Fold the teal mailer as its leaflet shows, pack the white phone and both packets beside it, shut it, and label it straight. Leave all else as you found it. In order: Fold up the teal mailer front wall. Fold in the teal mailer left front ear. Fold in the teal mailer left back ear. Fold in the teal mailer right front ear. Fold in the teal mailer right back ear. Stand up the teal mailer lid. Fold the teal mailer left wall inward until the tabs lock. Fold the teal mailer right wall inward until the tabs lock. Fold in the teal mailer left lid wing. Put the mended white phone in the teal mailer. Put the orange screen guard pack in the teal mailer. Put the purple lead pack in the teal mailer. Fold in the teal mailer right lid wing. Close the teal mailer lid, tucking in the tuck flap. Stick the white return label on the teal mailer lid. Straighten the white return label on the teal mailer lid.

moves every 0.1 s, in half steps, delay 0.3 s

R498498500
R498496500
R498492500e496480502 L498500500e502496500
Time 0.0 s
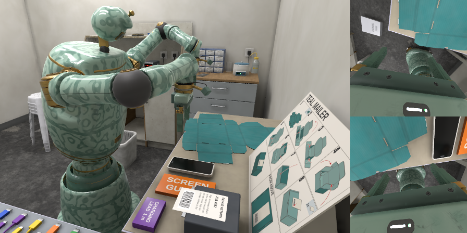C522 R508585442501600500476500403110e474533378 L520574529499600500477500403110e480502587

R498484500e492466504 L498500500e502490498
R498476500e490460506 Le504484496
R498472500e488458505 Le504482496
R500468500500500498500e486452507 Le506480496
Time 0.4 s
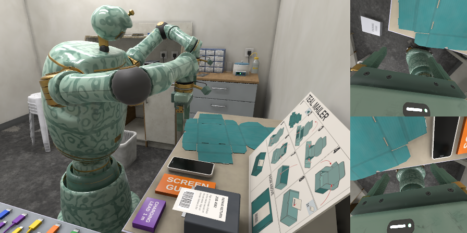C522 R508582442501600500476500403110e473529378 L520574529499600500477500403110e481501587

R498464500e486450509 L500502500e506478494
R498460502e486450509 Le506476494
R500460500e486450511 Le506476494
R498460500e486448511 Le506474494
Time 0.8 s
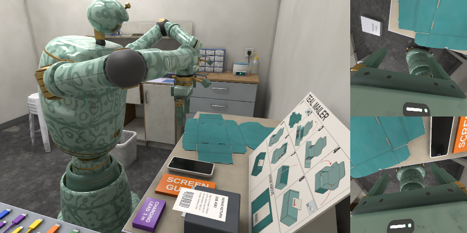C522 R507574442501600500476500403110e470519380 L520574529499600500477500403110e482496586

R498460500e486448511 Le506474492
R500462500e488452511 Le506474492
R500464500e488456509 L498498500e504476492
R500466500500500500500e490460510 Le504480494
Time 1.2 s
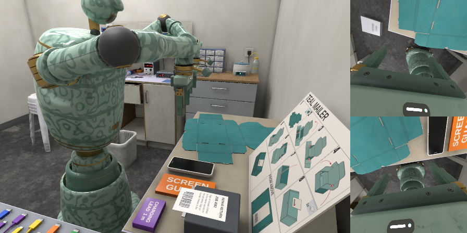C522 R507567442501600500476500403110e467507382 L520574529499600500477500403110e483490584

R500472500e492466508 Le504484496
R500478500e494470508
R498484500e496478506 Le500490498
R500490500e496486502 L500496500
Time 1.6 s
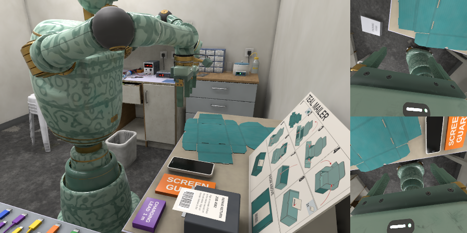C522 R508559442501600500476500403110e465498384 L520574529499600500477500403110e485486582

Re498492502
hold
hold
hold
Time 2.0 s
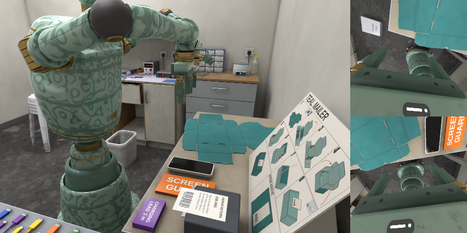C522 R508558442501600500476500403110e464495385 L520574529499600500477500403110e485484582

hold
R496500506504502502500
R491502516508504504500e500500500
R487504525514508507500e500504498
R483504535518512509500e500508496
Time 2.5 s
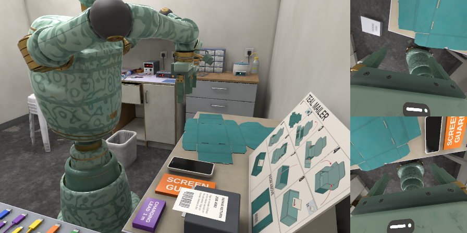C522 R507558443500600502475502403110e464495385 L520574529499600500477500403110e485484582

R480504545524514511500e502510498
R476502555529518515500e502514496
R471498563533524519500e502514496
R471492569535528521500e500514494
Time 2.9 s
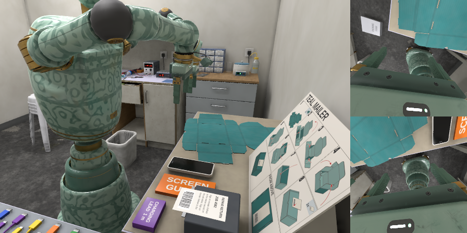C522 R504559450495599514467512406110e464497385 L520574529499600500477500403110e485484582

R471484577539534528500e502522494
R471474583543538534500e502524494
R476464585546544540500e502524494
R484452585548548546500e500524492
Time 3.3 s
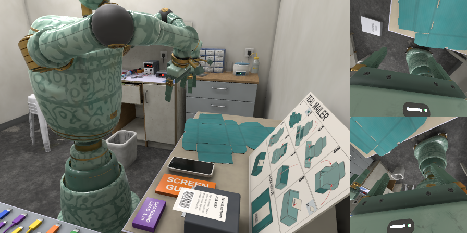C522 R498558465485590542445527421110e465500384 L520574529499600500477500403110e485484582

R493442580548552552500e502528494
R505434574548558560500e500530492
R521430563547560568500e498530490
R538428550547562574500e498534490
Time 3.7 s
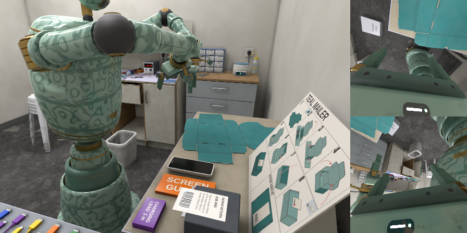C522 R495548483479563575414524456110e465505383 L520574529499600500477500403110e485484582

R555432536545564580500e497534488
R569442519543564584500e496532490
R580458501542564590500e496532492
R585478488540562594500
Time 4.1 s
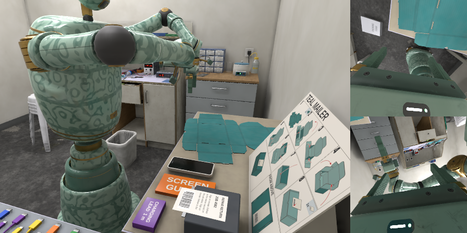C522 R503533494496525597402478502110e465511382 L520574529499600500477500403110e485484582

R585500474536560596500
R582524463534560600500
R570548455530558599500
R554566450526556597500e492532492
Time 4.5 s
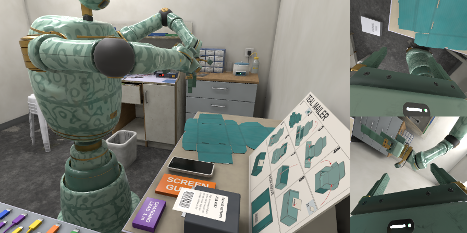C522 R523529491536507593457413523110e465517380 L520574529499600500477500403110e485484582

R536578449522554595500e492534492
R514590453518548593500e492530494
R496590454512544587500e492524494
R480584457507538580500e492520494
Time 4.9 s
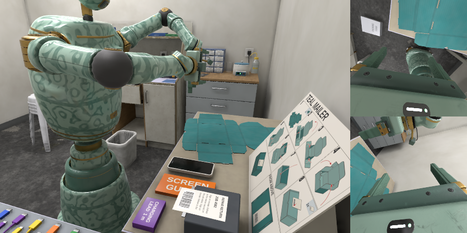C522 R533542482558524578526404510110e463523378 L520574529499600500477500403110e485484582

R464578460501532574500e494518496
R453570464497528568500e494514494
R447558468495522560500e494512494
R441548472494516554500e494512496
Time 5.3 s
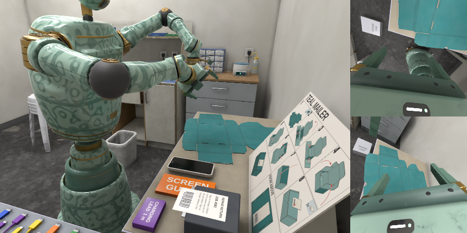C522 R530561472555555563577437488110e461528377 L520574529499600500477500403110e485484582

R441536476492512548500e494510496
R443526480492508544500e496508498
R449520482494504536500e496506498
R455514484495502530500e496504498
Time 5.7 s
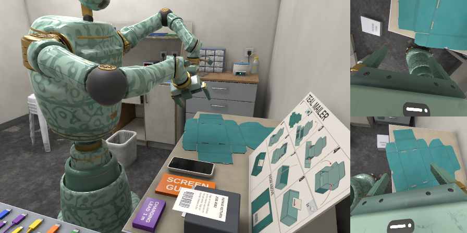C522 R516572465532578553594477477110e460531376 L520574529499600500477500403110e485484582

R463508486495500524500e498504500 L498500500
R470504491495500518500e500504500
R480502493498500512500e500502500
R490502496498500506500
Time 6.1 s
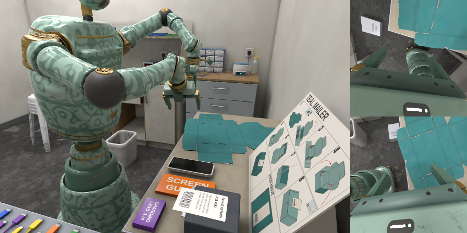C522 R508575462517585550597495476110e459533375 L520574529499600500477500403110e485484582

R496500498
hold
hold
hold
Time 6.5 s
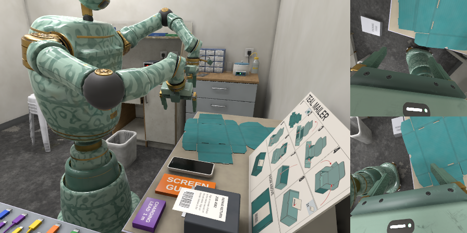C522 R505576461512587548597500476110e459533375 L520574529499600500477500403110e485484582

B501500501
B504499503
B508497506
R500500500 B513495509
B516494511
B519494513
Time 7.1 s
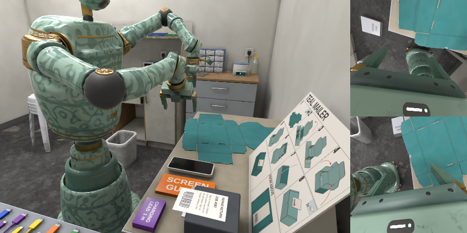C522 R506576461512587548597500476110e461533374 L520574529499600500477500403110e485484582

B521493514
B522493515
B523492516
B523492516
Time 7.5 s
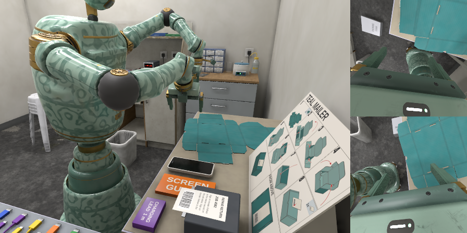C522 R513576461510587549598500480110e473533372 L525574530499600500481500402110e489484581

B522493516
B521494514
B518494512
B515495510
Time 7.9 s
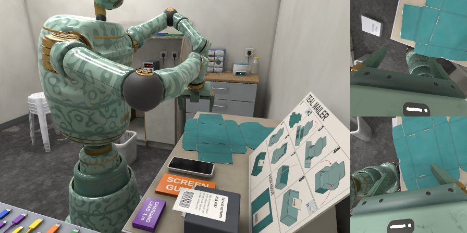C522 R524576461508587549599500485110e487533371 L532574530499600500486500401110e493484580

B511496508
B507497505
hold
hold
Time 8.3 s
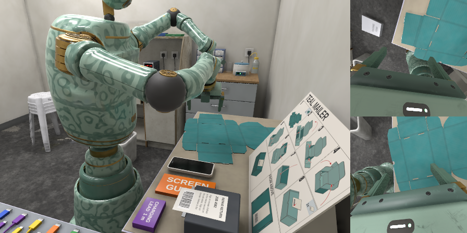C522 R531576462506587550599500488110e497533370 L537574531499600500489500401110e496484579

hold
hold
hold
E493498
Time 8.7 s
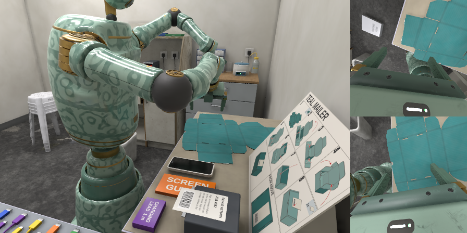C522 R532576462506587550599500489110e498533370 L538574531499600500490500401110e497484579

E471491
E442483
E421477
E421477
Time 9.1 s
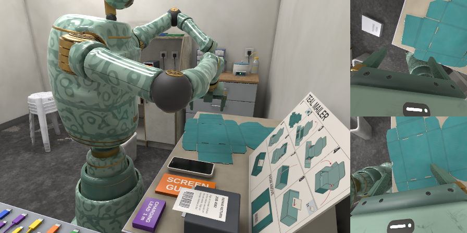C522 R532576462506587550599500489110e498533370 L538574531499600500490500401110e497484579

E443483
hold
hold
hold
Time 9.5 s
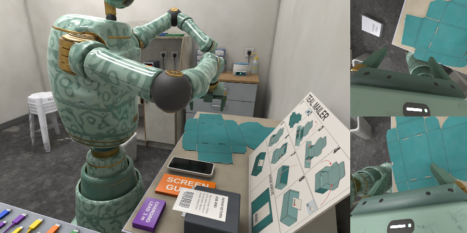C522 R532576462506587550599500489110e498533370 L538574531499600500490500401110e497484579

hold
hold
hold
hold
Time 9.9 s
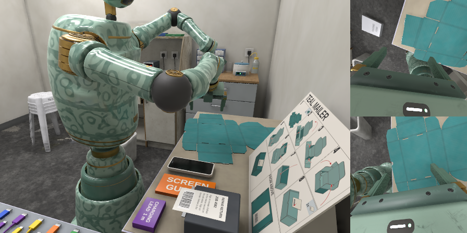C522 R532576462506587550599500489110e498533370 L538574531499600500490500401110e497484579

L498498502
L500496510
L499494523502496498500
L498492535503494497500
L496490546503494497500e474492520
L497490558503494497500e465492526
L492490565503492497500e458496532
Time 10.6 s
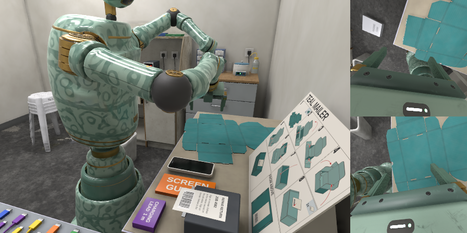C522 R532576462506587550599500489110e498533370 L538573536500600501492501400110e494484582

L485490571502490498500e451502538
L477494573500490498500e444506541
L471500570500490498500e442514542
L465506563498490498500e440524542
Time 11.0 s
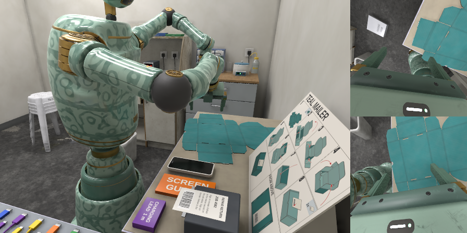C522 R532576462506587550599500489110e498533370 L537571548502600502497502400110e484484589

L461514554494494501500e440534542
L458524540490496502500e443546539
L456534522486500503500e447558537
L457542499484504504500e458566530
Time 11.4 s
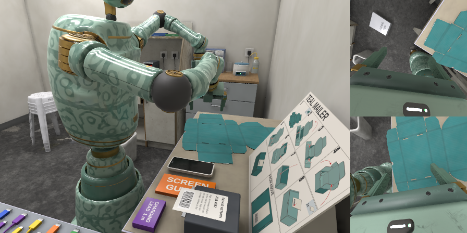C522 R532576462506587550599500489110e498533370 L530572562503600500504500400110e470489599

L460546478482510504500e465574526
L464548457479516505500e476584520
L469548435478522503500e494590512
L476544413478528501500e507596503
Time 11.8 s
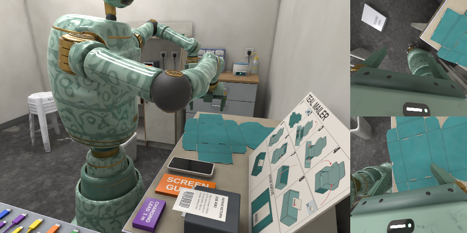C522 R532576462506587550599500489110e498533370 L520581563501599486501486401110e460504606

L479536398477536499500e524596490
L483526389479542497500e541578483
L486514382482546494500e554566476
L483508381486550493500e566560467
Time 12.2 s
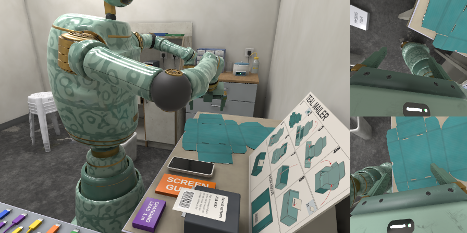C522 R532576462506587550599500489110e498533370 L515590548496596472484471406110e462524606

L480500386490554490500e575546459
L481494396493556487500e578528456
L479490406497556486500e579514451
L478490421502556483500e580500447
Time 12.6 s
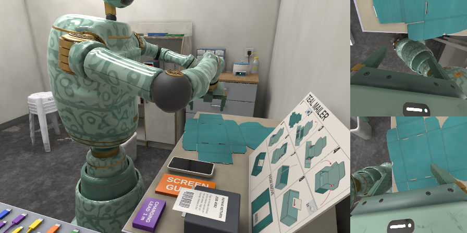C522 R532576462506587549599500489110e498533370 L512593523488592463450462422110e476537599

L477490435504554483500e574488448
L478492450508552482500e570478447
L481492463511548483500e564468447
L484494475513544483500e555462451
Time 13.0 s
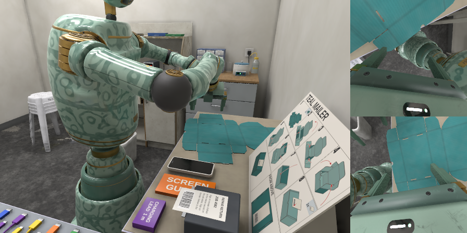C522 R532576462506587550599500489110e498533370 L507591504484594469418470451110e494538588

L490494484514540482500e549460452
L494496491515536484500e541460456
L498496498515530486500e532462462
L498496502513526487500e526464468
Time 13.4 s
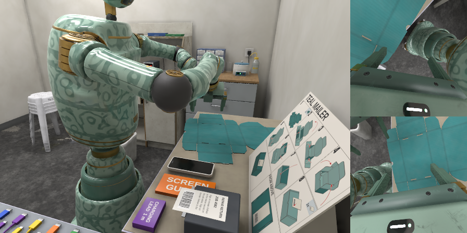C522 R532576462506587550599500489110e498533370 L504590496489598484402487485110e506530577

L501498504512522489500
L501498506510516492500e514478480
L501498504507510494500
L500498502503506497500e506484490
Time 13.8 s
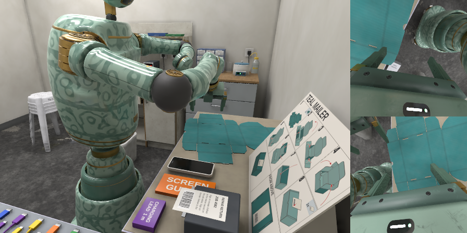C522 R532576462506587550599500489110e498533370 L504590497497600496400497505110e512523570

hold
hold
hold
R530526508500500500490 L501508496500500500467
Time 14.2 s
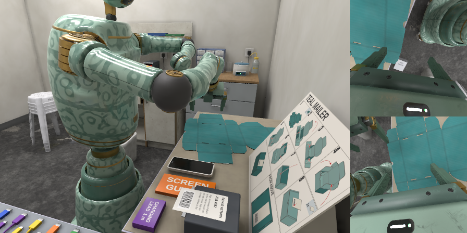C522 R532576462506587550599500489110e498533370 L504590497500600500401500510110e514520568

R560554513500500500479 L503518493500500500460
R571564517 L505524493500500500460
R571562517500500500492 L505522493500500500460
R564562519 L502526489500500500460
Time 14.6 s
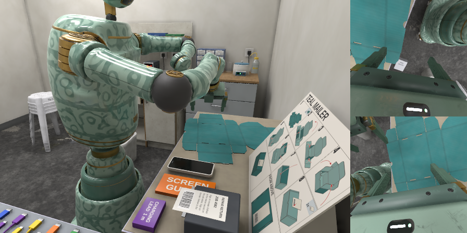C522 R539581463505587550599500489089e499536374 L504592496500600500401500510070e514521567

R556564522502500498500 L501532485500500498470
R537562529 L500546480
R517554531500500498500 L499552476500500500500
R507532521 L498534482
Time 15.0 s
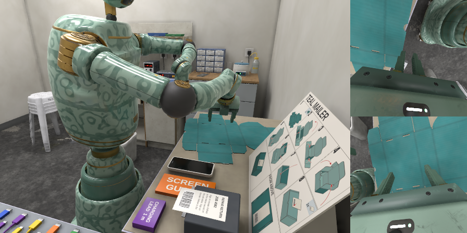C522 R551593467505587550599501489081e502544387 L505597495500600500401500510004e515526564

R502510508
hold
hold
L498500500
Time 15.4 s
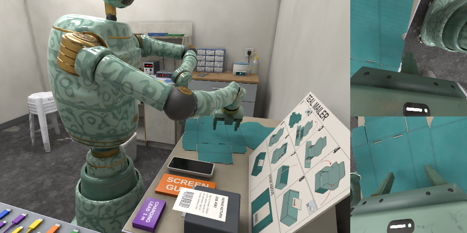C522 R556603472505587550599500490081e502548393 L505605490500600500401500511000e516531559

hold
R498508500 L498510500
R500526500 L500528500
R500534500 L500536502
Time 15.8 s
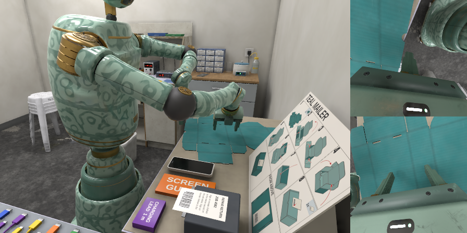C522 R555603472505587550599500490081e502548393 L505605490500600500401500511000e516531560

R500526498 L498530502
R498520500 L500516500
R498520500 L500506498
R498524500 L500502500
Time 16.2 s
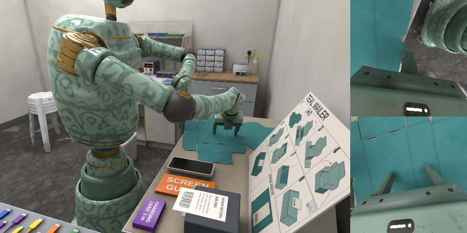C522 R556609472505587550599500490081e501551395 L505612491500600500401500510000e515536559

hold
hold
hold
hold
hold
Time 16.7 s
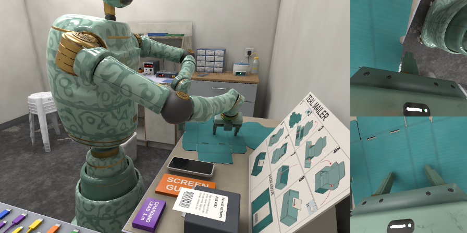C522 R556609472506586551599499490081e501551395 L505613491500600500401500511000e515536559

L504498501
hold
L504500499
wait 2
R498524500 L502492502
L502484502
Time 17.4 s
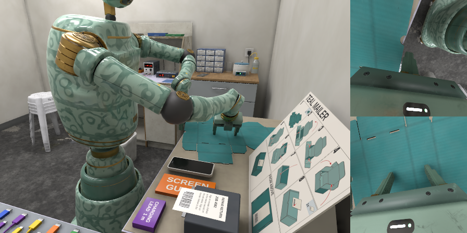C522 R556609472506586551599499490081e501551395 L505613491500600500401500511000e515536559

L502482500
L502486500
L510492500
L516496500
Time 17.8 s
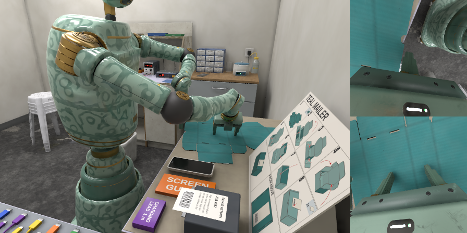C522 R556609472506586551599499490081e501551395 L505609491500600500401500510000e515534559

L520500498
L518502498
L510512500
L504522501
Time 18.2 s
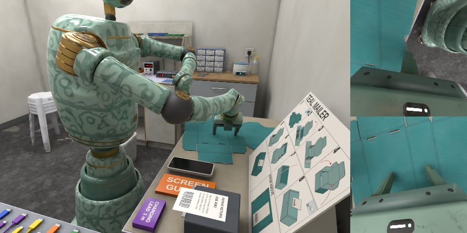C522 R556609472506586551599499490081e501551395 L508609490500600500401500510000e516533559

hold
L502510502
hold
hold
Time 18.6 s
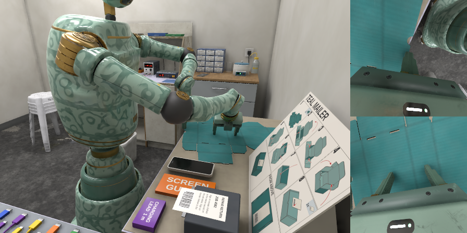C522 R556609472506586551599499490081e501551395 L509610490500600500401500510000e515535559

L500502500
L496496499
L485496499
L478498501
L486504501
L498508500
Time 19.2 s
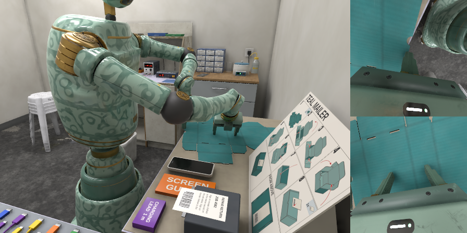C522 R556609472506586551599499490081e501551395 L507610490500600500401500510000e516534559

L508506500
L514502499
L516500498
L516500498
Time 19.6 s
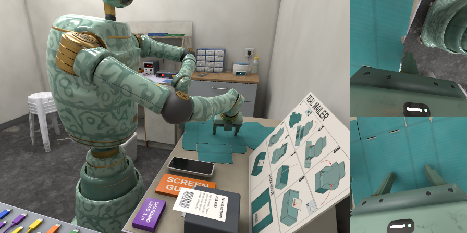C522 R556609472506586551599499490081e501551395 L505611490500600500401500510000e516535559

L516494498
L516486498
L516480498
L516476496
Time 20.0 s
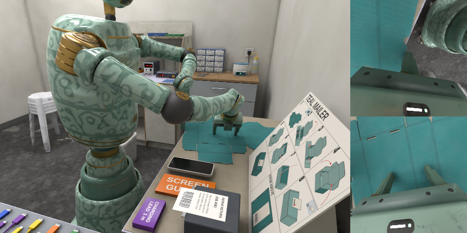C522 R556609472506586551599499489081e501551395 L507610490499600500401499511000e516535559

L520474496
L524472497
L528468496
L532468495
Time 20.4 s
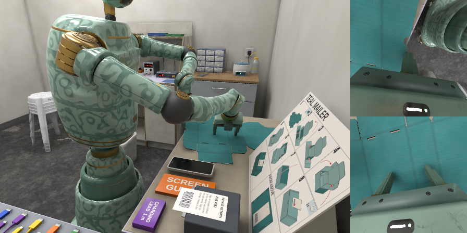C522 R556609472506586551599499489081e501551395 L508607490498600501401498511000e516531559

L538470494
L544474494
L552486493
L558500493
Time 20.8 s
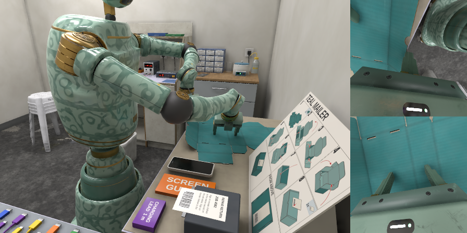C522 R556609472506586551599499489081e501551395 L512600490499600501401498511000e517526559

L560512493
L558524493
L548532495
L540528497
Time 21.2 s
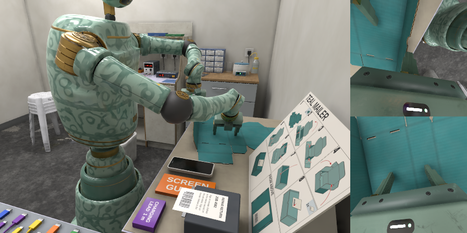C522 R556609472506586551599499489081e501551395 L523596488500600501401500511000e518524558

L531530499
L523530501
L513522501
hold
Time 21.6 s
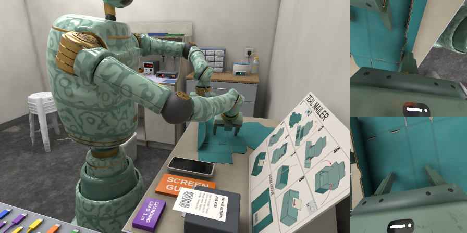C522 R556609472506586551599499489081e501551395 L531602487500600500401500511000e518528556

hold
hold
hold
hold
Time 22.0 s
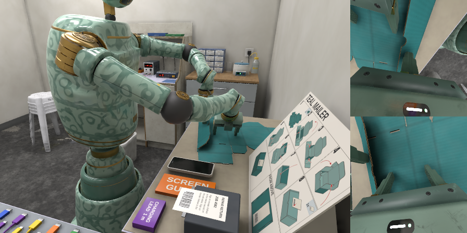C522 R556609472506586551599499489081e501551395 L532603487500600500401500511000e518529556

hold
hold
hold
hold
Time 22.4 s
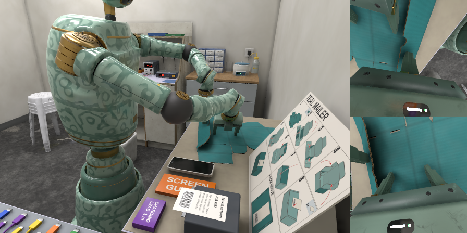C522 R556609472506586551599499489081e501551395 L532603487501600500401501511000e518529556

L476494510
L449482520
L438480534
L440488550
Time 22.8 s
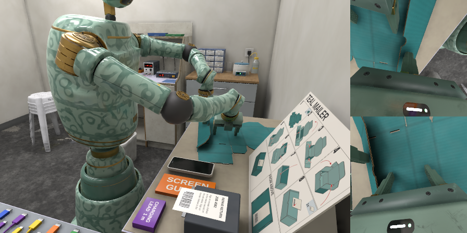C522 R556609472506586551599499489081e501551395 L530602487501600500401501511000e518529557

L448502571
L462514588
L482520594
L503520587
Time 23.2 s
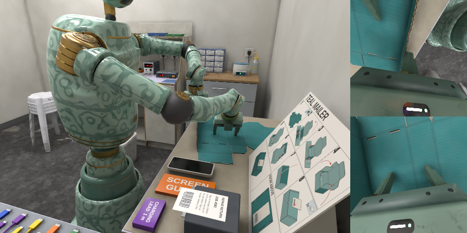C522 R556609472506586551599499489081e501551395 L519599496501600500401501511000e513526568

L531514557
L555506525
L563498506
L566494500
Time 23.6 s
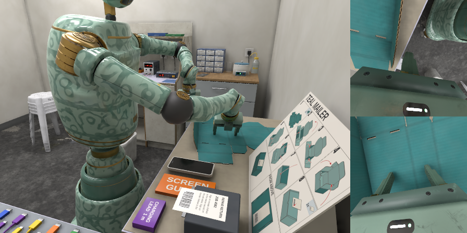C522 R556609472506586550599499489081e501551395 L518603515500600499401500511000e502527583

L560494484
L551494464
L538490448
L519490440
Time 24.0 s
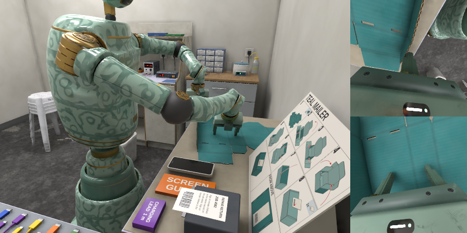C522 R556609472506586551599499489081e501551395 L529603515500600500401500511000e505527579

L495492442
L475494444
L459502454
L453508465
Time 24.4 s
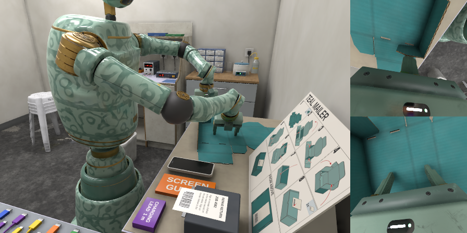C522 R556609472506586551599499489081e501551395 L535601504500600500401500511000e512526569

L469508482
L488504494
hold
hold
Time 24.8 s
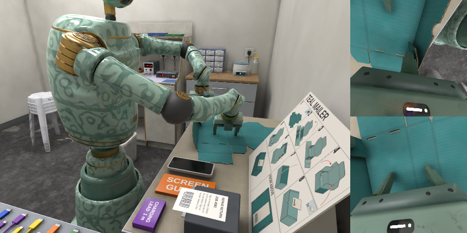C522 R556609472506586551599499489081e501551395 L527601495500600500401500511000e515527564

hold
hold
hold
L502502502
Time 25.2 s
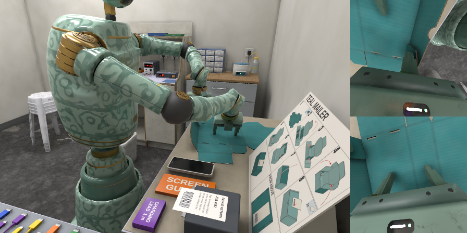C522 R556609472506586551599499489081e501551395 L526601495500600500401500511000e515527564

L502504502
hold
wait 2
L544498506500480500500
L586496516500458500500
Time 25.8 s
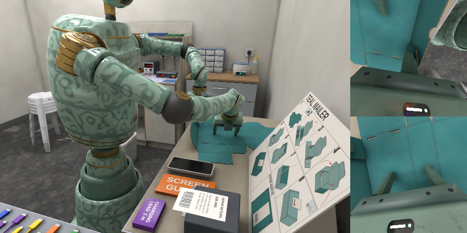C522 R556609472506586551599499489081e501551395 L526602495500600500401500510000e515527564

L586496528500444500500
L568498536500436500500
L555498543500432500500
L547500545500430500500
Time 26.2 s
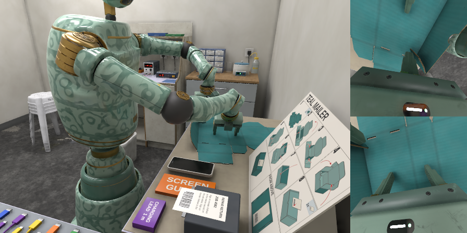C522 R556609472506586551599499489081e501551395 L539601499500600500401500484000e515526564

L545502543500430498500
L545500543500432498500
L545500543500432500500
L544504541500434500500
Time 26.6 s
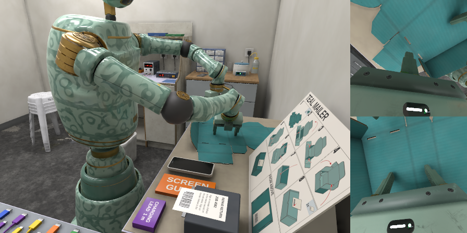C522 R556609472506586551599499489081e501551395 L550601508500600500423500436000e514525567

L546514539500436500500
L547524537500440500500
L541538526500454500500
L534546513500470498500
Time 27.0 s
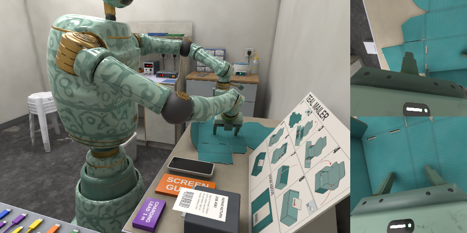C522 R556609472506586551599499489081e501551395 L560602517500600500464500407000e513524568

L520542506500486498500
L509532502500496500500
L502518502
hold
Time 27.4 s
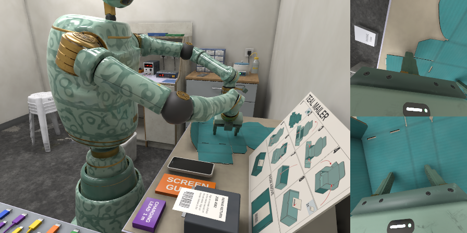C522 R556609472506586551599499489081e501551395 L567611521500600500489500401000e515529564

hold
L506506490
L510502479
L509500477
L505498485
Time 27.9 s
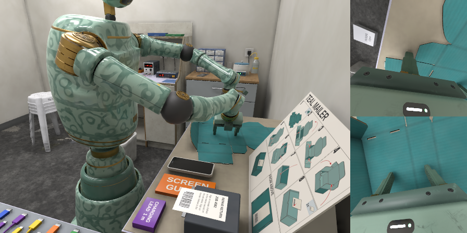C522 R556609472506586551599499489081e501551395 L567611521500600500490500401000e515530563

L502490489
L501482487
L501476485e500480502
L500470482e504476499
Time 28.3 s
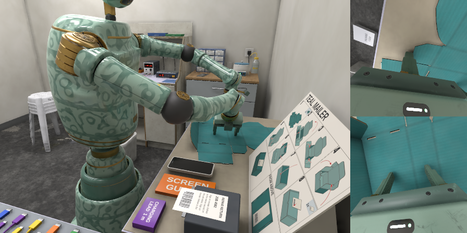C522 R556609472506586550599499489081e501551395 L568611518499600501489501401000e516530560

L501468475
L499470469
L498472464
L499476457
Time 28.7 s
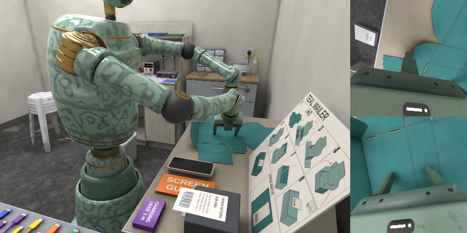C522 R556609472506586550599499489081e501551395 L568605517500600501490501401000e517525560

L496492448
L494508438
L495508440
L495506442
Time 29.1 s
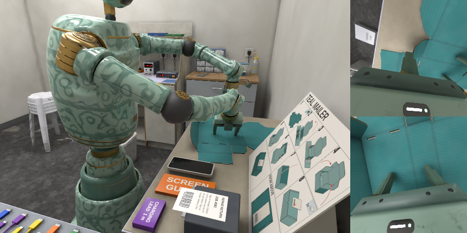C522 R556609472506586551599499489081e501551395 L567599508500600501489501401000e518523557

L496516446
L496530454
L497540468
L499542478
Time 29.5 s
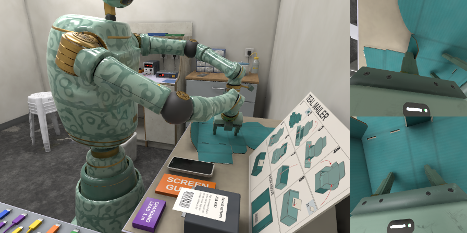C522 R556609472506586551599499489081e501551395 L566601497500600501489500401000e521524548

L499528488
hold
hold
R498498500 L495482497497514497500
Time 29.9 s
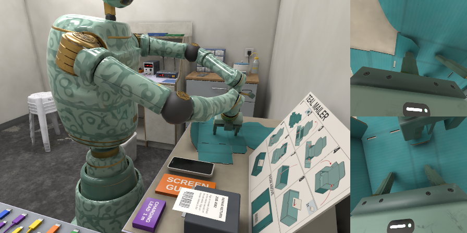C522 R556609472506586551599499489081e501551395 L565609490500600500489500401000e521529542

R495472497497500503473 L490464490497528495500
R479446478494500501500 L485464487496546493500
R457440454488500501460e498454437 L480474484496560491500
R440448442484500502480 L478482482496566491500
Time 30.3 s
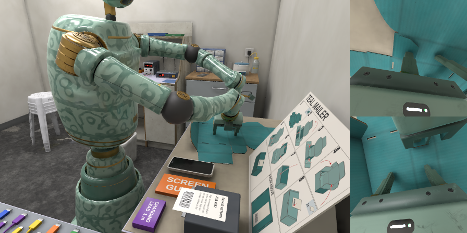C522 R556606471505587550599500489076e502550394 L564605489502600499479499402000e521527545

R427456440480500504480 L480484484493568489511
R419460440479500505500 L481490488492568492500e494504526
R417462443478500503484 L484496491490566492537
R414472444474498504500 L487504495488566494500
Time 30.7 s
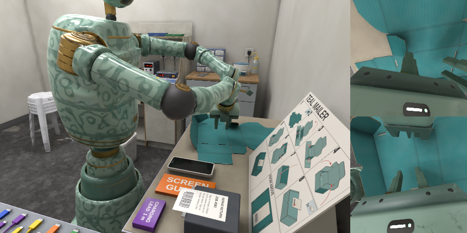C522 R544595460505592540599499489016e500540379 L560600486508599493435499424000e520527550

R409486449473498506500 L488512501488566494526
R407510459467500507500 L489516505487568495500
R409536469464500506500 L489518505487566497517
R426560480470498505500 L492532508483556498500
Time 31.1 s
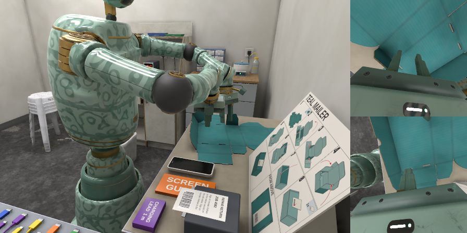C522 R525589448504597523599499489000e498531369 L557601484506598481406498465063e518530556

R447570485479500505500 L494546508481544498500
R472548492488500503500 L495540505487526497500
L496526501
L498520498
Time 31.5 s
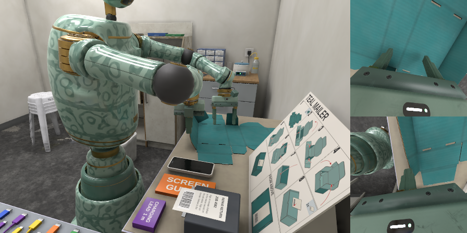C522 R510600443501600502599500489000e500531373 L555608486497595468400499507080e514539560

R500500500 L498528498
L498530498502500500500
hold
hold
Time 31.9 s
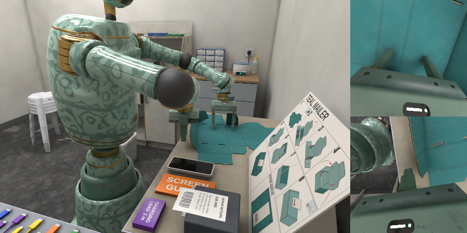C522 R508602443501600500599499489000e500532374 L555610486496594465401500511080e513541560

hold
hold
R504500499
R506500499
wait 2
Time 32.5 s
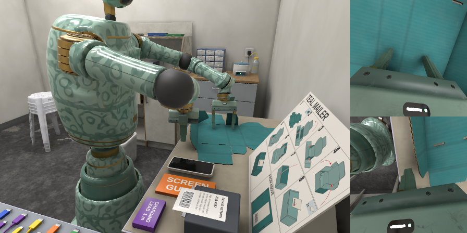C522 R508602443500600500599500489000e500532374 L555610486496594466401500511080e513541560

hold
R528504498500502500500
R554506496
R565502489
R566496485
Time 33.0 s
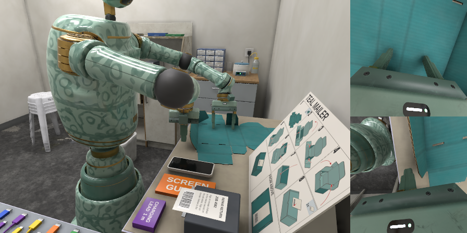C522 R509602443500600500599500489000e500532374 L555610486496594466401500511080e513541560

R565496496
R561494517
R553492537
R538490551
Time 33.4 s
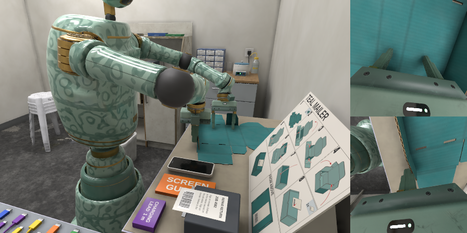C522 R523602441500600500599500488000e501532375 L555610486496594466401500511080e513541560

R513490559
R491494561
R472502558
R461508546
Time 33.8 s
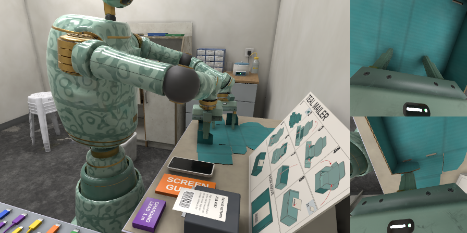C522 R532600450500600500599500488000e505531386 L555610486496594466401500511080e513541560

R473508525
hold
hold
hold
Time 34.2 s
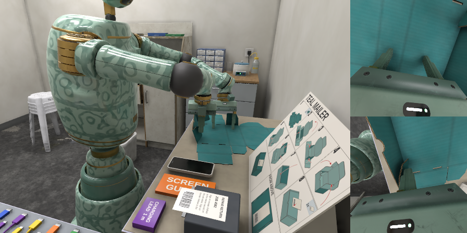C522 R525601461501600500599499488000e507531393 L555610486496594466401500511080e513541560

hold
hold
hold
hold
R544500484500522500500
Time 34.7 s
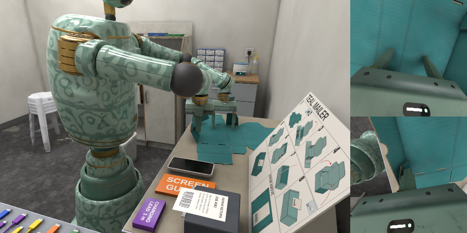C522 R525601461501600500599499488000e507531393 L555610486496594466401500511080e513541560

R582498465500542500500
R578498454500556502500
R558500450500566500500
R543500447498568500500
R537500447498568500500
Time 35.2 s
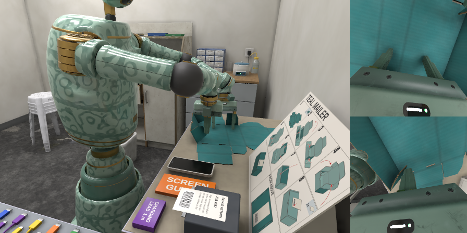C522 R538600454500600500590500456000e507530391 L555610486496594466401500511080e513541560

R534502449500568500500
R533502447500568500500
R535502447500568500500
R536504449500568500500
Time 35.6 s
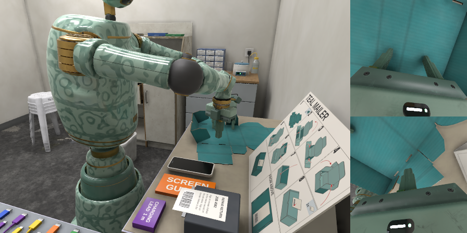C522 R545600444500600500561500420000e506528386 L555610486496594466401500511080e513541560

R536514451498566500500
R539526454498562500500
R536540467500546500500
R530546479500528500500
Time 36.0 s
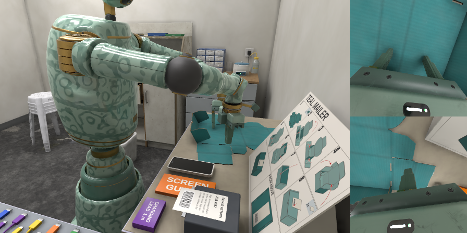C522 R552601432500600500513500401000e505527383 L555610486496594466401500511080e513541560

R520542489500514500500
R510532498
R502518502500500498500
hold
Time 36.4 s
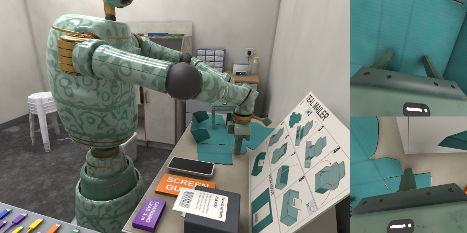C522 R559610427499600500488500401000e505532386 L555610486496594466401500511080e513541560

hold
R504506509
R508502519
R509500521
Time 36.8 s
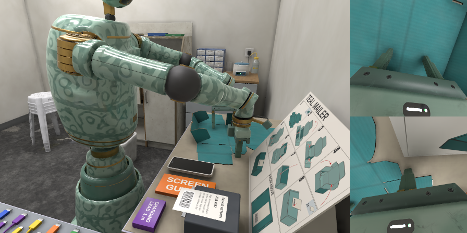C522 R559610427501600500487500401000e505532386 L555610486496594466401500511080e513541560

R505498515
R503492512
R503482512
R504474516
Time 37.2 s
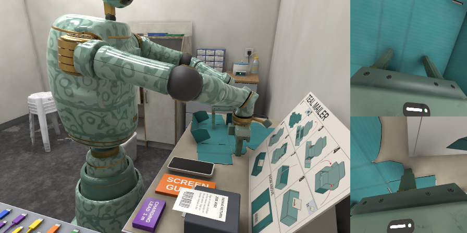C522 R559610429500600499488499401000e506533388 L555610486496594466401500511080e513541560

R504472518
R505470523
R506470527
R506472536
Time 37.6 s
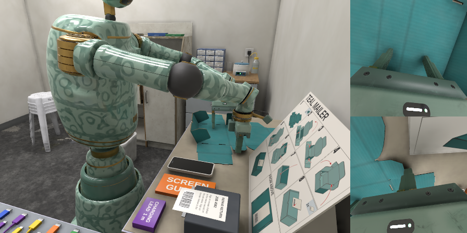C522 R559604431500600499488499401000e506530388 L555610486496594466401500511080e513541560

R507476541
R508492554
R509508559
R509508559
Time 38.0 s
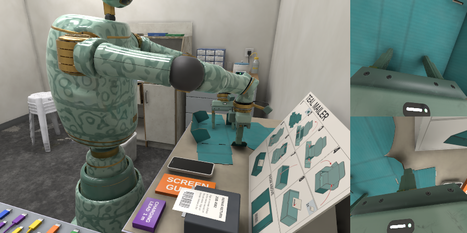C522 R560598436500600499488499401000e508526391 L555610486496594466401500511080e513541560

R509508559
R510518553
R508530545
R505540534
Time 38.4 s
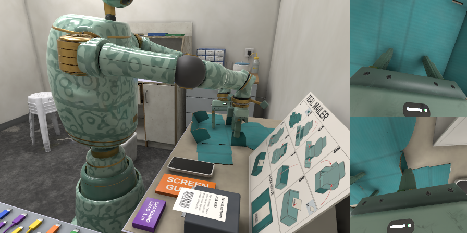C522 R562599449500600500488500401000e509528403 L555610486496594466401500511080e513541560

R505542523
R505528511
R503510503
hold
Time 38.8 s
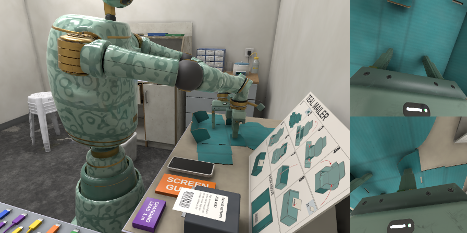C522 R563608457500600500488500401000e509534413 L555610486496594466401500511080e513541560

hold
hold
R502474489500498500500e506476480
R501446479500494500500e508458461
R500440473500474502500e505462458
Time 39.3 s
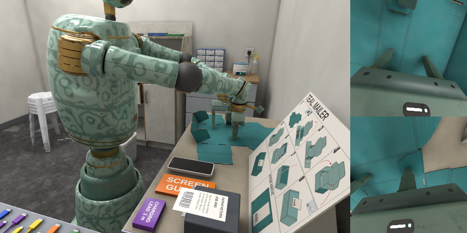C522 R562607457500600500488500401000e508534414 L555610486496594465401500511080e513541560

R499450476500450502500e502472465 L498526498
R501458479500438502500 L500502500
R500464482500436502514 L497478497
R496472484502436502500 L479468478
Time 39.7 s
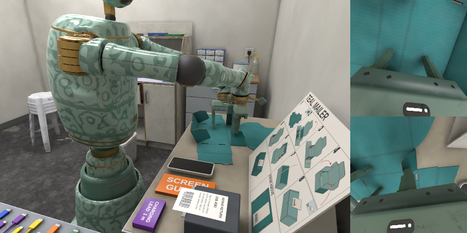C522 R562596452501600500508500400000e510526405 L555610486496594466401500511080e513541560

R495480487503436503530 L456476459
R494494491503436505500 L443494447500502500500e507494486
R494504493506436507529 L443506447
R495506495506434509500 L457514463
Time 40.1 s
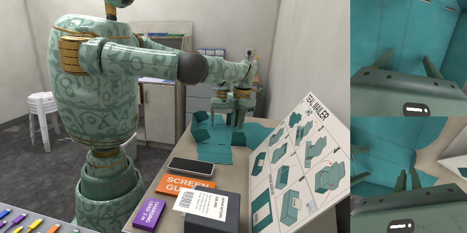C522 R562590449499600501554502416042e509525401 L550605481497594466401500511080e514539560

R493504495506436507528 L475522479
R493504495506436507500 L490524492
R494512493506438507511 L496524499
R495540497503452505500 L498522500
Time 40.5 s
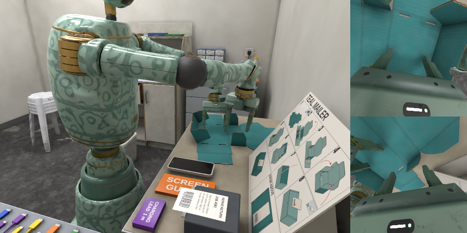C522 R561590448492600503587508452099e509528401 L541608473496594466401500512080e515540557

R495566497503470503500 L498528500
R500550498500486502500 L498530500
R502518500500496500500
hold
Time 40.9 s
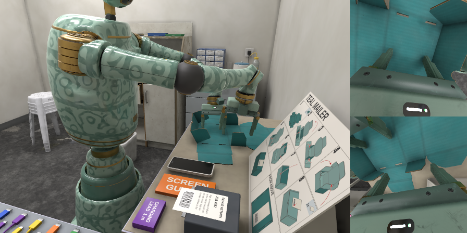C522 R559598447487599502598514487110e508535405 L541610473496594465401500512080e515541556

hold
R492496500
R480490500
R474482502
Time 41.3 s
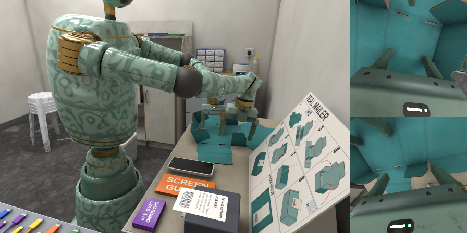C522 R559600447487599502598513489110e508536406 L541610473496594466401500512080e515541556

R472478504e500482471
R468480505e500482473
R462482506
R460488505
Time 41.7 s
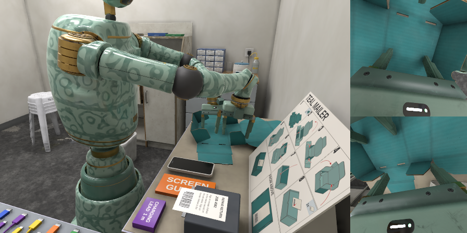C522 R555596447488599502599512488110e508533399 L541610473496594466401500512080e515541556

R458494505
R456500506
R458506505
R464516506500498498500
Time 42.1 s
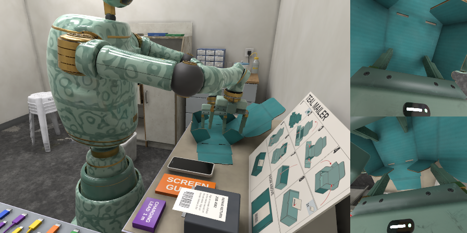C522 R546592448490599502599511488110e507531393 L541610473496594466401500512080e515541556

R474524504497500488488
R488524501498500490500
R502518500500500498489 L498530500
R506522499500498498500
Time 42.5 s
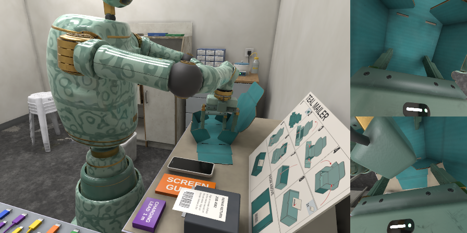C522 R541593449497600500599503488098e506531388 L541610473496594466401500512080e515541556

R508522498500498498483
R505526497
R504526499500500502484
R502530498
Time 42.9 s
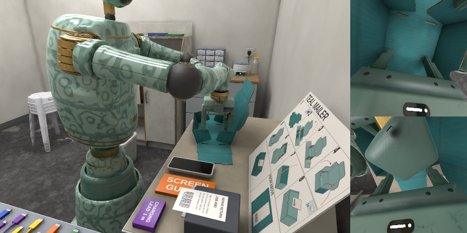C522 R542594449501600500599499489069e506531387 L541610473496594466401500512080e515541556

R502528498499500504500
R502530498
hold
hold
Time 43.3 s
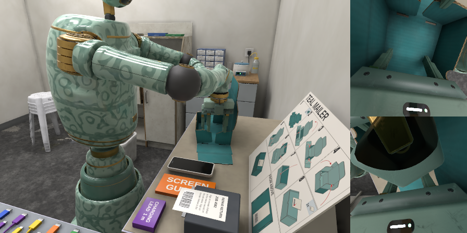C522 R541595449501600500599499488052e505532387 L541610473496594466401500512080e515541556

L500502500
L500474502502498500473
L503444514504490499500
L507428529506482499460
L507430539510474500466
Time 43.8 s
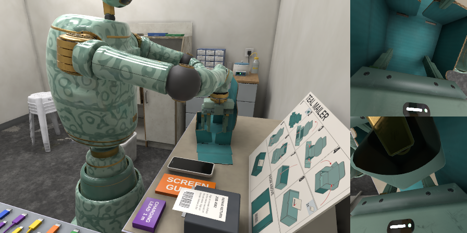C522 R542595449501600500599499488052e505532387 L540607473496594466401500511080e515540556

L507434548513468501460
L511446565513456505500
L515462583512444508500
L516484591512436510500
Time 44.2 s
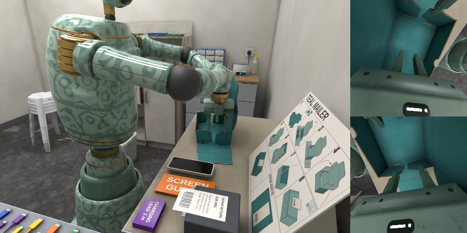C522 R542595449501600500599499488052e505532387 L541592481503596473400501492000e515528563

L519502594512434510500
L519508594510432510500e473476543
L518508596510432510500
L517510595510434510500
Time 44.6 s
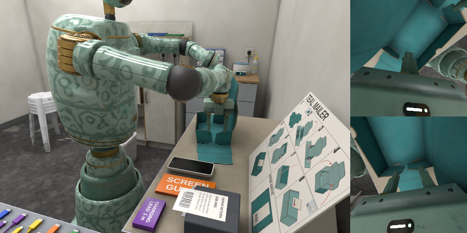C522 R542595449501600500599499488052e505532387 L543587500507598484414498449000e510521574

L519516594510436508500
L519530592510438508500
L516548589508444510500
L514562579504454509500
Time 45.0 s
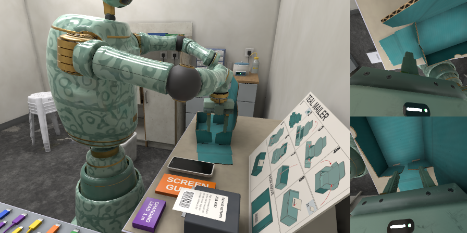C522 R542595449501600500599499488052e505532387 L547589521506600494450498413000e503518582

L513570567502464508500
L509570541503480503500
L506564517502492502500
L505548503
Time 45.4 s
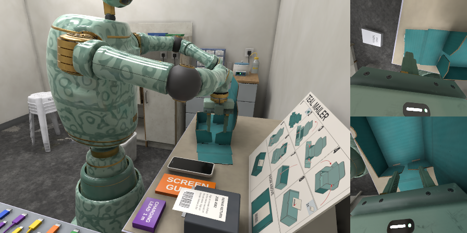C522 R542595449501600500599499488052e505532387 L549599537501600499482499402000e500522586

L504534499
L504518499
hold
L502510502500500500500
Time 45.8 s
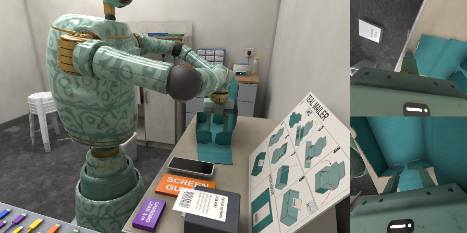C522 R542595449501600500599499488052e505532387 L549611540500600500488500401000e501527584

hold
L504510499
L503506493
L501500485
L501500479
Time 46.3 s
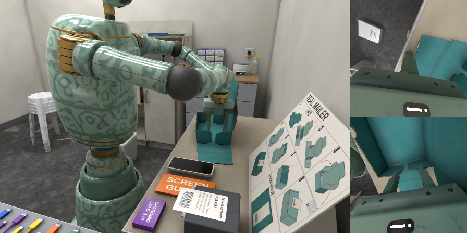C522 R542595449501600500599499488052e505532387 L549611540500600500488500401000e501527584

L502498483
L502494489
L501486487
L503480487
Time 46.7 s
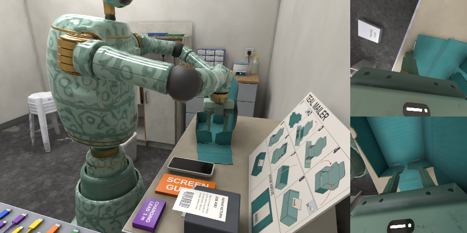C522 R542595449501600500599499488052e505532387 L549611538500600501488501401000e501527583

L503478485e504484499
L502476483
L501474479
L503474475
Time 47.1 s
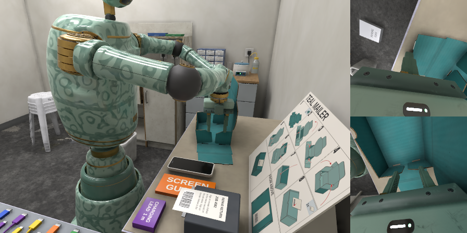C522 R542595449501600500599499488052e506532387 L549607538500600501489501401000e502524584

L502474471
L500476465
L500482463
L499496461
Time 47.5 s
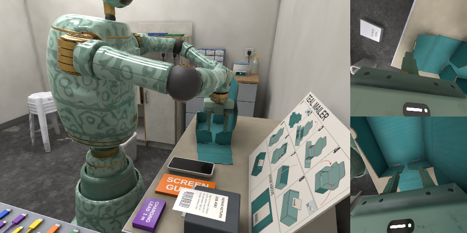C522 R542595449501600500599499488052e506532387 L549600534500600501489501401000e502521583

L499512461
L500528463
L503526475
L502514481
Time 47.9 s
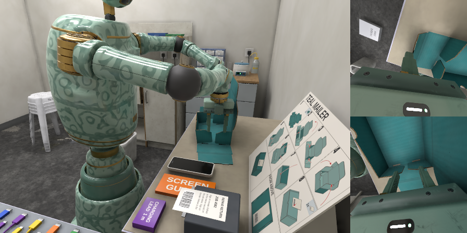C522 R542595449501600500599499488052e505532387 L548599528500600501488501401000e505520580

L501500485
L500486484
L500476480
L500472473
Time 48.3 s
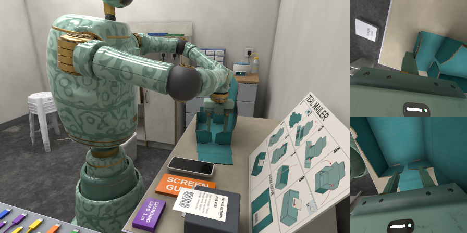C522 R542595449501600501599499489052e506532387 L548601523500600500488500401000e507522578

L499472469498500500515
L499474469
L499478469500500500523
L499482469
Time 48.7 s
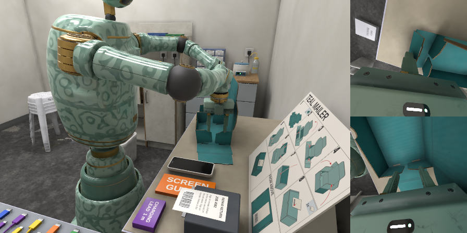C522 R542595449501600500599499489052e506532387 L547595518500600500488500401015e508519576

L499488467500500500516
L500496463
L500504463500500500506
L504510464498500490500
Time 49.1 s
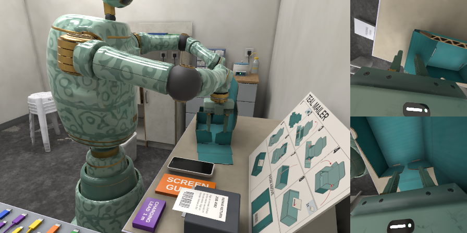C522 R542595449501600500599499489052e506532387 L546591512501600500488500401048e511516572

L509516467497500478490
L513520466497500470500
L515524466496500466500
L515530476496500464500
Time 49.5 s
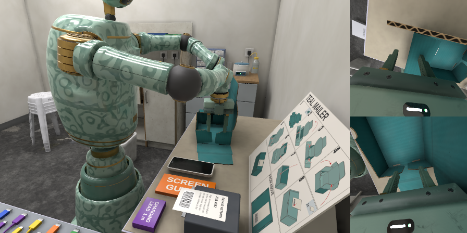C522 R542595449501600501599499489052e506532387 L546592505509600499489500401043e513517568

L515532486494500464491
L515534495495500468500
L516538500497500476500e496528501
L513548503499500486500
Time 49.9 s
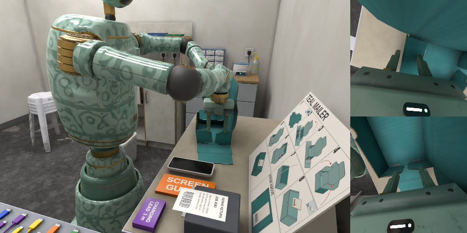C522 R542595449501600501599499489052e506532387 L549597499535594496489500401035e513522568

L511552504500500492484
L508542510
L506532509500502502490
L507522511501500504488
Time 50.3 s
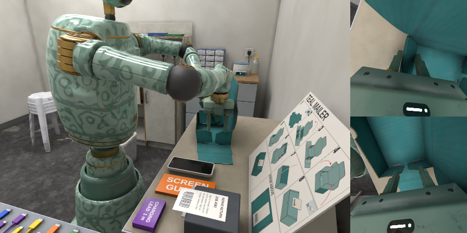C522 R542595449502600500599498489052e505532387 L551605500548588495489500401021e513528568

L507518511
hold
L506516507
L505516505502500502500
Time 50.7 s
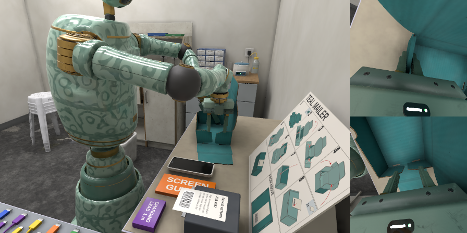C522 R542595449502600501599498489051e505532387 L551607501547588494488499401011e512529569

hold
hold
hold
hold
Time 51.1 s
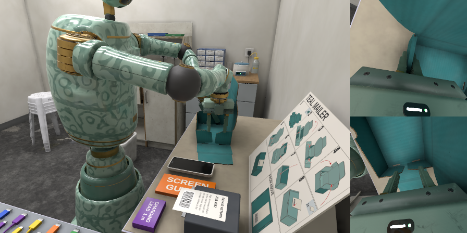C522 R542595449502600501599498489051e505532387 L551607501548588494488499401010e512529569

L505514505
hold
hold
hold
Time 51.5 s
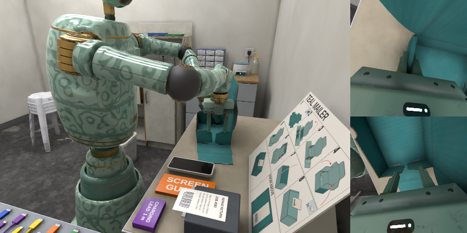C522 R542595449502600501599498489051e505532387 L551607501548588494488499401009e512529569

hold
hold
hold
hold
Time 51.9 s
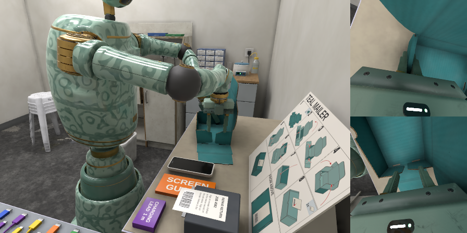C522 R542595449502600501599498489051e505532387 L551607501548588494488500401009e512529569

L505514505500500490500
L505514505499500476500
L503514505497500470500
L503514505498500472500
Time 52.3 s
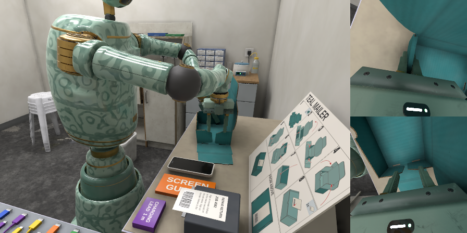C522 R542595449502600501599498489051e505532387 L551607501551586494488500401009e511530570

L503518503498500484500
L501524504500500490500
hold
L499526506
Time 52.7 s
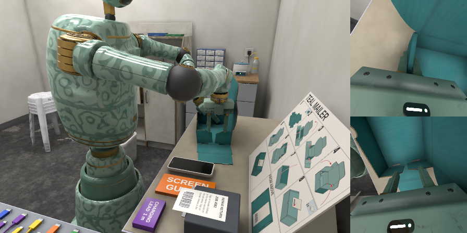C522 R542595449502600501599498489051e505532387 L552607501564576492488499401009e509535571

hold
hold
hold
L499528504
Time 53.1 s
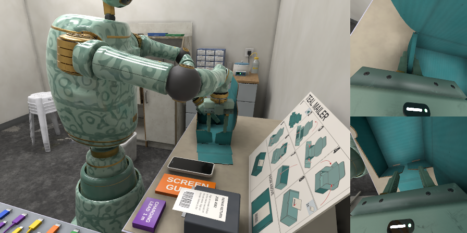C522 R542595449502600501599498489051e505532387 L552607501564576492488500401009e509535571

L499530504
hold
hold
L499534506
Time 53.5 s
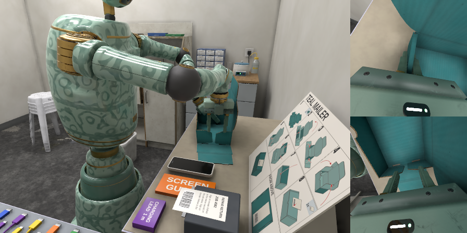C522 R542595449502600501599498489051e505532387 L552607501565576492488500401009e509535571

L499536506e497518497
hold
hold
hold
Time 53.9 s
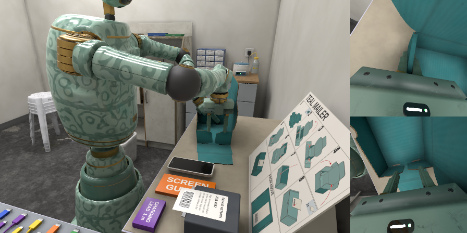C522 R542595449502600501599498489051e505532387 L552607501565576492488500401009e509535571

hold
hold
hold
hold
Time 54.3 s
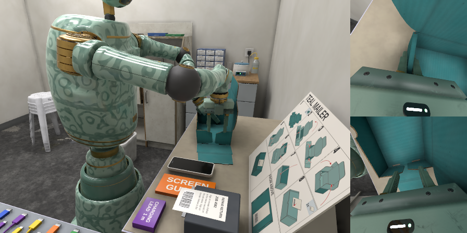C522 R542595449502600501599498489051e505532387 L552607501565576492488500401009e509535571

hold
hold
hold
hold
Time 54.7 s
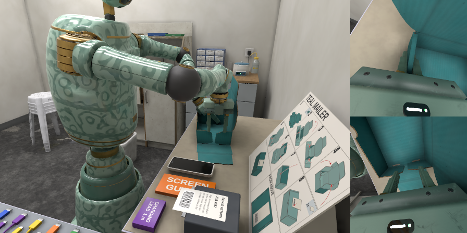C522 R542595449502600501599498489051e505532387 L552607501564576492489500401009e510535571

hold
hold
hold
hold
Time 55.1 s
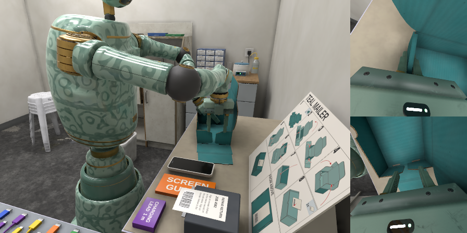C522 R542595449502600501599498489051e505532387 L552607501564576492489500401009e510535571

hold
hold
hold
hold
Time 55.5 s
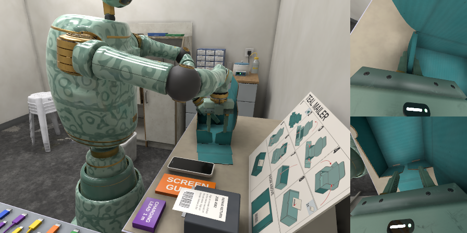C522 R542595449502600501599498489052e505532387 L552607501564576492489500401009e510535571

hold
hold
L499530506
L499518506
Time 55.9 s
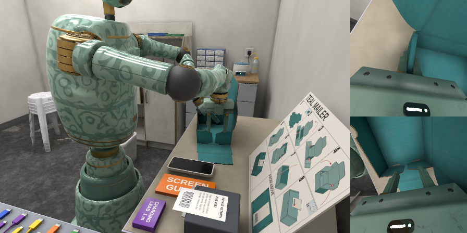C522 R542595449502600501599498489052e505532387 L552607501564576492489500401009e510535571

L499504506500500492497
L501502506500500492504
L503502505
hold
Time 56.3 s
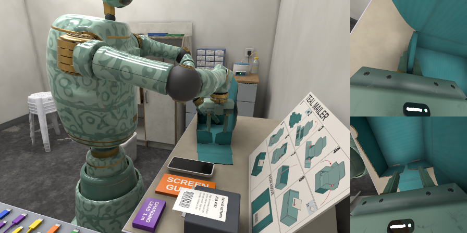C522 R542595449502600501599498489051e505532387 L551607501564577493489500401009e509535571

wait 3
L503506505
L503510505
L503516505
L503520505
hold
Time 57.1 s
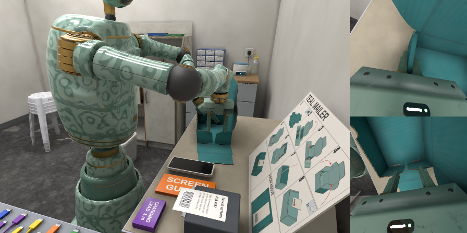C522 R542595449502600501599498489051e505532387 L551607501564577493489499401009e509535571

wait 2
L505512505500502492517
L505504503
L505492503
L502486502
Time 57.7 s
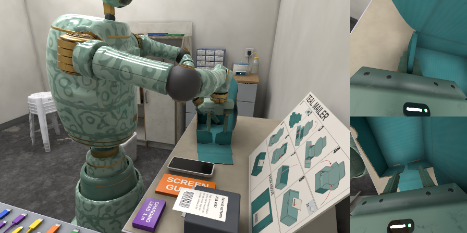C522 R542595449502600501599498489051e505532387 L551607501564577493489499401011e509535571

L504488501
L504496501
hold
hold
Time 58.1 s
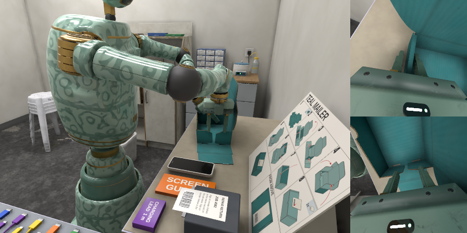C522 R542595449502600501599498489051e505532387 L551605502566575492489500401026e509535572

hold
hold
L504504499
L505504497
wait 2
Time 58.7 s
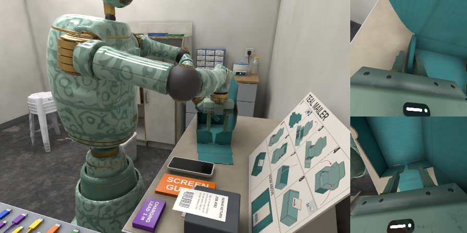C522 R542595449502600501599498489051e505532387 L551604502567574492488500401026e508535572

hold
R502500498499502506503 L502516502502500500482e505502493
R501474496499504506494 L501528504504498499500
R499462488499522504500 L500518502504498499500
R496466474498542500478
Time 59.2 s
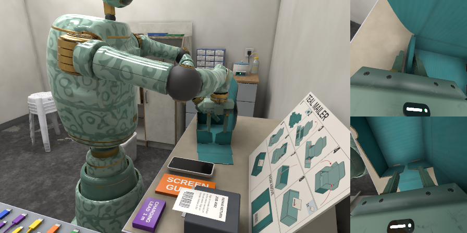C522 R542595449501600500599499489052e506532387 L552605501567574492488500401026e509535571

R498484462500558500500
R498496455500566502487 L501518504502500500497
R495500452498570502500 L501518512
R496500454498572500489 L503516522
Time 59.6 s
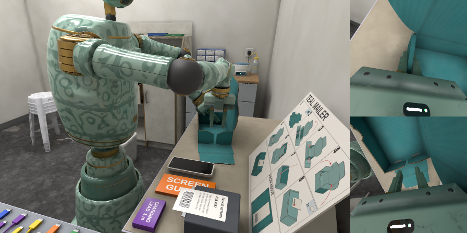C522 R541588444500600500592500461032e505526382 L552606501567574494489502401009e510535571

R496502454498572500500 L503516530
R496506454498570500493 L503516530
R495520450500570500500 L503516522
R494538444500570500500
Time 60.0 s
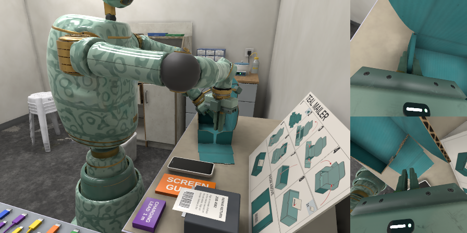C522 R540588434500600500564500423007e502522374 L552606503567574494489501401009e508535573

R493556442500568500500
R494570446498562500500
R498572464498542500500
R498566484500520500500
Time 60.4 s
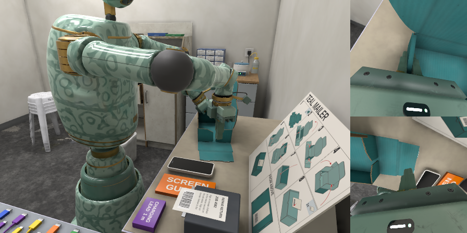C522 R539595421500600500510500400000e497523366 L552606505567574494489501401009e507535574

R499552496
R500534500
R502516502
R500510502
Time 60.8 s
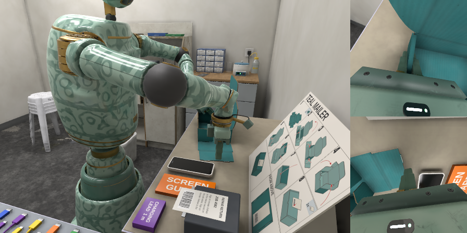C522 R538609416500600500489500401000e495530364 L552606505567574494489501401009e507535574

hold
hold
R505506505500498502500
R508502510500496502500
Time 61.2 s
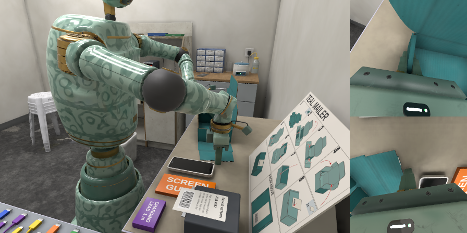C522 R538610416501600500489500401000e495531365 L552606506567574494489501401009e507535574

R510500516
R506498517
R505492511
R502486510
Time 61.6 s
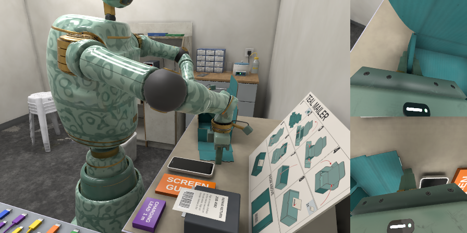C522 R539610417500600500491500400000e496531366 L552606506567574494489501401009e507535574

R502480510
R503476512
R504474516 L501516504
R502472518
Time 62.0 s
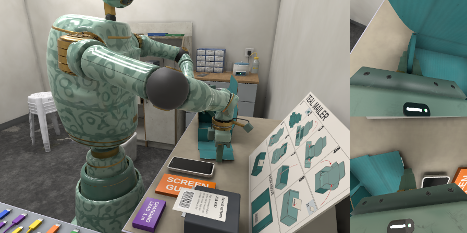C522 R539608418500600499491499400000e496530366 L552606506567574494490502401009e507534575

R501472524
R502470528
R503474532
R504478536
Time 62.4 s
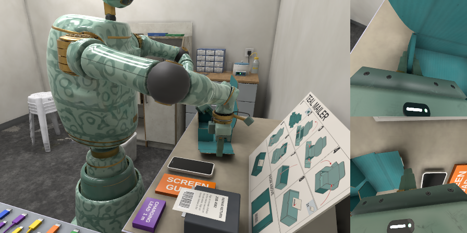C522 R539602420500600499490499400000e497526367 L552606506567574494490502401009e507534575

R504494538
R505510540
R504522534
R502522526
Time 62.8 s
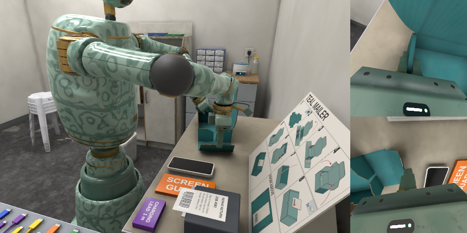C522 R540597426500600499491499400000e499524370 L552606506567574494490502401009e507534575

R502512518
R503498514
R504484516
R505474521
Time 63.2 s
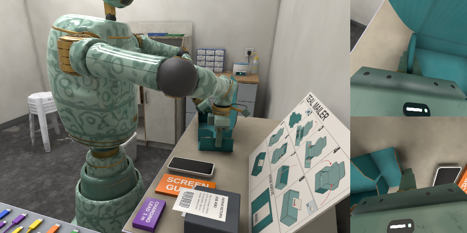C522 R540601431500600500491500400000e502526375 L552606506567574494490502401009e507535575

R504470526
R504472528500500500515
R505474530
R505476530500500500532
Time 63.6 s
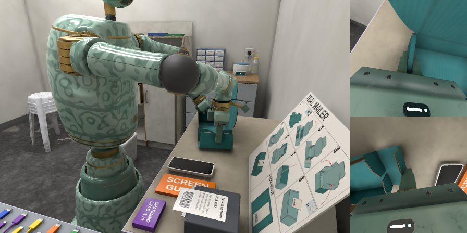C522 R541596436500600500491500400000e503523377 L552606506567574494490502401009e507534575

R505482530
R506486534500500500516
R506494536
R506502538500500498506
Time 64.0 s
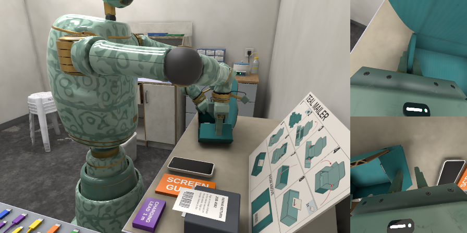C522 R541591442500600500491500400045e505520382 L552606506567574494490502401009e507534575

R510510535499500488500
R513516532497500476491
R517520531497500470500
R519522531496500466497
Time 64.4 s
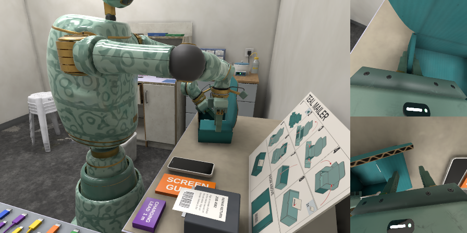C522 R543591450506600499491500400048e507520388 L552606506567574494490502401009e507534574

R517528521496500464500
R517530511498500464494
R515534503497500468500
R516542496497500476500
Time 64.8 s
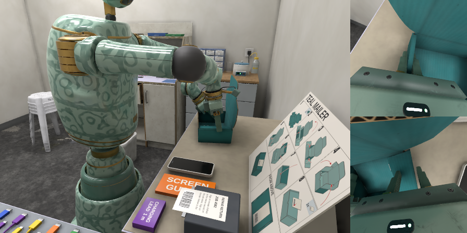C522 R546596455532595497491500400036e508522392 L552606506567574494490501401009e507534574

R513550493499500486500
R509550494498500492484
R504534491
R501522487500500500490
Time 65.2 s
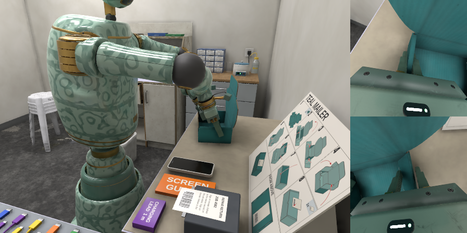C522 R548604456546589496491501400023e508528393 L552606506567574494490502401009e507535574

R502512483500500500489
R501508487
R502506489
R502506489
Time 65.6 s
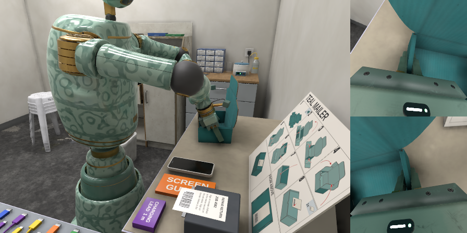C522 R548607454547588497491501400010e507531392 L552606506567574494490502401009e507535574

R502506489495502489500
R502506489494502475500
R502506489495500468500
R502506491496500472500e497516505
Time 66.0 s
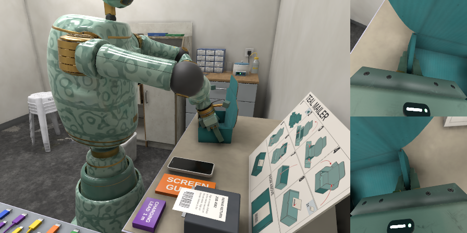C522 R549607454551586496491501400010e507531392 L552606506567574494490501401009e507535574

R500514492498500480500e497516505
R496522493
hold
hold
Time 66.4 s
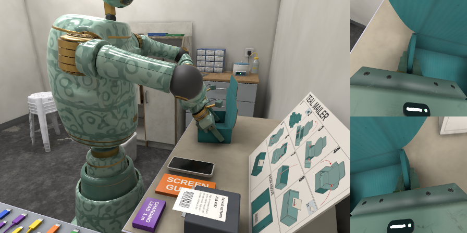C522 R549606453565576494491500400010e507533393 L552606506567574494489501401009e507534574

hold
R499516496497500495497 L502510502502500500515
R502510500493498495500 L502496500
L498456500500502500500
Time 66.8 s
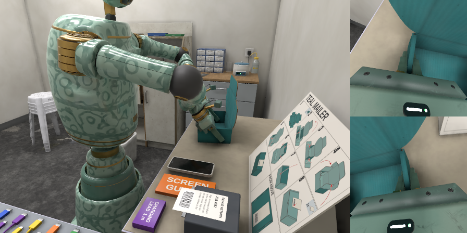C522 R549606453565576494491500400009e507533393 L552606506567574494489501401009e507534574

L495414503498508498495e489448531
L500412516495526497500
L509436529495546495494
L515462540492562492500
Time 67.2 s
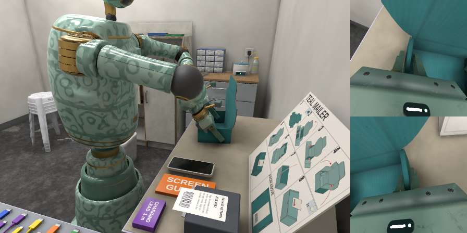C522 R549606454564576493491498400009e507533393 L551597506566574491486501401019e506529578

L516482542492566492495
L514488534494552491500
L509492521496534493500e475472518
L505496515497526497500e495466503
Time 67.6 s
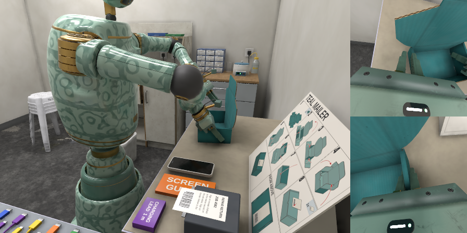C522 R549606454564576493492498400009e507533393 L554587514558569458444497417006e490520594

L505496515497526497500
L503500512498526498500e508456492
L505496513497522497500e510456490
L508494510499512496500e503486495
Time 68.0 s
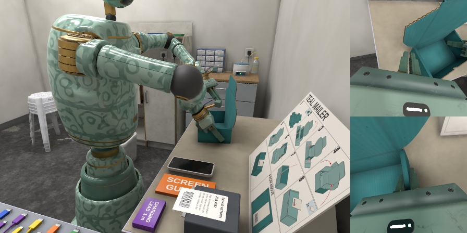C522 R549606454564576493492498400009e507533393 L555586518551566445428498431006e487513596

Le490520508
Le481536517
L498502502e481540515
Le482538512
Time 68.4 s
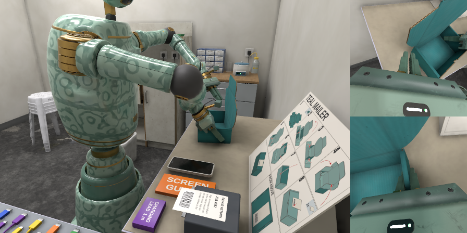C522 R549606454564576493492498400009e507533393 L556585519547565440423498437006e487510596

Le484534510
Le485534507
Le487532505
Le487530505
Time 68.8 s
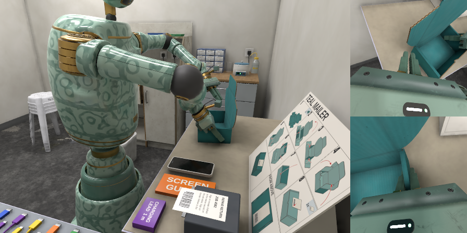C522 R549606454564576494492498400009e507533393 L556585520547565440423498437006e483519598

Le485532505
L500500502e488528503
Le488524503
Le490528500
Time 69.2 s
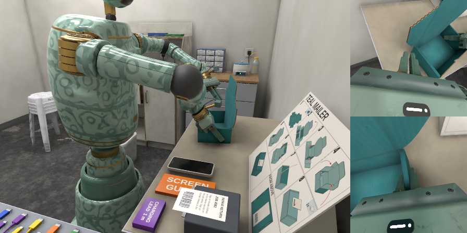C522 R549606454564576494492498400009e507533393 L556585519547565440423498437006e480526599

Le488530501
Le489530498
Le489530498
Le489532496
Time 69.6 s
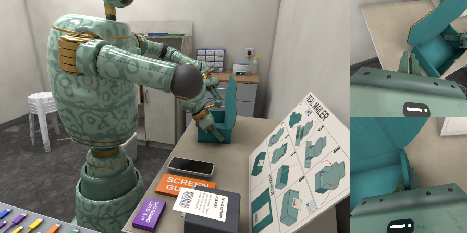C522 R549606454564576494492498400009e507533393 L556585520547565440422498437006e478531600

L500502500500500500494e488536494
L506500509500514500500e494528493
L517496521497536497500e506522490
L528494522492550494500
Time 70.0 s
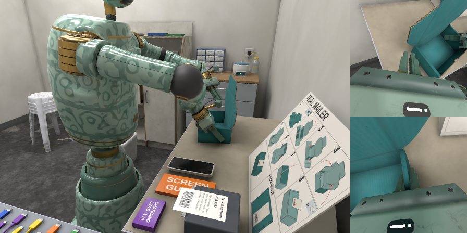C522 R549606454564576494492499400009e507533393 L556585520547565440422498437000e475538599

L549496509490556494500
L568494491488558494500
L553496461491544498500
L524500443498526498500
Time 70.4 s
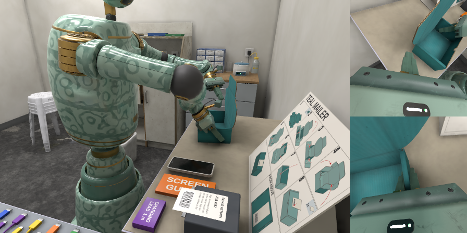C522 R549606454564576494492498400009e507533393 L562585524527561425406499466000e481545593

L507500457
L502500483500502500500
hold
hold
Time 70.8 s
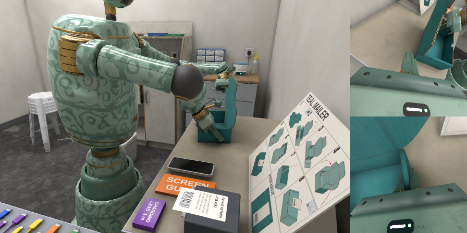C522 R549606454564576494492498400009e507533393 L570584515509557419401500489000e495550580

hold
hold
L498500500
L496498501
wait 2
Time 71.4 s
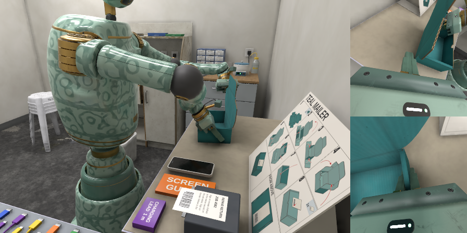C522 R549606454564576494492499400009e507533393 L569584515509557419401500488000e495550580

hold
L490500482
L478500466
L472500478500496500500
L471498500500492500500
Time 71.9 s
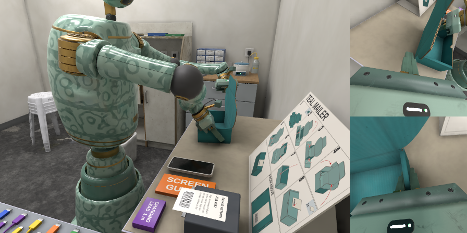C522 R549606454564576494492499400009e507533393 L568584513509557418401500489000e494550581

L469500507500488500500
L470500505500482500500
L469498499500474500500
L468496493500468500500
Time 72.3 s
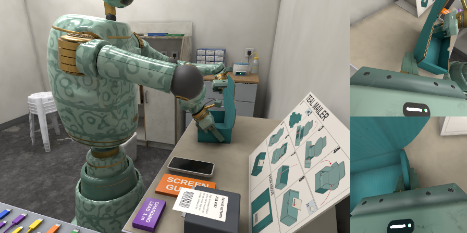C522 R549606454564576494492499400009e507533393 L562584511514557419402500483000e488550586

L467494483500464500500
L467492473500464500500
L472490459500466500500
L481488451498466500500
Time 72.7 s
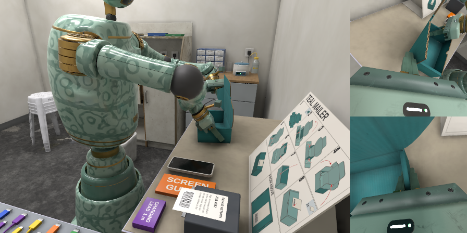C522 R549606454565576495493499400009e507533393 L555584510533558425408500460000e479546594

L492488448498466500500
R501512496493506495500 L505492450498464500500
L517496459500462500500e524556452
R502510498 L524498470500462498500e523556448
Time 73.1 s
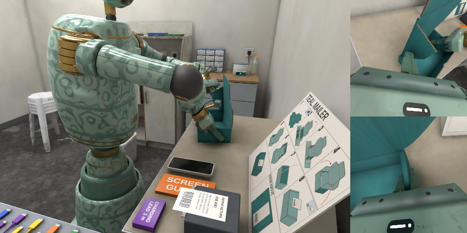C522 R549606454565576496493500400009e507533393 L551582502549558435420500440000e479549593

L524500478500464498500
L522504487500468500500
L519506494500480500500
L516510496
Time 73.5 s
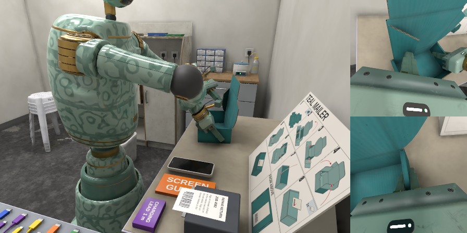C522 R549606454564576493491498400009e507533393 L555581494567557452442500419000e483561583

L516512498
L518512500
hold
L506506501
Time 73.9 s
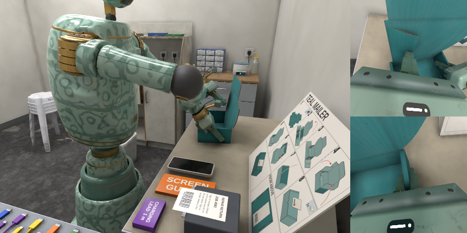C522 R549606454564576493491498400009e507533393 L558582493571557458449500414000e485565578

hold
hold
L461492519506516509500
R502508500496500493515 L424486538514536515522
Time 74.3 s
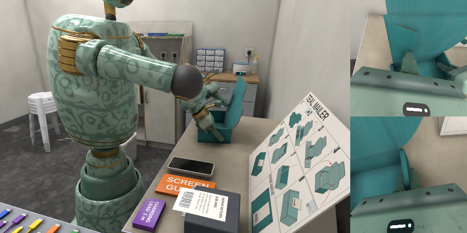C522 R549606454564576493491498400009e507533393 L559583493571557458449500414000e485565578

R502504500 L430490546518552518500
R502496498 L455502545523560519530
R497460497499502496500 L476508546527562519500
R492418492501502496503e503448479 L481512545527564519525
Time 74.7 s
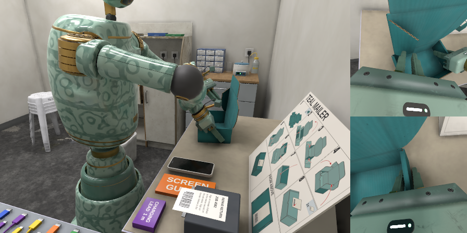C522 R549606454565576493491498400024e507533393 L547581500551569448427502432037e482552590

R486400485502502500500e501430469 L486516536526566517500
R476410477504504507516e494434462 L491524523525566513524
R457446452507508521500e483448442 L497536505526566508500
R435480429507512533517 L502542491526560504500
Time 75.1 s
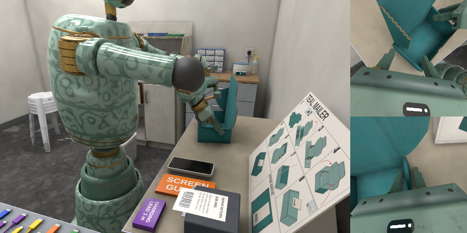C522 R547592452566575494491500400027e507524389 L544584509520582446405502468070e485542593

R422496419509514541500 L502534489517538502500
R418498420510514543516 L501520494
R417496422510514543500 L498516498
R421498421510514543508 L498514498
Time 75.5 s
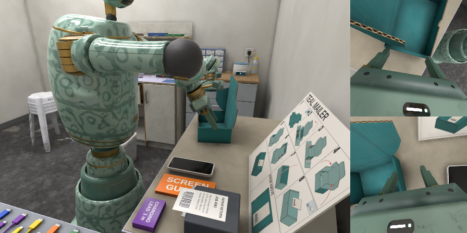C522 R533585437544590495481503402074e502515374 L544593508496590458400500509095e495545584

R432512415507512541500 L499514496500500500500
R447528411506508538500 L499516496
R468544413505504532500
R484550420502502526500 L500516498
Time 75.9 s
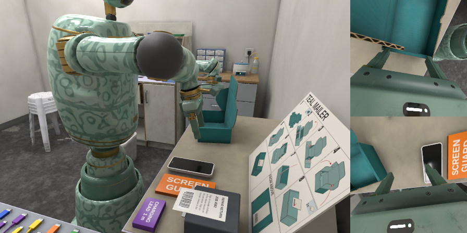C522 R519586422519598498473503404084e489513356 L544594508496590457400500509095e495546583

R493534448500500516500
R498510482
hold
hold
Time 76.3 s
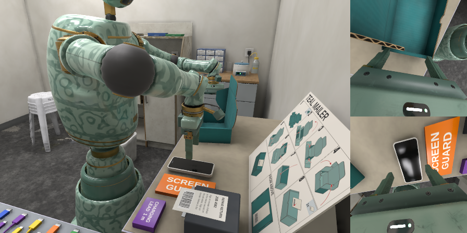C522 R514595405500600500471500404084e479518347 L544594508496590457400500509095e495546583

hold
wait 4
R499532506
R500560510500502500500
R502554508
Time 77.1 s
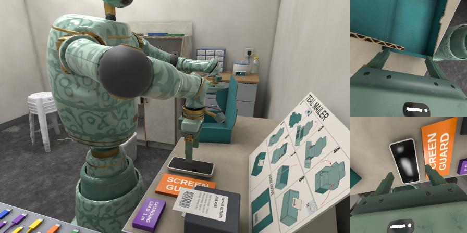C522 R514594405500600499471500404084e479518347 L544594508496590457400500509095e495546583

R500534502
R500524500
R500522500
R502514500
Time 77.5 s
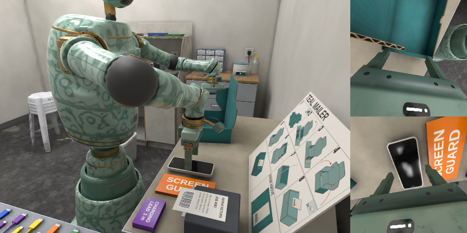C522 R514605407500600499470499405084e481524349 L544594508496590457400500509095e495546583

hold
hold
R500500500500500500495
hold
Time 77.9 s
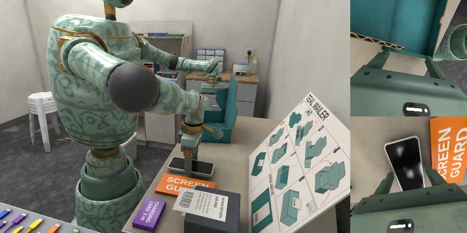C522 R514608407500600499470499405084e481526349 L544594508496590457400500509095e495546583

R502500500500500500495
R502500500
R502500500500500500495
hold
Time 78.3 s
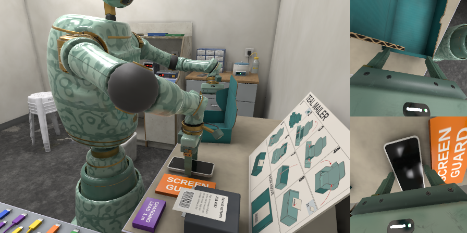C522 R514608407500600499470500405074e481526349 L544594508496590457400500509095e495546583

R500500500500500500495
hold
hold
hold
hold
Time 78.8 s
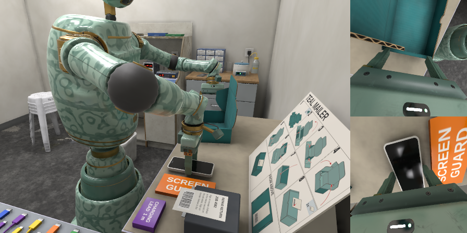C522 R514608407500600499470499405072e481526349 L544594508496590457400500509095e495546583

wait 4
R502472502
R506442507500494500500
R515434529500476502500
R524440552500460502500
R529448563500452500500
R529458563502448500500
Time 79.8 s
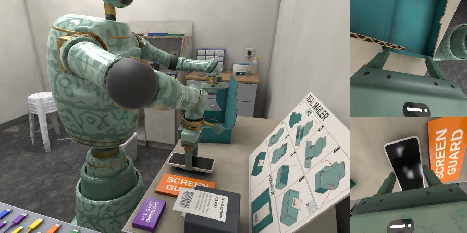C522 R515598410500600500478500403072e483521350 L544594508496590457400500509095e495546583

R529470557502446500500
R530480551500448500500
R526488543500448500500
R525494539502448500500
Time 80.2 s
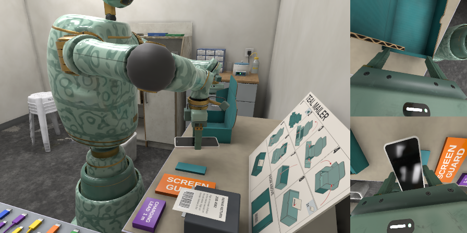C522 R520590421500600500511500401072e492517359 L544594508496590457400500509095e495546583

R524498536502448500500
R524500536500448500500
R526500535500448500500
R525500537500446500500
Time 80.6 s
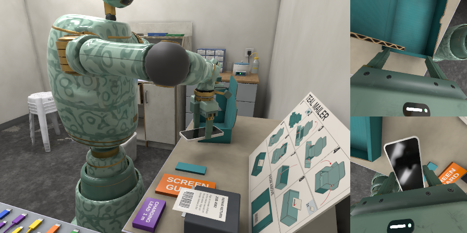C522 R526587431500600500549500413072e498518367 L544594508496590457400500509095e495546583

R527500545502448500500
R529500557502448498500
R530504577502454498500
R529506594500460500500
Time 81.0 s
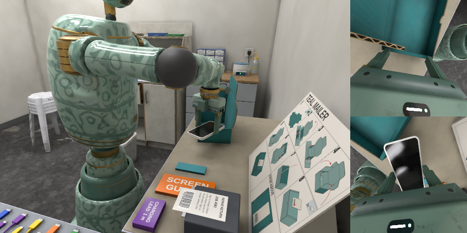C522 R531588439500600500580500440072e503522376 L544594508496590457400500509095e495546583

R527506603500466500500
R528506606502468498500
R528506606502470498500
R524506599502474500500
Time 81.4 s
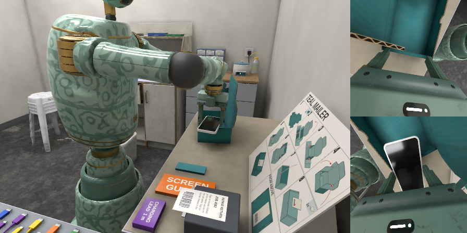C522 R537589457499600500595501469072e509525395 L544594508496590457400500509095e495546583

R514502562502484498500
hold
hold
hold
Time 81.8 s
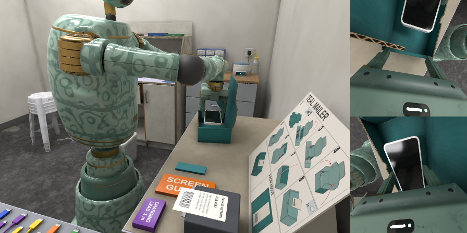C522 R542590479500600500600500491072e509528416 L544594508496590457400500509095e495546583

R505534503
R505566505
R506576507
R505570505
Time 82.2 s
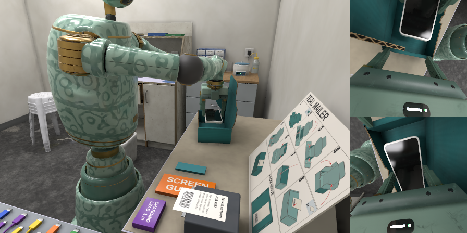C522 R543591479501600500600499491072e509530416 L544594508496590457400500509095e495546583

R505552503500502500500
R502530502
R502512500
hold
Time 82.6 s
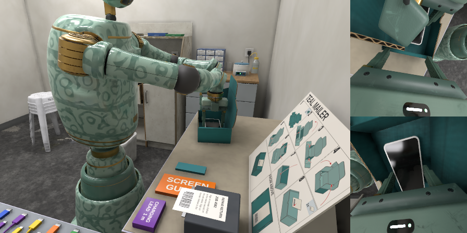C522 R543607480500600500600500491072e507539420 L544594508496590457400500509095e495546583

hold
R500502500500500500510
R500502500500500500508
hold
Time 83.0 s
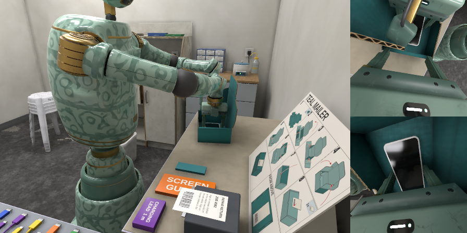C522 R544609481500600500600500490072e506540421 L544594508496590457400500509095e495546583

hold
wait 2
R502456498
R502412498
R500396492500502500500
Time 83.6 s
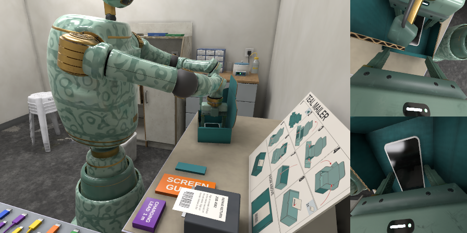C522 R543609481500600500600500490080e506540421 L544594508496590457400500509095e495546583

R496406480500508502500
R489438449498520502500
R482470418498534500500
R478488400500540500500
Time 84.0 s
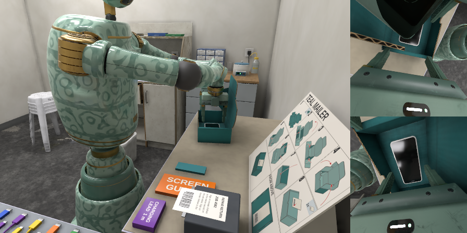C522 R543589479501600501599499487080e509529415 L544594508496590457400500509095e495546583

R475492397500542502500
R473494397498544502500
R471496400498544502503
R470498402500546502500
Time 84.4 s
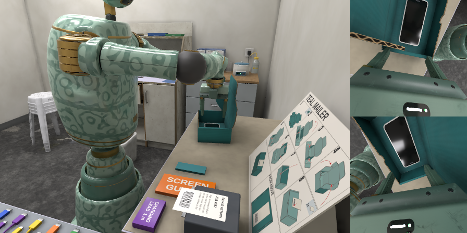C522 R539585462501600500594499465080e509523394 L544594508496590457400500509095e495546583

R464500405500550502503
R461500410498552502500
R461502417498550502503
R461504417498550502500
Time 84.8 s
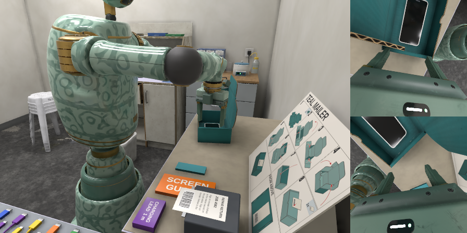C522 R531584438501600500573499431086e501519373 L544594508496590457400500509095e495546583

R461502417498552502504
R461502417500552502500
R461502417500550502503
R459504417498550502500
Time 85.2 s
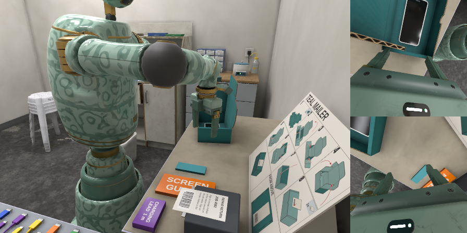C522 R523585420501600500542500409093e490516357 L544594508496590457400500509095e495546583

R461506417498552500500
R467514415498550500500
R470528412500546502500
R479548415500540502500
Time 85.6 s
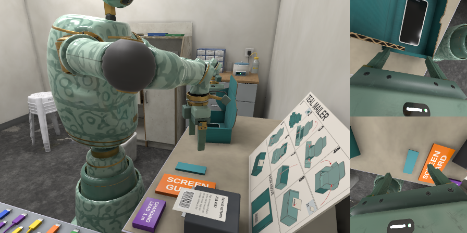C522 R515585404500600500509500400096e474516344 L544594508496590457400500509095e495546583

R489556425498532500503
R496538456498518500500
hold
R502502500
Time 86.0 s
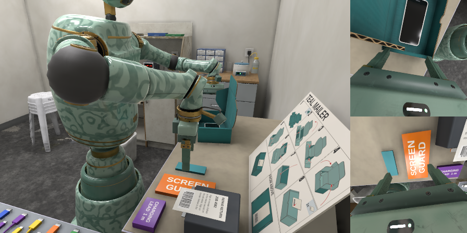C522 R509593385500600501476501403096e459519336 L544594508496590457400500509095e495546583

R502500500
hold
hold
hold
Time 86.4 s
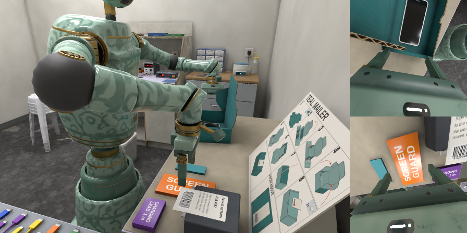C522 R509596381500600500472500404099e458520336 L544594508496590457400500509095e495546583

R502532502
R502562502
R500556500
R500534500
R500526500
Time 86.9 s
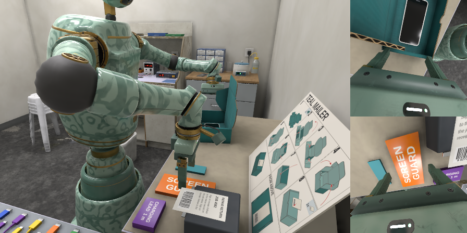C522 R509604382500600500472500404099e459523337 L544594508496590457400500509095e495546583

R500522500e507502503
R500514500
hold
hold
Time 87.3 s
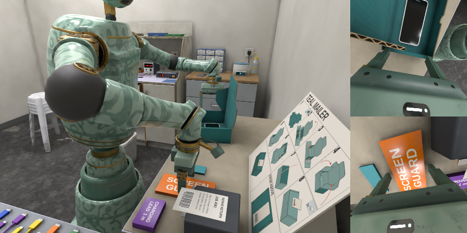C522 R509609382500600500472500404099e461525337 L544594508496590457400500509095e495546583

R502500500500500500497
hold
R500500500500500500497
hold
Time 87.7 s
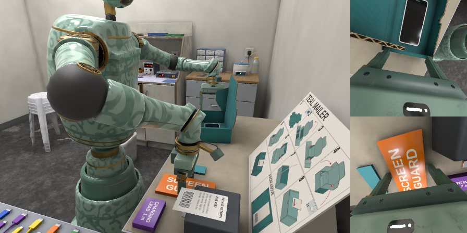C522 R509610382500600500472500404096e461525338 L544594508496590457400500509095e495546583

R502500500500500500497
hold
R502500502500500500497
hold
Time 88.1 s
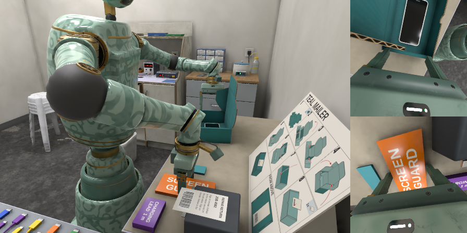C522 R509610381500600500472500404090e461525337 L544594508496590457400500509095e495546583

R500500500500500500497
hold
R500500500500500500497
hold
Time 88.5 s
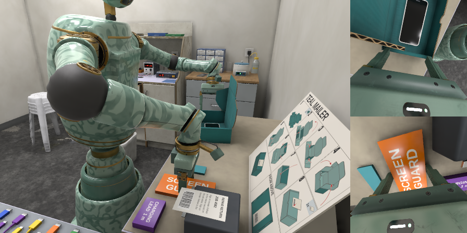C522 R509610382500600500472500404085e461525337 L544594508496590457400500509095e495546583

hold
R502500500
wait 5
R502470502
R506442507500494502500
R515432529500478502500
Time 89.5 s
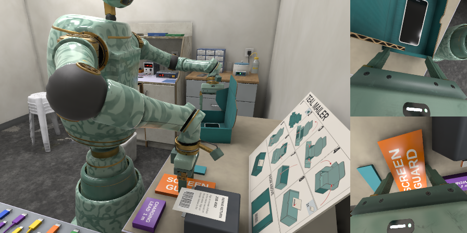C522 R509609382500600500472500404083e461525337 L544594508496590457400500509095e495546583

R526436552500460500500
R533442566500450500500
R535450572500448500500
R536464576500448500500
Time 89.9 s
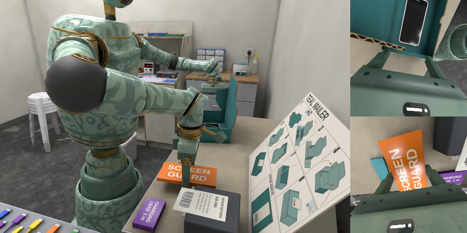C522 R512596388500600500488500401083e464520338 L544594508496590457400500509095e495546583

R534478580500446502500
R535488584500446502500
R536496586502448500500
R534500587502448500500
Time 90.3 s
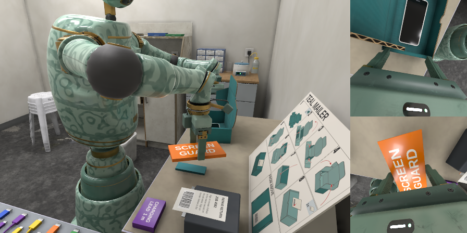C522 R519588404500600500528500404083e479517347 L544594508496590457400500509095e495546583

R534500587502448500500
R536502586500446500500
R536502586502446498500
R535502593502448498500
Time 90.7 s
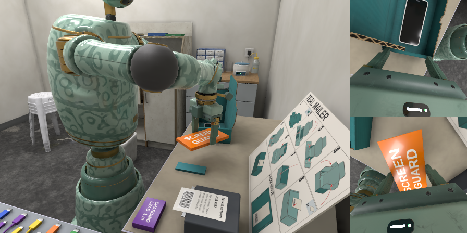C522 R526587424500600500563500423083e494518361 L544594508496590457400500509095e495546583

R536502596502452500500
R533504601500458500500
R530506604502464498500
R530506604502468498500
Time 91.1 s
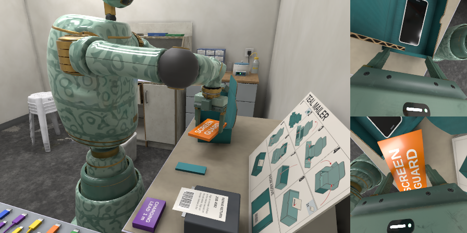C522 R534587444500600500589500454083e504522380 L544594508496590457400500509095e495546583

R530508604502470500500
R528508606502472500500
R526508599500474498500
R517506560500484498500
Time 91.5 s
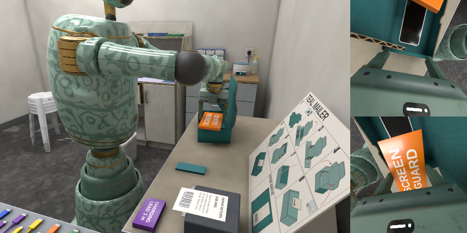C522 R540589467499600500598501478083e510525403 L544594508496590457400500509095e495546583

R508502519502496498500
hold
hold
hold
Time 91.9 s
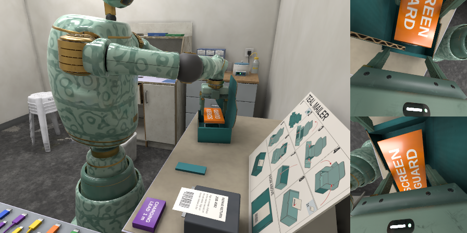C522 R543590481500600500600500491083e509527418 L544594508496590457400500509095e495546583

hold
hold
R503502497
hold
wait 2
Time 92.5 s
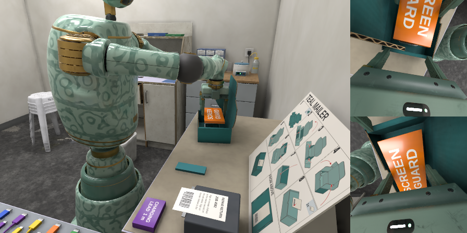C522 R543590480500600500600500490083e509528417 L544594508496590457400500509095e495546583

R502530502
R502560502
R500570502
R500562502
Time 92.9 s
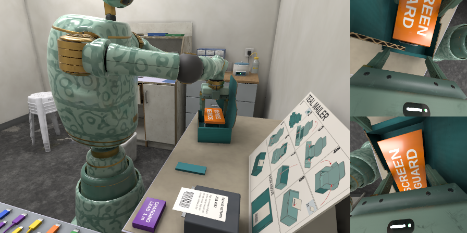C522 R544595480500600500600500490083e509529418 L544594508496590457400500509095e495546583

R500544500
R502524500
R502510500
R500504500
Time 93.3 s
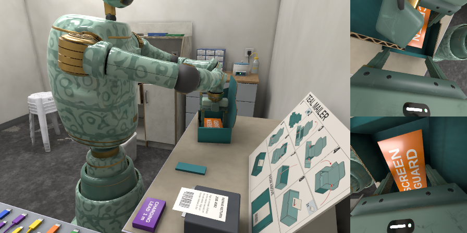C522 R544606481500600500600500490083e507537420 L544594508496590457400500509095e495546583

hold
R502502500500500500510
hold
R500500500
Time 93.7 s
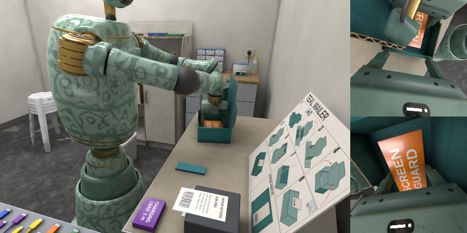C522 R544607481500600500600500490083e507538420 L544594508496590457400500509095e495546583

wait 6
R500500500
hold
hold
R502454500
R501408496500502500500e516440480
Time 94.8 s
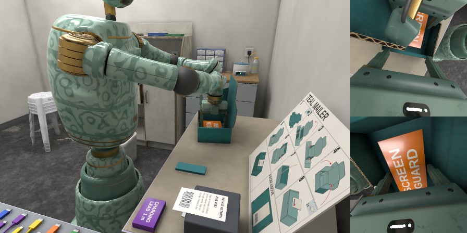C522 R543607481500600500600500490093e507538420 L544594508496590457400500509095e495546583

R497400476500510500500e516430460
R488420454500518502500
R481452422500530502500
R475480399498542502500
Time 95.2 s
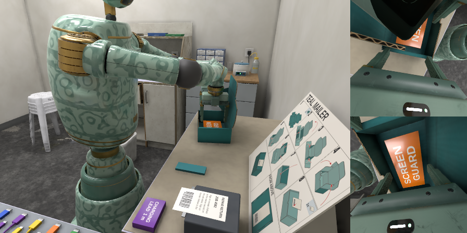C522 R543592479501600500599499487093e509528415 L544594508496590457400500509095e495546583

R473492389498546502500
R473494389498546502500
R465496391498544502500
R460498394500544502500
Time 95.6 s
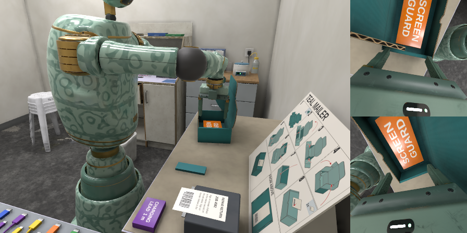C522 R538585459501600500592499461093e509521394 L544594508496590457400500509095e495546583

R450500396500542502500
R443500400498540502503
R437502403498540502500
R438502405498540502504
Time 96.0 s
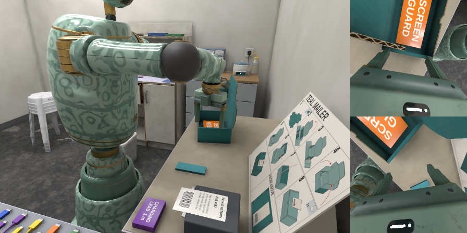C522 R528584434501600501572500431093e500517371 L544594508496590457400500509095e495546583

R437502403498540502500
R439502403498540502500
R439502403498540502500
R438502405498538502503
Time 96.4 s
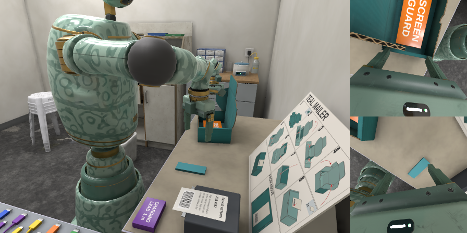C522 R514585413501600500548500412097e485515352 L544594508496590457400500509095e495546583

R437502403498538500500
R437502403498540500500
R440502405498540502500
R439504403498540502500
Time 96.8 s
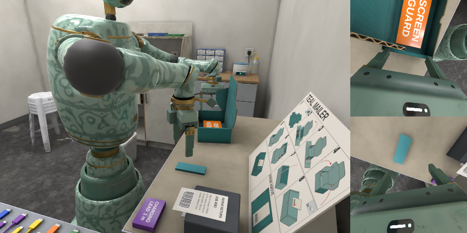C522 R501585392501600500521500402100e461515337 L544594508496590457400500509095e495546583

R445512402498540502500
R452526404498540500503
R467546407498538500500
R483558416498534500500
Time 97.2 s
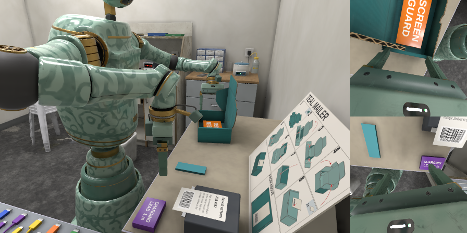C522 R490586374500600500495500400100e433519332 L544594508496590457400500509095e495546583

R494540448500520500500
R498514482
hold
hold
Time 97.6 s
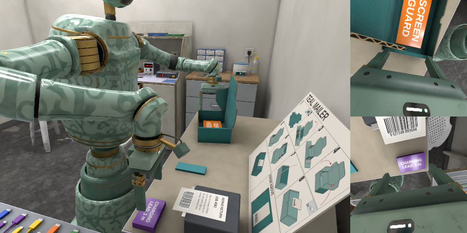C522 R485596357500600500472500404103e420520332 L544594508496590457400500509095e495546583

R502500500
hold
hold
R504500501
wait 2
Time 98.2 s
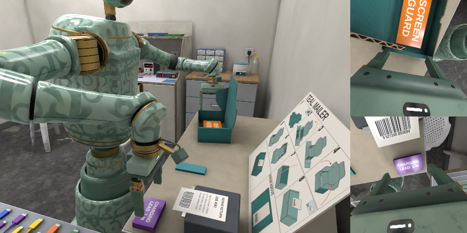C522 R485596357501600500472500404103e420520332 L544594508496590457400500509095e495546583

hold
R500532500
R500562498
R500554498
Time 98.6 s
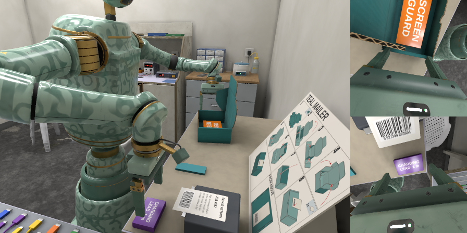C522 R485596357501600500472500404103e421520332 L544594508496590457400500509095e495546583

R500534500
R500524500
R502520500
R500514500
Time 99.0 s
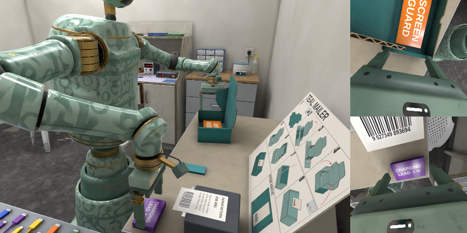C522 R485607357500600500472500404103e425520332 L544594508496590457400500509095e495546583

hold
hold
R502498500500500500497
hold
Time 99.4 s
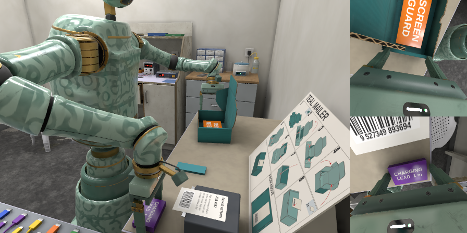C522 R485610357500600500472500404103e426521332 L544594508496590457400500509095e495546583

R502500500500500502497
hold
R502500500500500500497
hold
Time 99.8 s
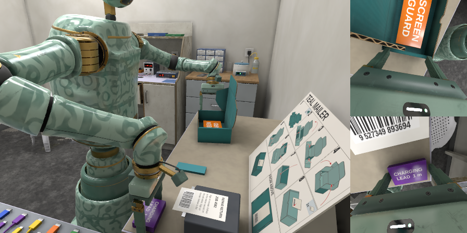C522 R485610357500600500472500404097e426521332 L544594508496590457400500509095e495546583

R500500500500500500497
hold
R500500502500500500497
hold
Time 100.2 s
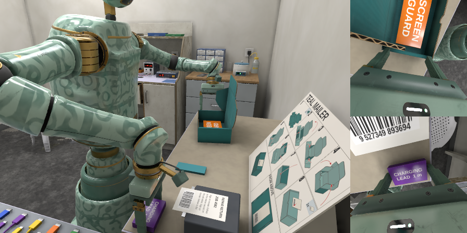C522 R485610357500600500472500404091e426521332 L544594508496590457400500509095e495546583

R502500500500500500497
hold
hold
hold
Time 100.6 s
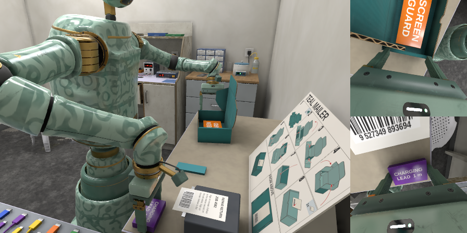C522 R485610357500600500472500404089e426521332 L544594508496590457400500509095e495546583

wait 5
R502472502
R508442506
R525432527498498500500
R546436549498496500500
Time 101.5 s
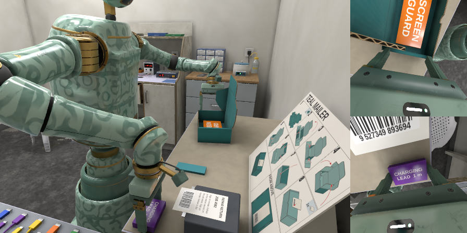C522 R485605357500600500472500404088e425520332 L544594508496590457400500509095e495546583

R560442565500494502500
R561448572500494502500e592486500
R559462581500496500500
R557476588500496500500
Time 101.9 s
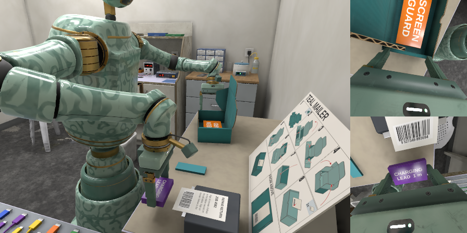C522 R493593366500600499475500403088e433519332 L544594508496590457400500509095e495546583

R552490595502496500500
R550498595502496500500
R551500597500496500500
R551500597502496500500
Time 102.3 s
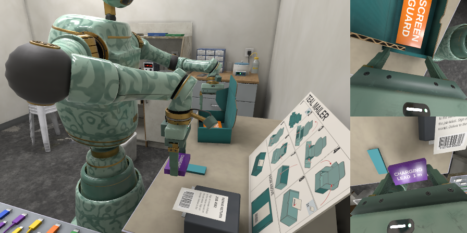C522 R505587385500600499478499402088e457516335 L544594508496590457400500509095e495546583

R549502598502494500500
R549502598e592490572
R551502597502496500500
R551500597502496500500
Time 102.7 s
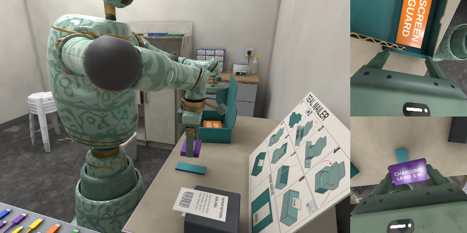C522 R516587407500600499481499402088e480514348 L544594508496590457400500509095e495546583

R551502597502496500500
R551502597502496498500
R549502598502496498500
R545502599502496500500
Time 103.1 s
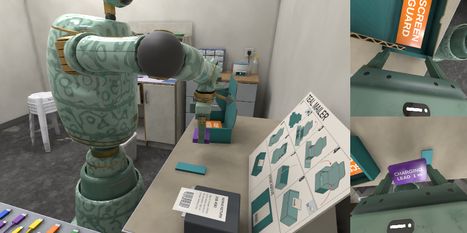C522 R526587428499600499484499401088e497513366 L544594508496590457400500509095e495546583

R539504602502496500500
R533508603
R531508604502496500500
R530508606
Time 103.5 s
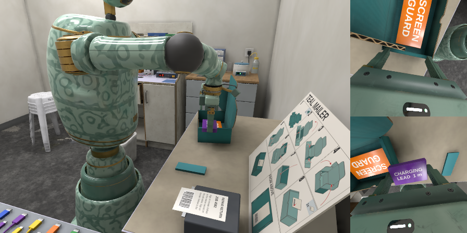C522 R536588453500600499487499401088e507514387 L544594508496590457400500509095e495546583

R530508606502496498500
R528508596
R517506560
hold
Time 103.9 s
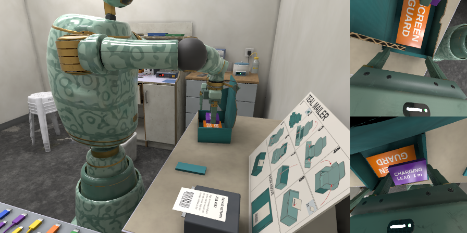C522 R541589473499600499489499401088e510518411 L544594508496590457400500509095e495546583

R504502499
hold
hold
hold
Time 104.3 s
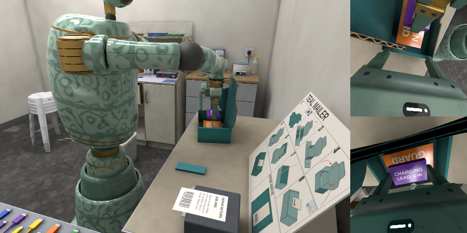C522 R543590481500600500490500401088e510520419 L544594508496590457400500509095e495546583

hold
R502502498
hold
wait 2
R502526500
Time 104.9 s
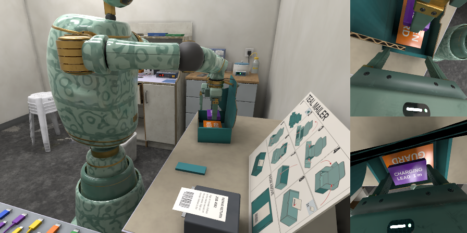C522 R543590481500600500490500401088e510520419 L544594508496590457400500509095e495546583

R502552500
R502558500500498500500
R502550500
R500536500
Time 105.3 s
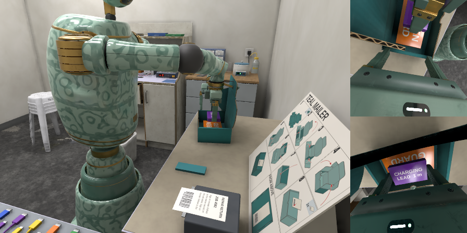C522 R543595481500600500490500401088e509523420 L544594508496590457400500509095e495546583

R500520500
R502508500
hold
hold
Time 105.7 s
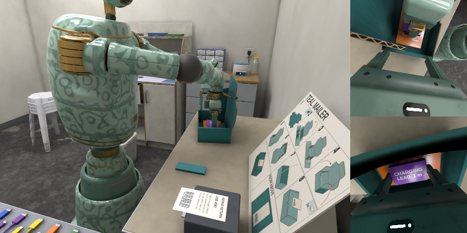C522 R544604480500600500491500400088e509529421 L544594508496590457400500509095e495546583

R500502500500500500514
hold
hold
hold
hold
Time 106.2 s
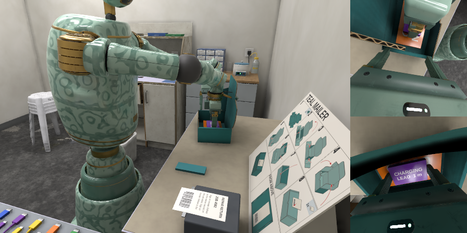C522 R543604480500600500491500400102e509529421 L544594508496590457400500509095e495546583

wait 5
R500456500
R502416498500498500478
R498412480502486491500
R493430459504470481466
R489456441506456474500
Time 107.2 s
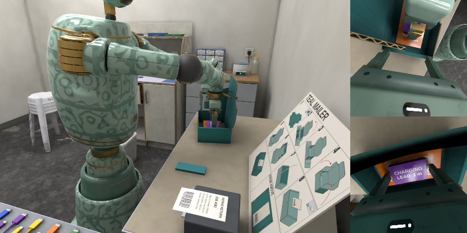C522 R543597481501600500491500400097e509523419 L544594508496590457400500509095e495546583

R487476431507448468468
R486486427509444465500
R492488426511446465489
R506494425518450463500
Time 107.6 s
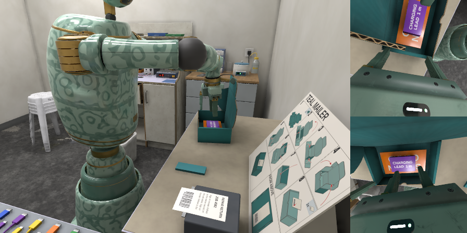C522 R541584469519598507522503402019e509516398 L544594508496590457400500509095e495546583

R522500425525454464500
R536504422531456462500
R540504423533458464494e406542392
R539504436528464469500e431512429
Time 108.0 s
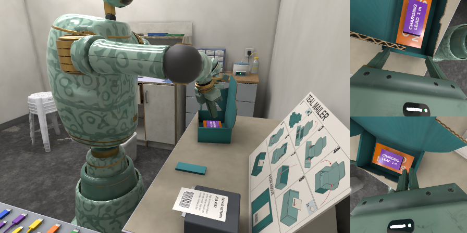C522 R542582453539587531558503419006e498524368 L544594508496590457400500509095e495546583

R537504455521470477500
R537500465518472482500
R544502470515470484500e487530497
R558502485510466490500e507560523
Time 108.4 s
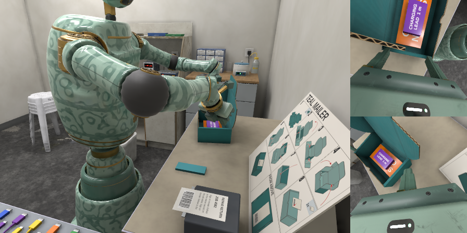C522 R549583440544570556577502437000e483529352 L544594508496590457400500509095e495546583

R562502502509460494500
R547500526507466496500
R529498547505480497500
R515500540502492498500
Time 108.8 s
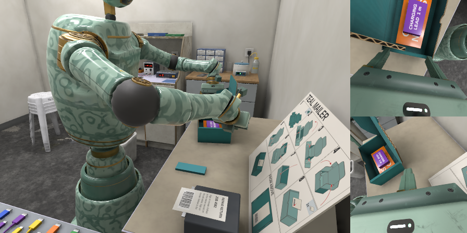C522 R560583435534560572590500457000e485539356 L544594508496590457400500509095e495546583

hold
hold
R500500500
hold
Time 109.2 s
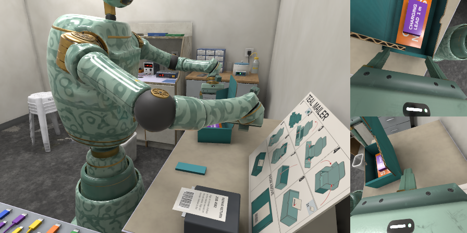C522 R565583442525557578595500470000e490542363 L544594508496590457400500509095e495546583

R493500514
R482500529
R474500522500502500500
R471500507500506500500
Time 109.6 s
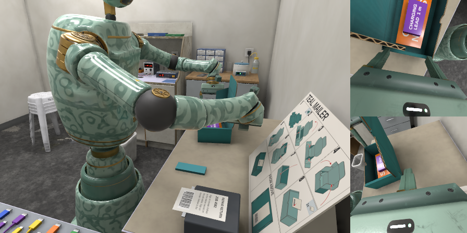C522 R564583443525557578595500470000e490542363 L544594508496590457400500509095e495546583

R469502499500512500500e483480471
R469502501498516500500e486472472
R473500506498522500500
R474498510500528502500e494466483
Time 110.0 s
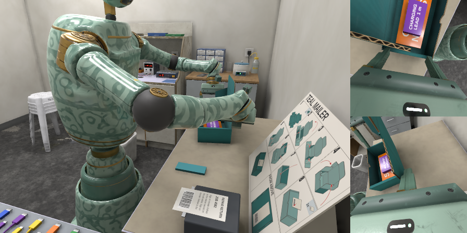C522 R558583446529557577594499465000e487539359 L544594508496590457400500509095e495546583

R471498517500528502500e493486489
R471494527500530502500e491520498
R477490536500532500500e494550512
R487486544500536500500e502562528
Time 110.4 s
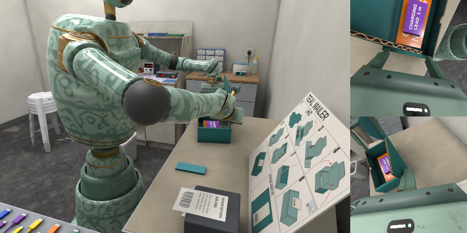C522 R553583447541558570586500450000e485534355 L544594508495590457401500510095e495546583

R498486548502538500500e514562546
R511488547502538500500
R520494543500538500500
R526498535500536500500
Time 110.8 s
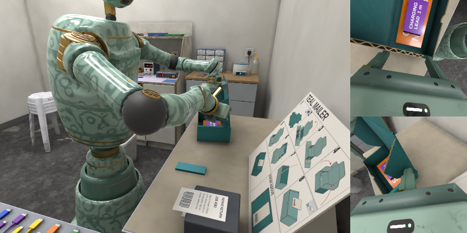C522 R549581455558558558571500429000e486545360 L544594508495590458401500511095e495546583

R528500524500536500500
R526500515500536498500
R523502509498530498500
R519508504498516500500
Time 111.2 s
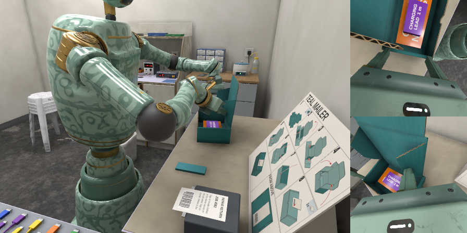C522 R553580463573557538546500411000e491554375 L544594507495590457401500510095e495546582

R516512500
R518512496
R518510496500500500500
R512508497
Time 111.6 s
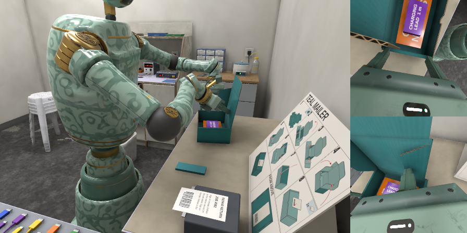C522 R557581465577557527533500406000e493558382 L544594507495590457401500510095e495546582

hold
hold
R458494505499500504500e498502498
R417480513496500509510e498506502
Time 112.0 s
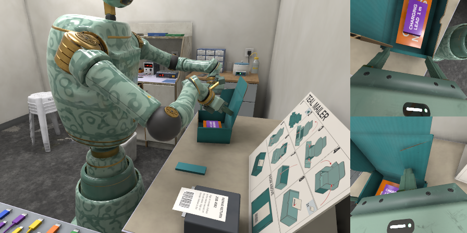C522 R559582464578557527533500406000e493558382 L544594507495590457401500510095e495546582

R420462518481492508500
R445452519466482504521
R473448516455476502500
R493450514451472501533
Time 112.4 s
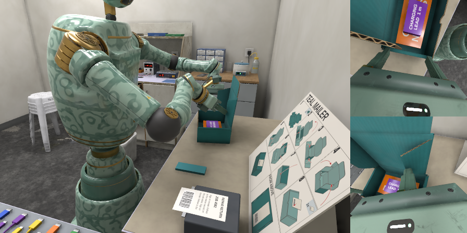C522 R546577466575561525535495407000e494558383 L544594507495590457401500510095e495546583

R501448514449470499500
R503448514449470499511
R505448513451470499500
R507448513451472499509
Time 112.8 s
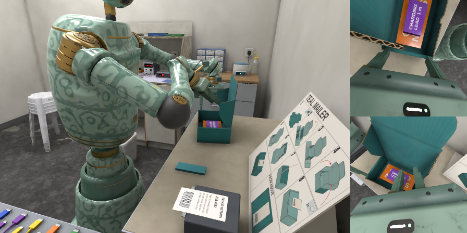C522 R542567469571568518550469420033e502546391 L544594507495590457401500510095e495546583

R515450513451472499500
R525452511449472499506
R535458509451472499500
R545468508454472498500
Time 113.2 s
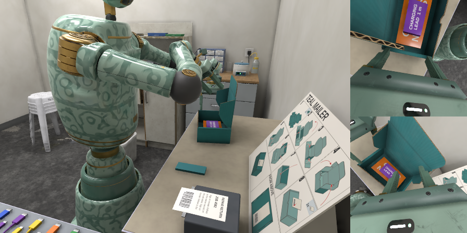C522 R544554473569572505566440455053e509531400 L544594507495590457401500510095e495546583

R558500503467480497500
R567534497481490498500
R562552494494496499500
R548552495499498494500
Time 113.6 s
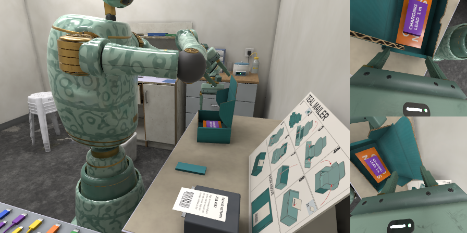C522 R554549474570571494570430490059e510524407 L544594507495590457401500510095e495546583

R524546497499500476500
R504540499498500455500
R490536502496500448500
R488544501494500448500
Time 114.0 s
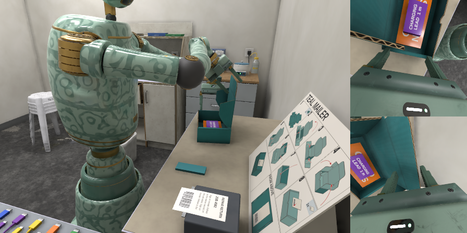C522 R564558473573568492568427494059e509532408 L544594507495590457401500510095e495546583

R490554500495498452500
R494540499497500449500
R490526500496500448500e486536518
R490522502495500450500e486530520
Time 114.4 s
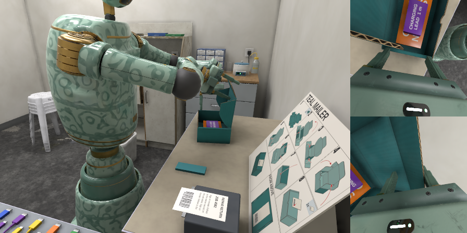C522 R561564474593534490534406497060e506542408 L544594507495590457400499510094e495546583

R494514501497498470500
R498508500500498490500
hold
hold
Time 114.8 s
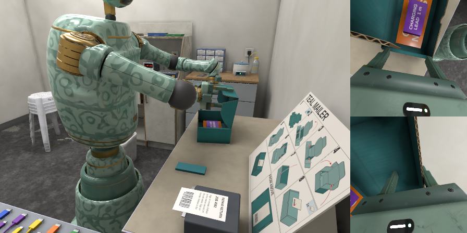C522 R559568474599497490497400501059e504548411 L544594507495590457400499510094e495546582

R500496498503500524500
R494484499507500548500
R482470500508500554500e508480482
R468458503506500554503e505488493
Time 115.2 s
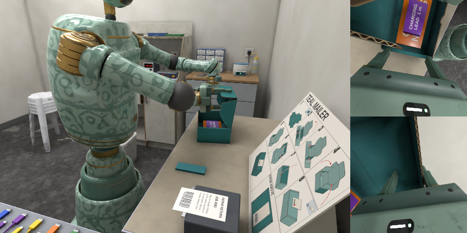C522 R559567474599503490503400501059e504547410 L544594507495590457400499510094e495546583

R462452504506500554500e501500506
R464448504506500554506e499504521
R476448503506500554500e506486527
R490450502506500554500e519442520
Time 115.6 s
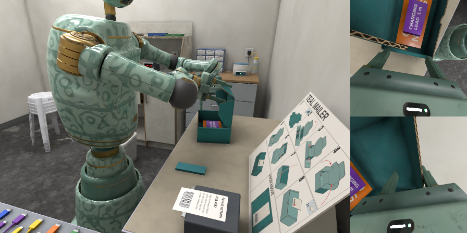C522 R554560474592538491538408497062e505545408 L544594507495590457400499510094e495546583

R504456499504502552500e526408506
R516458498504502552500e521396503
R531468499506500554500e511416514
R545480500508500554500
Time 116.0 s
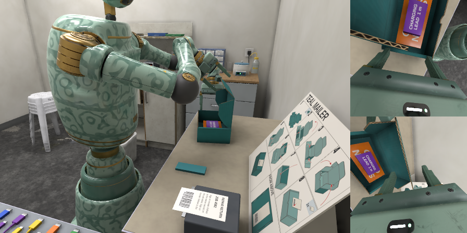C522 R550548475566575493575434493068e509534412 L544594507495590457400499510094e495546583

R552502505506500546500
R557518506504500538500
R553522507503500532500
R533518503502500518500
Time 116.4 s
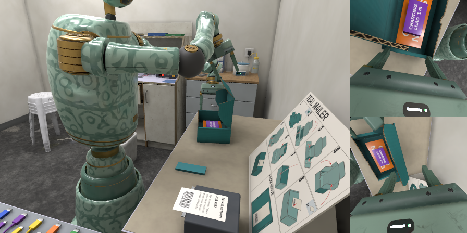C522 R557543475536593496593464491068e510520419 L544594507495590457400499510094e495546582

hold
hold
hold
hold
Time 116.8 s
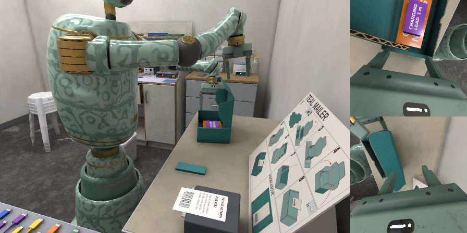C522 R566546476517599498598483490068e508517429 L544594507495590457400499510094e495546582

R502502500500500500500
R492512500500500502500
R475532499501502504500e506524474
R461542501499502506500e506526464
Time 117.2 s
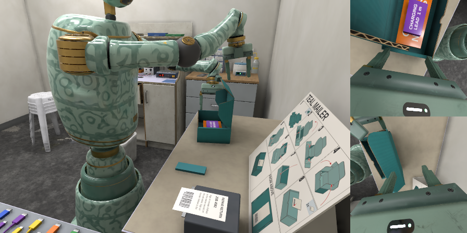C522 R566547476518598498598482490068e508517429 L544594507495590457400499510094e495546582

R449538503499500506500
R444534506502500508500
R444536506502500510500
R448540506500500510500
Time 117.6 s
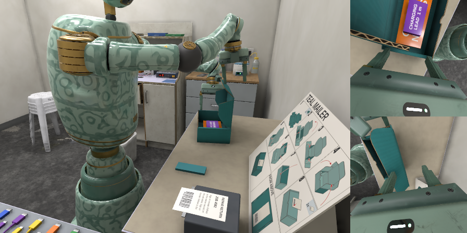C522 R559553476515599498598485489068e509522422 L544594507495590457400499510094e495546583

R450542507500500510500
R454546506500500510500
R458550505500500508503
R466552504501500504500
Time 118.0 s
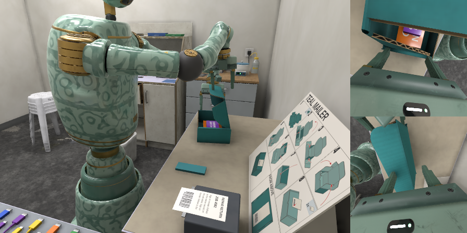C522 R548561477509600499599491489068e509528417 L544594507495590457400499510094e495546583

R472558502500500500495
R484554502498500492482e488550492
R498544500497500476500
R506536499497500468489
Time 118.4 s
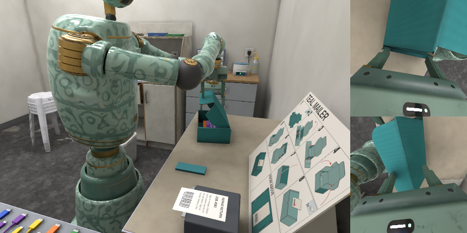C522 R539571478505600500599495489070e508535414 L544594507495590457400499510094e495546583

R506528499496500466500
R502528500495500470497
R498528500496500474500
R494530501498500484500
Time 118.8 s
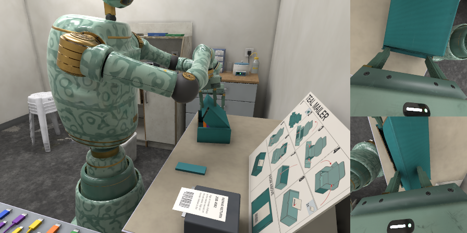C522 R537580478522598498597478489043e506544412 L544594507495590457400499510094e495546583

R490532502
R486532501501500506500
R480530502502500520500
R478526503503500532500
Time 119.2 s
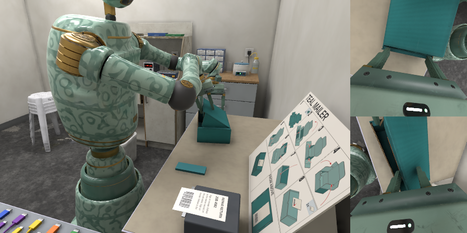C522 R535586479537593496592463490041e504549411 L544594507495590457400499510094e495546583

R478522503504500538500e494510508
R484522502504500538500
R490522502504500536500
R494516501504500526500
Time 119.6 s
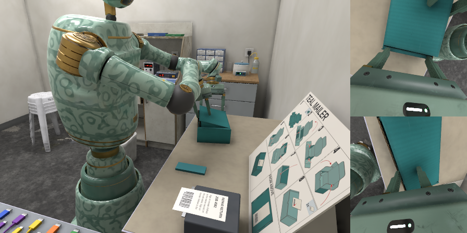C522 R531592479519598498598481489041e503551412 L544594507495590457400499510094e495546583

R498508500503500512500
hold
hold
R503482495498500500500 L500496500
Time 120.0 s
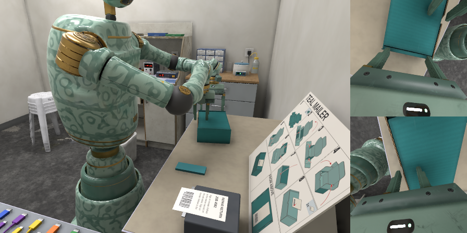C522 R529595479501600500599499489041e502552413 L544594507495590457400499510094e495546583

R506460488499500496489 L500476500502496500488
R511450477500500490500 L506454499503486497500
R511458469499500486500 L511446502506476499476
R509476477 L519452504506464501500
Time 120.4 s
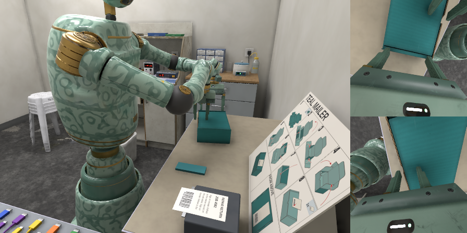C522 R530591478502600500599498489032e504549412 L544593508495590457400499509083e496545583

R505492493 L524460505506458501500
L515476505504472499500
L502492502502490500500
hold
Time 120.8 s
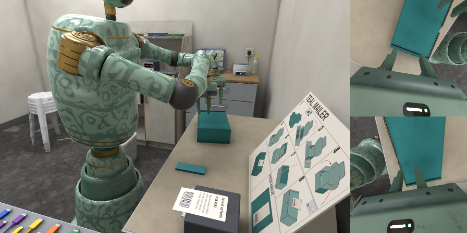C522 R532585474509600500599491490030e505545407 L548582508506592462401499484059e497539584

hold
hold
hold
R498500498
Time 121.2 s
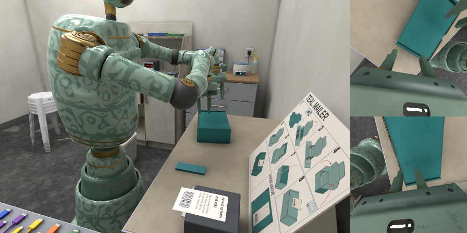C522 R532585474508600499599492490030e505545408 L548581509507593463402500479059e498538584

hold
R498500500
L498498498
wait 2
L500500500 B496500500
B483500500
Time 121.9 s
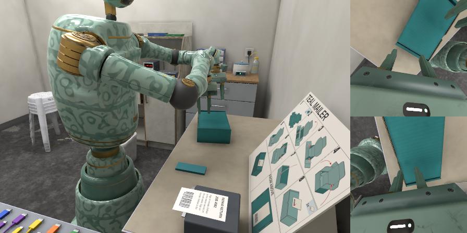C522 R532585474508600499599492490030e505545407 L548581508507593463402500480059e498538584

B467500501
R490494500500500498500 B457500501
B456500501
B464500500
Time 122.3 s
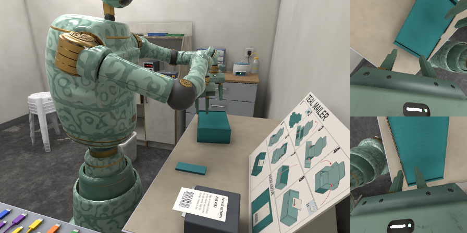C522 R525585475508600499599492490030e498545408 L542582509507593463402499480059e490538585

B479500500
hold
hold
hold
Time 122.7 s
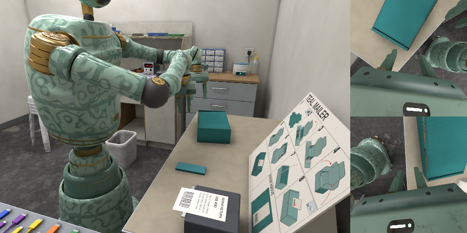C522 R508585477509600499599491490030e483545410 L525581511508593463402500479059e475538586

hold
hold
hold
hold
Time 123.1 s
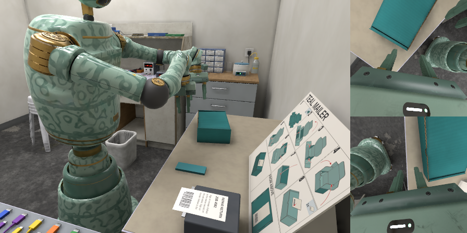C522 R509585477509600499599491490030e483545410 L526581511508593463402500479059e475538586

R492500457498502480500 L520494487505482497494
R484498411495506458497 L538488475511462493487
R482500391493508452500e475512395 L546486465512456491500
R484500393492508453500e466514403 L546488467512456491493
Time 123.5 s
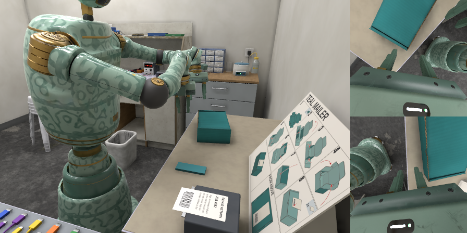C522 R509585471519598498597481489030e483545406 L529581510512593467405502470046e477538585

R493500395490506455500e459516407 L545488474512454491500
R501502393492506457500 L545488474512454491493
R513504393493506459500 L543488470512456491500
R524506394491506461500 L539486473512458491500
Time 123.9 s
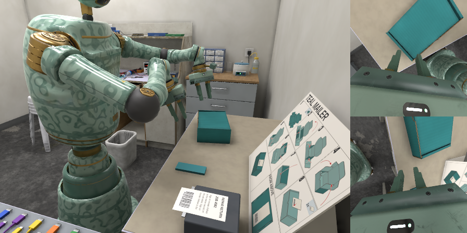C522 R506585448552585492584448486027e476548384 L539578503527595482420511441032e485536575

R528508397492506463500 L523490485507474494500
R528508397492506463500e435484420
R518506398490504463500e433476427
R504506397490504463500e426478433
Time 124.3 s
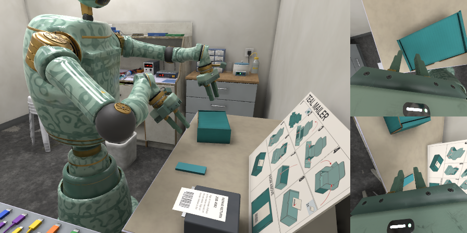C522 R511586427571569486567427486027e461551364 L546576498534594496437519425032e493532564

R481506398492506465500e419480438
R466504401493506467500e416480447
R456504405491504467500e416478453
R453504408491504469500e420478462
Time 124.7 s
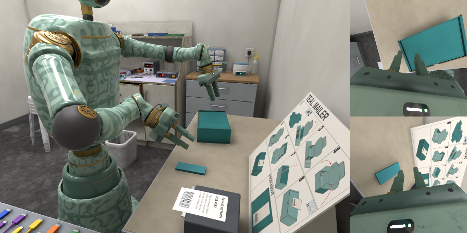C522 R512588405586546479545411489027e446546349 L546576499534594496437519424032e493532564

R457502407493506471500e428474469
R462502404494506473500e437470475
R466502401493504477500 L500500500
R472502400493504479503
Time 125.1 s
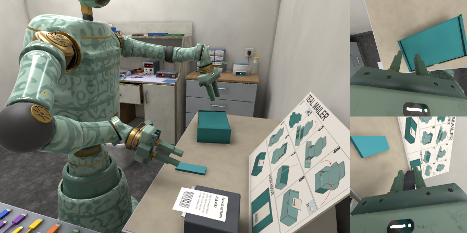C522 R501589381594522473521402494027e428541340 L546576499534594496437519425032e493532564

R485508403493506477500
R498510416493506477500
R503506450495502487500
hold
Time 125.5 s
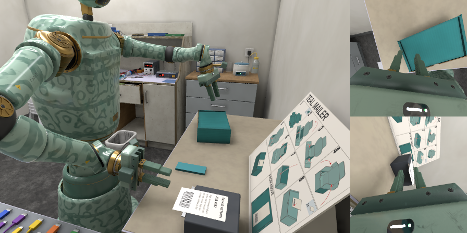C522 R496590362595506470506400498030e417535336 L546576498534594496437519425032e493532564

hold
R498498502500502500500
R500500500
R500500500
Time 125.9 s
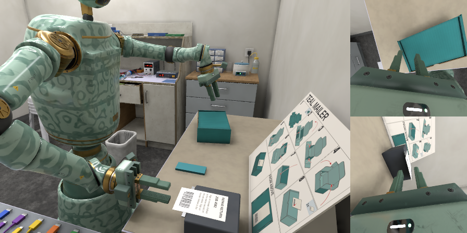C522 R497591356595500469500400500030e417535336 L546576499534594496437519425032e493532564

hold
hold
R515498495
R532500489
R538500487
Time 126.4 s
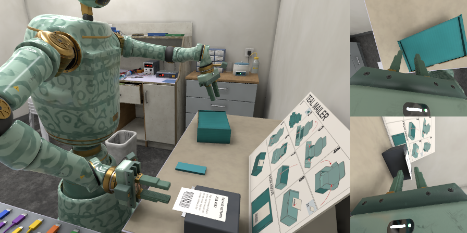C522 R497591356595500468500400500030e417536337 L546576498534594496437519425032e493532564

R535498490
R521498493
hold
hold
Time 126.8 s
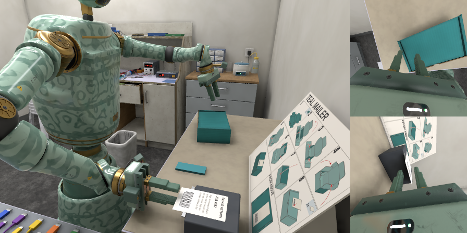C522 R505591353595500469500400500030e420536337 L546576498534594496437519425032e493532564

R498500500500500500470
hold
hold
hold
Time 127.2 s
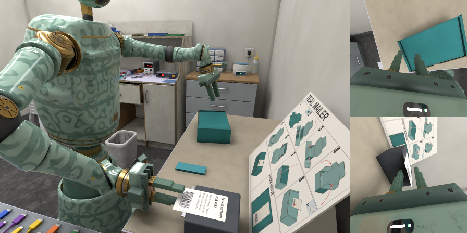C522 R505591353595500468500400500000e420536337 L546576498534594496437519425032e493532564

hold
hold
R500478500
R500458500
R501448504
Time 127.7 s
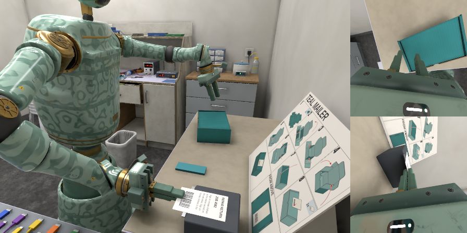C522 R505591353595500468500400500000e420537337 L546576498534594496437519425032e493532564

R499450515500498500500
R496464548500496500500
R493480581500494498500e526512505 L500500498500498500500
R493492600500492498500 L504504483496486501500
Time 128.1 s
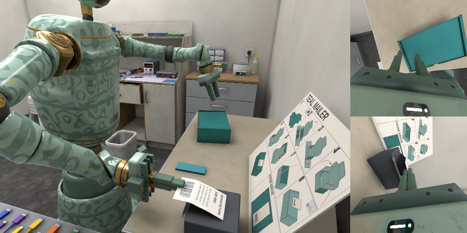C522 R505580355595500469500400500000e416531335 L546576498534594496437519425032e493532564

R497498605500492500500 L509508465492476502500
R507502605500494500500 L509510457490470502500
R517502605500494498500 L509510457490470502500
R527502603500494500500e568556540 L509510459488470503500
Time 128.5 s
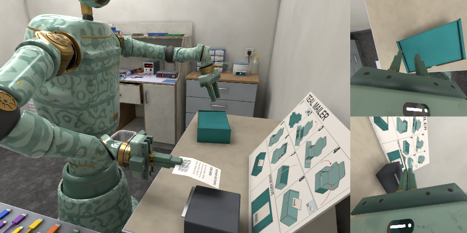C522 R504579377597501474500400500000e423537338 L547578493533594497447516417032e494533560

R533502601500494500500e570554548 L507510459488470503500
R535502601500494500500e567552555 L507510459490470502500
R534504599500494500500e562550560 L509510457490470502500
R534502599500494500500e557546565 L509510457490470502500
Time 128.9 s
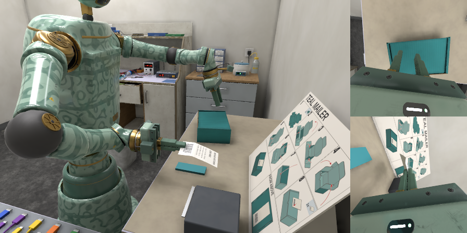C522 R510580397597500478500400500000e438550347 L549580485532595497465508407032e497533551

R533502601500494500500e554544570 L508510461490472502500
R532502599500494500500e553538572 L503504477494484501500
R534504599500492500500e549532575
R535502601e546524578
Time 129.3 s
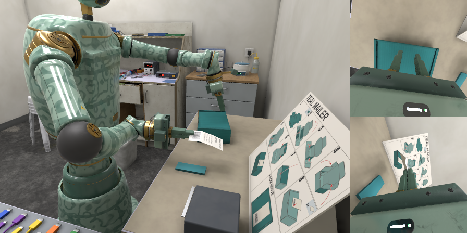C522 R518581419598500481500400500000e451561362 L551582476530595497487501401032e498534541

R533502601500494500500e543520583
R532502599500494500500e539514584
R532504599500494500500e536510586
R526508601500494500500e528510590
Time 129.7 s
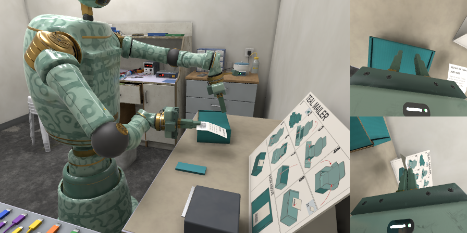C522 R525582441599500485500400500000e461567380 L551582475530595497489500401032e499534540

R521510602e521510594
R517512603e514508599
R513514595e509504594
R507510558
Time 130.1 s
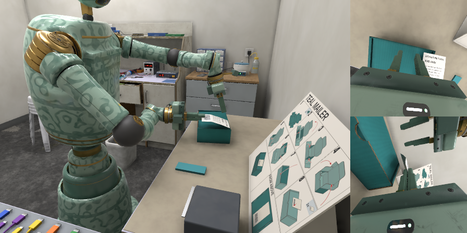C522 R531583463599499488500400500000e467569400 L551583475530595497489500401032e499534540

R500504518
hold
R500500498
R500502502
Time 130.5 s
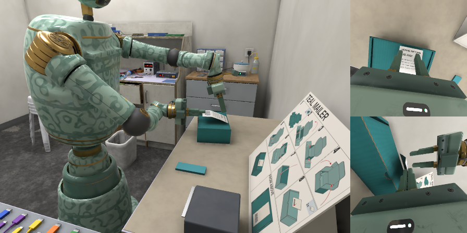C522 R533585476599500489500400500000e468570414 L551583475530595497489500401032e499534540

R495510505500502500500 L500500500
R490518510
R492520508500502500500
R497518503 L498502500
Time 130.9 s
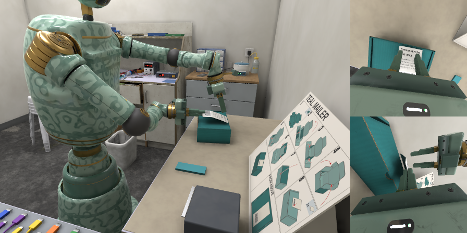C522 R533587477599500488500400500000e467571414 L552583475530595497489500401032e499534540

R498512500 L500516498
L502534498
L502542498
L502540498
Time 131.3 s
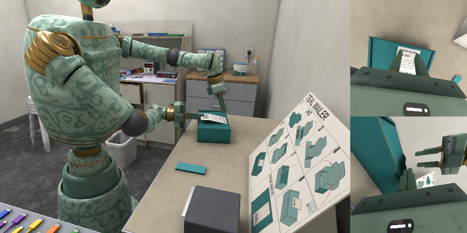C522 R532590478599500487500400500000e466572417 L552584475530595497489500401032e499535540

L500530498
L500520500
L500514500
L500516500
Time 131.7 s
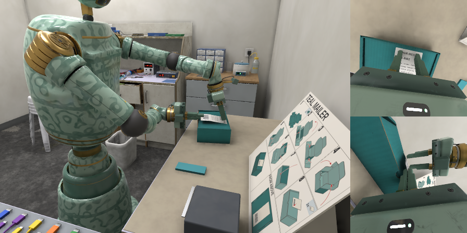C522 R532591478599500487500400500000e466572417 L552593475530595497489500401032e497540538

L500516500500500500500
hold
hold
R498494500502500500513
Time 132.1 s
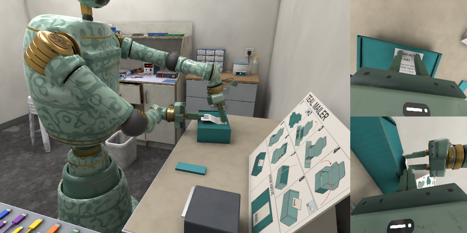C522 R532590478599500487500400500000e466572417 L552593475531595496489500401032e497540538

R498492500
R498494500
R496498501
R476500503
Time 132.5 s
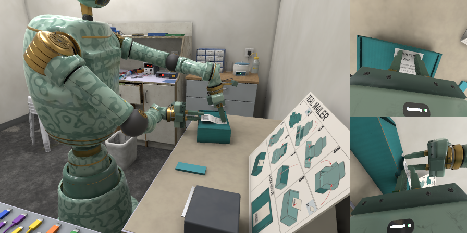C522 R532590478599500487500400500013e466572416 L552593475531595497489500401032e497540538

R455498502500500500503
R448492489
R451484472500500500508e484514465
R462476447e491504443
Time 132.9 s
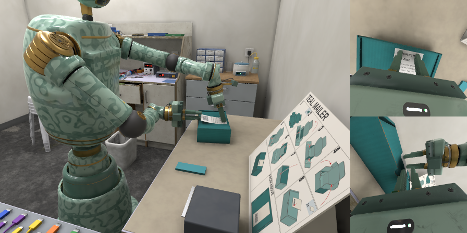C522 R525589478599500488500400500016e463574416 L552593475531595496489500401032e497540538

R475468424500502500508e493498422
R483464414e491492414
R485464413500500498508e491486414
R483462414e489482414
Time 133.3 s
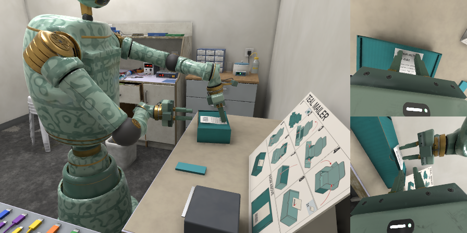C522 R517583465599501487501400500032e461576403 L552593475531595496489500401032e497540538

R484466420e485480421
R491478449e490486453
hold
hold
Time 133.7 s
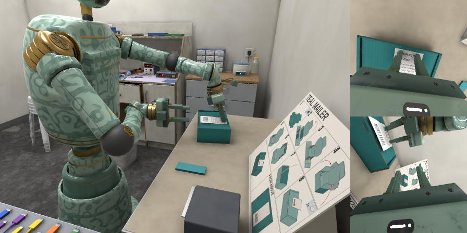C522 R513576448599500488500400500040e458572385 L552593474531595497489500401032e497540538

hold
hold
hold
R504500499
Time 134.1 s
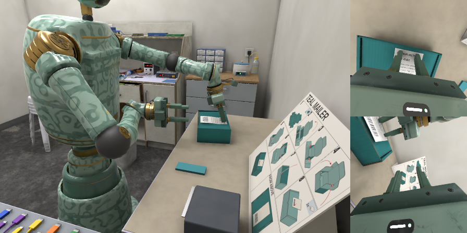C522 R513575448599500487500400500040e458572383 L552593474531595496489500401032e497540538

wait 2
R502502500
hold
R502500500
L490506500
L472492504
L458488505
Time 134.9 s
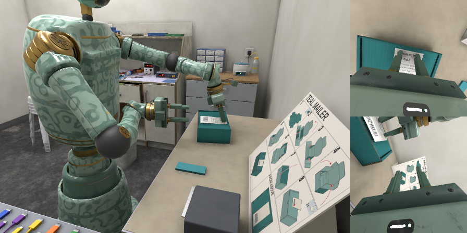C522 R513575447599500488500400500040e458572383 L552593474531595496489500401032e497540538

L456496506
L466512503
L484518502
L496514501
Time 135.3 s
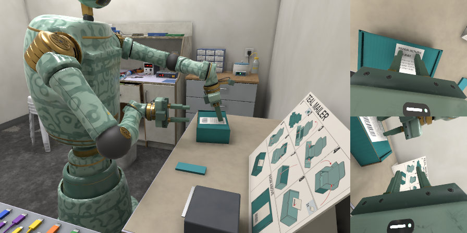C522 R514575447599500488500400500040e458571383 L545592475531595496489500401032e497540543

hold
L484504503
L458490505
L450488507
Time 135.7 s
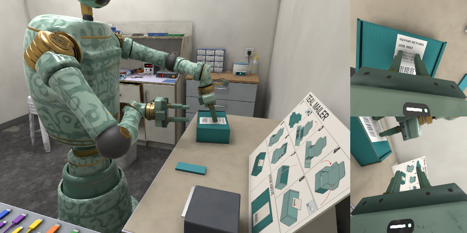C522 R514575447599500488500400500040e458571383 L543594475531595496489500401032e496541544

L462498504
L478512503
L492518500
L498514500
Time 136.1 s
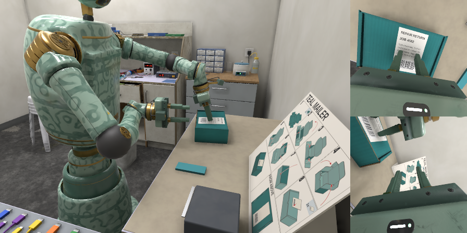C522 R514575447599500488500400500040e458571383 L535592477531595496489500401032e496541548

hold
hold
hold
hold
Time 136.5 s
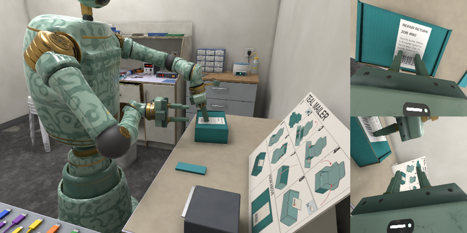C522 R513575447599500488500400500040e458571383 L534594477531595496489500401032e495542548

L500468508502504502500
L499428523502510502510
L501416551506518499500
L497432579510528498509
L498440591510534500500
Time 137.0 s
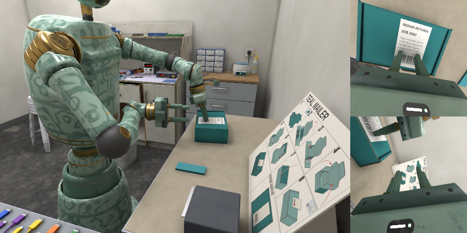C522 R514576447599500488500400500040e458572383 L534589478530595497487501401033e496538551

L498442595510534500508
L498444595512534499500
L497448589512532499500
L498466556508520500500
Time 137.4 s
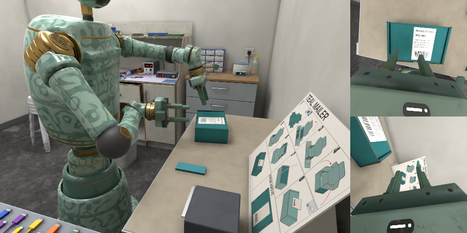C522 R514575447599500488500400500040e458571383 L533575495531595496466507406059e492530567

L498488521
hold
L500498500500500500500
hold
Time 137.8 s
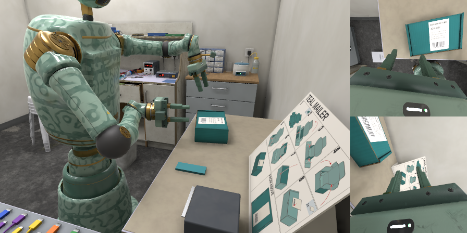C522 R514575448599500488500400500040e458571383 L533567509530595496450513415059e487526577

hold
hold
hold
hold
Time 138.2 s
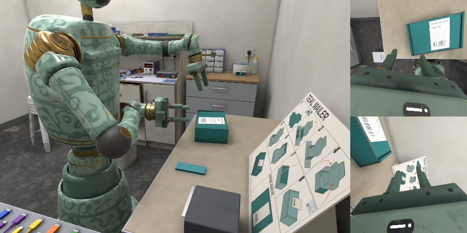C522 R514575447599500488500400500040e458571383 L533566509530595496450513415059e487526577

hold
hold
hold
hold
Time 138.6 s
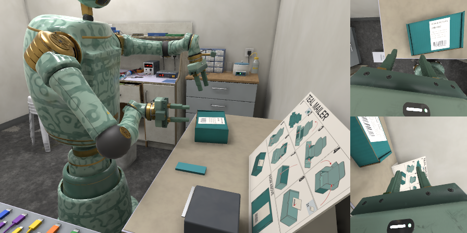C522 R514575447599500488500400500040e458571383 L533567509530595496450513415059e487526577

hold
hold
hold
hold
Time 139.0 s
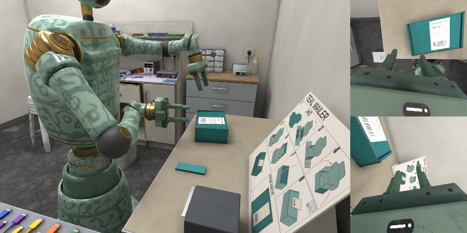C522 R514575447599500488500400500040e458571383 L533567509530595496450513415059e487526577

done
